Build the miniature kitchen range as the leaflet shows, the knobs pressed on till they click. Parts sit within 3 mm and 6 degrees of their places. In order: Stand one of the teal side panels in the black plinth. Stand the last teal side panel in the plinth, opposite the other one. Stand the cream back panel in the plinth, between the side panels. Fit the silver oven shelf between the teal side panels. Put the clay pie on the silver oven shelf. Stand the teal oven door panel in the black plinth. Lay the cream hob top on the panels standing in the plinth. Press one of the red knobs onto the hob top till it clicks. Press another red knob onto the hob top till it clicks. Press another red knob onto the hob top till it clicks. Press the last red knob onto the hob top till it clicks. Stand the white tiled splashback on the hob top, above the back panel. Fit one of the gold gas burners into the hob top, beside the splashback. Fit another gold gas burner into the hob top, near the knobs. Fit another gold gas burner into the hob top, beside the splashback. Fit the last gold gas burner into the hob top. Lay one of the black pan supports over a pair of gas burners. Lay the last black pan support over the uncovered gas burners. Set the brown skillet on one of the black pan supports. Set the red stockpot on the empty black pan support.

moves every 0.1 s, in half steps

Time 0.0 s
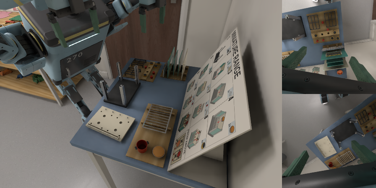C544 R448559376500600499567501574110e386534341 L507575428499600500567500574110e524544500

hold
B503498506
B510495521
B518491539
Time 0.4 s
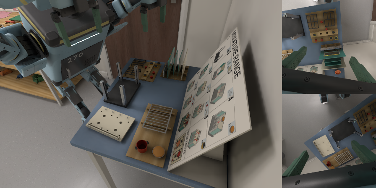C544 R453559376500600499564501577110e390534339 L509574430500600500564500577110e524544501

B524488550
B525488550
B520490540
B510495522
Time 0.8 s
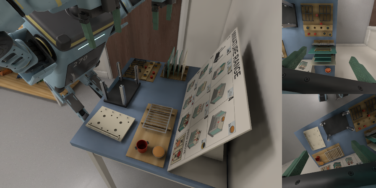C544 R470560374500600499553501585110e412534330 L518575436499600500553500585110e522544509

hold
hold
hold
hold
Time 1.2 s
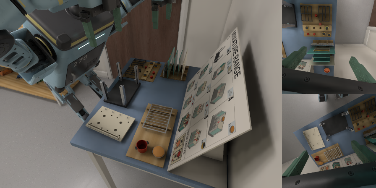C544 R469559375500600499553501585110e414534330 L518574437499600500553500585110e522544510

hold
hold
R500500500500500500460 L500498500500502500460
R504500495502506499460 L503496498500506500460
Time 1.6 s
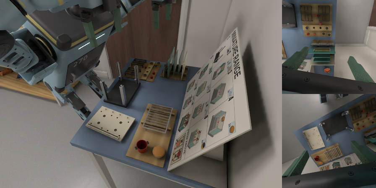C544 R469559375500600499553501585100e414534330 L518574436499600500554500584094e522544510

R509502487503512498460 L506496494500514500460
R513514480506520499460 L510506489500524500460
R516530473509528499460 L513516487500530500460
R520540468509532499460 L515522486500534500460
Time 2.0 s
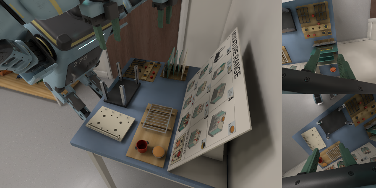C544 R473564370501600504567496574042e413537327 L520576434499600500569500573037e523545508

R522542467509534499464 L517522485500536500470
R523540469509534499500 L515524486500538500500
R520540468509534499500e487520482 L515524486499536498500
R520540468510534501500e488518484 L515522486500536500500e505512490
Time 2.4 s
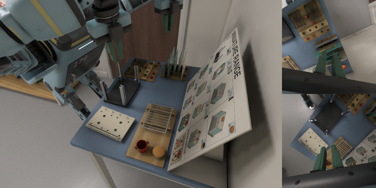C544 R477573363504599511584491554014e411542323 L524581431500600500586501551014e525549505

R522540467512534500500 L517522485500538500500e505510490
R522542467512532500500 L517524485500536500500
R522542467511532503500 L517524485500536500500
R522540467509532504500 L515522486500536500500
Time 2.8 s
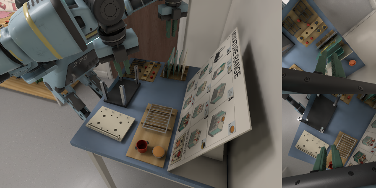C544 R482582356506598518594489531014e409547319 L527586428499600500597501525014e527553502

R520540468511532503500 L515522486499536498500
R520542468511534503500 L515524486499538498500
R522540467512534504500 L517524485500538500500
R522540467512532504500 L515524486500536500500
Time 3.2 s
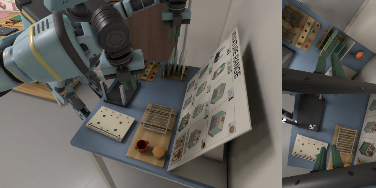C544 R487591349509596525599490505014e409553317 L531592425499600500600501496014e529557500

R520540468510532505500e500518493 L515522486500536500500e503510489
R520540468510532505500e501516494 L515520486500534500500
R521540470513532506500e504518495 L514520489500532500500
R521538470513530506500 L511524491499524498500
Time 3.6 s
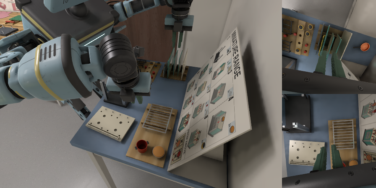C544 R492599342511594532598495480014e409557315 L534596422499600500596501471014e529559497

R518536472510526505500 L506524494499514498500
R512532481508518505500 L503514498500506500500
R507528489505512504500 L500504500
R504516495
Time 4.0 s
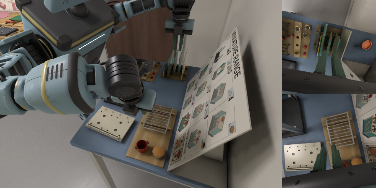C544 R494606339512593535595500468014e410561314 L534599421499600500594501467014e530561497

hold
hold
L511492495500500500497
L522488491500500500497
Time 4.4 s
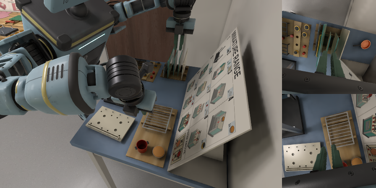C544 R494606339512593535595500468014e410562314 L536598421499600500594500467011e530561496

L525496491
L520510494
L512510497
L503504498
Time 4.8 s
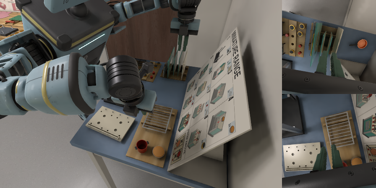C544 R494606339512593535595500468014e410562314 L540599419499600500594501467011e530562494

hold
L500500500
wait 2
L500492500500492500503
L500486500500486500500
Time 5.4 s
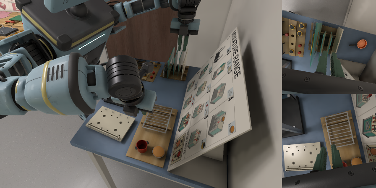C544 R494606339512593535595500468014e410562314 L539598419499600500595501469014e530561494

L497488499500478500500
L497496499500470500500
L498500501500464500500e498492501
L498500501500464500500
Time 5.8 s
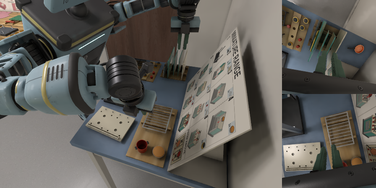C544 R494606339512593535595500468014e410562314 L539597419500600500600500490014e529560494

L498500501498464501500
L498502501500464500500
L498500501500464500500
L497500499500464500500e497488502
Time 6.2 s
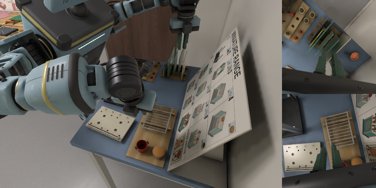C544 R494606339512593535595500468014e410562314 L539597420500600499598500518014e529559495

L497500502500464500500
L498500501500464500500
L498500501500464500500
L497500499500464500500
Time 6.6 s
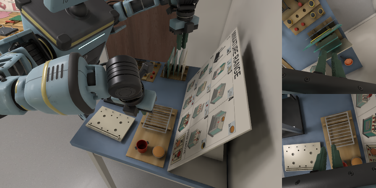C544 R494606339512593535595500468014e410561314 L538597420500600500590500544014e529558495

L497500499500464500500
L498500501500464500500
L498500501500464500500
L498500501500464500500
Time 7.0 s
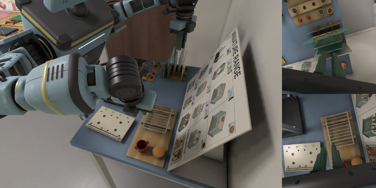C544 R494606339512593535595500468014e410561314 L538597420500600500574500567014e529557495

L498500501500464500500e497490502
L498500501500464500500
L498498501498464501500
R500500500 L498500501498464501500
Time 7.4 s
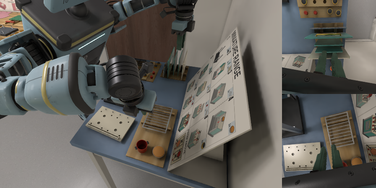C544 R494606339512593535595500468014e410562314 L537597420500600500553500585014e528556496

L498500501500464500500
L497500499500464500500
L496500500500464500500
L497500502500464500500e497490502
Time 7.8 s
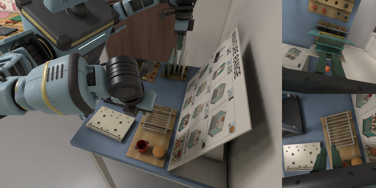C544 R494606339512593535595500468014e410562314 L537597420500600499527501596014e528555496

L498500501500464500500
L498500501500464500500
L498500501500464500500
L498500501500464500500
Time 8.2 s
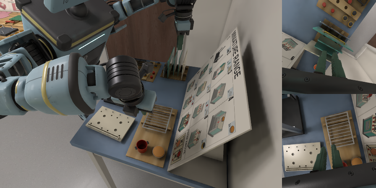C544 R494606339512593535595500468014e410562314 L536597421500600500499500600014e528554497

L498500501500464500500
L497500499500464500500e496488500
L497500499500464500500
L498500501500464500500
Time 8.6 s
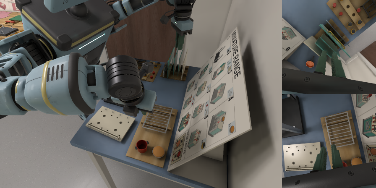C544 R494606339512593535595500468014e410562314 L536597421500600500472500596014e527552497

L498500501500464500500
L498500501500464500500
L497500499500464500500
L498500501500464500500
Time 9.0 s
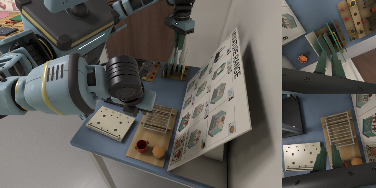C544 R494606339512593535595500468014e410562314 L535597421500600500447500585014e527551497

L498500501500464500500
L498500501500464500500e495488503
L497500499500464500500
L497500499500464500500
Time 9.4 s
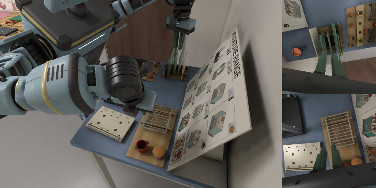C544 R494606339512593535595500468014e410562314 L535597421500600500425500567014e526550497

L498500501500464500500
L498500501500464500500
L498500501500466500500
L498502501500470500500
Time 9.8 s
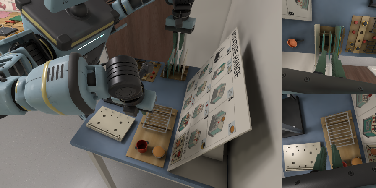C544 R494606339512593535595500468014e410562314 L535597421500600501410500544014e526549497

L498508501500478500500
L498514501500486500500
L500510500500492500500
hold
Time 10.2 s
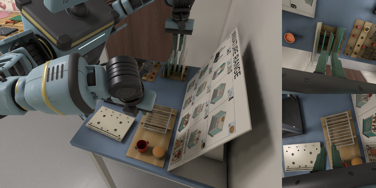C544 R494606339512593535595500468014e410562314 L534599421500600501405500532014e526549498

hold
hold
R501500502 L501500502
R506500506 L506500506 B499497500
R512500511 L511500510 B498493500
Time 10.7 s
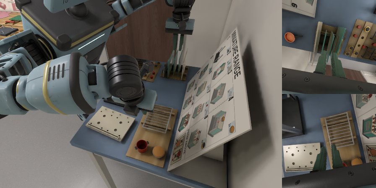C544 R495606339512593535595500468014e411562314 L535599422500600500405500532014e526549498

R513500513 L513500513e499496513 B497490500
R516500514 L515500517 B497488500
R517500515 L516498518 B497488500
R517500515 L517500515 B498489500
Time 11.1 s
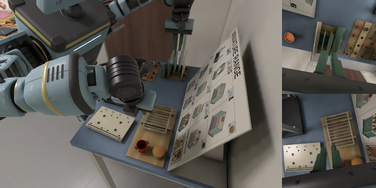C544 R494606339512593535595500468014e411561313 L534599421500600500405500532014e522549498

R513500513 L515500512 B498491500
R508500509 L510500508 B498494500
hold
hold
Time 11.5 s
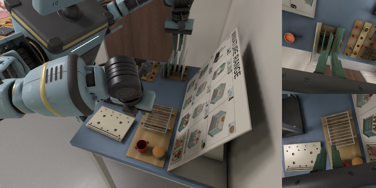C544 R494606339512593535595500468014e410561311 L534599421500600500405500532014e520550497

R503500501 L501502502
hold
hold
hold
hold
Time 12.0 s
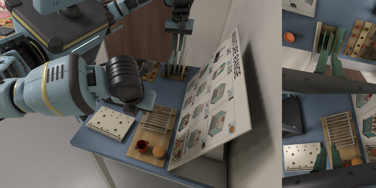C544 R494606339512593535595500468014e411561312 L534599421500600500405500532014e520550497

L500514500
L501528497
L502536499498500501500
L500534500
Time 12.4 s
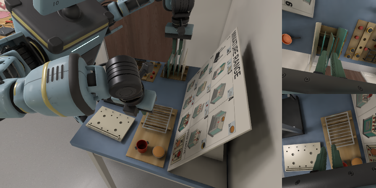C544 R494606339512593535595500468014e411561312 L534605421499600500405499532014e521552497

L500530500
L500526500
L500516500
hold
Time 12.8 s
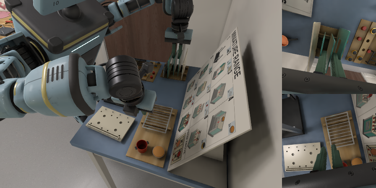C544 R494606339512593535595500468014e411561312 L534609421499600500405500532014e522555498

hold
L500500500500500500486
hold
hold
hold
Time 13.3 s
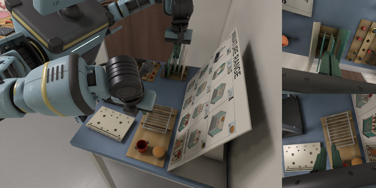C544 R494606339512593535595500468014e411561312 L534609421499600500405500532002e522555498

L500496500
L500478500
L500456500
L500434500e488468496
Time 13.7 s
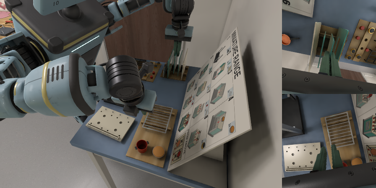C544 R494606339512593535595500468014e411561312 L534605421499600500405500532002e521553498

L500420500e484460493
L497414499
L496416498500502500500
L486422490500510500500
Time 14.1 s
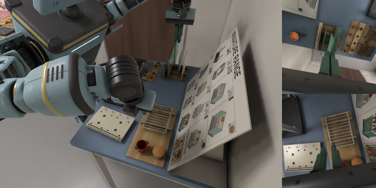C544 R494606339512593535595500468014e411561312 L534587421500600499406500533002e518545496

L473432479502520499500
L458458467502528499500
L450486461500532500500
L447500460500534500500e493490469
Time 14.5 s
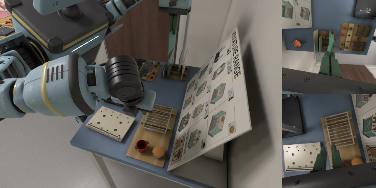C544 R494606339512593535595500468014e411561312 L526577415500600500414500550002e516541489

L447502460500536500500e492490468
L446502458500536500500e494494464
L446502458498536501500e494496464
L446502458498536501500
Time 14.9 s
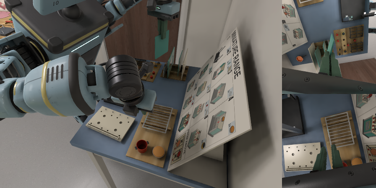C544 R494606339512593535595500468014e411561312 L514577406500600500431500572002e514539481

L447502460500536500500
L447502460500536500500
L447500460500534500500
L447500460500534500500
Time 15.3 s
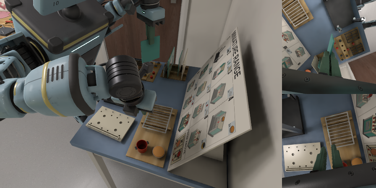C544 R494606339512593535595500468014e411561312 L502578397500600500453500588002e512539472

L447502460500536500500
L447502460500536500500e481496455
L449502459500536500500e479496454
L446500458498536501500e478498453
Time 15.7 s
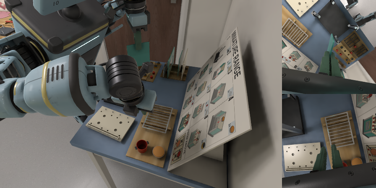C544 R494606339512593535595500468014e411561312 L490578388500600500478500598002e508539462

L446502458498536501500
L446502458500534500500
L447502460500534500500
L447502460500536500500
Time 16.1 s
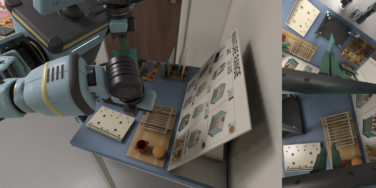C544 R494606339512593535595500468014e411561312 L478578379500600500505500600002e503540451

L447502460500536500500
L450502461500534500500
L454502465500530500500e466502460
L465508475500522500500e475500475
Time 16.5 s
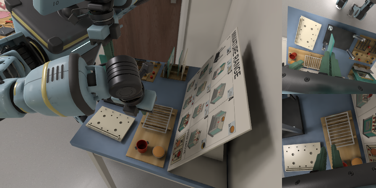C544 R494606339512593535595500468014e411561312 L467579371500600500531500595002e495541441

L479514485498514501500
L491510494
L499504498500502500500
L500500500
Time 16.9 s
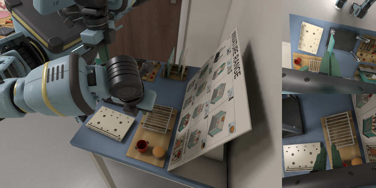C544 R494606339512593535595500468014e411561312 L465581369499600500537500593002e494542439

hold
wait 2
L500502500
L498506501
L499508503
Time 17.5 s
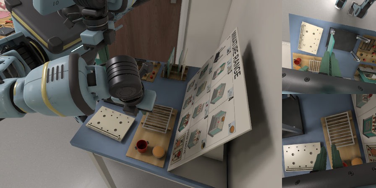C544 R494606339512593535595500468014e411561312 L464582369499600500537500593002e494542439

L501508502
L500508500
L500510500
L500510500
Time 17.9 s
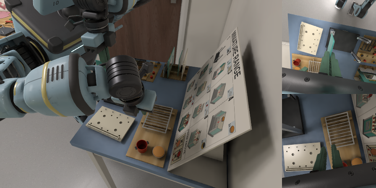C544 R494606339512593535595500468014e411561312 L464583369499600500537500593002e495543439

L500508500
L500506500
L500504500
hold
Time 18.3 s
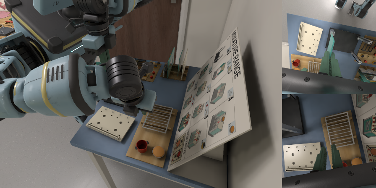C544 R494606339512593535595500468014e411561312 L464585369499600500537500593002e495543439

hold
L500520500
L500542500
L500554500
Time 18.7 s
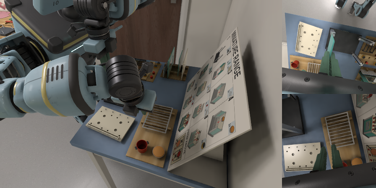C544 R494606339512593535595500468014e411561312 L464589369500600500537500593002e496545439

L500558500
L502558499e512520500
L502558499
L500550500
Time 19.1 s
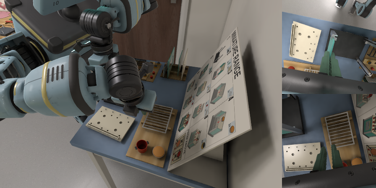C544 R494606339512593535595500468014e411561312 L464602369499600500537500593002e499551438

L500542500
L500524500
L500508500500502500511
hold
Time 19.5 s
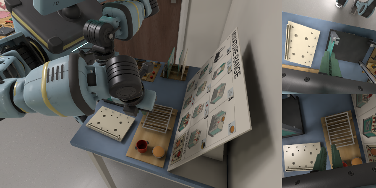C544 R494606339512593535595500468014e411561312 L464608369499600500537500593009e500554438

hold
hold
L500496500
L500476500
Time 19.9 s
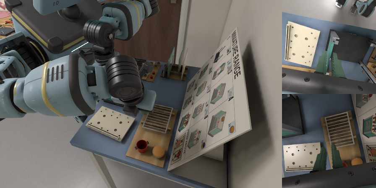C544 R494606339512593535595500468014e411561312 L464608369499600500537500593013e500554438

L504456502
L518444514500510500500
L536446524500522500500
L552466534500530500500e528488541
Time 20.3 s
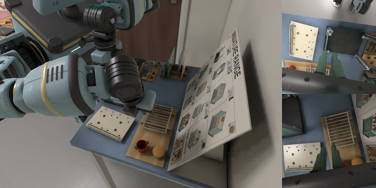C544 R494606339512593535595500468014e411561312 L468597372499600500545500589013e502550442

L560490540500534500500
L563502543500536500500
L563502543502536499500
L563502541502536499500
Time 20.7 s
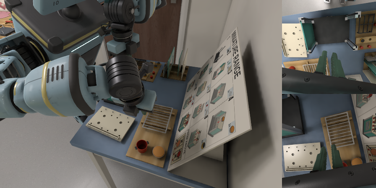C544 R494606339512593535595500468014e411561312 L482596381499600500567501574013e510552452

L563502541500536500500
L561502542500536500500e530514552
L563502543500538500500e525508551
L561502542502538499500
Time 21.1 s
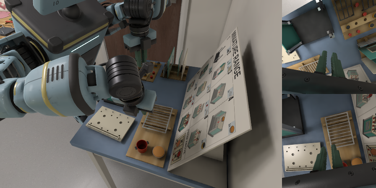C544 R494606339512593535595500468014e411561312 L496596390499600499585501553013e517555464

L561500542502536499500
L563500541500536500500
L564502542500536500500
L561502542500536500500
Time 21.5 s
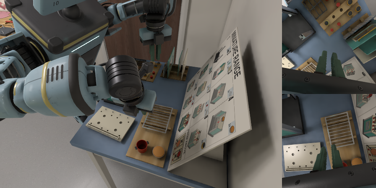C544 R494606339512593535595500468014e411561312 L510596399499600499596501527013e521559474

L561500542500536500500
L564500542501536497500
L561502542501536497500e507504541
L561502542500536500500e504498540
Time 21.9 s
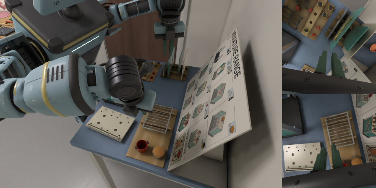C544 R494606339512593535595500468014e411561312 L523597408500600499600500500013e524562483

L561500542500536500500e501492539
L560500540500536500500e501496535
L553502535500532500500e501500528
L538510526502522499500
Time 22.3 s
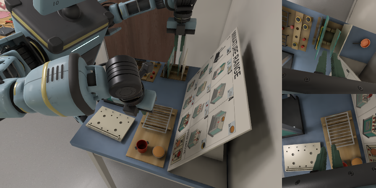C544 R494606339512593535595500468014e411561312 L536597417499600499597501474013e524561491

L525514517501514497500
L511510507
L503504501500502500500
hold
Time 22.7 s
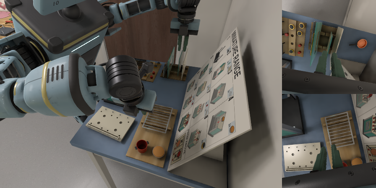C544 R494606339512593535595500468014e411561312 L539599419500600499595500467013e524563493

L500500500
hold
hold
L500514500
L500528500
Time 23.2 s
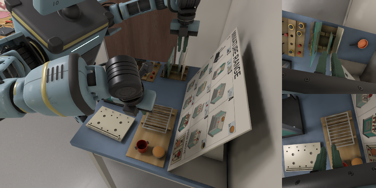C544 R494606339512593535595500468014e411561312 L539601419500600500595500467013e524563493

L501536502
L501534502
L500532500
L499526498
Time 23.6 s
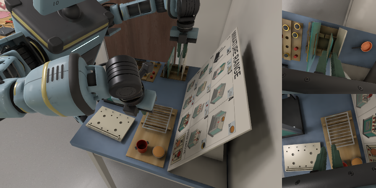C544 R494606339512593535595500468014e411561312 L540608419500600499595500468013e525567494

L500514500
L500504500
hold
L500500500500500500487
hold
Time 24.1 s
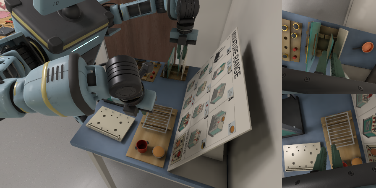C544 R494606339512593535595500468014e411561312 L539609419500600500595500468006e525568494

hold
hold
L500488500
L500466500
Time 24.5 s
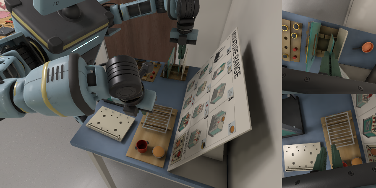C544 R494606339512593535595500468014e411561312 L540608419499600500595500468002e525568494

L499440498
L499422498e491460489
L496412498500498500500e488450484
L489410497500492500500
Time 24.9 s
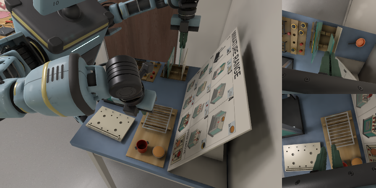C544 R494606339512593535595500468014e411561312 L539593419499600499595500468002e524560492

L475428494500482500500
L460456489500472500500
L451480486500466500500
L446492484500462500500
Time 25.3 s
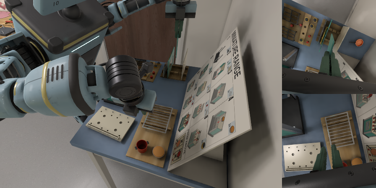C544 R494606339512593535595500468014e411561312 L531582417500600499599500487002e522554489

L446498484500462500500
L447498483501462502500e493484493
L447498483501462502500e491478489
L447498486500462500500
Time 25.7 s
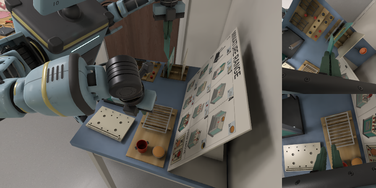C544 R494606339512593535595500468014e411561312 L520581413500600500599500516002e520550487

L447498486498462501500
L448498485498462501500
L447498483500462500500
L446498484500462500500
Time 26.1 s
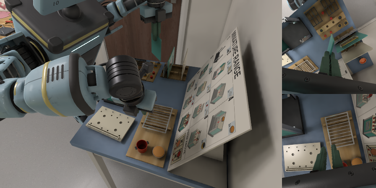C544 R494606339512593535595500468014e411561312 L508581410500600500590500544002e518547484

L446498484501462502500
L448498485500462500500
L446500485500464500500e483474485
L446498484498462501500
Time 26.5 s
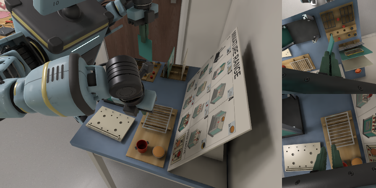C544 R494606339512593535595500468014e411561312 L496581407500600500574500567002e515542480

L446498485498462501500
L448498485500462500500
L448498485501464502500e489492471
L451498486501466502500e491496470
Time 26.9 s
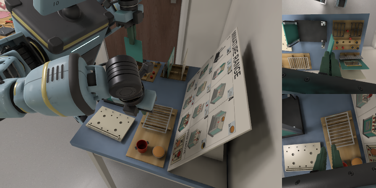C544 R494606339512593535595500468014e411561312 L484580404500600500552500585002e512538475

L459504488500470500500e491494478
L471510492500480500500
L483512496498488501500
hold
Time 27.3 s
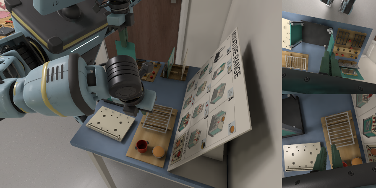C544 R494606339512593535595500468014e411561312 L477582402500600500537500593002e510537471

hold
hold
hold
L500502500
L501504502
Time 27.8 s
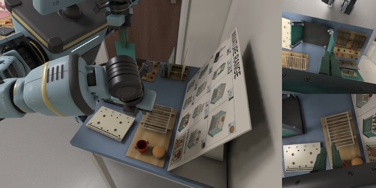C544 R494606339512593535595500468014e411561312 L477582402500600500536500593002e511537471

L501508502500502500500
L501508502e507512496
L500508500e507516493
L500510500e509520492
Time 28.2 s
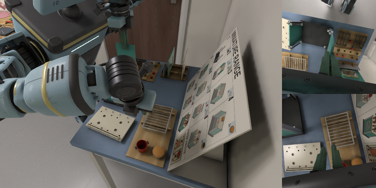C544 R494606339512593535595500468014e411561312 L478584402499600500537500593002e512539471

L498508501e506516491
L500504500
hold
hold
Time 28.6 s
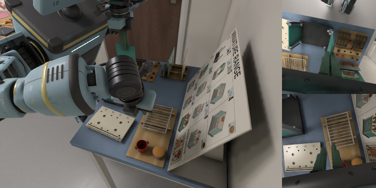C544 R494606339512593535595500468014e411561312 L478585402499600500537500593002e513542470

L500520500
L500542500
L500554500
L500558500
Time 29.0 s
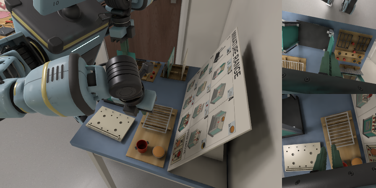C544 R494606339512593535595500468014e411561312 L477594402500600500537500593002e515545470

L500560500
L500558500e508522495
L500550500e505514497
L500542500500498500500e504514495
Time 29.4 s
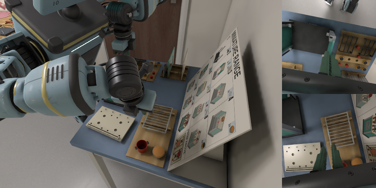C544 R494606339512593535595500468014e411561312 L477606402500600500537500593002e517550469

L500524500e503510498
L500508500500500500512e502506499
hold
hold
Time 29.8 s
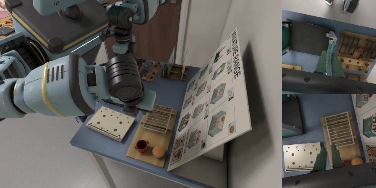C544 R494606339512593535595500468014e411561312 L477608402500600500537500593014e517552469

L500498500
L500494500
L500476500
L503458501500502500500
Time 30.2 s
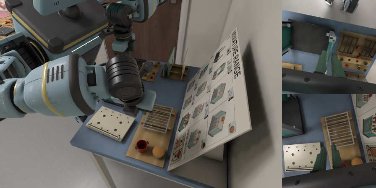C544 R494606339512593535595500468014e411561312 L477605402500600500537500593014e517551469

L518446506500512500500
L534444509500522500500
L548464513500528500500
L553490514500534500500
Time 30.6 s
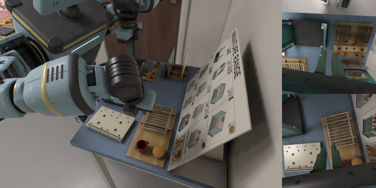C544 R494606339512593535595500468014e411561312 L485595404499600500553500585014e518549473

L557502516500536500500
L557502516502536499500
L556502514502536499500e511514529
L556502514500538500500
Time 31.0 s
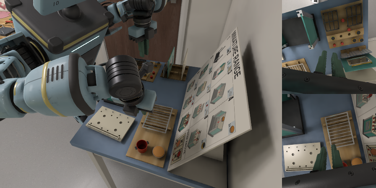C544 R494606339512593535595500468014e411561312 L498596408499600500574500567014e521554480

L557502516500538500500
L556502514500536500500
L556502514500536500500
L557502516500536500500
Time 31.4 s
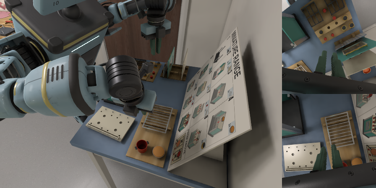C544 R494606339512593535595500468014e411561312 L511596411499600500590501544014e523558485

L556500514499536498500
L554500515501536497500
L556500514501538497500
L556502514500536500500e502508515
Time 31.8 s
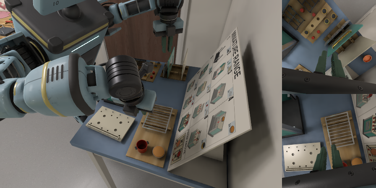C544 R494606339512593535595500468014e411561312 L523596414500600500599500517014e524561489

L557502516500536500500e501502513
L557502516500536500500
L556502514500536500500
L556502514499536498500
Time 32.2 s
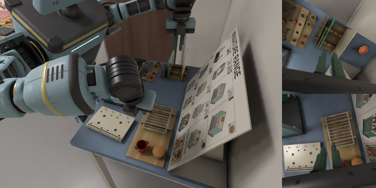C544 R494606339512593535595500468014e411561312 L535597417499600500599501490014e524563491

L553500514499536498500
L548502513500532500500
L534508509502524499500
L523514507501516497500
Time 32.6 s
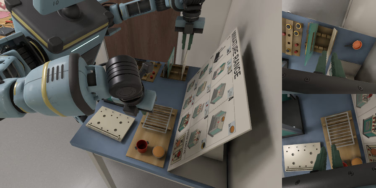C544 R494606339512593535595500468014e411561312 L545598420499600500595501469014e525565492

L511510503
hold
L500500500
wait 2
L500514500
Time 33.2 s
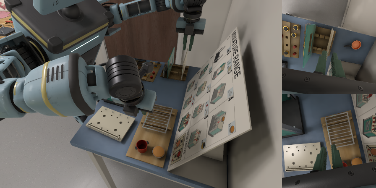C544 R494606339512593535595500468014e411561312 L546599420500600499595500467014e525565492

L502528499
L502536499
L500536500
L500532500
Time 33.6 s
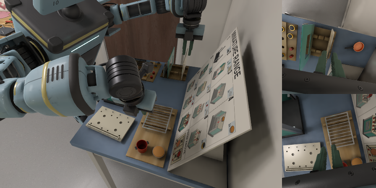C544 R494606339512593535595500468014e411561312 L546606420500600499595500467014e526569493

L500526500
L500514500
hold
hold
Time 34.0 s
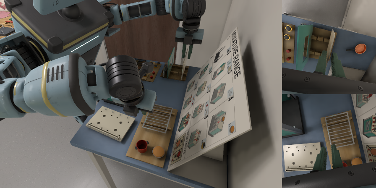C544 R494606339512593535595500468014e411561312 L546609420500600499595500468014e526571493

L500500500501500502486
hold
hold
hold
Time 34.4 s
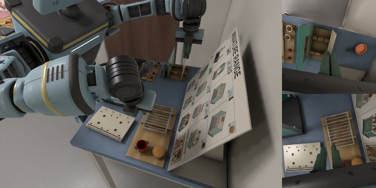C544 R494606339512593535595500468014e411561312 L546609420499600500595501468002e526571493

L500498500e499492503
L500478500e497484499
L500454500e495474496
L499432498e494466490
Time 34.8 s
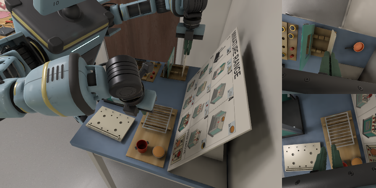C544 R494606339512593535595500468014e411561312 L546603420499600500595501468002e525567493

L497420499e487448491
L492414495e484442489
L481418488e485450479
L455438474
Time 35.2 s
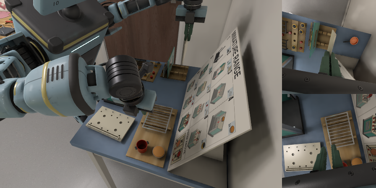C544 R494606339512593535595500468014e411561312 L542585418499600500595501468002e523556489

L430462459500502500500
L415482451
L412492449500502500500
L411496447e487482461
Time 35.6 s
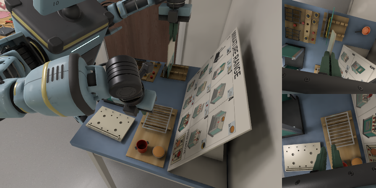C544 R494606339512593535595500468014e411561312 L524581408500600500594500466002e521553482

L408496447498502501500
L408496447
L411498447500502500500
L409498446500502500500e476484442
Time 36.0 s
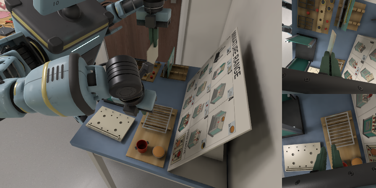C544 R494606339512593535595500468014e411561312 L504581396500600500594500465002e517549471

L408498447500502500500e470480441
L413496451500502500500e468482442
L422498454e468486445
L444506467498502501500e477494460
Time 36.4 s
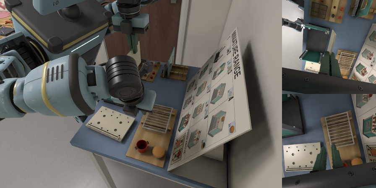C544 R494606339512593535595500468014e411561312 L486580386500600500593500464002e510545458

L466512479e489502479
L485508491
hold
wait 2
L498504501
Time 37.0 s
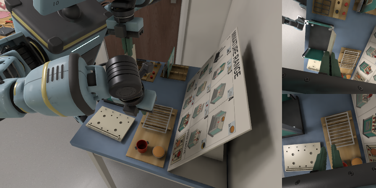C544 R494606339512593535595500468014e411561312 L483582384500600499593500464002e508545455

L498508501500502500500
L500510500
L500512500
L500512500
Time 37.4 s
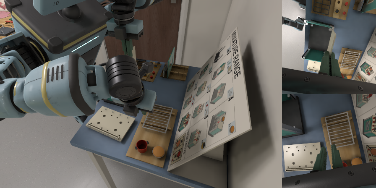C544 R494606339512593535595500468014e411561312 L482584384500600499593500463002e509547455

L500510500
hold
hold
hold
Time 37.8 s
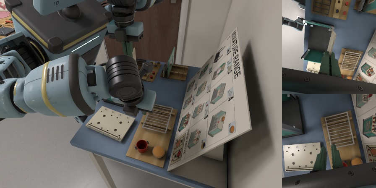C544 R494606339512593535595500468014e411561312 L482585384500600500593500463002e509547455

L500520500
L499542498
L499554498
L499558498501500502500e512526500
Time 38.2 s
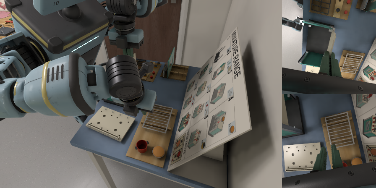C544 R494606339512593535595500468014e411561312 L482593384500600500593500463002e511551455

L499558498e510522501
L499558498
L499552498
L499542498
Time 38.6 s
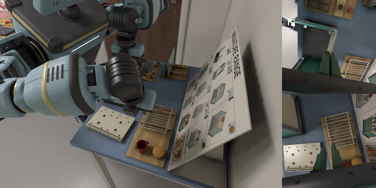C544 R494606339512593535595500468014e411561312 L482605384500600500593500463002e514557455

L499524498
L499508498500500500512
hold
hold
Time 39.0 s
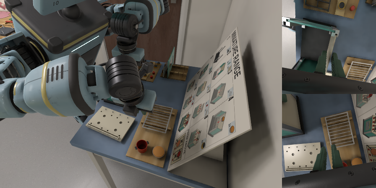C544 R494606339512593535595500468014e411561312 L482608384499600500593501463014e514558454

hold
R502500503 L501496502
R507498515 L501478502
R514500529 L505456504
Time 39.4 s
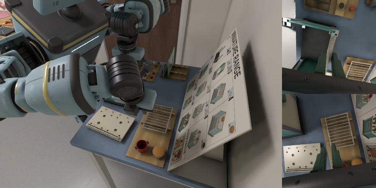C544 R495606340512593535595500468014e411561312 L482606384499600500593501463014e514558455

R520514547 L521442518
R524534558500502500500 L541440536e510474543
R520550547 L563460555500498500500e521480567
R512556530 L575482567
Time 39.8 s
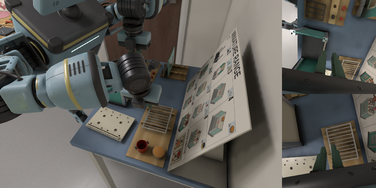C544 R499612351512593535594500467014e417563314 L491595391499600500593501463014e516553464

R506550513 L578492569500498500500
R503542505 L578494569500498500500
R500524500 L579492571500496500500
L579492571e513508577
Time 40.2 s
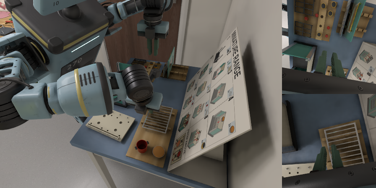C544 R500621352512593535594500467014e418567314 L508593406499600499594501465014e522556481

R500498500 L579494571e508506573
L578496569502498499500e505510565
L570504560502496499500e504518556
L558516551e502516548
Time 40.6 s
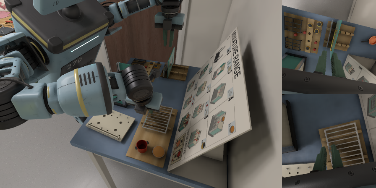C544 R500621352512593535594500467014e418567314 L525593421499600499594501467014e523558496

L536530532
L516534514
L505524504
hold
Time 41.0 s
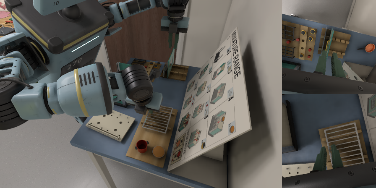C544 R500621352512593535594500467014e418567314 L530599425499600500594500467014e524562501

hold
hold
R500516504498500501500
R498528508
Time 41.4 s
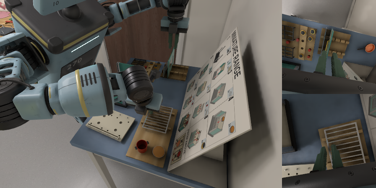C544 R500623353512593535594500467014e418567314 L530599425500600500594500467014e524562501

R500520507
hold
R500500500
R497500499500500500486
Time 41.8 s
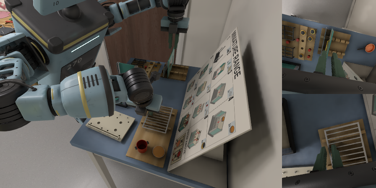C544 R500625354512593535594500467012e419568314 L530599425500600500594500467014e524562501

hold
R500500500
hold
R500498500
R500480500e503482505
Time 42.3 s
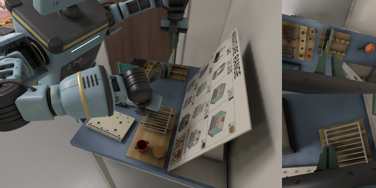C544 R500625354512593535594500467002e418568314 L530599425500600500594500467014e524562501

R500460500
R498440504
R490428511
R476428526
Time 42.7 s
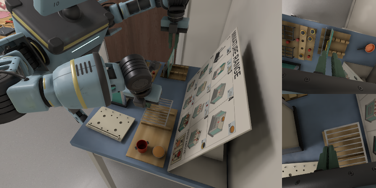C544 R499613355512593534594500467002e417562315 L530599425500600500594500467014e524562501

R463436542
R451450557500502500500
R441460565e469466496
R439468569501502502500e470466497
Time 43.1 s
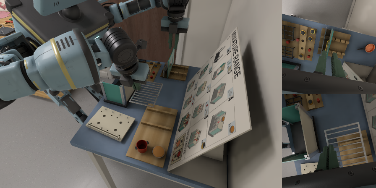C544 R488601366513593534594500466002e411555314 L530599425500600500594500467014e524562501

R439468569501502502500e474470500
R439470569
R437468570502502499500e486488500
R438470567e492502495
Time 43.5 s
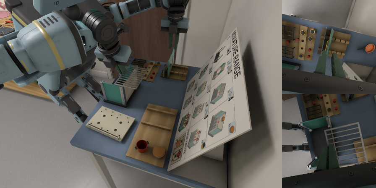C544 R475595381513593534593499464002e407549314 L530599425500600500594500467014e524562501

R442480562501502502500e504506500
R455504552
R468528539
R480538522
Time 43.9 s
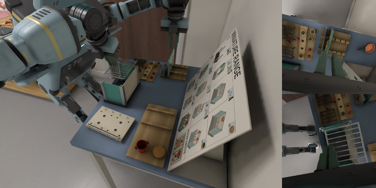C544 R464595392513593534593500463002e407550314 L530599426500600500594500467014e524562501

R491536508
R498522501
hold
hold
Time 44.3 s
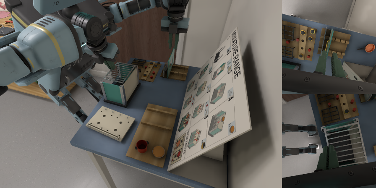C544 R463600393513593534593500463002e408552313 L530599425500600500594500467014e524562501

hold
R500502500
R499506498
R497510499
R497510499
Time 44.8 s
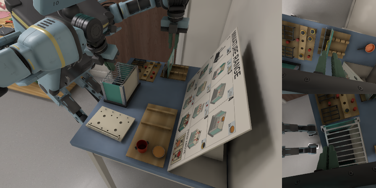C544 R463601393513593534593500463002e408553313 L530599425500600500594500467014e524562501

R499510498
R500510500
R500508500
hold
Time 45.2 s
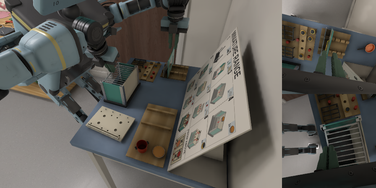C544 R463603393513593534593500463002e408554313 L530599425500600500594500467014e524562501

hold
hold
R500518500
R500538500e503510498
R500550500
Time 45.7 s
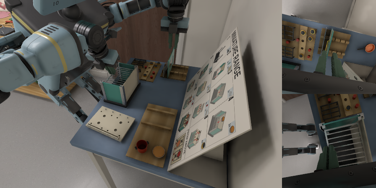C544 R463607393513593534593500464002e408555312 L530599425500600500594500467014e524562501

R500552500
R498548501
R498538501499502498500
R500520500
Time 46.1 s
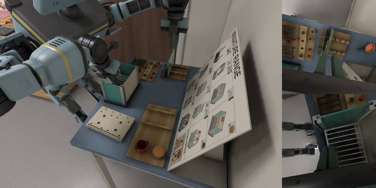C544 R462617393514593534593500463002e410560312 L530599425500600500594500467014e524562501

R500508500500500500511
hold
hold
hold
R501498497
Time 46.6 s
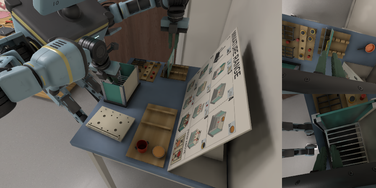C544 R462618393514593534593500463013e410560311 L530599425500600500594500467014e524562501

R499480498
R500456500
R501430502e490466506
R502414499500498500536e485454510
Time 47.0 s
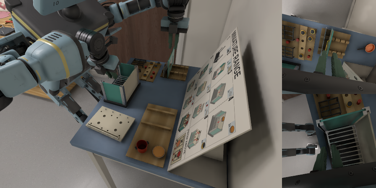C544 R462609393514593534593500463013e408556312 L530599425500600500594500467014e524562501

R510410482497494499500e487462510
R520420464493488497500
R533458439490478495500
R544498419485470495500
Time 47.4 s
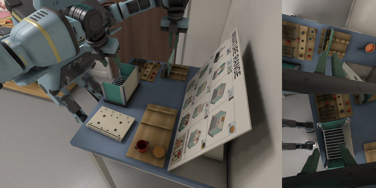C544 R467594386513594531596496472049e406552313 L530599426500600500594500467014e524562501

R550520410483468496500e507524493
R550526410486468497500e510520496
R550528410485468498500
R549528408483468496500
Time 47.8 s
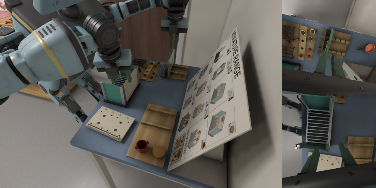C544 R478598366508597523600492497049e408557312 L530599425500600500594500467014e524562501

R550528410483468496500
R550528410485466498500
R550528410486466500500
R550526407486468500500e529510513
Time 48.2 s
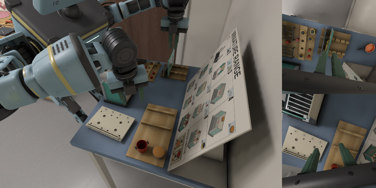C544 R489604346505599515597492523049e413562313 L530599425500600500594500467014e524562501

R549526408486468500500e534506517
R550526410486466500500
R550526410485466502500
R548528411485468502500
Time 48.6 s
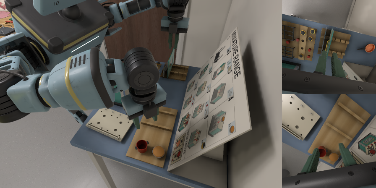C544 R500609327501600506588496547049e422564317 L530599425500600500594500467014e524562501

R543534426487472501500
R534542441489478502500
R520544464494486501500
R509540485
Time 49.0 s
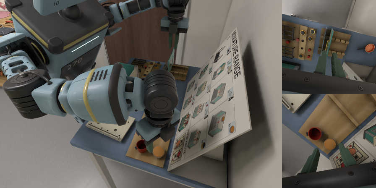C544 R507617314499600500579501561049e430569322 L530599425500600500594500467014e524562501

R506524494
hold
R500500500
hold
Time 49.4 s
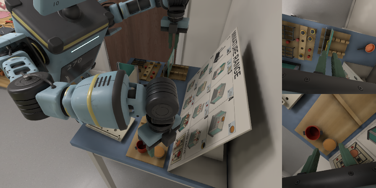C544 R507620313499600500579501562049e431570322 L530599425500600500594500467014e524562501

hold
hold
R503516501499500498500
R504532502
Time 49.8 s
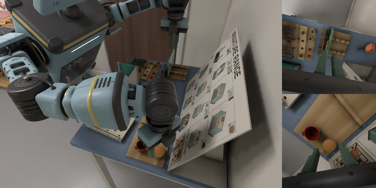C544 R508622313500600499579501562049e430571322 L530599426500600500594500467014e524562501

R501538502499500498500
R500532500
R500518500
R500506500
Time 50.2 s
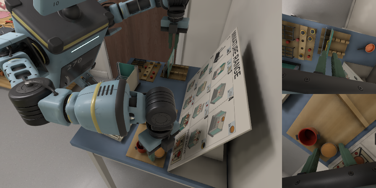C544 R508628314501600499579500562049e430574321 L530599425500600500594500467014e524562501

hold
R500500500500500500486
hold
hold
hold
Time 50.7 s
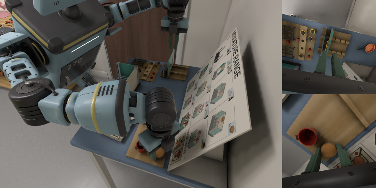C544 R508628313501600499579500562038e430574321 L530599425500600500594500467014e524562501

R500496500
R499478503
R497456507
R489436524
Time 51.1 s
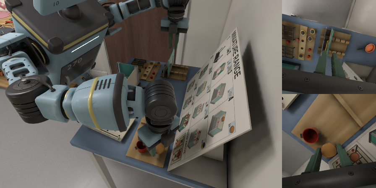C544 R507621315501600499579500562038e430572321 L530599425500600500594500467014e524562501

R480430543e479458492
R469440567e473460486
R460456584e469470484
R456466591501500502500e474474488
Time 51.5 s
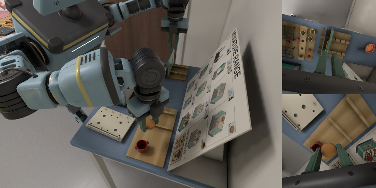C544 R500610330501600498579500562038e424564318 L530599425500600500594500467014e524562501

R454464592
R454466592
R457468593
R456466596
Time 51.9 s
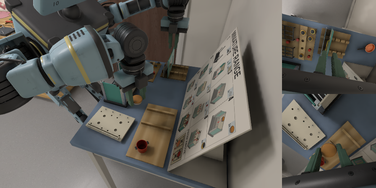C544 R489602350501600498579501562038e420558318 L530599425500600500594500467014e524562501

R455466594e499472510
R455466594e502466515
R456466596504500502500e508466521
R456468596e512470523
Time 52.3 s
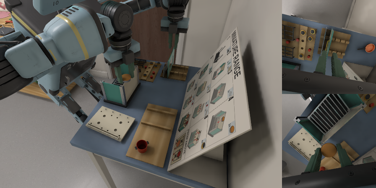C544 R479595371500600499579501562038e420551321 L530599425500600500594500467014e524562501

R457474590e514470527
R465498576
R473522559
R483538534
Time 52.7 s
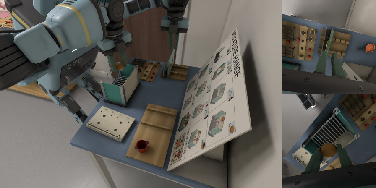C544 R472596386500600499579501562038e423547325 L530599426500600500594500467014e524562501

R493540516
R498526504
R500508500
hold
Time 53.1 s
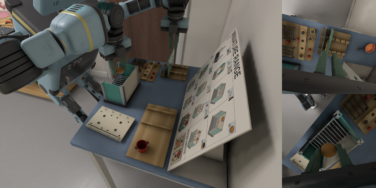C544 R471601387500600500579501562038e425550325 L530599425500600500594500467014e524562501

hold
hold
R500520500
R500542500
R500556500
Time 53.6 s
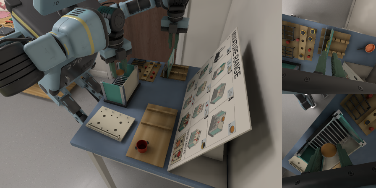C544 R471605387500600500579501562038e425552324 L530599425500600500594500467014e524562501

R500558500e507520496
R500554500
R500544500
R500526500
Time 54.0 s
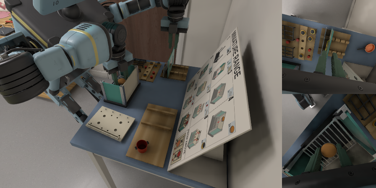C544 R471616387499600500579501562038e427557323 L530599425500600500594500467014e524562501

R500508500500498500512
hold
hold
hold
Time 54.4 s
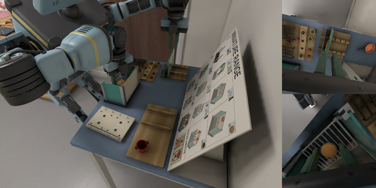C544 R471617387499600500578501562050e427558323 L530599425500600500594500467014e524562501

R500496500
R500478500 L500492500
R500454500 L500488500
R500428500500502500500 L500496500
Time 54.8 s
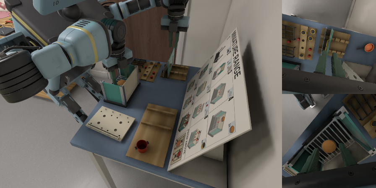C544 R471611387499600500578501562050e426555323 L530597425500600500594500467014e524561500

R499414498500506500540e485456510 L500510500
R497424488500516500540e478456507
R494444480500528500540 L500504500
R494472475500534500540
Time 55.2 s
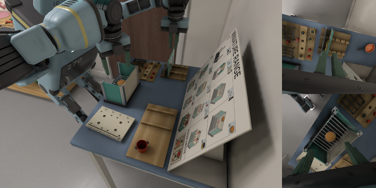C544 R471596384500600500587500549086e422547324 L530599425500600500594500467014e524562501

R495494473498536501531
R494506471498536501500
R493506474500536500500
R493504474500538500500
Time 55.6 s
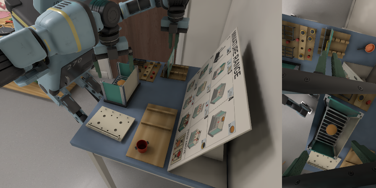C544 R469596378500600500597501524110e417547321 L530599425500600500594500467014e524562501

R493506474500538500500
R493506474500536500500
R493506474500536500500
R493504474500536500500e485516483
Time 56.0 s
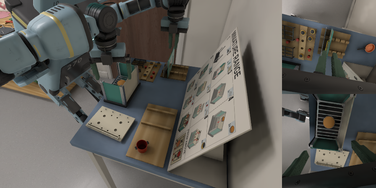C544 R468598372500600500600500495110e413547318 L530599425500600500594500467014e524562501

R492504472500536500500
R494506471498536501500
R495506473498536501500
R494504475500536500500
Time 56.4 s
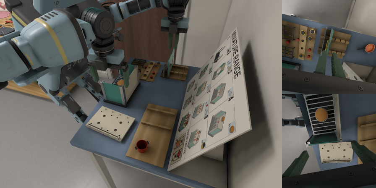C544 R466599366499600499595501468110e409549315 L530599425500600500594500467014e524562501

R493504474500538500500
R493504474500538500500
R493506474500536500500
R493506474500536500500e477496493
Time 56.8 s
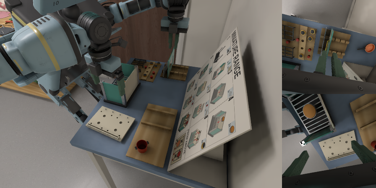C544 R465600360499600500582501443110e404550313 L530599425500600500594500467014e524562501

R493506474498536501500e482506490
R493504474498536501500e487518487
R495504473500536500500e485518488
R495506473499536498500
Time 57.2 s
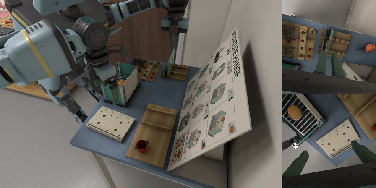C544 R464601354499600500563500422110e401552311 L530599425500600500594500467014e524562501

R493506474500536500500
R493504474500536500500
R492504472498536501500
R492504472498536501500
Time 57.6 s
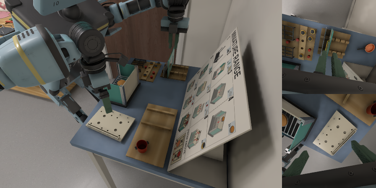C544 R462602348499600500539500408110e396554309 L530599425500600500594500467014e524562501

R493504474500536500500
R495506473500538500500e481498496
R495506473500536500500
R493504474500536500500
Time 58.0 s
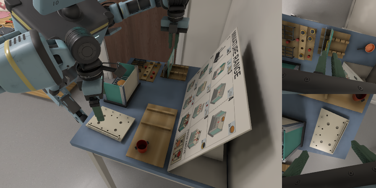C544 R461603342499600500512500401110e392554308 L530599425500600500594500467014e524562501

R493506474498536501500
R493504474498536501500
R493504474500538500500
R493504474499536498500
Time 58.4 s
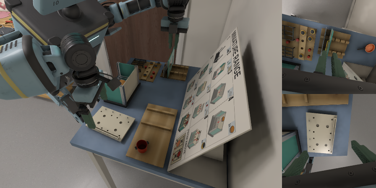C544 R459604336499600500483500401110e389555307 L530599425500600500594500467014e524562501

R493506474498536501500e489516493
R494506475500534500500e489518493
R495506477500530500500
R497510483500524500500
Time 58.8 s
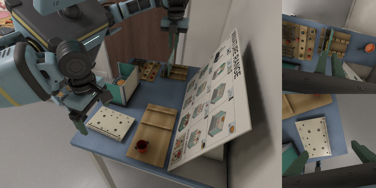C544 R458605331499600500460499408110e386558305 L530599425500600500594500467014e524562501

R498514489500516500500
R499512494
hold
hold
hold
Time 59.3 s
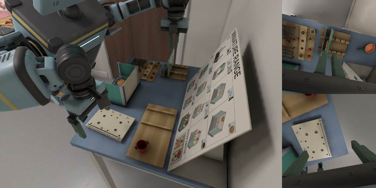C544 R458607330499600500455500411110e385559305 L530599425500600500594500467014e524562501

L500520500
L500536500
L501542502
L501534502
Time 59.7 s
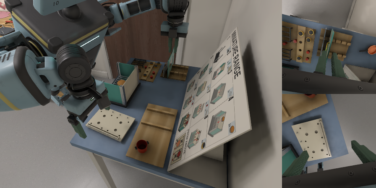C544 R458607330499600500456499410110e385559305 L530605426500600500594500467014e524565501

L500520500
hold
hold
L500500500498500501486
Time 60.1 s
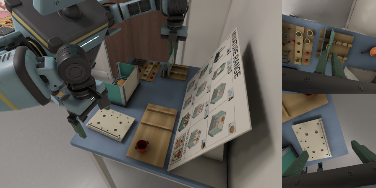C544 R458607330499600500456500410110e385559305 L530607426500600500594500467014e524566502

hold
hold
hold
L500496500
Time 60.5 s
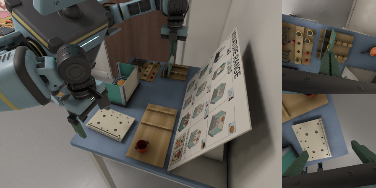C544 R458607330499600500456499410110e385559305 L530607426499600499595501467002e524566502

L500480500
L500458500
L498436501e493466493
L497424499e491458489
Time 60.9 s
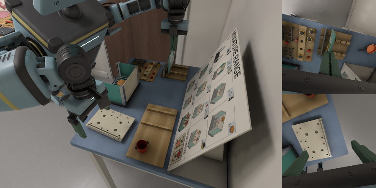C544 R458607330499600500456499410110e385559305 L530599426499600499594501467002e524562501

L493418497e491460482
L486422492e491462478
L462436481e490464473
L439452470e490468466
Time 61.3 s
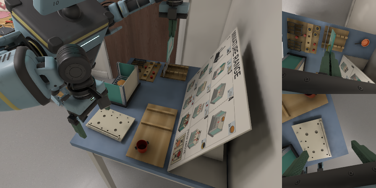C544 R458607330499600500456499410110e385559305 L526583424499600499595501467002e522554497

L422472462502502499500e490472461
L412486458e490476454
L411494456e490480454
L411494456498502501500e488478454
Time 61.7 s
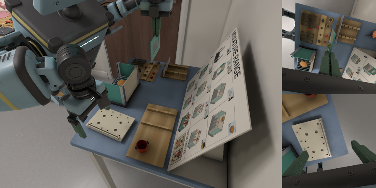C544 R458607330499600500456499410110e385559305 L508578415500600500594500467002e519548487

L409494456e484478448
L409494456e479476444
L411494456500502500500e476474442
L411494456e472474440
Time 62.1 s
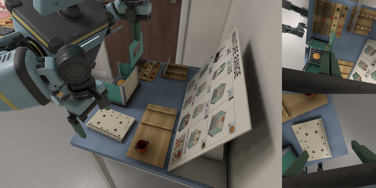C544 R458607330499600500456499410110e385559305 L488577405500600500594500465002e515543475

L410494455500502500500e468476437
L411494456e464478438
L415496459499502503500e461480442
L426502464499502503500
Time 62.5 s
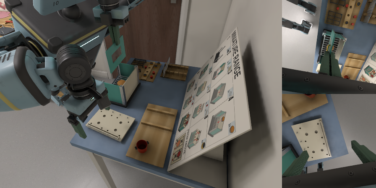C544 R458607330499600500456499410110e385559305 L468576396500600500593500464002e507538461

L450514477
L475526487
L493520497
hold
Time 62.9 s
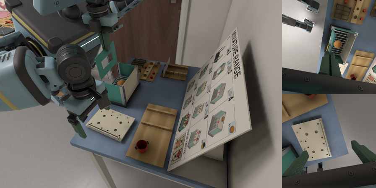C544 R458607330499600500456499410110e385559305 L461580392499600500593501464002e504538456

L500500500
hold
hold
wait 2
L501504502500502500500
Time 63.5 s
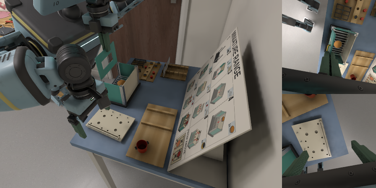C544 R458607330499600500456499410110e385559305 L461580392499600500593501464002e504538456

L501508502
L500510500
L500510500
L500510500
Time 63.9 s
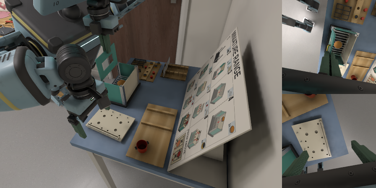C544 R458607330499600500456500410110e385559305 L461582393499600500593501463002e505539456

L500508500
hold
hold
hold
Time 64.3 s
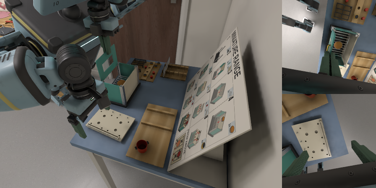C544 R458607330499600500456499410110e385559305 L461583393499600500593501463002e505540455

L500520500
L500542500
L502554499e511518498
L502558499
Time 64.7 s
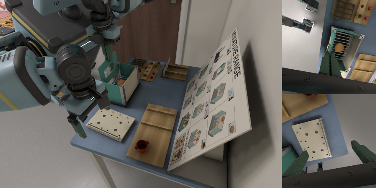C544 R458607330499600500456500410110e385559305 L461592392499600500593501463002e507543455

L500560500
L500558500497500499500
L500552500
L500542500
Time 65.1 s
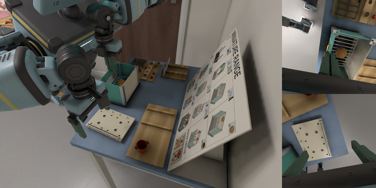C544 R458607330499600500456499410110e385559305 L461604393499600499593500463002e510548454

L499524498
R500500500 L499506498500500500512
L500502500
hold
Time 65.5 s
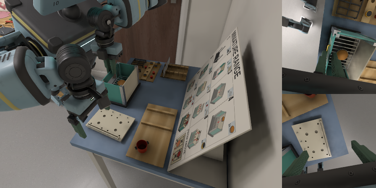C544 R458607330499600500456500410110e385559305 L461606393499600499593500463014e510550453

hold
R502500503 L500496500
R507498515 L500476500e493482504
R512500530 L502454503500500500506
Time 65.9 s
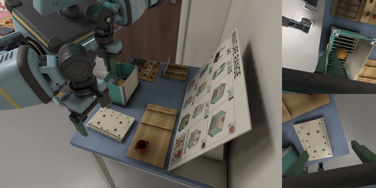C544 R459607332499600500456500410110e386559305 L461603392499600499593500463016e510549454

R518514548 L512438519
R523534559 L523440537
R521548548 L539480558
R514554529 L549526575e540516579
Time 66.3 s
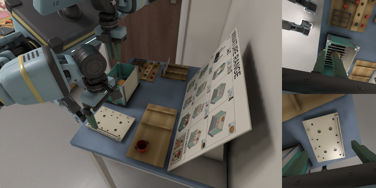C544 R463615343499600500456499410110e394559306 L468595402499600499593500463020e512545463

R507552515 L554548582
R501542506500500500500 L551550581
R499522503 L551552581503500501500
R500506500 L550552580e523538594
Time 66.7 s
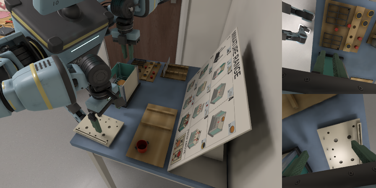C544 R463622344499600500456499410110e396563306 L479607420499600499593501463020e521554483

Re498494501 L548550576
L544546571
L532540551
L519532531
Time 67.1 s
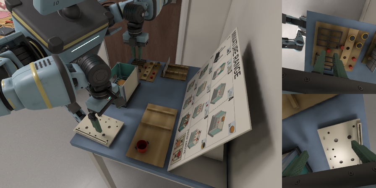C544 R463622344499600500456499410110e396562306 L487616434499600499593501463020e523562502

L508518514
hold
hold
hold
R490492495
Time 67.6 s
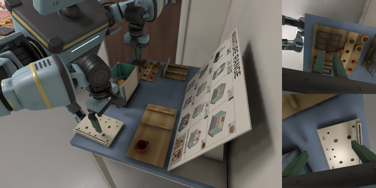C544 R463622344499600500456499410110e396562306 L488618435499600500593501463020e524563504

R478486490
R463488483500498500500
R456498478500496500500
R463508483
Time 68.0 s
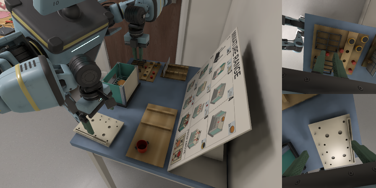C544 R456620341499600500457499410110e388563304 L488618434499600500593501463020e524563504

R478514490
R490510495
hold
hold
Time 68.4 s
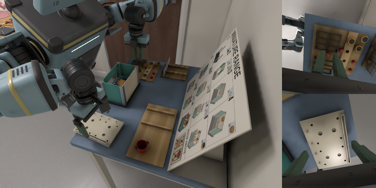C544 R453622339499600500457499410110e385564304 L488618434499600500593501463020e524563504

hold
R502516499
R502530499499498498500
R500534500
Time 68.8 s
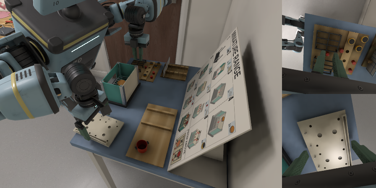C544 R453626339500600499458499409110e385566303 L488618434499600500593501463020e524563504

R500528500
R501516502
R500506500
hold
R500500500
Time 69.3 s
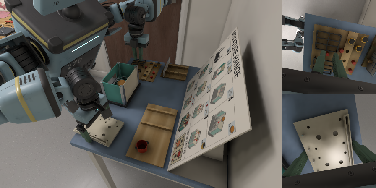C544 R453629339500600499458499409110e385567303 L488618434499600500593501463020e524563504

R500500500500500500460
R500500500500500500460
R500500500500500500460
R500500500500500500490
R500496500500500500490
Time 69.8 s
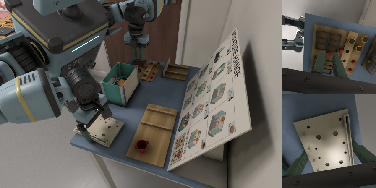C544 R453629339500600500458499409106e385567303 L488618434499600500593501463020e524563504

R500478500500500500490e497484502
R500456500
R501434502 L500500500
R501420502
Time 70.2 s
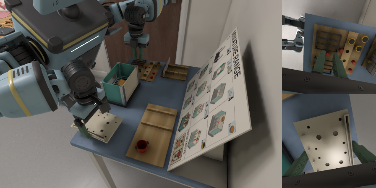C544 R453621339500600499458499409106e384563304 L488618434499600500593501463020e524563504

R500412500
R501414502502498499500e496466509
R505420511502490499500e506462513
R508432521500480500500
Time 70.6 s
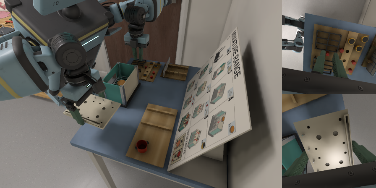C544 R454602340500600500461500408106e384556306 L488618434499600500593501463020e524563504

R511458529500472500500
R514484534500466500500
R515498535500464500500
R513502536500464500500
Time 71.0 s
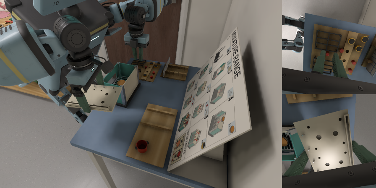C544 R456597347500600500484500401106e390553308 L488618434499600500593501463020e524563504

R513502536500466500500
R513500536500466500500
R513500536500464500500e528490511
R513500536500464500500
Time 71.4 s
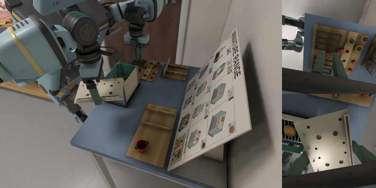C544 R459597355500600500511500401106e397552310 L488618434499600500593501463020e524563504

R513500536500464500500
R516500537500464500500
R515500535501466502500
R513500536502464499500
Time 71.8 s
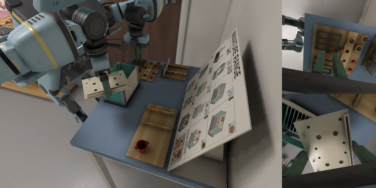C544 R462597363499600499538500407106e405551313 L488618434499600500593501463020e524563504

R513500536502464499500
R513500536500464500500
R513500536500464500500e533494519
R513500536500464500500e531494519
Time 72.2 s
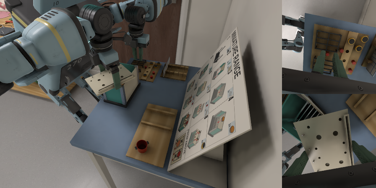C544 R465598371500600500562500421106e412551316 L488618434499600500593501463020e524563504

R513500536500466500500e533498519
R515500535500466500500e533500519
R515500535500464500500e532498520
R513500536500464500500
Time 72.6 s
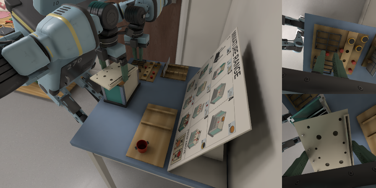C544 R468598379499600499581500441106e419551320 L488618434499600500593501463020e524563504

R512500535502466499500
R512500530502470499500
R509508522500478500500
R505514516500486500500
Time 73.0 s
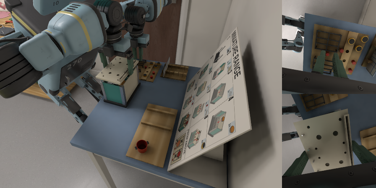C544 R471599386500600500592500460106e425552324 L488618434499600500593501463020e524563504

R503510508
R501502502500498500500
hold
hold
R499502498
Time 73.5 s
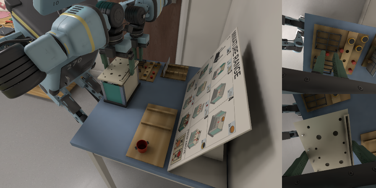C544 R471600387500600500593500463106e426552324 L488618434499600500593501463020e524563504

R499506498
R499508498500498500500
R500508500
R500508500
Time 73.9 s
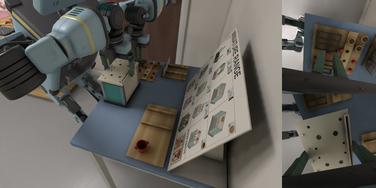C544 R471602386500600500593500464106e426553324 L488618434499600500593501463020e524563504

R500508500
R500508500
R500508500
R500506500
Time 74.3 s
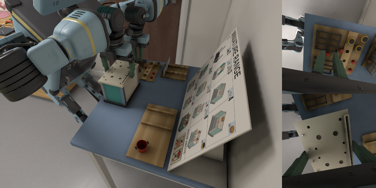C544 R471603386500600500593500464106e426554324 L488618434499600500593501463020e524563504

R500500500
R500498500
hold
hold
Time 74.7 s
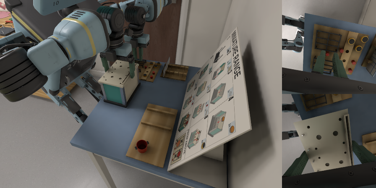C544 R471603386500600500593500464106e426554324 L488618434499600500593501463020e524563504

hold
hold
R500500500500500500510
hold
R500498500
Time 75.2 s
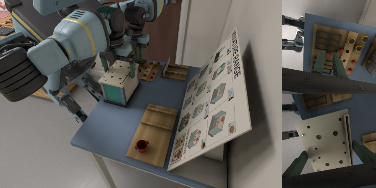C544 R471603386500600500593500464110e426554324 L488618434499600500593501463020e524563504

R500482500
R499460498500500500460
R505440485500496500460 L496492493
R512432467500488500460 L493486485
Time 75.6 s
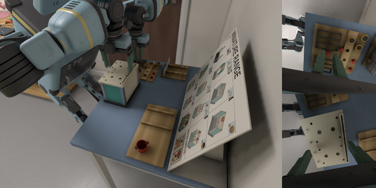C544 R472593384500600500594500466086e425551324 L487617433499600500593501463020e524563503

R518462439500480500463 L492500479
R525508416500472500500 L492524479
R531536403500468500500e477538467 L495534484
R531542403498468501500e476536470 L499530494
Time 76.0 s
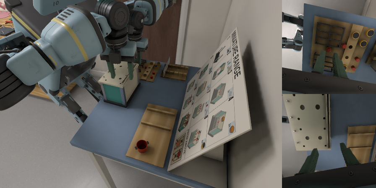C544 R478595366500600500599500487056e420556319 L486621430499600500593501463020e524564498

R531542405497468499500 L500518500
R531542405499468498500
R531542405500468500500
R531542405500468500500
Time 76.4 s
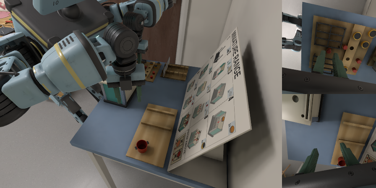C544 R485604345499600500599501511056e416564314 L486623430499600500593501463020e525565497

R531544405499466498500
R531542405499466498500
R528540409497470499500
R528538416497472499500
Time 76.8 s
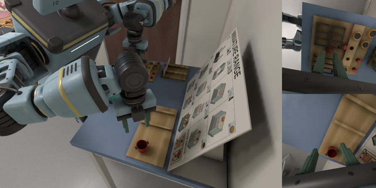C544 R491613325500600499594500534056e416570312 L486623430499600500593501463020e525565497

R522534437499478498500
R513530461499486498500
R507518484499492498500
R502508496
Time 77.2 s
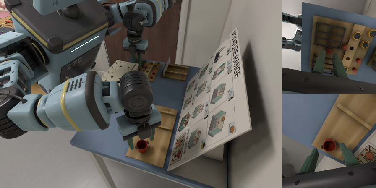C544 R494618318500600499590500544056e417574312 L486623430499600500593501463020e525565497

hold
hold
L498514501
L498526501
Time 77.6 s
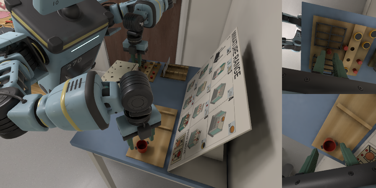C544 R494618317501600499590500544056e417574312 L486625430499600500593501463020e525566497

L500528500
L500524500
L500514500
hold
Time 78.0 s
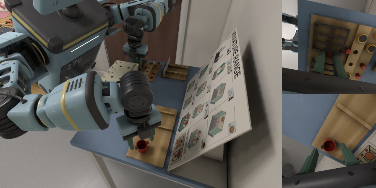C544 R494618318501600499590500543056e417574312 L486629430499600500593501463020e525569497

L500500500
L501500502500498500480
hold
L500500500
hold
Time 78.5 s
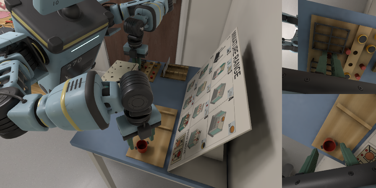C544 R494618318501600499590500543056e417574312 L486629430499600500593501464012e525569497

L500490500
L500470500
L500448500e492466503
L500432500
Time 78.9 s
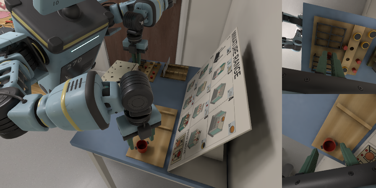C544 R494618318501600499590500543056e417574312 L486620430499600500593501464012e525565498

L498420497
L496418493
L487426480
L476436458e486454452
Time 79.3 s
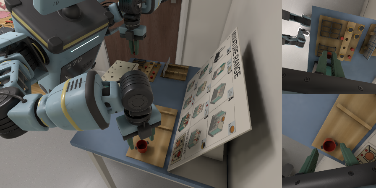C544 R494618318501600499590500544056e417574312 L484603427499600500593501464012e522556496

Re501492502 L465450437e482454426
L457468423e479464409
L453478416
L451480415
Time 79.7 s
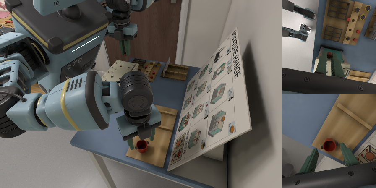C544 R494619318501600499590500543056e417573312 L475596410499600501593501464012e518548477

L451480415
L451482415497502499500e458478413
L453480414e454480418
L453480414e447484420
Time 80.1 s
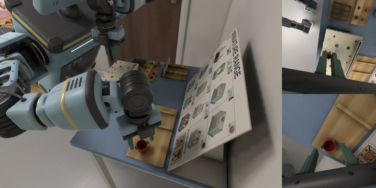C544 R494618318501600499590500543056e417573312 L464592391499600500593501463012e509544457

L456490422
L462502432
L474516450
L486530473
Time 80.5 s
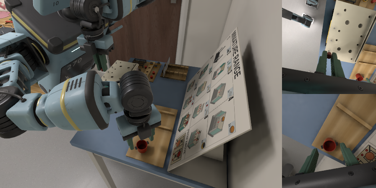C544 R494618317501600499590500543056e417573312 L456593378499600500593501463012e500544443

L495528492
L499514498
L500504500
hold
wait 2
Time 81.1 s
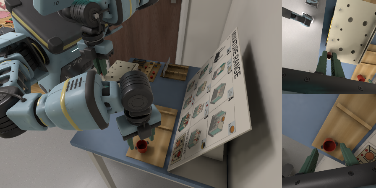C544 R494618318501600499590500544056e417573312 L456596377499600499593501463012e500546442

L501502502
L501506502
L501510502
L500510500
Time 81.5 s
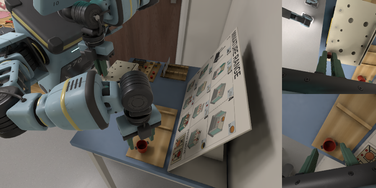C544 R494618318501600499590500543056e417573312 L456598378499600499593501463012e500546442

L500510500
L500510500
L502510499e500498500
L502510499
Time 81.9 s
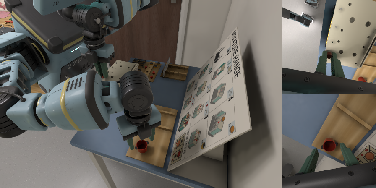C544 R494618318501600499590500543056e417573312 L456600378499600499593501463012e500547442

L500510500
L500514500
L500516500
R502500499
hold
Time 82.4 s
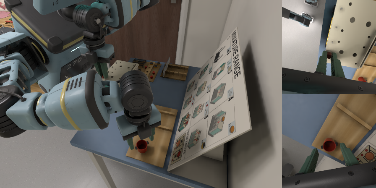C544 R494618318501600499590500543056e417573312 L456600378499600499593500463012e500547442

hold
L500508500
L500502500
L500500500
L500500500500500500510
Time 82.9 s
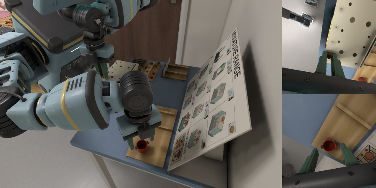C544 R494618317501600499590500543056e417573312 L456600378499600499593501463012e500547442

L500500500500500500508
hold
hold
L500496500
L501478502
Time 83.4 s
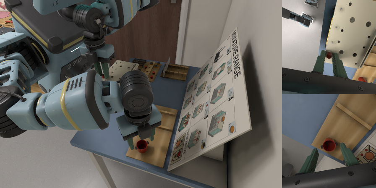C544 R494618317501600499590500544056e417573312 L456600378499600500593501463020e500547442

L505456504500496500500
L517448513500486500500
L530452526500476500500e509470537
L540476534500468500500
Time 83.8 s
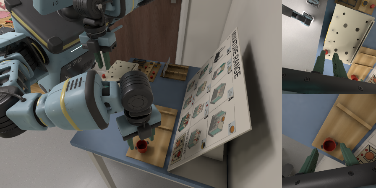C544 R494618317501600499590500543056e417573312 L460590381499600499596501473020e501542447

L547500537500464500500
L547510537501464502500
L547512537501464502500
L547512537500462500500e524496549
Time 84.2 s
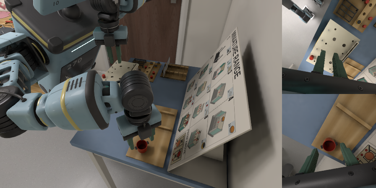C544 R494618317501600499590500543056e417573312 L470591389499600499600501500020e508542457

L547512537502462499500e526508545
L547512537502464499500e531522542
L547512537500464500500e528518544
L547512537500462500500
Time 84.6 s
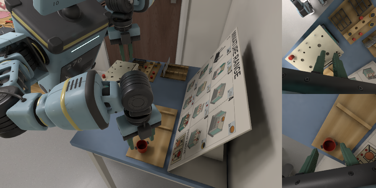C544 R494618317501600499590500543056e417573312 L480593397499600499596501528020e513544467

L548512539500462500500
L548512539500464500500
L547512537500464500500
L547510537502464499500
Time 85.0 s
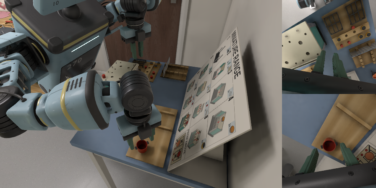C544 R494618317501600499590500543056e417573312 L491596405499600499584501554020e517546478

L547510537503464501500
L547512537500462500500e506504548
L547514537500464500500e506504551
L543522535500466500500e506510543
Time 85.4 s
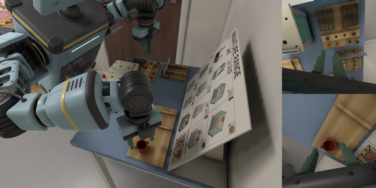C544 R494618317501600499590500543056e417573312 L501599413500600499566501575020e519548489

L538536531500470500500
L524550520500480500500
L514560510500490500500
L505566504
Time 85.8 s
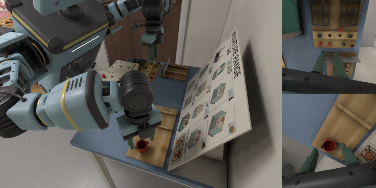C544 R494618318501600499590500543056e417573312 L507609418499600499553501585020e521553494

L501564502e508522497
L500556500
L500544500500500500500
L500526500
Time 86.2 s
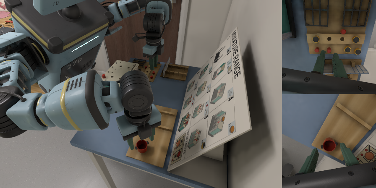C544 R494618317501600499590500543056e417573312 L507622418499600500553501585020e523558494

L500508500
hold
L500500500
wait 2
L502512499502498499500
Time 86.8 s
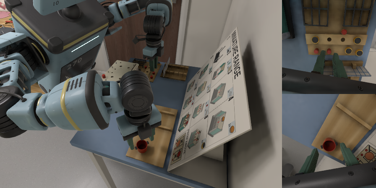C544 R494618317501600499590500543056e417573312 L507623418499600500553501585020e523559494

L502524499
L500528500
L500524500
L500514500
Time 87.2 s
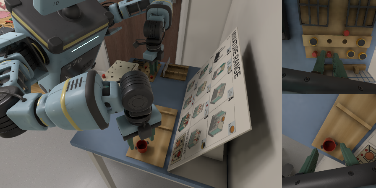C544 R494618317501600499590500544056e417573312 L507628418500600500552500586020e524561493

hold
L500500500
L500500500500500500480
hold
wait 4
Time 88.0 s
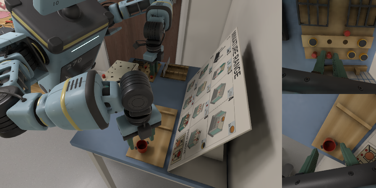C544 R494618317501600499590500543056e417573312 L507629418500600500552500586013e524561493

hold
hold
L500496500
L500478500
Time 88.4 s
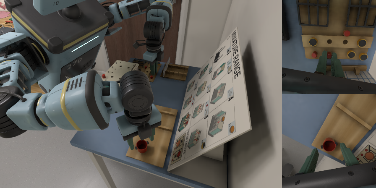C544 R494618317501600499590500543056e417573312 L507628418500600500552500585012e524561493

L500454500
L500432500e490466506
L500418500e487460506
L491412494e485456498
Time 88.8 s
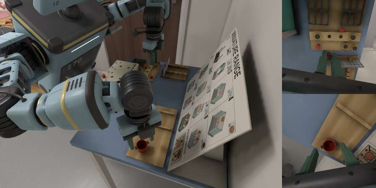C544 R494618317501600499590500543056e417573312 L507612418500600500552500586012e522555494

L480418487
L456432471
L434448454e491482440
L420464444
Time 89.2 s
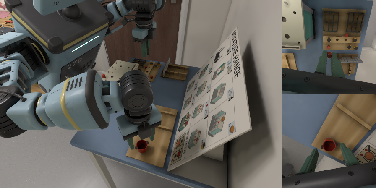C544 R494618318501600499590500543056e417573312 L496598410500600500552500585012e519548486

L416476441
L414478441
L412478439
L412478439498500501500e466492415
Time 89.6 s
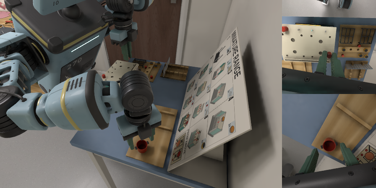C544 R494618317501600499590500543056e417573312 L477593397500600501552499586012e513543468

L415480440e463496417
L421490445
L431502454
L455522469
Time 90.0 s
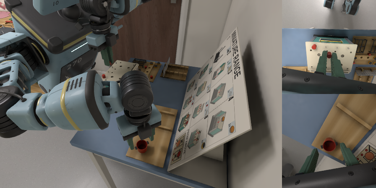C544 R494618317501600499590500543056e417573312 L461592386500600501552500585012e504542452

L482532486
L496524498
L500508500
hold
L500500500
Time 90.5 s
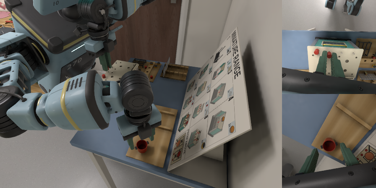C544 R494618317501600499590500544056e417573312 L459596385500600500552500586012e504543449

hold
hold
L500502500
L501506502
L501510502
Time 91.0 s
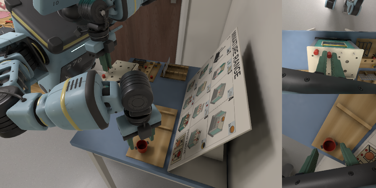C544 R494618317501600499590500543056e417573312 L460597386500600500552500585012e504544449

L502510499
L502510499
L500510500
L500512500
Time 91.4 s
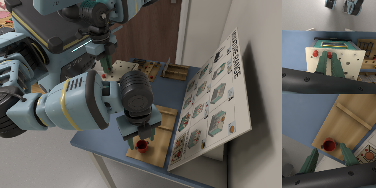C544 R494618317501600499590500543056e417573312 L460599385500600500552500585012e504545449

L500512500
L500510500
L500514500
L500516500
L500516500
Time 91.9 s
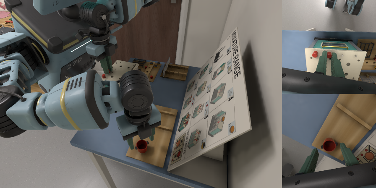C544 R494618318501600499590500543056e417573312 L460600385500600500552500586012e505545449

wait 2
L500508500
L500502500
L500500500
L500500500500500500510
L500500500500500500508
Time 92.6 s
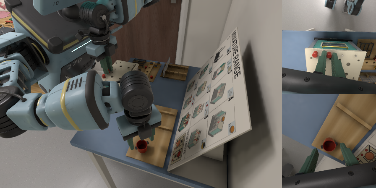C544 R494618317501600499590500543056e417573312 L460600386500600500552500586021e505546449

hold
hold
L500496500
L501478502
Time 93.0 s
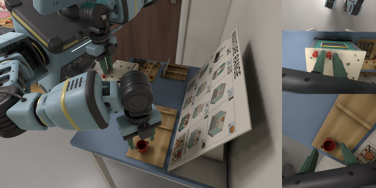C544 R494618317501600499590500543056e417573312 L460599386500600500552500585020e505545449

L507458503
L528448515500498500500e505476530
L554452530500494500500
L575474541500492500500
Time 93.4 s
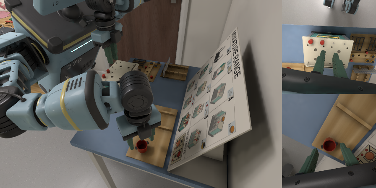C544 R494618317501600499590500543056e417573312 L468589390500600500549500587020e506541455

L585498546500490500500
L590510550500490500500
L590510550500490500500e535516575
L590512550502490499500e528514572
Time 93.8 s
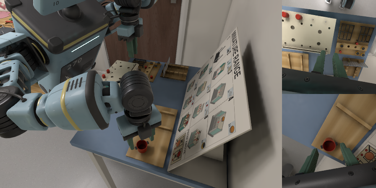C544 R494618317501600499590500544056e417573312 L488591401499600499543501591020e515545471

L587514549502490499500
L576528542500492500500
L558540532500494500500
L538552519
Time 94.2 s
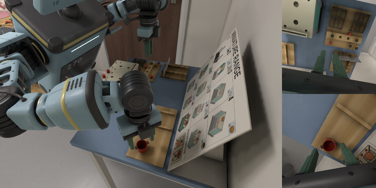C544 R494618318501600499590500544056e417573312 L503598409499600500538501593020e520551483

L520558509501498497500
L507562503e509524506
L501564502e507524500
L500566500e509528499
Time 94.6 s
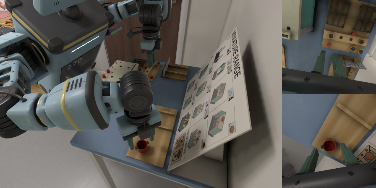C544 R494618317501600499590500543056e417573312 L504612410500600500537500593020e522557485

L500562500e509530499
L500554500e507524500
L500544500
L500524500
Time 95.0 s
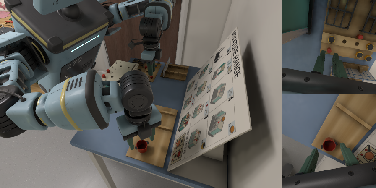C544 R494618317501600499590500543056e417572312 L504623410500600500537500593020e524563485

hold
hold
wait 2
L500512500501500502500
L500524500501498502500
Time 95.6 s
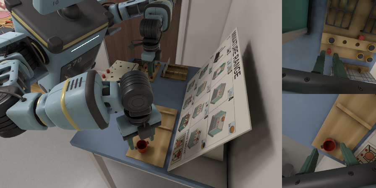C544 R494618317501600499590500543056e417573312 L504624410500600500537500593020e524564484

L500528500
L499524498
L499514498
L500504500
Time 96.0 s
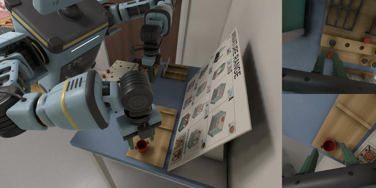C544 R494618317501600499590500544056e417573312 L504628410500600500536500593020e525566484

hold
L500500500500500500480
L500500500
hold
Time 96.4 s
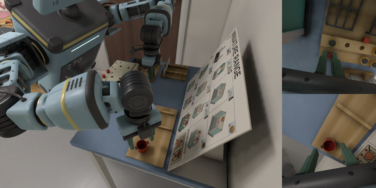C544 R494618317501600499590500543056e417573312 L504628410500600500536500593012e525566484

hold
L500488500
L500466500
L500442500
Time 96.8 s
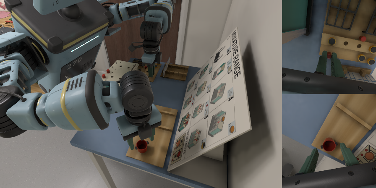C544 R494618317501600499590500543056e417573312 L504623410500600500536500593012e525565484

L500424500e490460504
L500414500e488454503
L497412499e487456501
L484418493e485458491
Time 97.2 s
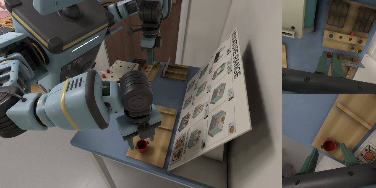C544 R494618317501600499590500543056e417573312 L504605409500600500536500593012e522556485

L462426484
L436446474
L416472468
L404490463
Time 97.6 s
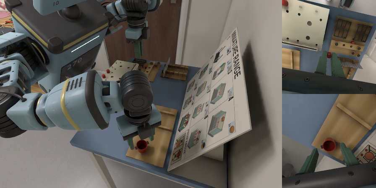C544 R494618317501600499590500543056e417573312 L488595404500600501536499593012e518548477

L402496460e470474434
L405496461e463470433
L408496463
L424502469
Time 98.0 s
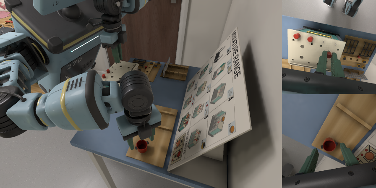C544 R494618317501600499590500543056e417573312 L468594395500600501536499593012e510542462

L450510480
L472512489
hold
hold
L500500500
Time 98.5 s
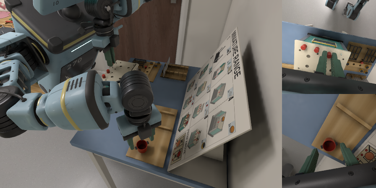C544 R494618318501600499590500544056e417573312 L463596393500600500536500593012e507542456

hold
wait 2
L500502500
L501506502
L501510502
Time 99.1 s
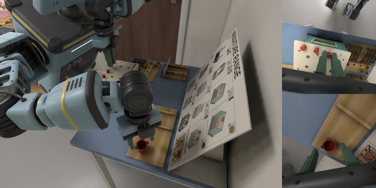C544 R494618317501600499590500543056e417573312 L463597393500600500536500593012e508542456

L500510500
L500510500
L500510500
L500510500
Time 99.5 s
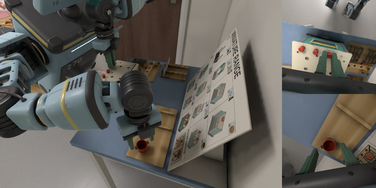C544 R494618317501600499590500543056e417573312 L463599393500600500536500593012e508543456

L500510500
L500510500
L500514500
L500516500
hold
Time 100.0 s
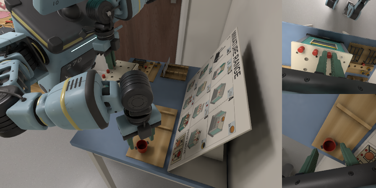C544 R494618318501600499590500543056e417573312 L463600393500600500536500593012e508544456

hold
L500508500
L500500500
hold
L500500500500500500510
L500500500500500500508
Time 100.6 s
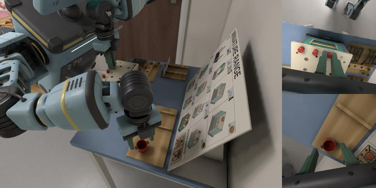C544 R494618317501600499590500543056e417573312 L463600393500600500536500593019e508544456

hold
hold
L500496500
L501478502
L506460506
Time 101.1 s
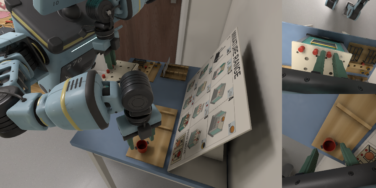C544 R494618317501600499590500543056e417573312 L463598394500600501536500593020e508543456

L523460526e508484535
L543472546e521490560
L555502562
L560530566
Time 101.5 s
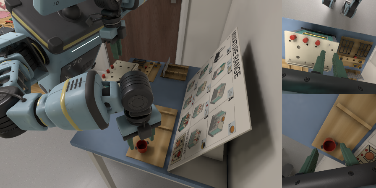C544 R494618318501600499590500544056e417573312 L471593402500600500536500593020e512542468

L563542567
L564544569500502500500
L562542570e527534589
L562544570e520536589
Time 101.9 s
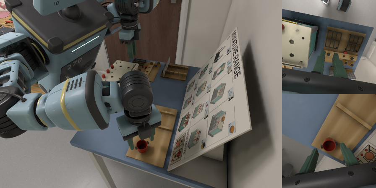C544 R494618317501600499590500543056e417573312 L485602417500600500537500593020e520551486

L558546563e515538585
L552552557
L537554541
L523556526
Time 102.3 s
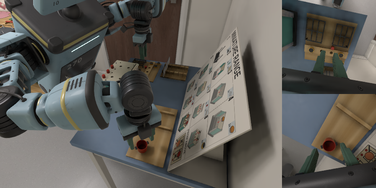C544 R494618318501600499590500544056e417573312 L496613429499600500537501593020e523559502

L513550513
L506540506
L501524502
hold
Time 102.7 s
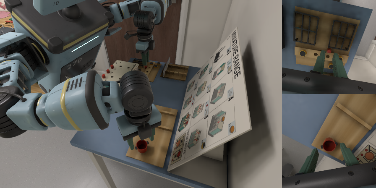C544 R494618317501600499590500543056e417573312 L498622431500600500537500593020e524565504

hold
hold
L500512500
L500524500502498499500
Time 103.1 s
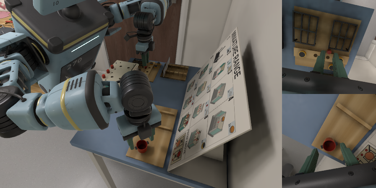C544 R494618317501600499590500543056e417573312 L497624431500600500537500593020e524565504

L502528499
L500524500
L500514500
hold
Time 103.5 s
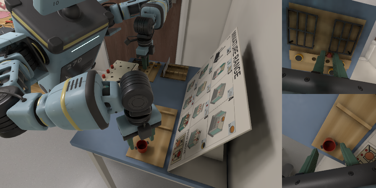C544 R494618317501600499590500543056e417573312 L497628431500600501536499593020e525567503

hold
L500500500500500500480
hold
hold
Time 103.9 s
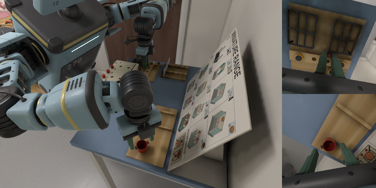C544 R494618317501600499590500543056e417573312 L497628431500600501536499593012e525567503

hold
L500496500e498490501
L500478500
L499456498
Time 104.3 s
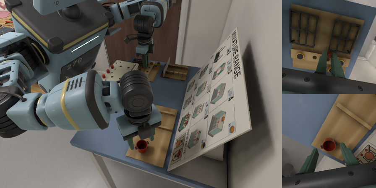C544 R494618317501600499590500543056e417573312 L497625431500600501536499593012e524566503

L494434494
L487422487
L469424470500500500500
L451434455e488448439
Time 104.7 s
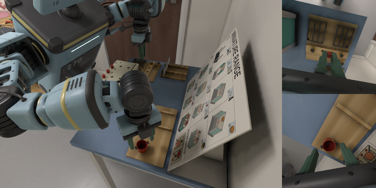C544 R494618318501600499590500543056e417573312 L493609426500600500536500593012e523558499

L438444442e485448422
L433454434e481454413
L430458433e475458412
L431458435e470460418
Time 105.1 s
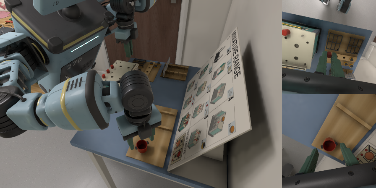C544 R494618317501600499590500543056e417573312 L478598413500600501536499593012e518547481

L432460436
L440468441
L457492458498502501500
L477514479
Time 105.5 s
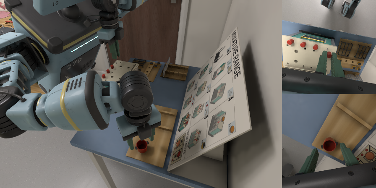C544 R494618317501600499590500543056e417573312 L466594402500600501537499593012e511542465

L493516493
hold
L500502500
hold
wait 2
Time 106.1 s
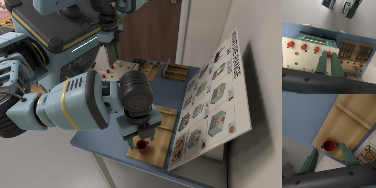C544 R494618317501600499590500544056e417573312 L466596401500600500537500593012e511542464

L498504501
L498508501
L500510500
L500510500
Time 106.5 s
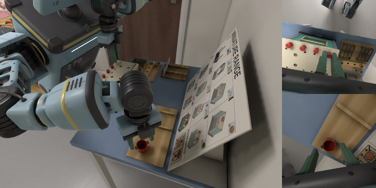C544 R494618317501600499590500543056e417573312 L466597401500600500537500593012e511543464

L500510500
L500510500
L500510500
L500510500
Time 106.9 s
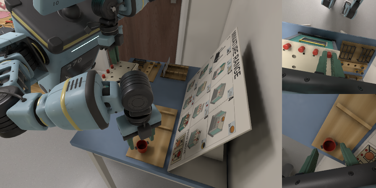C544 R494618317501600499590500543056e417573312 L466599401500600500537500593012e512544463

L500512500
L500516500
hold
L500514500501500502500
hold
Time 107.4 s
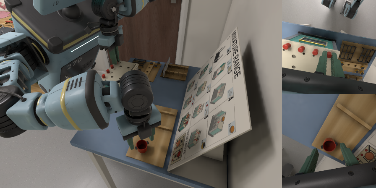C544 R494618318501600499590500543056e417573312 L466599401500600500537500593012e512544464

hold
L499506498
L499500498
hold
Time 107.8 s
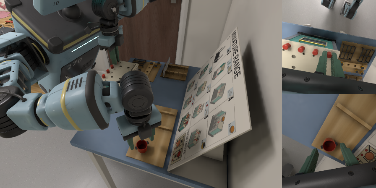C544 R494618317501600499590500543056e417573312 L466599401500600501537499593012e512544463

L500498500500500500510
L500498500500500500508
hold
hold
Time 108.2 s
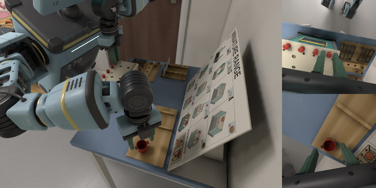C544 R494618317501600499590500543056e417573312 L466599401500600501537499593020e512544463

L500498500
L500480500e495486508
L506462501498504501494e494480513
L520466509500516500500
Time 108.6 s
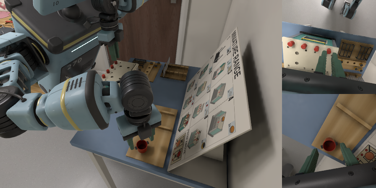C544 R494618317501600499590500543056e417573312 L467594402499600500539500592014e511542465

L537482517500526500500
L546502521500532500500
L549514521500536500500
L549518521500536500500
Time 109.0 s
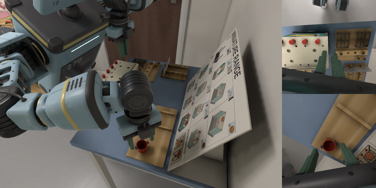C544 R494618317501600499590500543056e417573312 L477595406499600500561501579014e516546471

L549518521500536500500
L547518522500536500500
L547518522502536499500
L549518521501536497500
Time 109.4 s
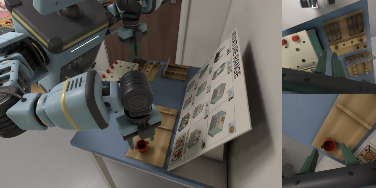C544 R494618317501600499590500544056e417573312 L487599411499600500580501560014e521554479

L549518521499536498500
L549516521500536500500
L548516520500536500500e510522534
L548518520500536500500e508520535
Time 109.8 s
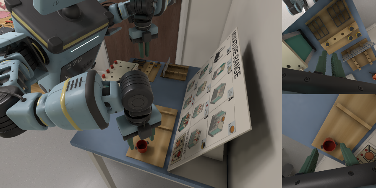C544 R494618317501600499590500544056e417573312 L498602415499600499594501535014e523560487

L547518522500536500500e506520532
L547518522500534500500
L549518521500536500500
L549518521501536497500
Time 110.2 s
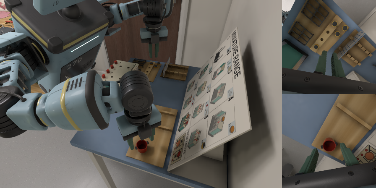C544 R494618317501600499590500543056e417573312 L508606420499600500600501509014e525565494

L549518521501536497500
L549516521500536500500
L546516521500534500500
L543516520500534500500
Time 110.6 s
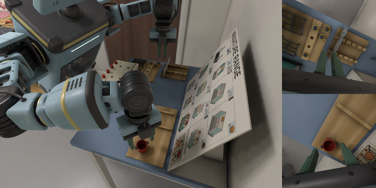C544 R494618317501600499590500543056e417573312 L519610425499600499598501482014e525569500

L540518520500532500500
L530518514500522500500
L520520509500514500500
L509514504
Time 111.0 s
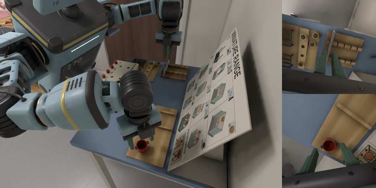C544 R494618317501600499590500543056e417573312 L525614427498600499594501467014e525573504

hold
hold
hold
L501520497501500497500
L501540497e501512502
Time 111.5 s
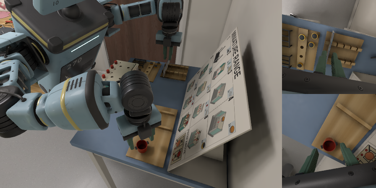C544 R494618317501600499590500543056e417573312 L525616427499600500594500467014e525574504

L499546498e501514502
L500538500e500512504
L500522500
L500506500500498500500
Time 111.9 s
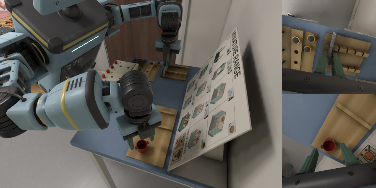C544 R494618318501600499590500544056e417573312 L525624427500600500594500467014e525576504

hold
hold
L500500500500500500486
hold
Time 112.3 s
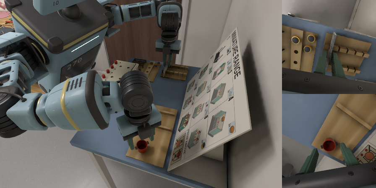C544 R494618317501600499590500543056e417573312 L525624427500600500595500468010e525576504

hold
hold
L500496500
L500480500
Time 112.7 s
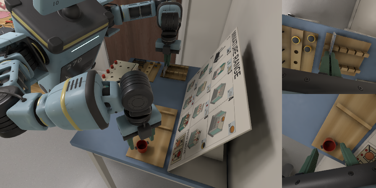C544 R494618317501600499590500543056e417573312 L525624427500600500595500468002e525576504

L500460500
L495442496
L490428487
L474430474500502500500
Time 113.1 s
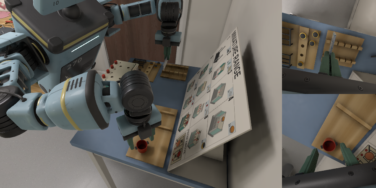C544 R494618318501600499590500543056e417573312 L524612426500600500595500468002e525571502

L460440459
L447454446e497464438
L439466437500502500500e493464429
L436472431
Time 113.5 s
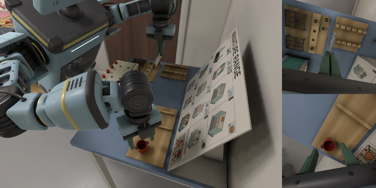C544 R494618317501600499590500543056e417573312 L513601415500600500594500467002e525564489

L434472433498502501500
L436470431498502501500
L434472433
L434472433500502500500e471470424
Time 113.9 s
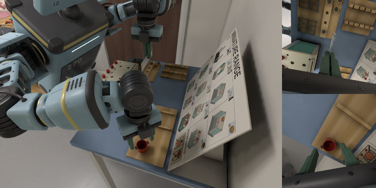C544 R494618318501600499590500544056e417573312 L498595400500600500594500466002e521559472

L437472433498504501500e467470429
L439476437e464474431
L447484446
L465502463
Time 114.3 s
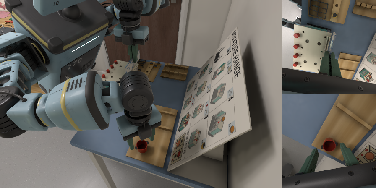C544 R494618317501600499590500543056e417573312 L485590386499600500593500464002e513553457

L481520481
L494518494
L499506498
hold
hold
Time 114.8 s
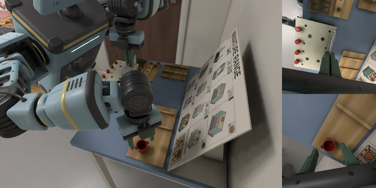C544 R494618317501600499590500544056e417573312 L483592384499600499593500464002e512555454

L500502500500502500500
L500506500
L500508500
L502508499
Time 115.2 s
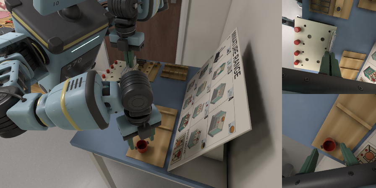C544 R494618317501600499590500543056e417573312 L483594384499600499593500463002e513555454

L500508500
L500510500
L500510500
L500510500
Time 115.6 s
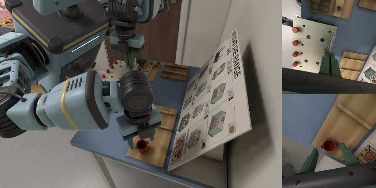C544 R494618317501600499590500543056e417573312 L483596384499600499593501463002e513556454

L500506500
hold
L500500500
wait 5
L500500500500500500510
L500500500500500500506
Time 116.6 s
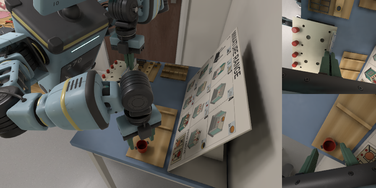C544 R494618317501600499590500543056e417573312 L483596384499600499593501463006e513557454

hold
hold
L500500500500500500509
hold
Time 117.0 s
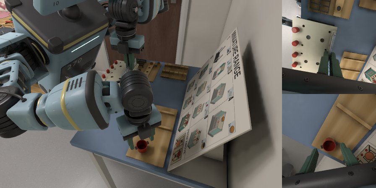C544 R494618317501600499590500543056e417573312 L483596384499600499593501463009e513557454

hold
hold
L500488500
L500468500
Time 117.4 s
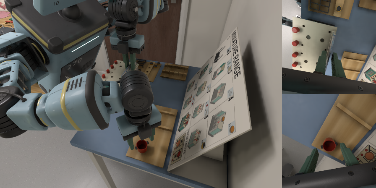C544 R494618317501600499590500543056e417573312 L483595384499600499593501463014e513556454

L500442500
L501420502500498500500
L506426513500490500512
L510454531500478500500
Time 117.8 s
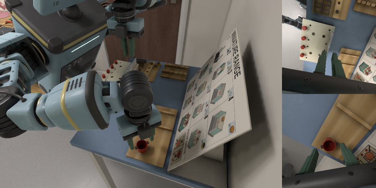C544 R494618317501600499590500543056e417573312 L483581385499600499594501466014e510549454

L518490543500468500500e515486543
L521522548501466502500e525500551
L521540548501464502500
L520542547500464500500
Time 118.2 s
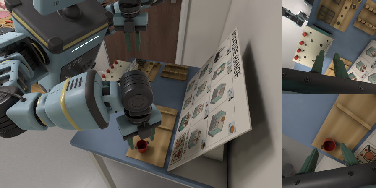C544 R494618318501600499590500544056e417573312 L487583395499600499600501491026e515549465

L521542548502464499500
L521542548503464501500
L521542548501464502500
L521542548500464500500
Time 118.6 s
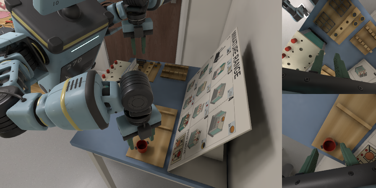C544 R494618317501600499590500543056e417573312 L492592405499600500598501519026e520554476

L519542549500464500500
L519542549500464500500e512516556
L521542548500464500500e508514554
L521540548500466500500e507516557
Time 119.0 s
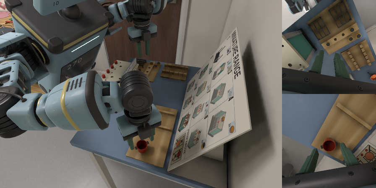C544 R494618317501600499590500543056e417573312 L496602416500600500589501545026e523558488

L519542549501466502500
L519542549501464502500
L521540548502464499500
L521542548502464499500
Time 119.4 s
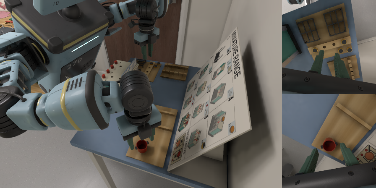C544 R494618317501600499590500544056e417573312 L501611427499600500574500567026e524563501

L520540547500466500500
L519538545500468500500
L515534535500474500500
L509532522500482500500
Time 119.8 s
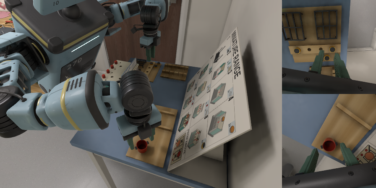C544 R494618318501600499590500544056e417573312 L505619436499600500556500583026e523568511

L506524513500490500500
Le498500504
hold
hold
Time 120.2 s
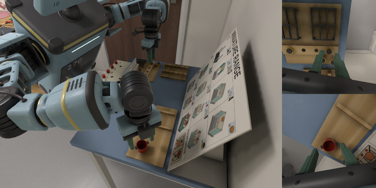C544 R494619317501600499590500543056e417573312 L505622438499600500552500585026e523569513

L500500500
hold
hold
L498512501
L498522501502500499500
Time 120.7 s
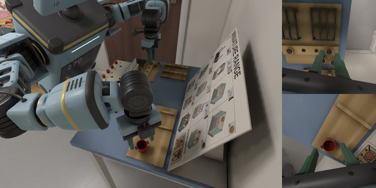C544 R494618317501600499590500543056e417573312 L505623438499600500552500585026e523569514

L500526500
L500522500
L500512500
L500504500
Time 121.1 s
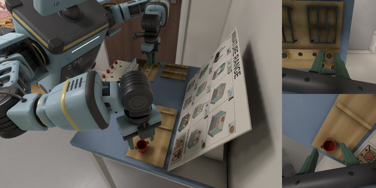C544 R494618317501600499590500543056e417573312 L505628438500600501552499585026e523571513

hold
L500500500500500500474
hold
hold
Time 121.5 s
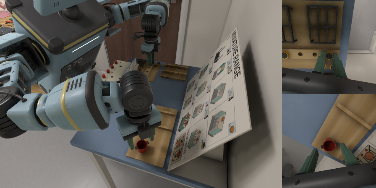C544 R494618317501600499590500543056e417573312 L505628438500600501552499585017e523571513

hold
L500496500
L500478500
L500456500
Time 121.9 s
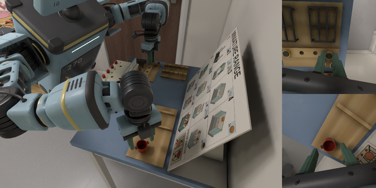C544 R494618317501600499590500543056e417573312 L505625438500600501552499585017e523571513

L500434500e495468503
L500420500e493460500
L499414498e492460495
L497416495e493460488
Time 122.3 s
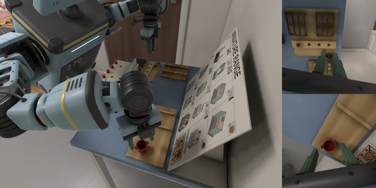C544 R494619317501600499590500543056e417573312 L505607438500600500552500585017e522563513

L490420480e494454471
L481428462
L468446437
L458466418
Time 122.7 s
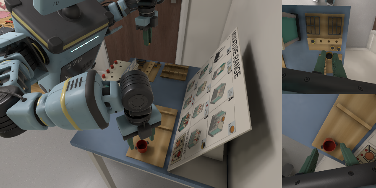C544 R494618318501600499590500543056e417573312 L500593427500600501552499585017e521554503

L454476408
L454478408498498501500e486468405
L453480409e478468408
L453480409e474476405
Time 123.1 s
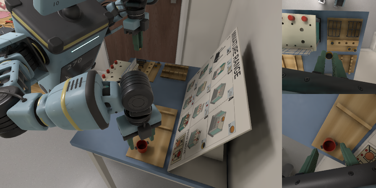C544 R494618318501600499590500543056e417573312 L489589407499600501552499586017e518547481

L454482408e468478407
L454480408
L453480409
L454484411
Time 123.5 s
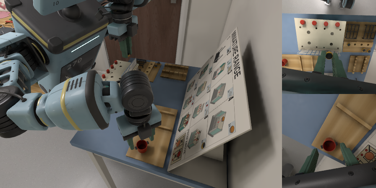C544 R494618317501600499590500543056e417573312 L479584387499600501552499586017e509543460

L459500419
L469520435e467508443
L482542459e484516463
L492556479e501522483
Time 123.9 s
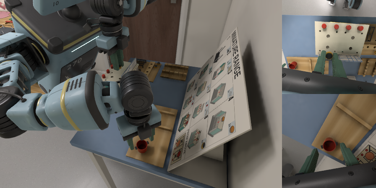C544 R494618317501600499590500543056e417573312 L473590375500600501551499586017e502544446

L497554492e508522495
L499544498
L500524500
hold
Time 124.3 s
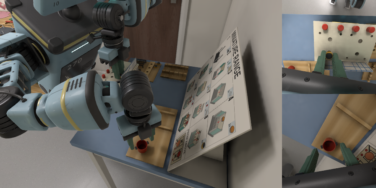C544 R494618317501600499590500544056e417573312 L473598374499600501552500586017e503548445

hold
hold
L498504501
L498508501
L498510501
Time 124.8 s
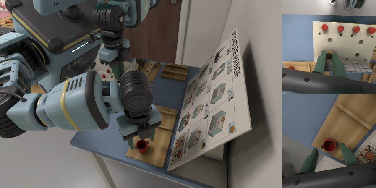C544 R494618317501600499590500543056e417573312 L473599375499600501552500586017e504548445

L500510500
L500510500
L501510502
hold
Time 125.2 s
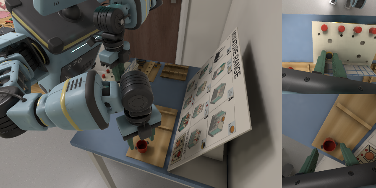C544 R494618317501600499590500543056e417573312 L473601375499600500552500586017e504549445

hold
L500502500
L500500500
hold
L500500500500500500510
L500500500500500500509
hold
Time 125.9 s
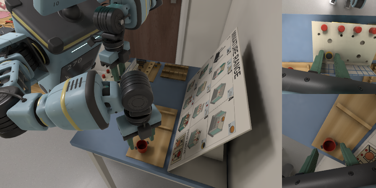C544 R494618317501600499590500543056e417573312 L473601375499600501552500586026e504549445

hold
L500496500
L500478500
L499456503
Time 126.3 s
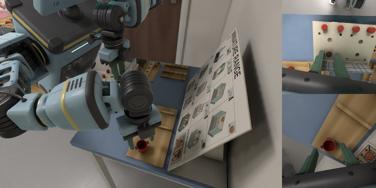C544 R494618317501600499590500543056e417573312 L473598375499600501551500586026e504549445

L504432510500496500500
L512420519500488500500e490458522
L522442536500476500500
L531472549500468500500
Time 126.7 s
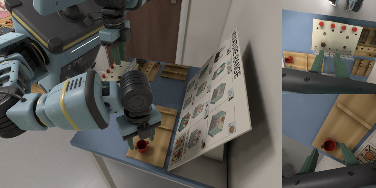C544 R494618317501600499590500543056e417573312 L476584381500600500540500592026e503541450

L534494554500464500500
L534500554500464500500
L535502556500464500500e524490561
L535504556500464500500
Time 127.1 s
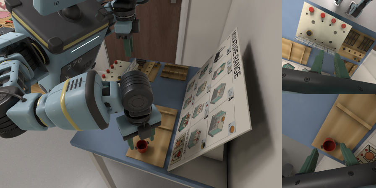C544 R494618317501600499590500543056e417573312 L484584393500600500513500599026e509540463

L534502554500464500500
L534502554501464502500
L534502554501464502500e522514554
L534506554500464500500e524522553
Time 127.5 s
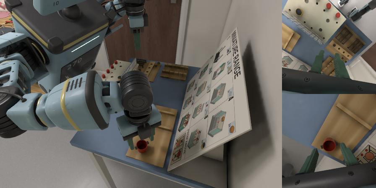C544 R494618317501600499590500543056e417573312 L491585405499600500486500599026e514541476

L531520549502468499500
L525534541502474499500
L517550527500482500500
L508560514500490500500
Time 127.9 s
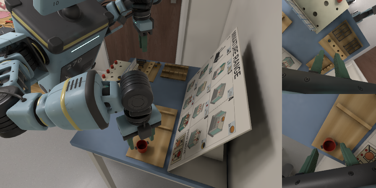C544 R494618318501600499590500543056e417573312 L496593412499600500469500595026e518545486

L505564504
L500564500
L499564498
L500566500e509522499
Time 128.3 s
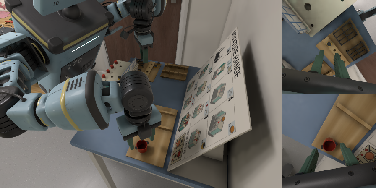C544 R494618317501600499590500543056e417573312 L496608413500600500468500595026e521552486

L500566500
L500562500
L500554500
L500544500
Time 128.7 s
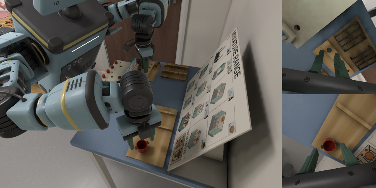C544 R494618317501600499590500543056e417573312 L496620413500600500468500595026e523558485

L500524500
L500508500
hold
hold
hold
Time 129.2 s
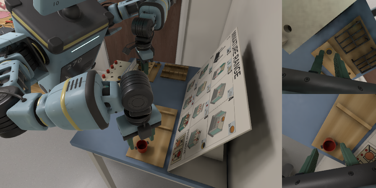C544 R494618317501600499590500543056e417573312 L496623413500600500468500595026e523559485

L500510500
L500522500
L500526500
L500522500
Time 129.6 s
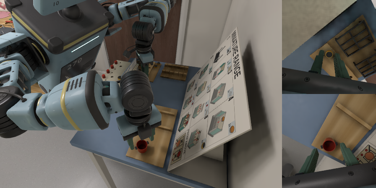C544 R494618317501600499590500543056e417573312 L496627413500600500468500595026e524561484

L498512501
hold
L500500500
L502500499500500500474
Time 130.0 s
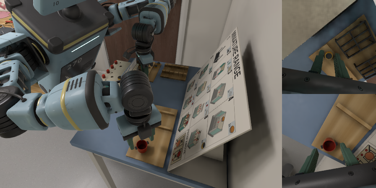C544 R494618317501600499590500543056e417573312 L496628413500600500468500595026e524562484

hold
hold
hold
L500496500
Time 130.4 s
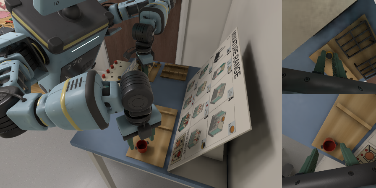C544 R494618317501600499590500543056e417573312 L496628413500600500468500595017e524562484

L500478500
L500456500e494476506
L500434500e489462505
L500420500e488460507
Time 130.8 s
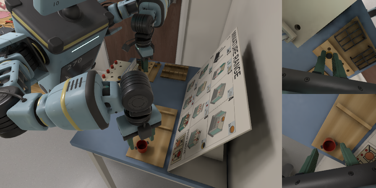C544 R494618317501600499590500543056e417573312 L496617413500600500468500595017e523557485

L500416500e486458508
L500414500
L498414501
L496414498
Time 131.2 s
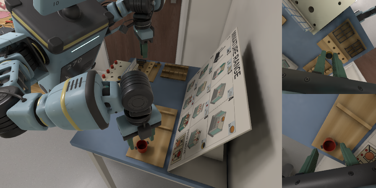C544 R494618317501600499590500543056e417573312 L496598413500600500468500595017e519549487

L487420487
L475432471
L456462448
L438490430e470474422
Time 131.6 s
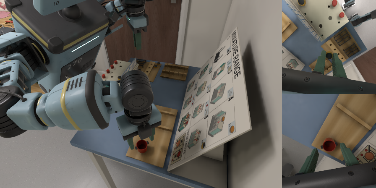C544 R494618318501600499590500543056e417573312 L489586404500600501468499595017e515542479

L431508423e467482417
L431512423e466490415
L432514425e461496416
L433516426e458500418
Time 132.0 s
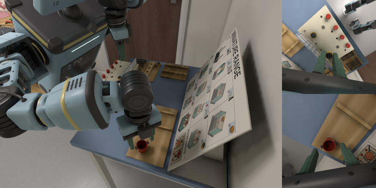C544 R494618318501600499590500543056e417573312 L473589388500600501468499595017e507539460

L441526436e463506429
L454534449498500501500e471510445
L473540468
L489536486
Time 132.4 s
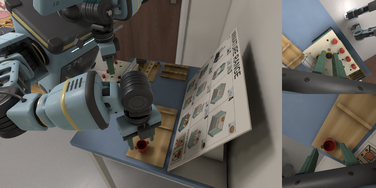C544 R494618317501600499590500543056e417573312 L465596378499600501468499595017e500541447

L498522497
L500508500
hold
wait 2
L498504501
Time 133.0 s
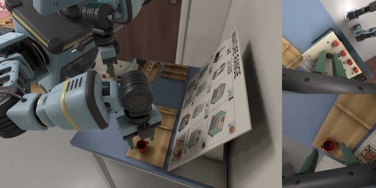C544 R494618317501600499590500544056e417573312 L465598378499600500468500595017e501542446

L498506501
L498508501
L500508500
L500510500
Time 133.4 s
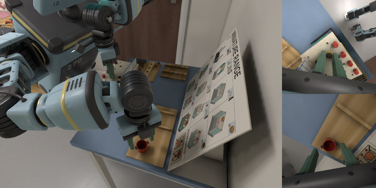C544 R494618317501600499590500543056e417573312 L464600378499600500468499595017e501543446

L500508500
L500504500
hold
hold
L500502500500500500510
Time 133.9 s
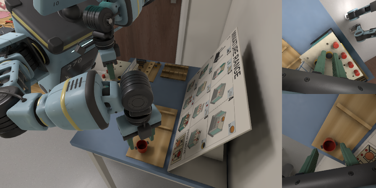C544 R494618317501600499590500543056e417573312 L464601378499600500468500595017e501544446

L500502500500500500509
hold
hold
L500488500
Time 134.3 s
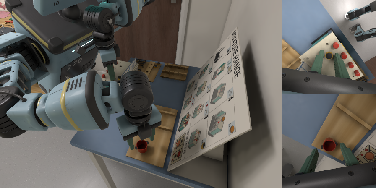C544 R494618317501600499590500543056e417573312 L464601378499600500468500595026e501544446

L500468500
L504444507
L512426516
L530434533500502500500e509472541
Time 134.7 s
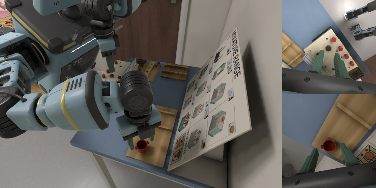C544 R494618317501600499590500543056e417573312 L466590380499600500468500595026e501540449

L550464558500506500500e531484565
L563492574500506500500e547502579
L569506580501506502500e550514584
L568512578503506501500e546518585
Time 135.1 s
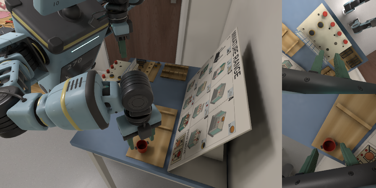C544 R494618318501600499590500544056e417573312 L478586394499600500472500596026e509539465

L568514578502506499500e540520586
L567512576500508500500
L568512578500508500500
L568512578502506499500
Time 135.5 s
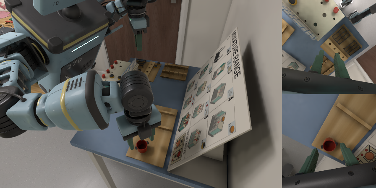C544 R494618317501600499590500543056e417573312 L493589411499600500478500597026e517545484

L566512579502506499500
L566512579502506499500e509528586
L567514576500506500500e502526586
L561522571500506500500
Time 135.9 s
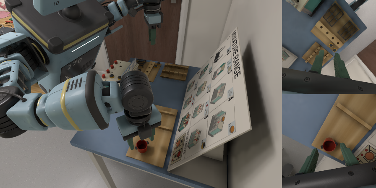C544 R494618317501600499590500543056e417573312 L508591428499600500482500598026e520551504

L550534558502504499500
L533546538502504499500
L518556522
L509562511
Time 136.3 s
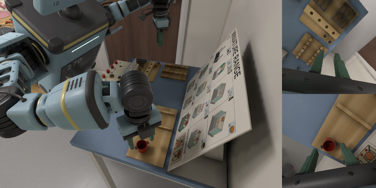C544 R494618317501600499590500544056e417573312 L516601438499600500485500599026e520559514

L504564502
L502564499e505522504
L500564500e503518505
L500558500
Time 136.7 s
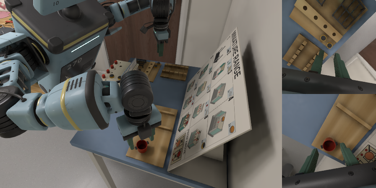C544 R494618317501600499590500543056e417573312 L516615438500600500485500599026e521564515

L500550500
L500534500
hold
hold
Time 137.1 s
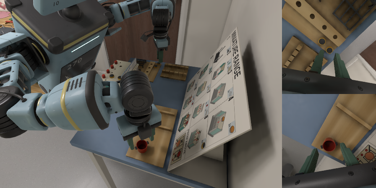C544 R494618317501600499590500543056e417573312 L516623438500600500485500599026e522568515

hold
L500500500
L500502500
L500512500
L500522500
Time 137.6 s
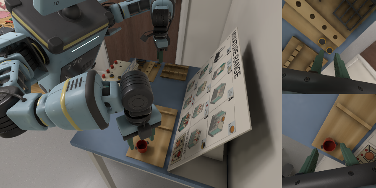C544 R494618317501600499590500543056e417573312 L516624438500600500485500599026e522568515

L500524500
L500520500
L500512500
hold
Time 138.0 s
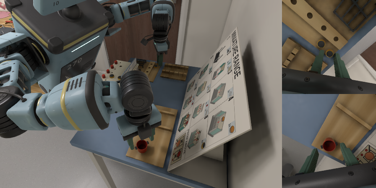C544 R494618317501600499590500543056e417573312 L516628438500600500485500599026e522570515

hold
L500500500500500500474
hold
hold
hold
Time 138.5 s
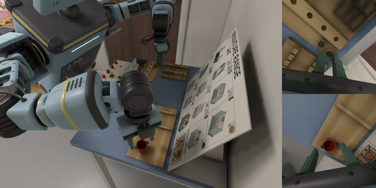C544 R494618317501600499590500543056e417573312 L516628438500600500485500599017e522570515

L500498500
L500480500
L500458500
L495438496500502500500
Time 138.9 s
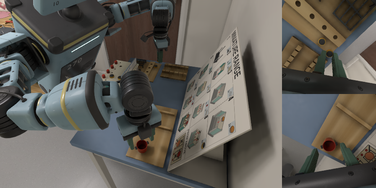C544 R494618317501600499590500543056e417573312 L516622438500600500485500599017e522569515

L490424487500504500500e496462486
L476424470500510500500e500458469
L466430453500514500500e502458447
L455442439500518500500e503462430
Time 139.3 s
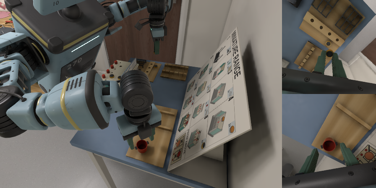C544 R494618318501600499590500543056e417573312 L510606430500600500493500600017e522560508

L448452431501522502500e500462420
L446454428500524500500
L444454426500524500500
L446456428500524500500
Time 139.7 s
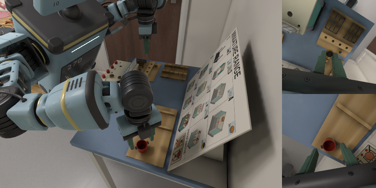C544 R494618317501600499590500543056e417573312 L498596415500600501511499599017e521552490

L446456428498522501500
L446456428498522501500e472466418
L446458428500524500500
L449476433500522500500
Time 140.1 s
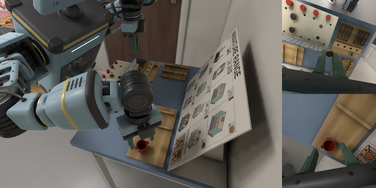C544 R494618317501600499590500544056e417573312 L486587399500600501529499596017e515545472

L457500442500518500500
L474528462498512501500
L487550482498506501500
L497552495
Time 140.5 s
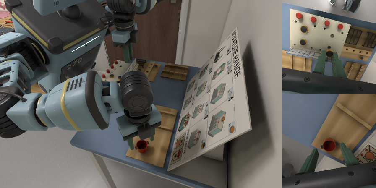C544 R494618317501600499590500543056e417573312 L481594392499600501536500593017e513548462

L499542498
L500524500e504506502
hold
hold
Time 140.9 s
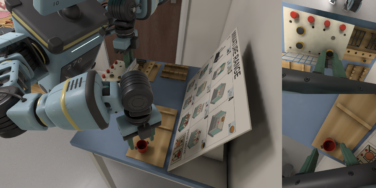C544 R494618317501600499590500544056e417573312 L481598392499600500536500593017e514550462

hold
L500504500
L500506500
L500508500
L501510502
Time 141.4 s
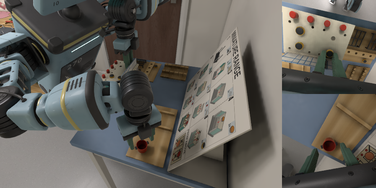C544 R494618317501600499590500543056e417573312 L481599392499600500536500593017e514550462

L501510502
L500508500
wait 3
L500500500
hold
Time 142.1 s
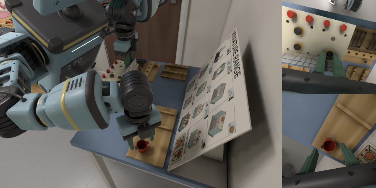C544 R494618317501600499590500543056e417573312 L481600392499600500536500593017e515551462

L500500500500500500510
L500500500500500500509
hold
hold
L500498500
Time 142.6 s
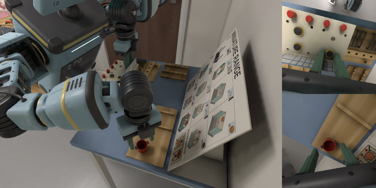C544 R494618317501600499590500543056e417573312 L481600392499600500536500593026e515551462

L500480500
L501458502
L506438510
L515432521
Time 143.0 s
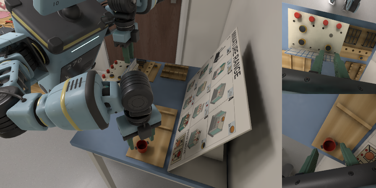C544 R494618317501600499590500543056e417573312 L482590393499600500536500593026e514548463

L535460544e510484550
L550496565e524502572
L557520575
L557530575
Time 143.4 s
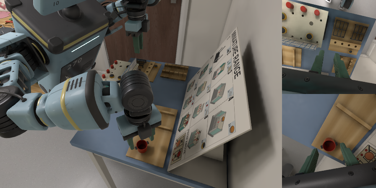C544 R494618318501600499590500544056e417573312 L493590407499600500536500593026e518548477

L557532573
L557532573
L556536574e511532582
L551540570502502499500e507532583
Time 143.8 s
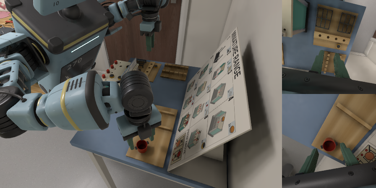C544 R494618317501600499590500543056e417573312 L505598423499600500536500593026e522556496

L541544555e504532563
L528550537e503530543
L517556520e504528528
L509560511
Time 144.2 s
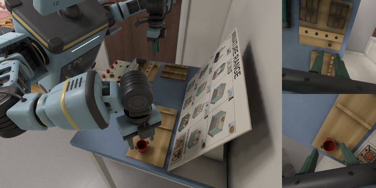C544 R494618317501600499590500543056e417573312 L511609431499600500537500593026e523562506

L503560505
L501560502
L500552500
L500540500
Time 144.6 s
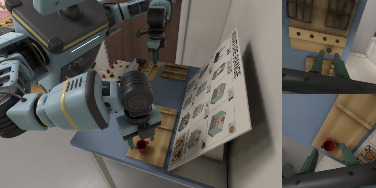C544 R494618317501600499590500543056e417573312 L511621431499600501537500593026e524569507

L500520500
L500506500
hold
hold
L500512500
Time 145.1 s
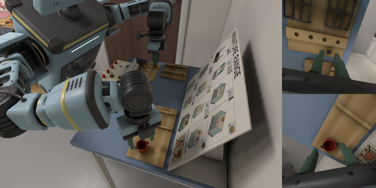C544 R494618317501600499590500543056e417573312 L511623431500600500537500593026e524570507

L499522498499500498500
L500524500
L500522500
L500514500
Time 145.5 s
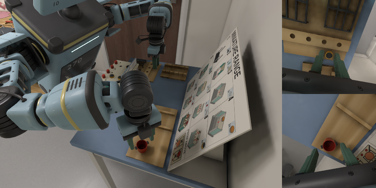C544 R494618317501600499590500543056e417573312 L511628431500600500537500593026e525573507

hold
hold
L500500500500500500474
hold
hold
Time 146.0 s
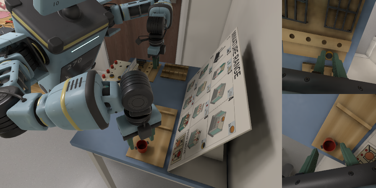C544 R494618317501600499590500543056e417573312 L511628431500600500537500593017e525573507

hold
L500496500e499490503
L500478500
L499456498
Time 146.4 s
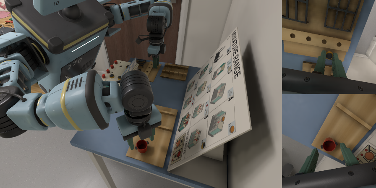C544 R494618317501600499590500543056e417573312 L511626431500600500537500593017e524571507

L494436494
L485422488
L468426471
L450436454e496452441
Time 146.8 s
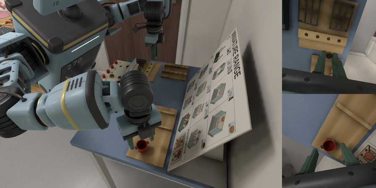C544 R494618318501600499590500544056e417573312 L507611428500600500537500593017e524564503

L435450441
L429458436
L428464434499500503500
L428464434
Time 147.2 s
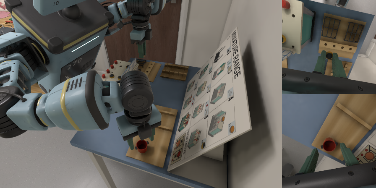C544 R494618317501600499590500543056e417573312 L492601414500600501537500593017e522555485

L426462435e471460416
L426464435e465460418
L431476439e466472422
L441492447e471486435
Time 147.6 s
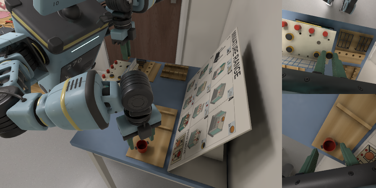C544 R494618317501600499590500543056e417573312 L476594400500600501537500593017e515547467

L464514466e483500458
L483530485e496510479
L495522496
L500508500
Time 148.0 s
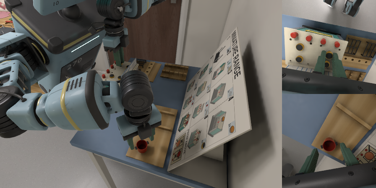C544 R494618318501600499590500544056e417573312 L471598396499600500537500593017e513548461

hold
hold
hold
L500502500
L500504500
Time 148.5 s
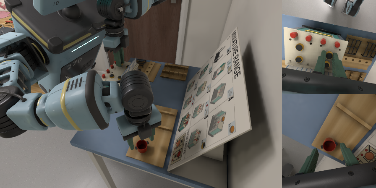C544 R494618317501600499590500543056e417573312 L471598396499600500537500593017e513549461

L500508500
L500508500
L500508500
L500508500
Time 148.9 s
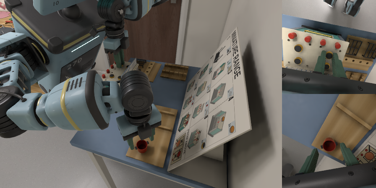C544 R494618317501600499590500543056e417573312 L471600396499600500537500593017e513549461

L500508500
hold
hold
L500502500500498500510
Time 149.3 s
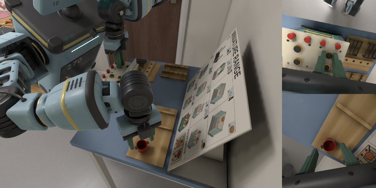C544 R494618317501600499590500543056e417573312 L471601396499600500536500593018e514550461

L500502500500498500509
hold
hold
L500496500
L499480503
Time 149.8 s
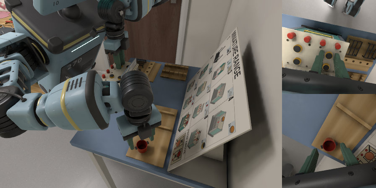C544 R494618317501600499590500543056e417573312 L471600396499600500536500593026e514550461

L503462508500500500536
L511460529
L519470554
L528498572e525502574
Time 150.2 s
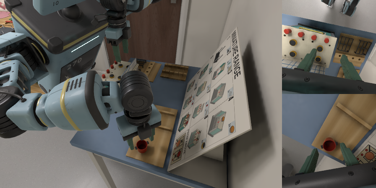C544 R494618317501600499590500543056e417573312 L474593404499600500536500593062e515547467

L531524580500498500500e528514582
L531538584e528528582
L531540584503498501500e525532586
L530540582e517528588
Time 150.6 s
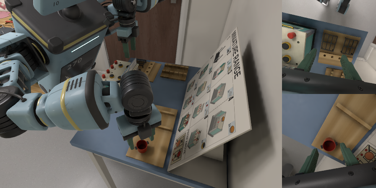C544 R494618317501600499590500544056e417573312 L481601422499600500534500594062e521552486

L530542582500498500500
L529546576500498500500
L524550565
L517554546
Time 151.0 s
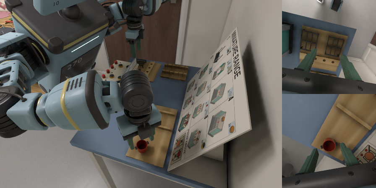C544 R494618318501600499590500544056e417573312 L487612438499600500534500594062e523560505

L511554529
L505548516
L501538506
L500522500
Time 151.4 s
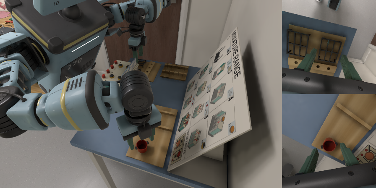C544 R494618317501600499590500543056e417573312 L488621440499600500534500594062e523567510

hold
L500500500
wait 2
L500512500502498499500
L501524502501498497500
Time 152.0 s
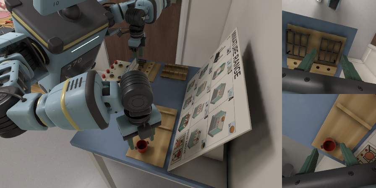C544 R494618317501600499590500543056e417573312 L488622440500600501533499594062e524568509

L501526502
L500522500
L500514500
hold
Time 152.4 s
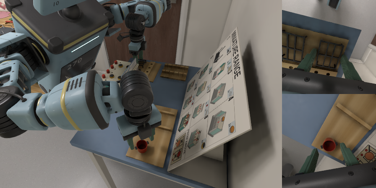C544 R494618317501600499590500543056e417573312 L488627441500600501533499594062e524570509

hold
L500500500500500500460
L500500500500500500460
L500500500500500500460
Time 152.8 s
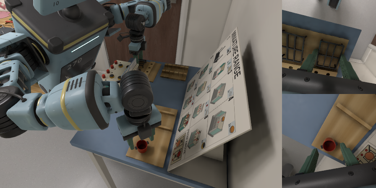C544 R494618317501600499590500543056e417573312 L488627441500600501533499594054e524570509

L500500500500500500490
L500496500500500500490e498490501
L500478500500500500490
L499458498
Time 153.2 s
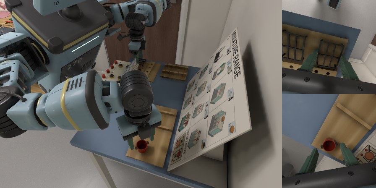C544 R494618317501600499590500543056e417573312 L488625441500600501533499594054e524569509

L499436498
L498422497
L494420483
L489426464e493450459
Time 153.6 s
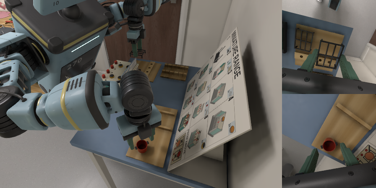C544 R494618318501600499590500543056e417573312 L488610439500600500533500594054e522561508

L482438438
L475452419500502500500
L472462409
L472464406498502501500
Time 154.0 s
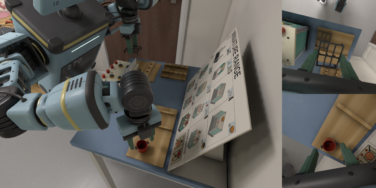C544 R494618317501600499590500543056e417573312 L483598423500600501534499594054e521551489

L473466408e476470409
L472466406e470470410
L472466406498502501500e465476411
L472466406e460478414
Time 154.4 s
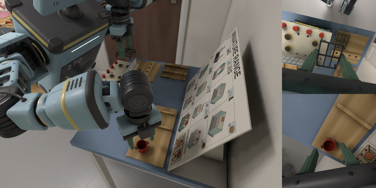C544 R494618317501600499590500543056e417573312 L476590402499600501535499594054e514545469

L473466408
L473470411
L474486417500502500500
L480508430
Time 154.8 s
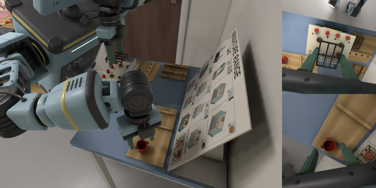C544 R494618317501600499590500543056e417573312 L470585383499600501536499593054e504543451

L488536454
L495554477
L500554493e508520495
L500542500e508512502
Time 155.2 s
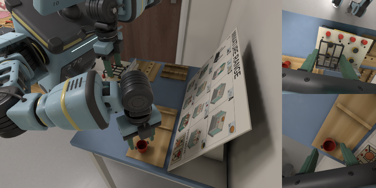C544 R494618317501600499590500543056e417573312 L469594376499600501536499593054e503547445

L500522500
L500506500
hold
hold
hold
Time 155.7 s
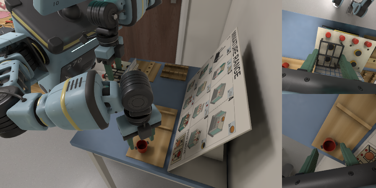C544 R494618317501600499590500544056e417573312 L468597376499600501536500593054e503548445

L500502500
L500506500
L501508502
L501508502
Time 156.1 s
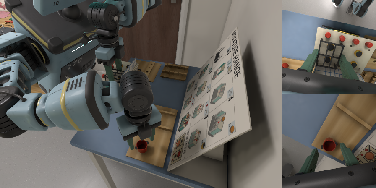C544 R494618317501600499590500543056e417573312 L469598376499600501536500593054e504549445

L500508500
L500510500
L500508500
hold
hold
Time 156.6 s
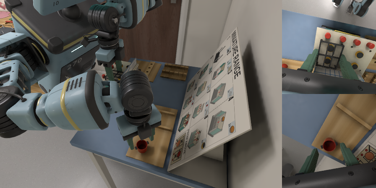C544 R494618317501600499590500543056e417573312 L469600376499600501536500593054e504550445

L502502499500500500510
L502502499500500500508
hold
hold
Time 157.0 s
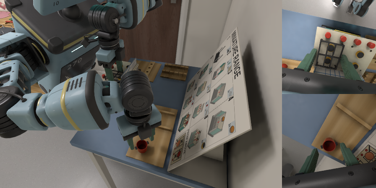C544 R494618317501600499590500543056e417573312 L469600376499600501536499593062e504550445

L498490501
L498470501
L504458518
L512462546
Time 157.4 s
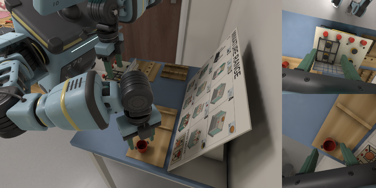C544 R494618317501600499590500543056e417573312 L469594379499600501536500593062e504547446

L521474572
L526488590e541490581
L527498596e541494588
L525500597e537502590
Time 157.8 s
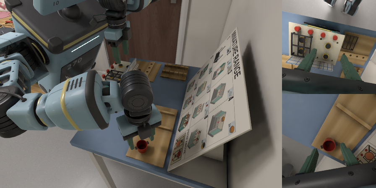C544 R494618318501600499590500544056e417573312 L475591398499600500536500593062e512545463

L524500596e533506590
L526502595e527510589
L522512581e521512579
L515530559e517520558
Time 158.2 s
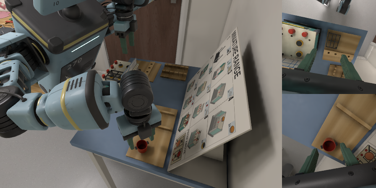C544 R494618318501600499590500544056e417573312 L480593417499600500536500593062e518547482

L508546532
L503558512
L501562502500502500500
L500562500
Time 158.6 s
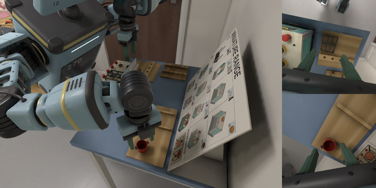C544 R494618317501600499590500543056e417573312 L481606420499600500537500593062e521554485

L500562500500500500500
L500562500
L500556500
L500546500
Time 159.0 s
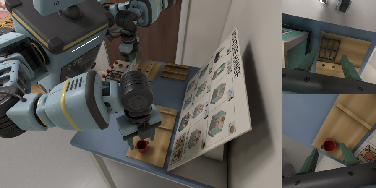C544 R494618317501600499590500543056e417573312 L481619420499600501536500593062e524561484

L500530500e503508501
L500514500
hold
hold
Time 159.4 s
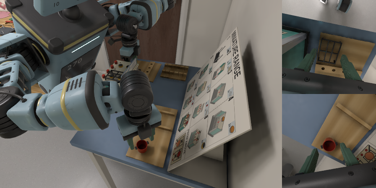C544 R494618317501600499590500544056e417573312 L481622420499600501536500593062e524562484

hold
L500510500
L500522500499500498500
L502528499
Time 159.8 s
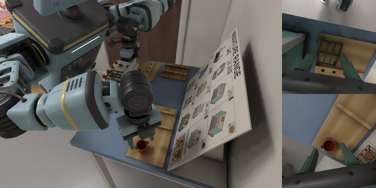C544 R494618317501600499590500544056e417573312 L481625420500600500536500593062e524563484

L500524500
L500514500
hold
hold
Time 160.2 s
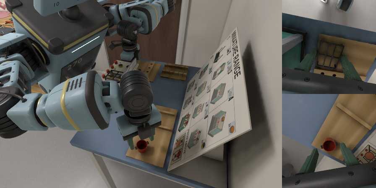C544 R494618317501600499590500543056e417573312 L481627420500600500536500593062e525565483

L500500500500500500460
L500500500500500500460
L500500500500500500460
L500500500500500500490
L500496500500500500490
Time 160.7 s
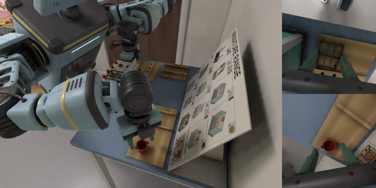C544 R494618317501600499590500543056e417573312 L481627420500600500536500593054e524565483

L500476500500500500490
L500454500
L500432500
L500418500
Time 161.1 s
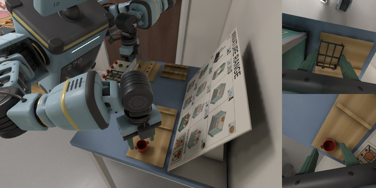C544 R494618317501600499590500543056e417573312 L481618420500600500536500593054e524561484

L499412498e486450508
L499412494
L496414479
L493420462
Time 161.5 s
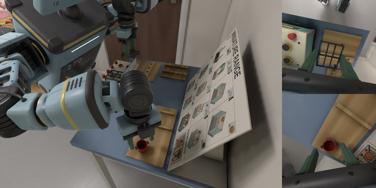C544 R494618318501600499590500544056e417573312 L480599418500600500536500593054e520551484

L487430437
L482444419
L484464413e467476421
L486486421498500501500e472488433
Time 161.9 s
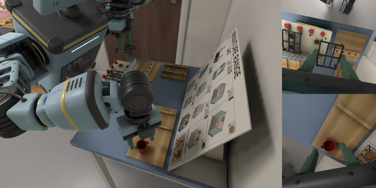C544 R494618317501600499590500543056e417573312 L477586402500600501537499593054e514544469

L489520445e486504455
L494548471
L498556489500500500500
L501546497
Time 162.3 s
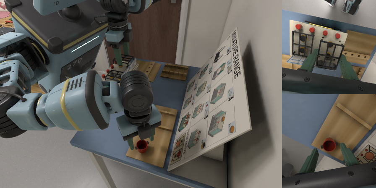C544 R494618317501600499590500543056e417573312 L475594394499600501536500593054e513547461

L500526500
hold
hold
hold
L503502501
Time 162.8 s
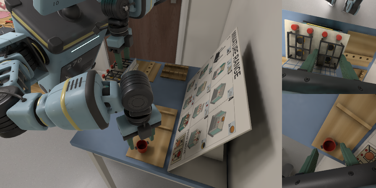C544 R494618317501600499590500544056e417573312 L475597394499600500536500593054e513549461

L503506501500498500500
L500508500
L500508500
L500508500
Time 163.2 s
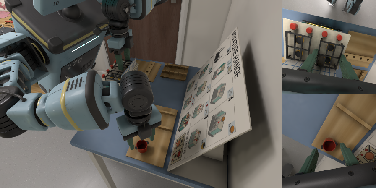C544 R494618317501600499590500543056e417573312 L476599394499600500536500593054e514549461

L500510500
L500508500
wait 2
L500502500
hold
L500500500
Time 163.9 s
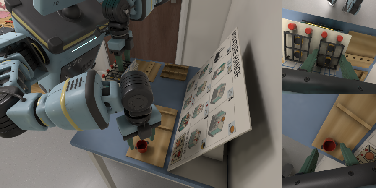C544 R494618317501600499590500543056e417573312 L476600394499600500536500593054e514550461

L500500500500500500510
L500500500500500500508
hold
hold
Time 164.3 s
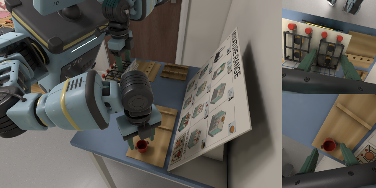C544 R494618317501600499590500543056e417573312 L476600394499600500536500593062e514550461

L500496500
L500478500
L503456501500500500490
L515436505e490468514
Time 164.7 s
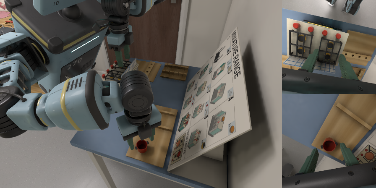C544 R494618317501600499590500543056e417573312 L476593394499600500536500593052e513548462

L533430508
L564456512500498500500
L591494517
L603518521500496500500
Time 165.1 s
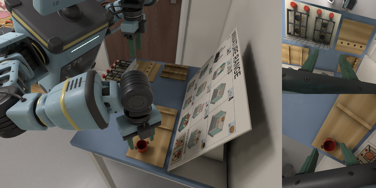C544 R494618317501600499590500543056e417573312 L492586397499600500535500594052e515546468

L603524521500496500500
L600524520
L602526519500496500500e516520533
L600526517
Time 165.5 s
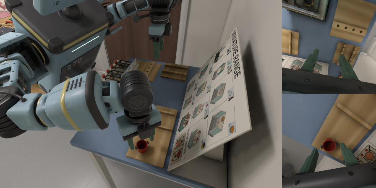C544 R494618317501600499590500543056e417573312 L514592401498600500532501595052e520552476

L599524518499496498500
L600526520
L600526520502498499500
L600524520502496499500
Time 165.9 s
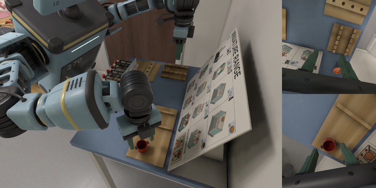C544 R494618318501600499590500543056e417573312 L536598406498600500530500595052e522558480

L599524518
L599526518499498498500e504514491
L600526517499496498500e501514483
L600526517e497512473
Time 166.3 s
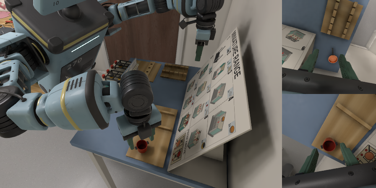C544 R494618318501600499590500543056e417573312 L558603410499600500527501596052e523562478

L595530516499498498500e497518462
L578538512499498498500e496522463
L557548509
L536556506
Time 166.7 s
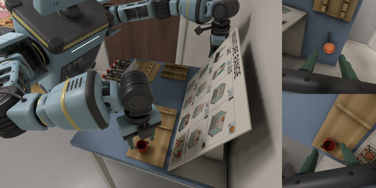C544 R494618317501600499590500543056e417573312 L574612413499600499526501596052e522566470

L517562501
L507554500
L502542499
L499524498
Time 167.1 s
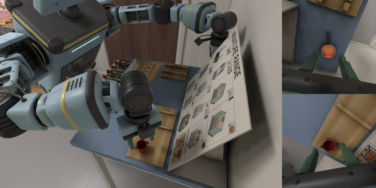C544 R494618318501600499590500544056e417573312 L575623413499600499527501596052e523573470

hold
L500500500500498500500
hold
hold
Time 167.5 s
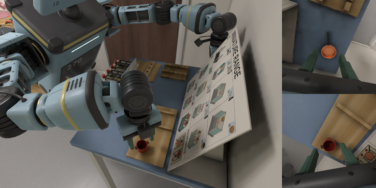C544 R494618317501600499590500543056e417573312 L575624413499600499526501597052e523573470

L502514499502498499500
L502528499
L502534499
L502528499499500498500
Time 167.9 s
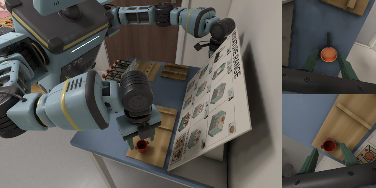C544 R494618317501600499590500543056e417573312 L576629413500600500525500597052e524576470

L500514500
L500504500
L500500500
hold
hold
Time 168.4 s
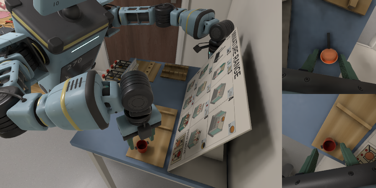C544 R494618317501600499590500543056e417573312 L575630413500600500525500597052e524577471

L500500500500498500460
L500500500500498500460
L500500500500500500460
hold
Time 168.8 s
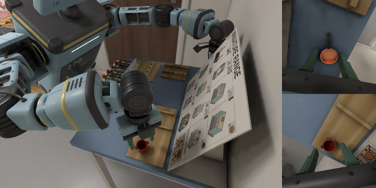C544 R494618317501600499590500543056e417573312 L576630413500600500524500597052e524577471

hold
hold
L500500500500500500460
hold
L500496500
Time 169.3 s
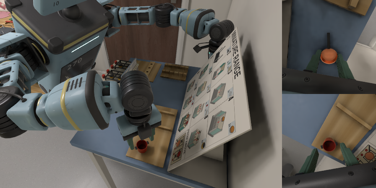C544 R494618317501600499590500543056e417573312 L575630413500600500524500597039e524577471

L500478500
L500456500
L492436498500502500500
L481426496500506500500e496456505
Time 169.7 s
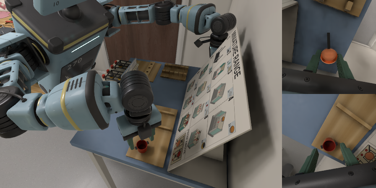C544 R494618317501600499590500543056e417573312 L575622413501600499525500597039e523573471

L458430493501516502500
L435440491501524502500
L419456487500528500500
L408462484500532500500
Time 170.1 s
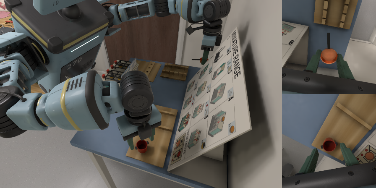C544 R494618317501600499590500544056e417573312 L562609410501600500540500592039e524565477

L402468483501534502500
L401468482501534502500e496478517
L402470483501532502500e495478508
L402470483499532503500e496482500
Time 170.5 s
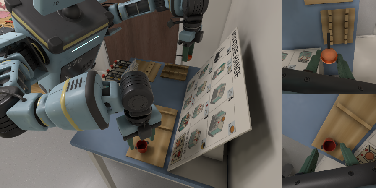C544 R494618317501600499590500543056e417573312 L541602407501600500562499579039e523561481

L402470483499534503500e494480494
L402468483501534502500
L401470482501534502500
L404470482501534502500
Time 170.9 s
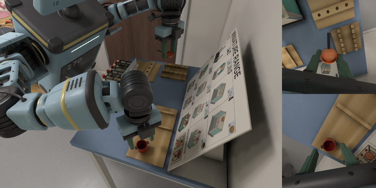C544 R494618317501600499590500543056e417573312 L519595404500600500580500561039e522557479

L402470483501534502500
L405470484498534501500e485474472
L404468482498534501500
L402468483501534502500
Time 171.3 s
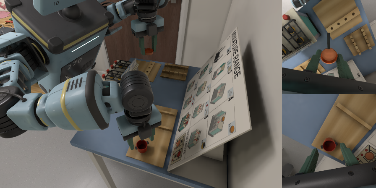C544 R494618318501600499590500543056e417573312 L498588400500600500592500538039e518551473

L402470483501534502500
L405474484501532502500
L415490485500528500500
L429512488498524501500e483494466
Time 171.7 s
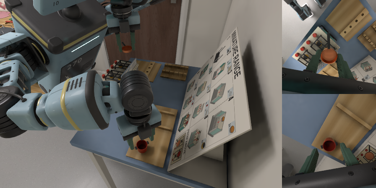C544 R494618317501600499590500543056e417573312 L478583397500600501599500515039e513547463

L454536491498516501500e493506478
L479552497501508502500
L493552500
L497544499
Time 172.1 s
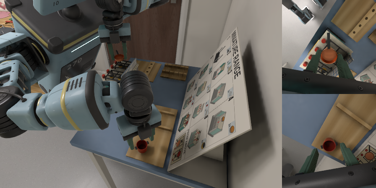C544 R494618317501600499590500544056e417573312 L471593396499600501600501507039e513551459

L500524500
hold
hold
L502506499
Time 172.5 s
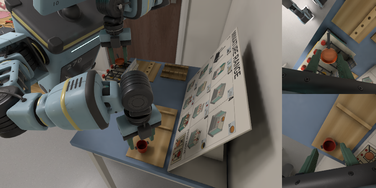C544 R494618317501600499590500543056e417573312 L471596396499600501600501507039e514553459

L502512499
L501510502
L501504502499500498513
hold
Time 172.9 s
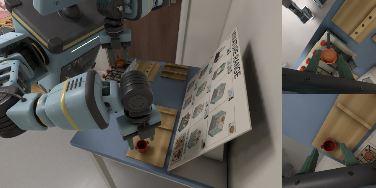C544 R494618317501600499590500543056e417573312 L471597396500600500600500507040e514553459

hold
L500500500
R500498500 L500496500
R500492500 L501478502
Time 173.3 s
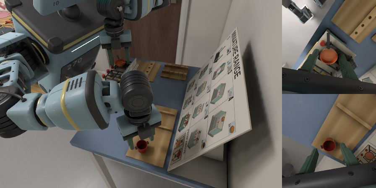C544 R494618317501600499590500543056e417573312 L471597396500600500600500507052e514553459

R500488500 L503458508
R500498500 L514454534
R500510500 L527460566e518484567
L538472587e526492590
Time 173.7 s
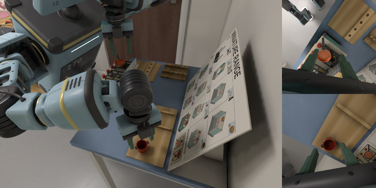C544 R494618317501600499590500544056e417573312 L474589403500600500600500507052e516550467

L540480595e526504595
R500500500 L540486598e522510599
L542488597e516514601
L539488593e509516598
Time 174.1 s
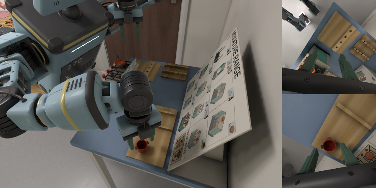C544 R494618317501600499590500543056e417573312 L484585424500600500600500507052e521551489

L536490584e503516588
L528500563
L517510542
L507510519
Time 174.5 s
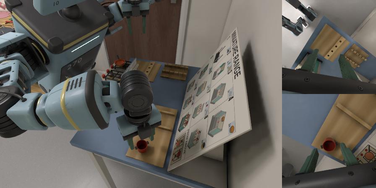C544 R494618317501600499590500544056e417573312 L490585438500600500600500507052e521555504

hold
hold
R501514502
R501528502501498502500
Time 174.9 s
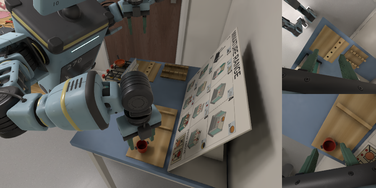C544 R494619317501600499590500543056e417573312 L490585439500600500600500507052e521556505

R501534502
R500528500
R500516500
R500506500
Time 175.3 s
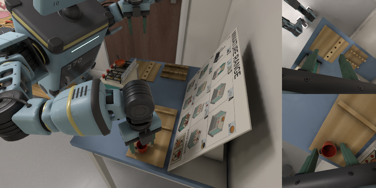C544 R494625318500600500590500544056e417576312 L490585439500600500600500507052e521556505

hold
R500500500500500500460
R500500500500500500460
R500500500500500500460
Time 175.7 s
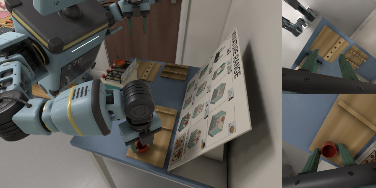C544 R494625318500600500590500544047e417576312 L490585439500600500600500507052e521556505

R500500500500500500490
R500496500500500500490
R500476500500500500490
R500452500
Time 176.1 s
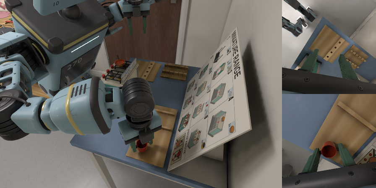C544 R494622318500600500590500544047e417575312 L490585439500600500600500507052e521556505

R499430503
R498418508500498500500
R493414523500492500500
R484420543500484500500
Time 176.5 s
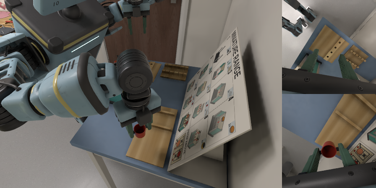C544 R493604321500600500588500548047e418568314 L490585439500600500600500507052e521556505

R476434567500476500500e490462504
R470446585500470500500e487450506
R468454593501466502500e488456507
R467456594501464502500
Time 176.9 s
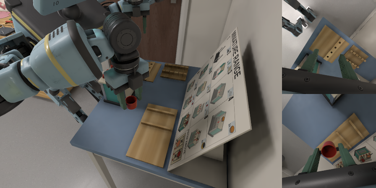C544 R486593340500600499574501567047e415559315 L490585439500600500600500507052e521556505

R467458594503464501500
R466458597503466501500
R466456597500466500500
R467458594500466500500
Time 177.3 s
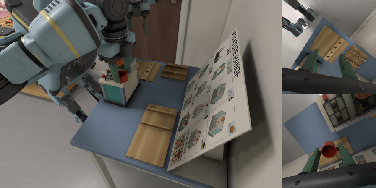C544 R479583360501600499554501584047e417553318 L490585439500600500600500507052e521556505

R469472590501466502500e517474523
R473492578501470502500
R482524554502480499500
R490550530502490499500
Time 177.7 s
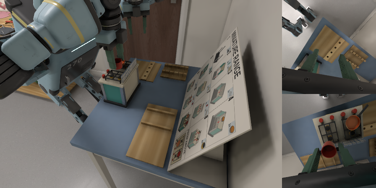C544 R473584375501600499537500593047e421550322 L490585439500600500600500507052e521556505

R497556511
R499546503
R500526500
R500508500
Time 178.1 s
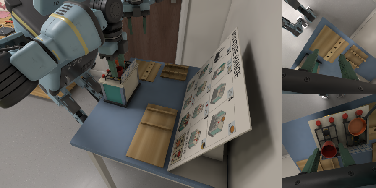C544 R473592376501600500537500593047e422555320 L490585439500600500600500507052e521556505

hold
hold
R500506500
R498512501500498500500
R498510501
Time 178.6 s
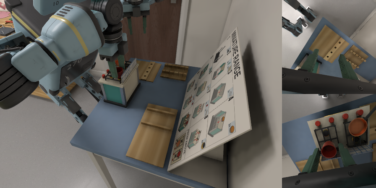C544 R473594376501600500536500593047e422556320 L490585439500600500600500507052e521556505

R498504501500500500510
R500502500500500500509
hold
R500500500
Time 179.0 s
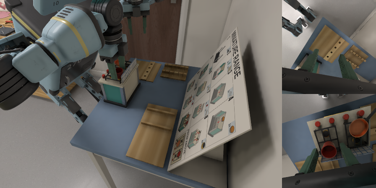C544 R473594376501600500536500593056e422557319 L490585439500600500600500507052e521556505

R500496500
R500480500
R498462497e495476508
R488448481e481472500
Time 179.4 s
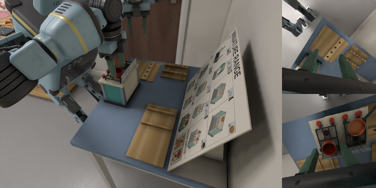C544 R473590376501600500536500593056e421554320 L490585439500600500600500507052e521556505

R477444463e467478488
R463462441e450494472
R455486424e435510460
R451500418501500502500e430520459
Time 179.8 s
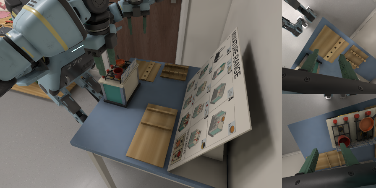C544 R466582364501600500536500593056e410553314 L490585439500600500600500507052e521556505

R451502418e429524462
R450502420e430524468
R452502419e428524472
R455502424e434524477
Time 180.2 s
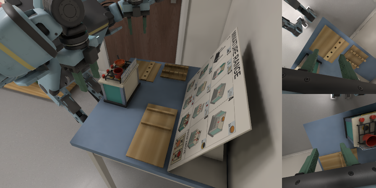C544 R455583346501600500536500593056e394558307 L490585439500600500600500507052e521556505

R460502436500502500500e441516485
R471508454e453506492
R483514473e465500496
R494510487e483498499
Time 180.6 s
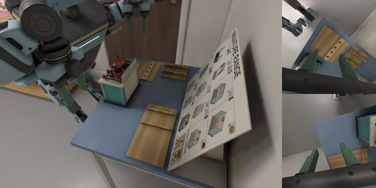C544 R448584335501600501537499593056e383560305 L490585439500600500600500507052e521556505

R500504496e496496500
hold
hold
hold
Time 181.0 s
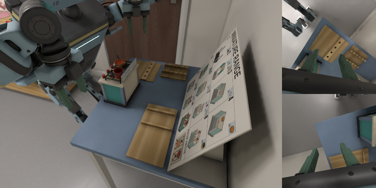C544 R448585334500600500537500593056e383560305 L490585439500600500600500507052e521556505

hold
hold
hold
hold
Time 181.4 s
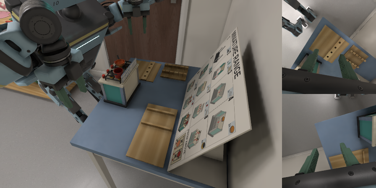C544 R448585334500600500537500593056e383560305 L490585439500600500600500507052e521556505

hold
hold
hold
hold
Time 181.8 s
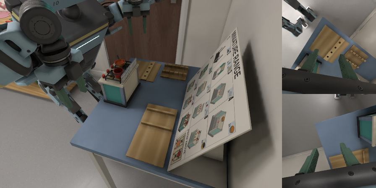C544 R448585334500600500537500593056e383560305 L490585439500600500600500507052e521556505

done
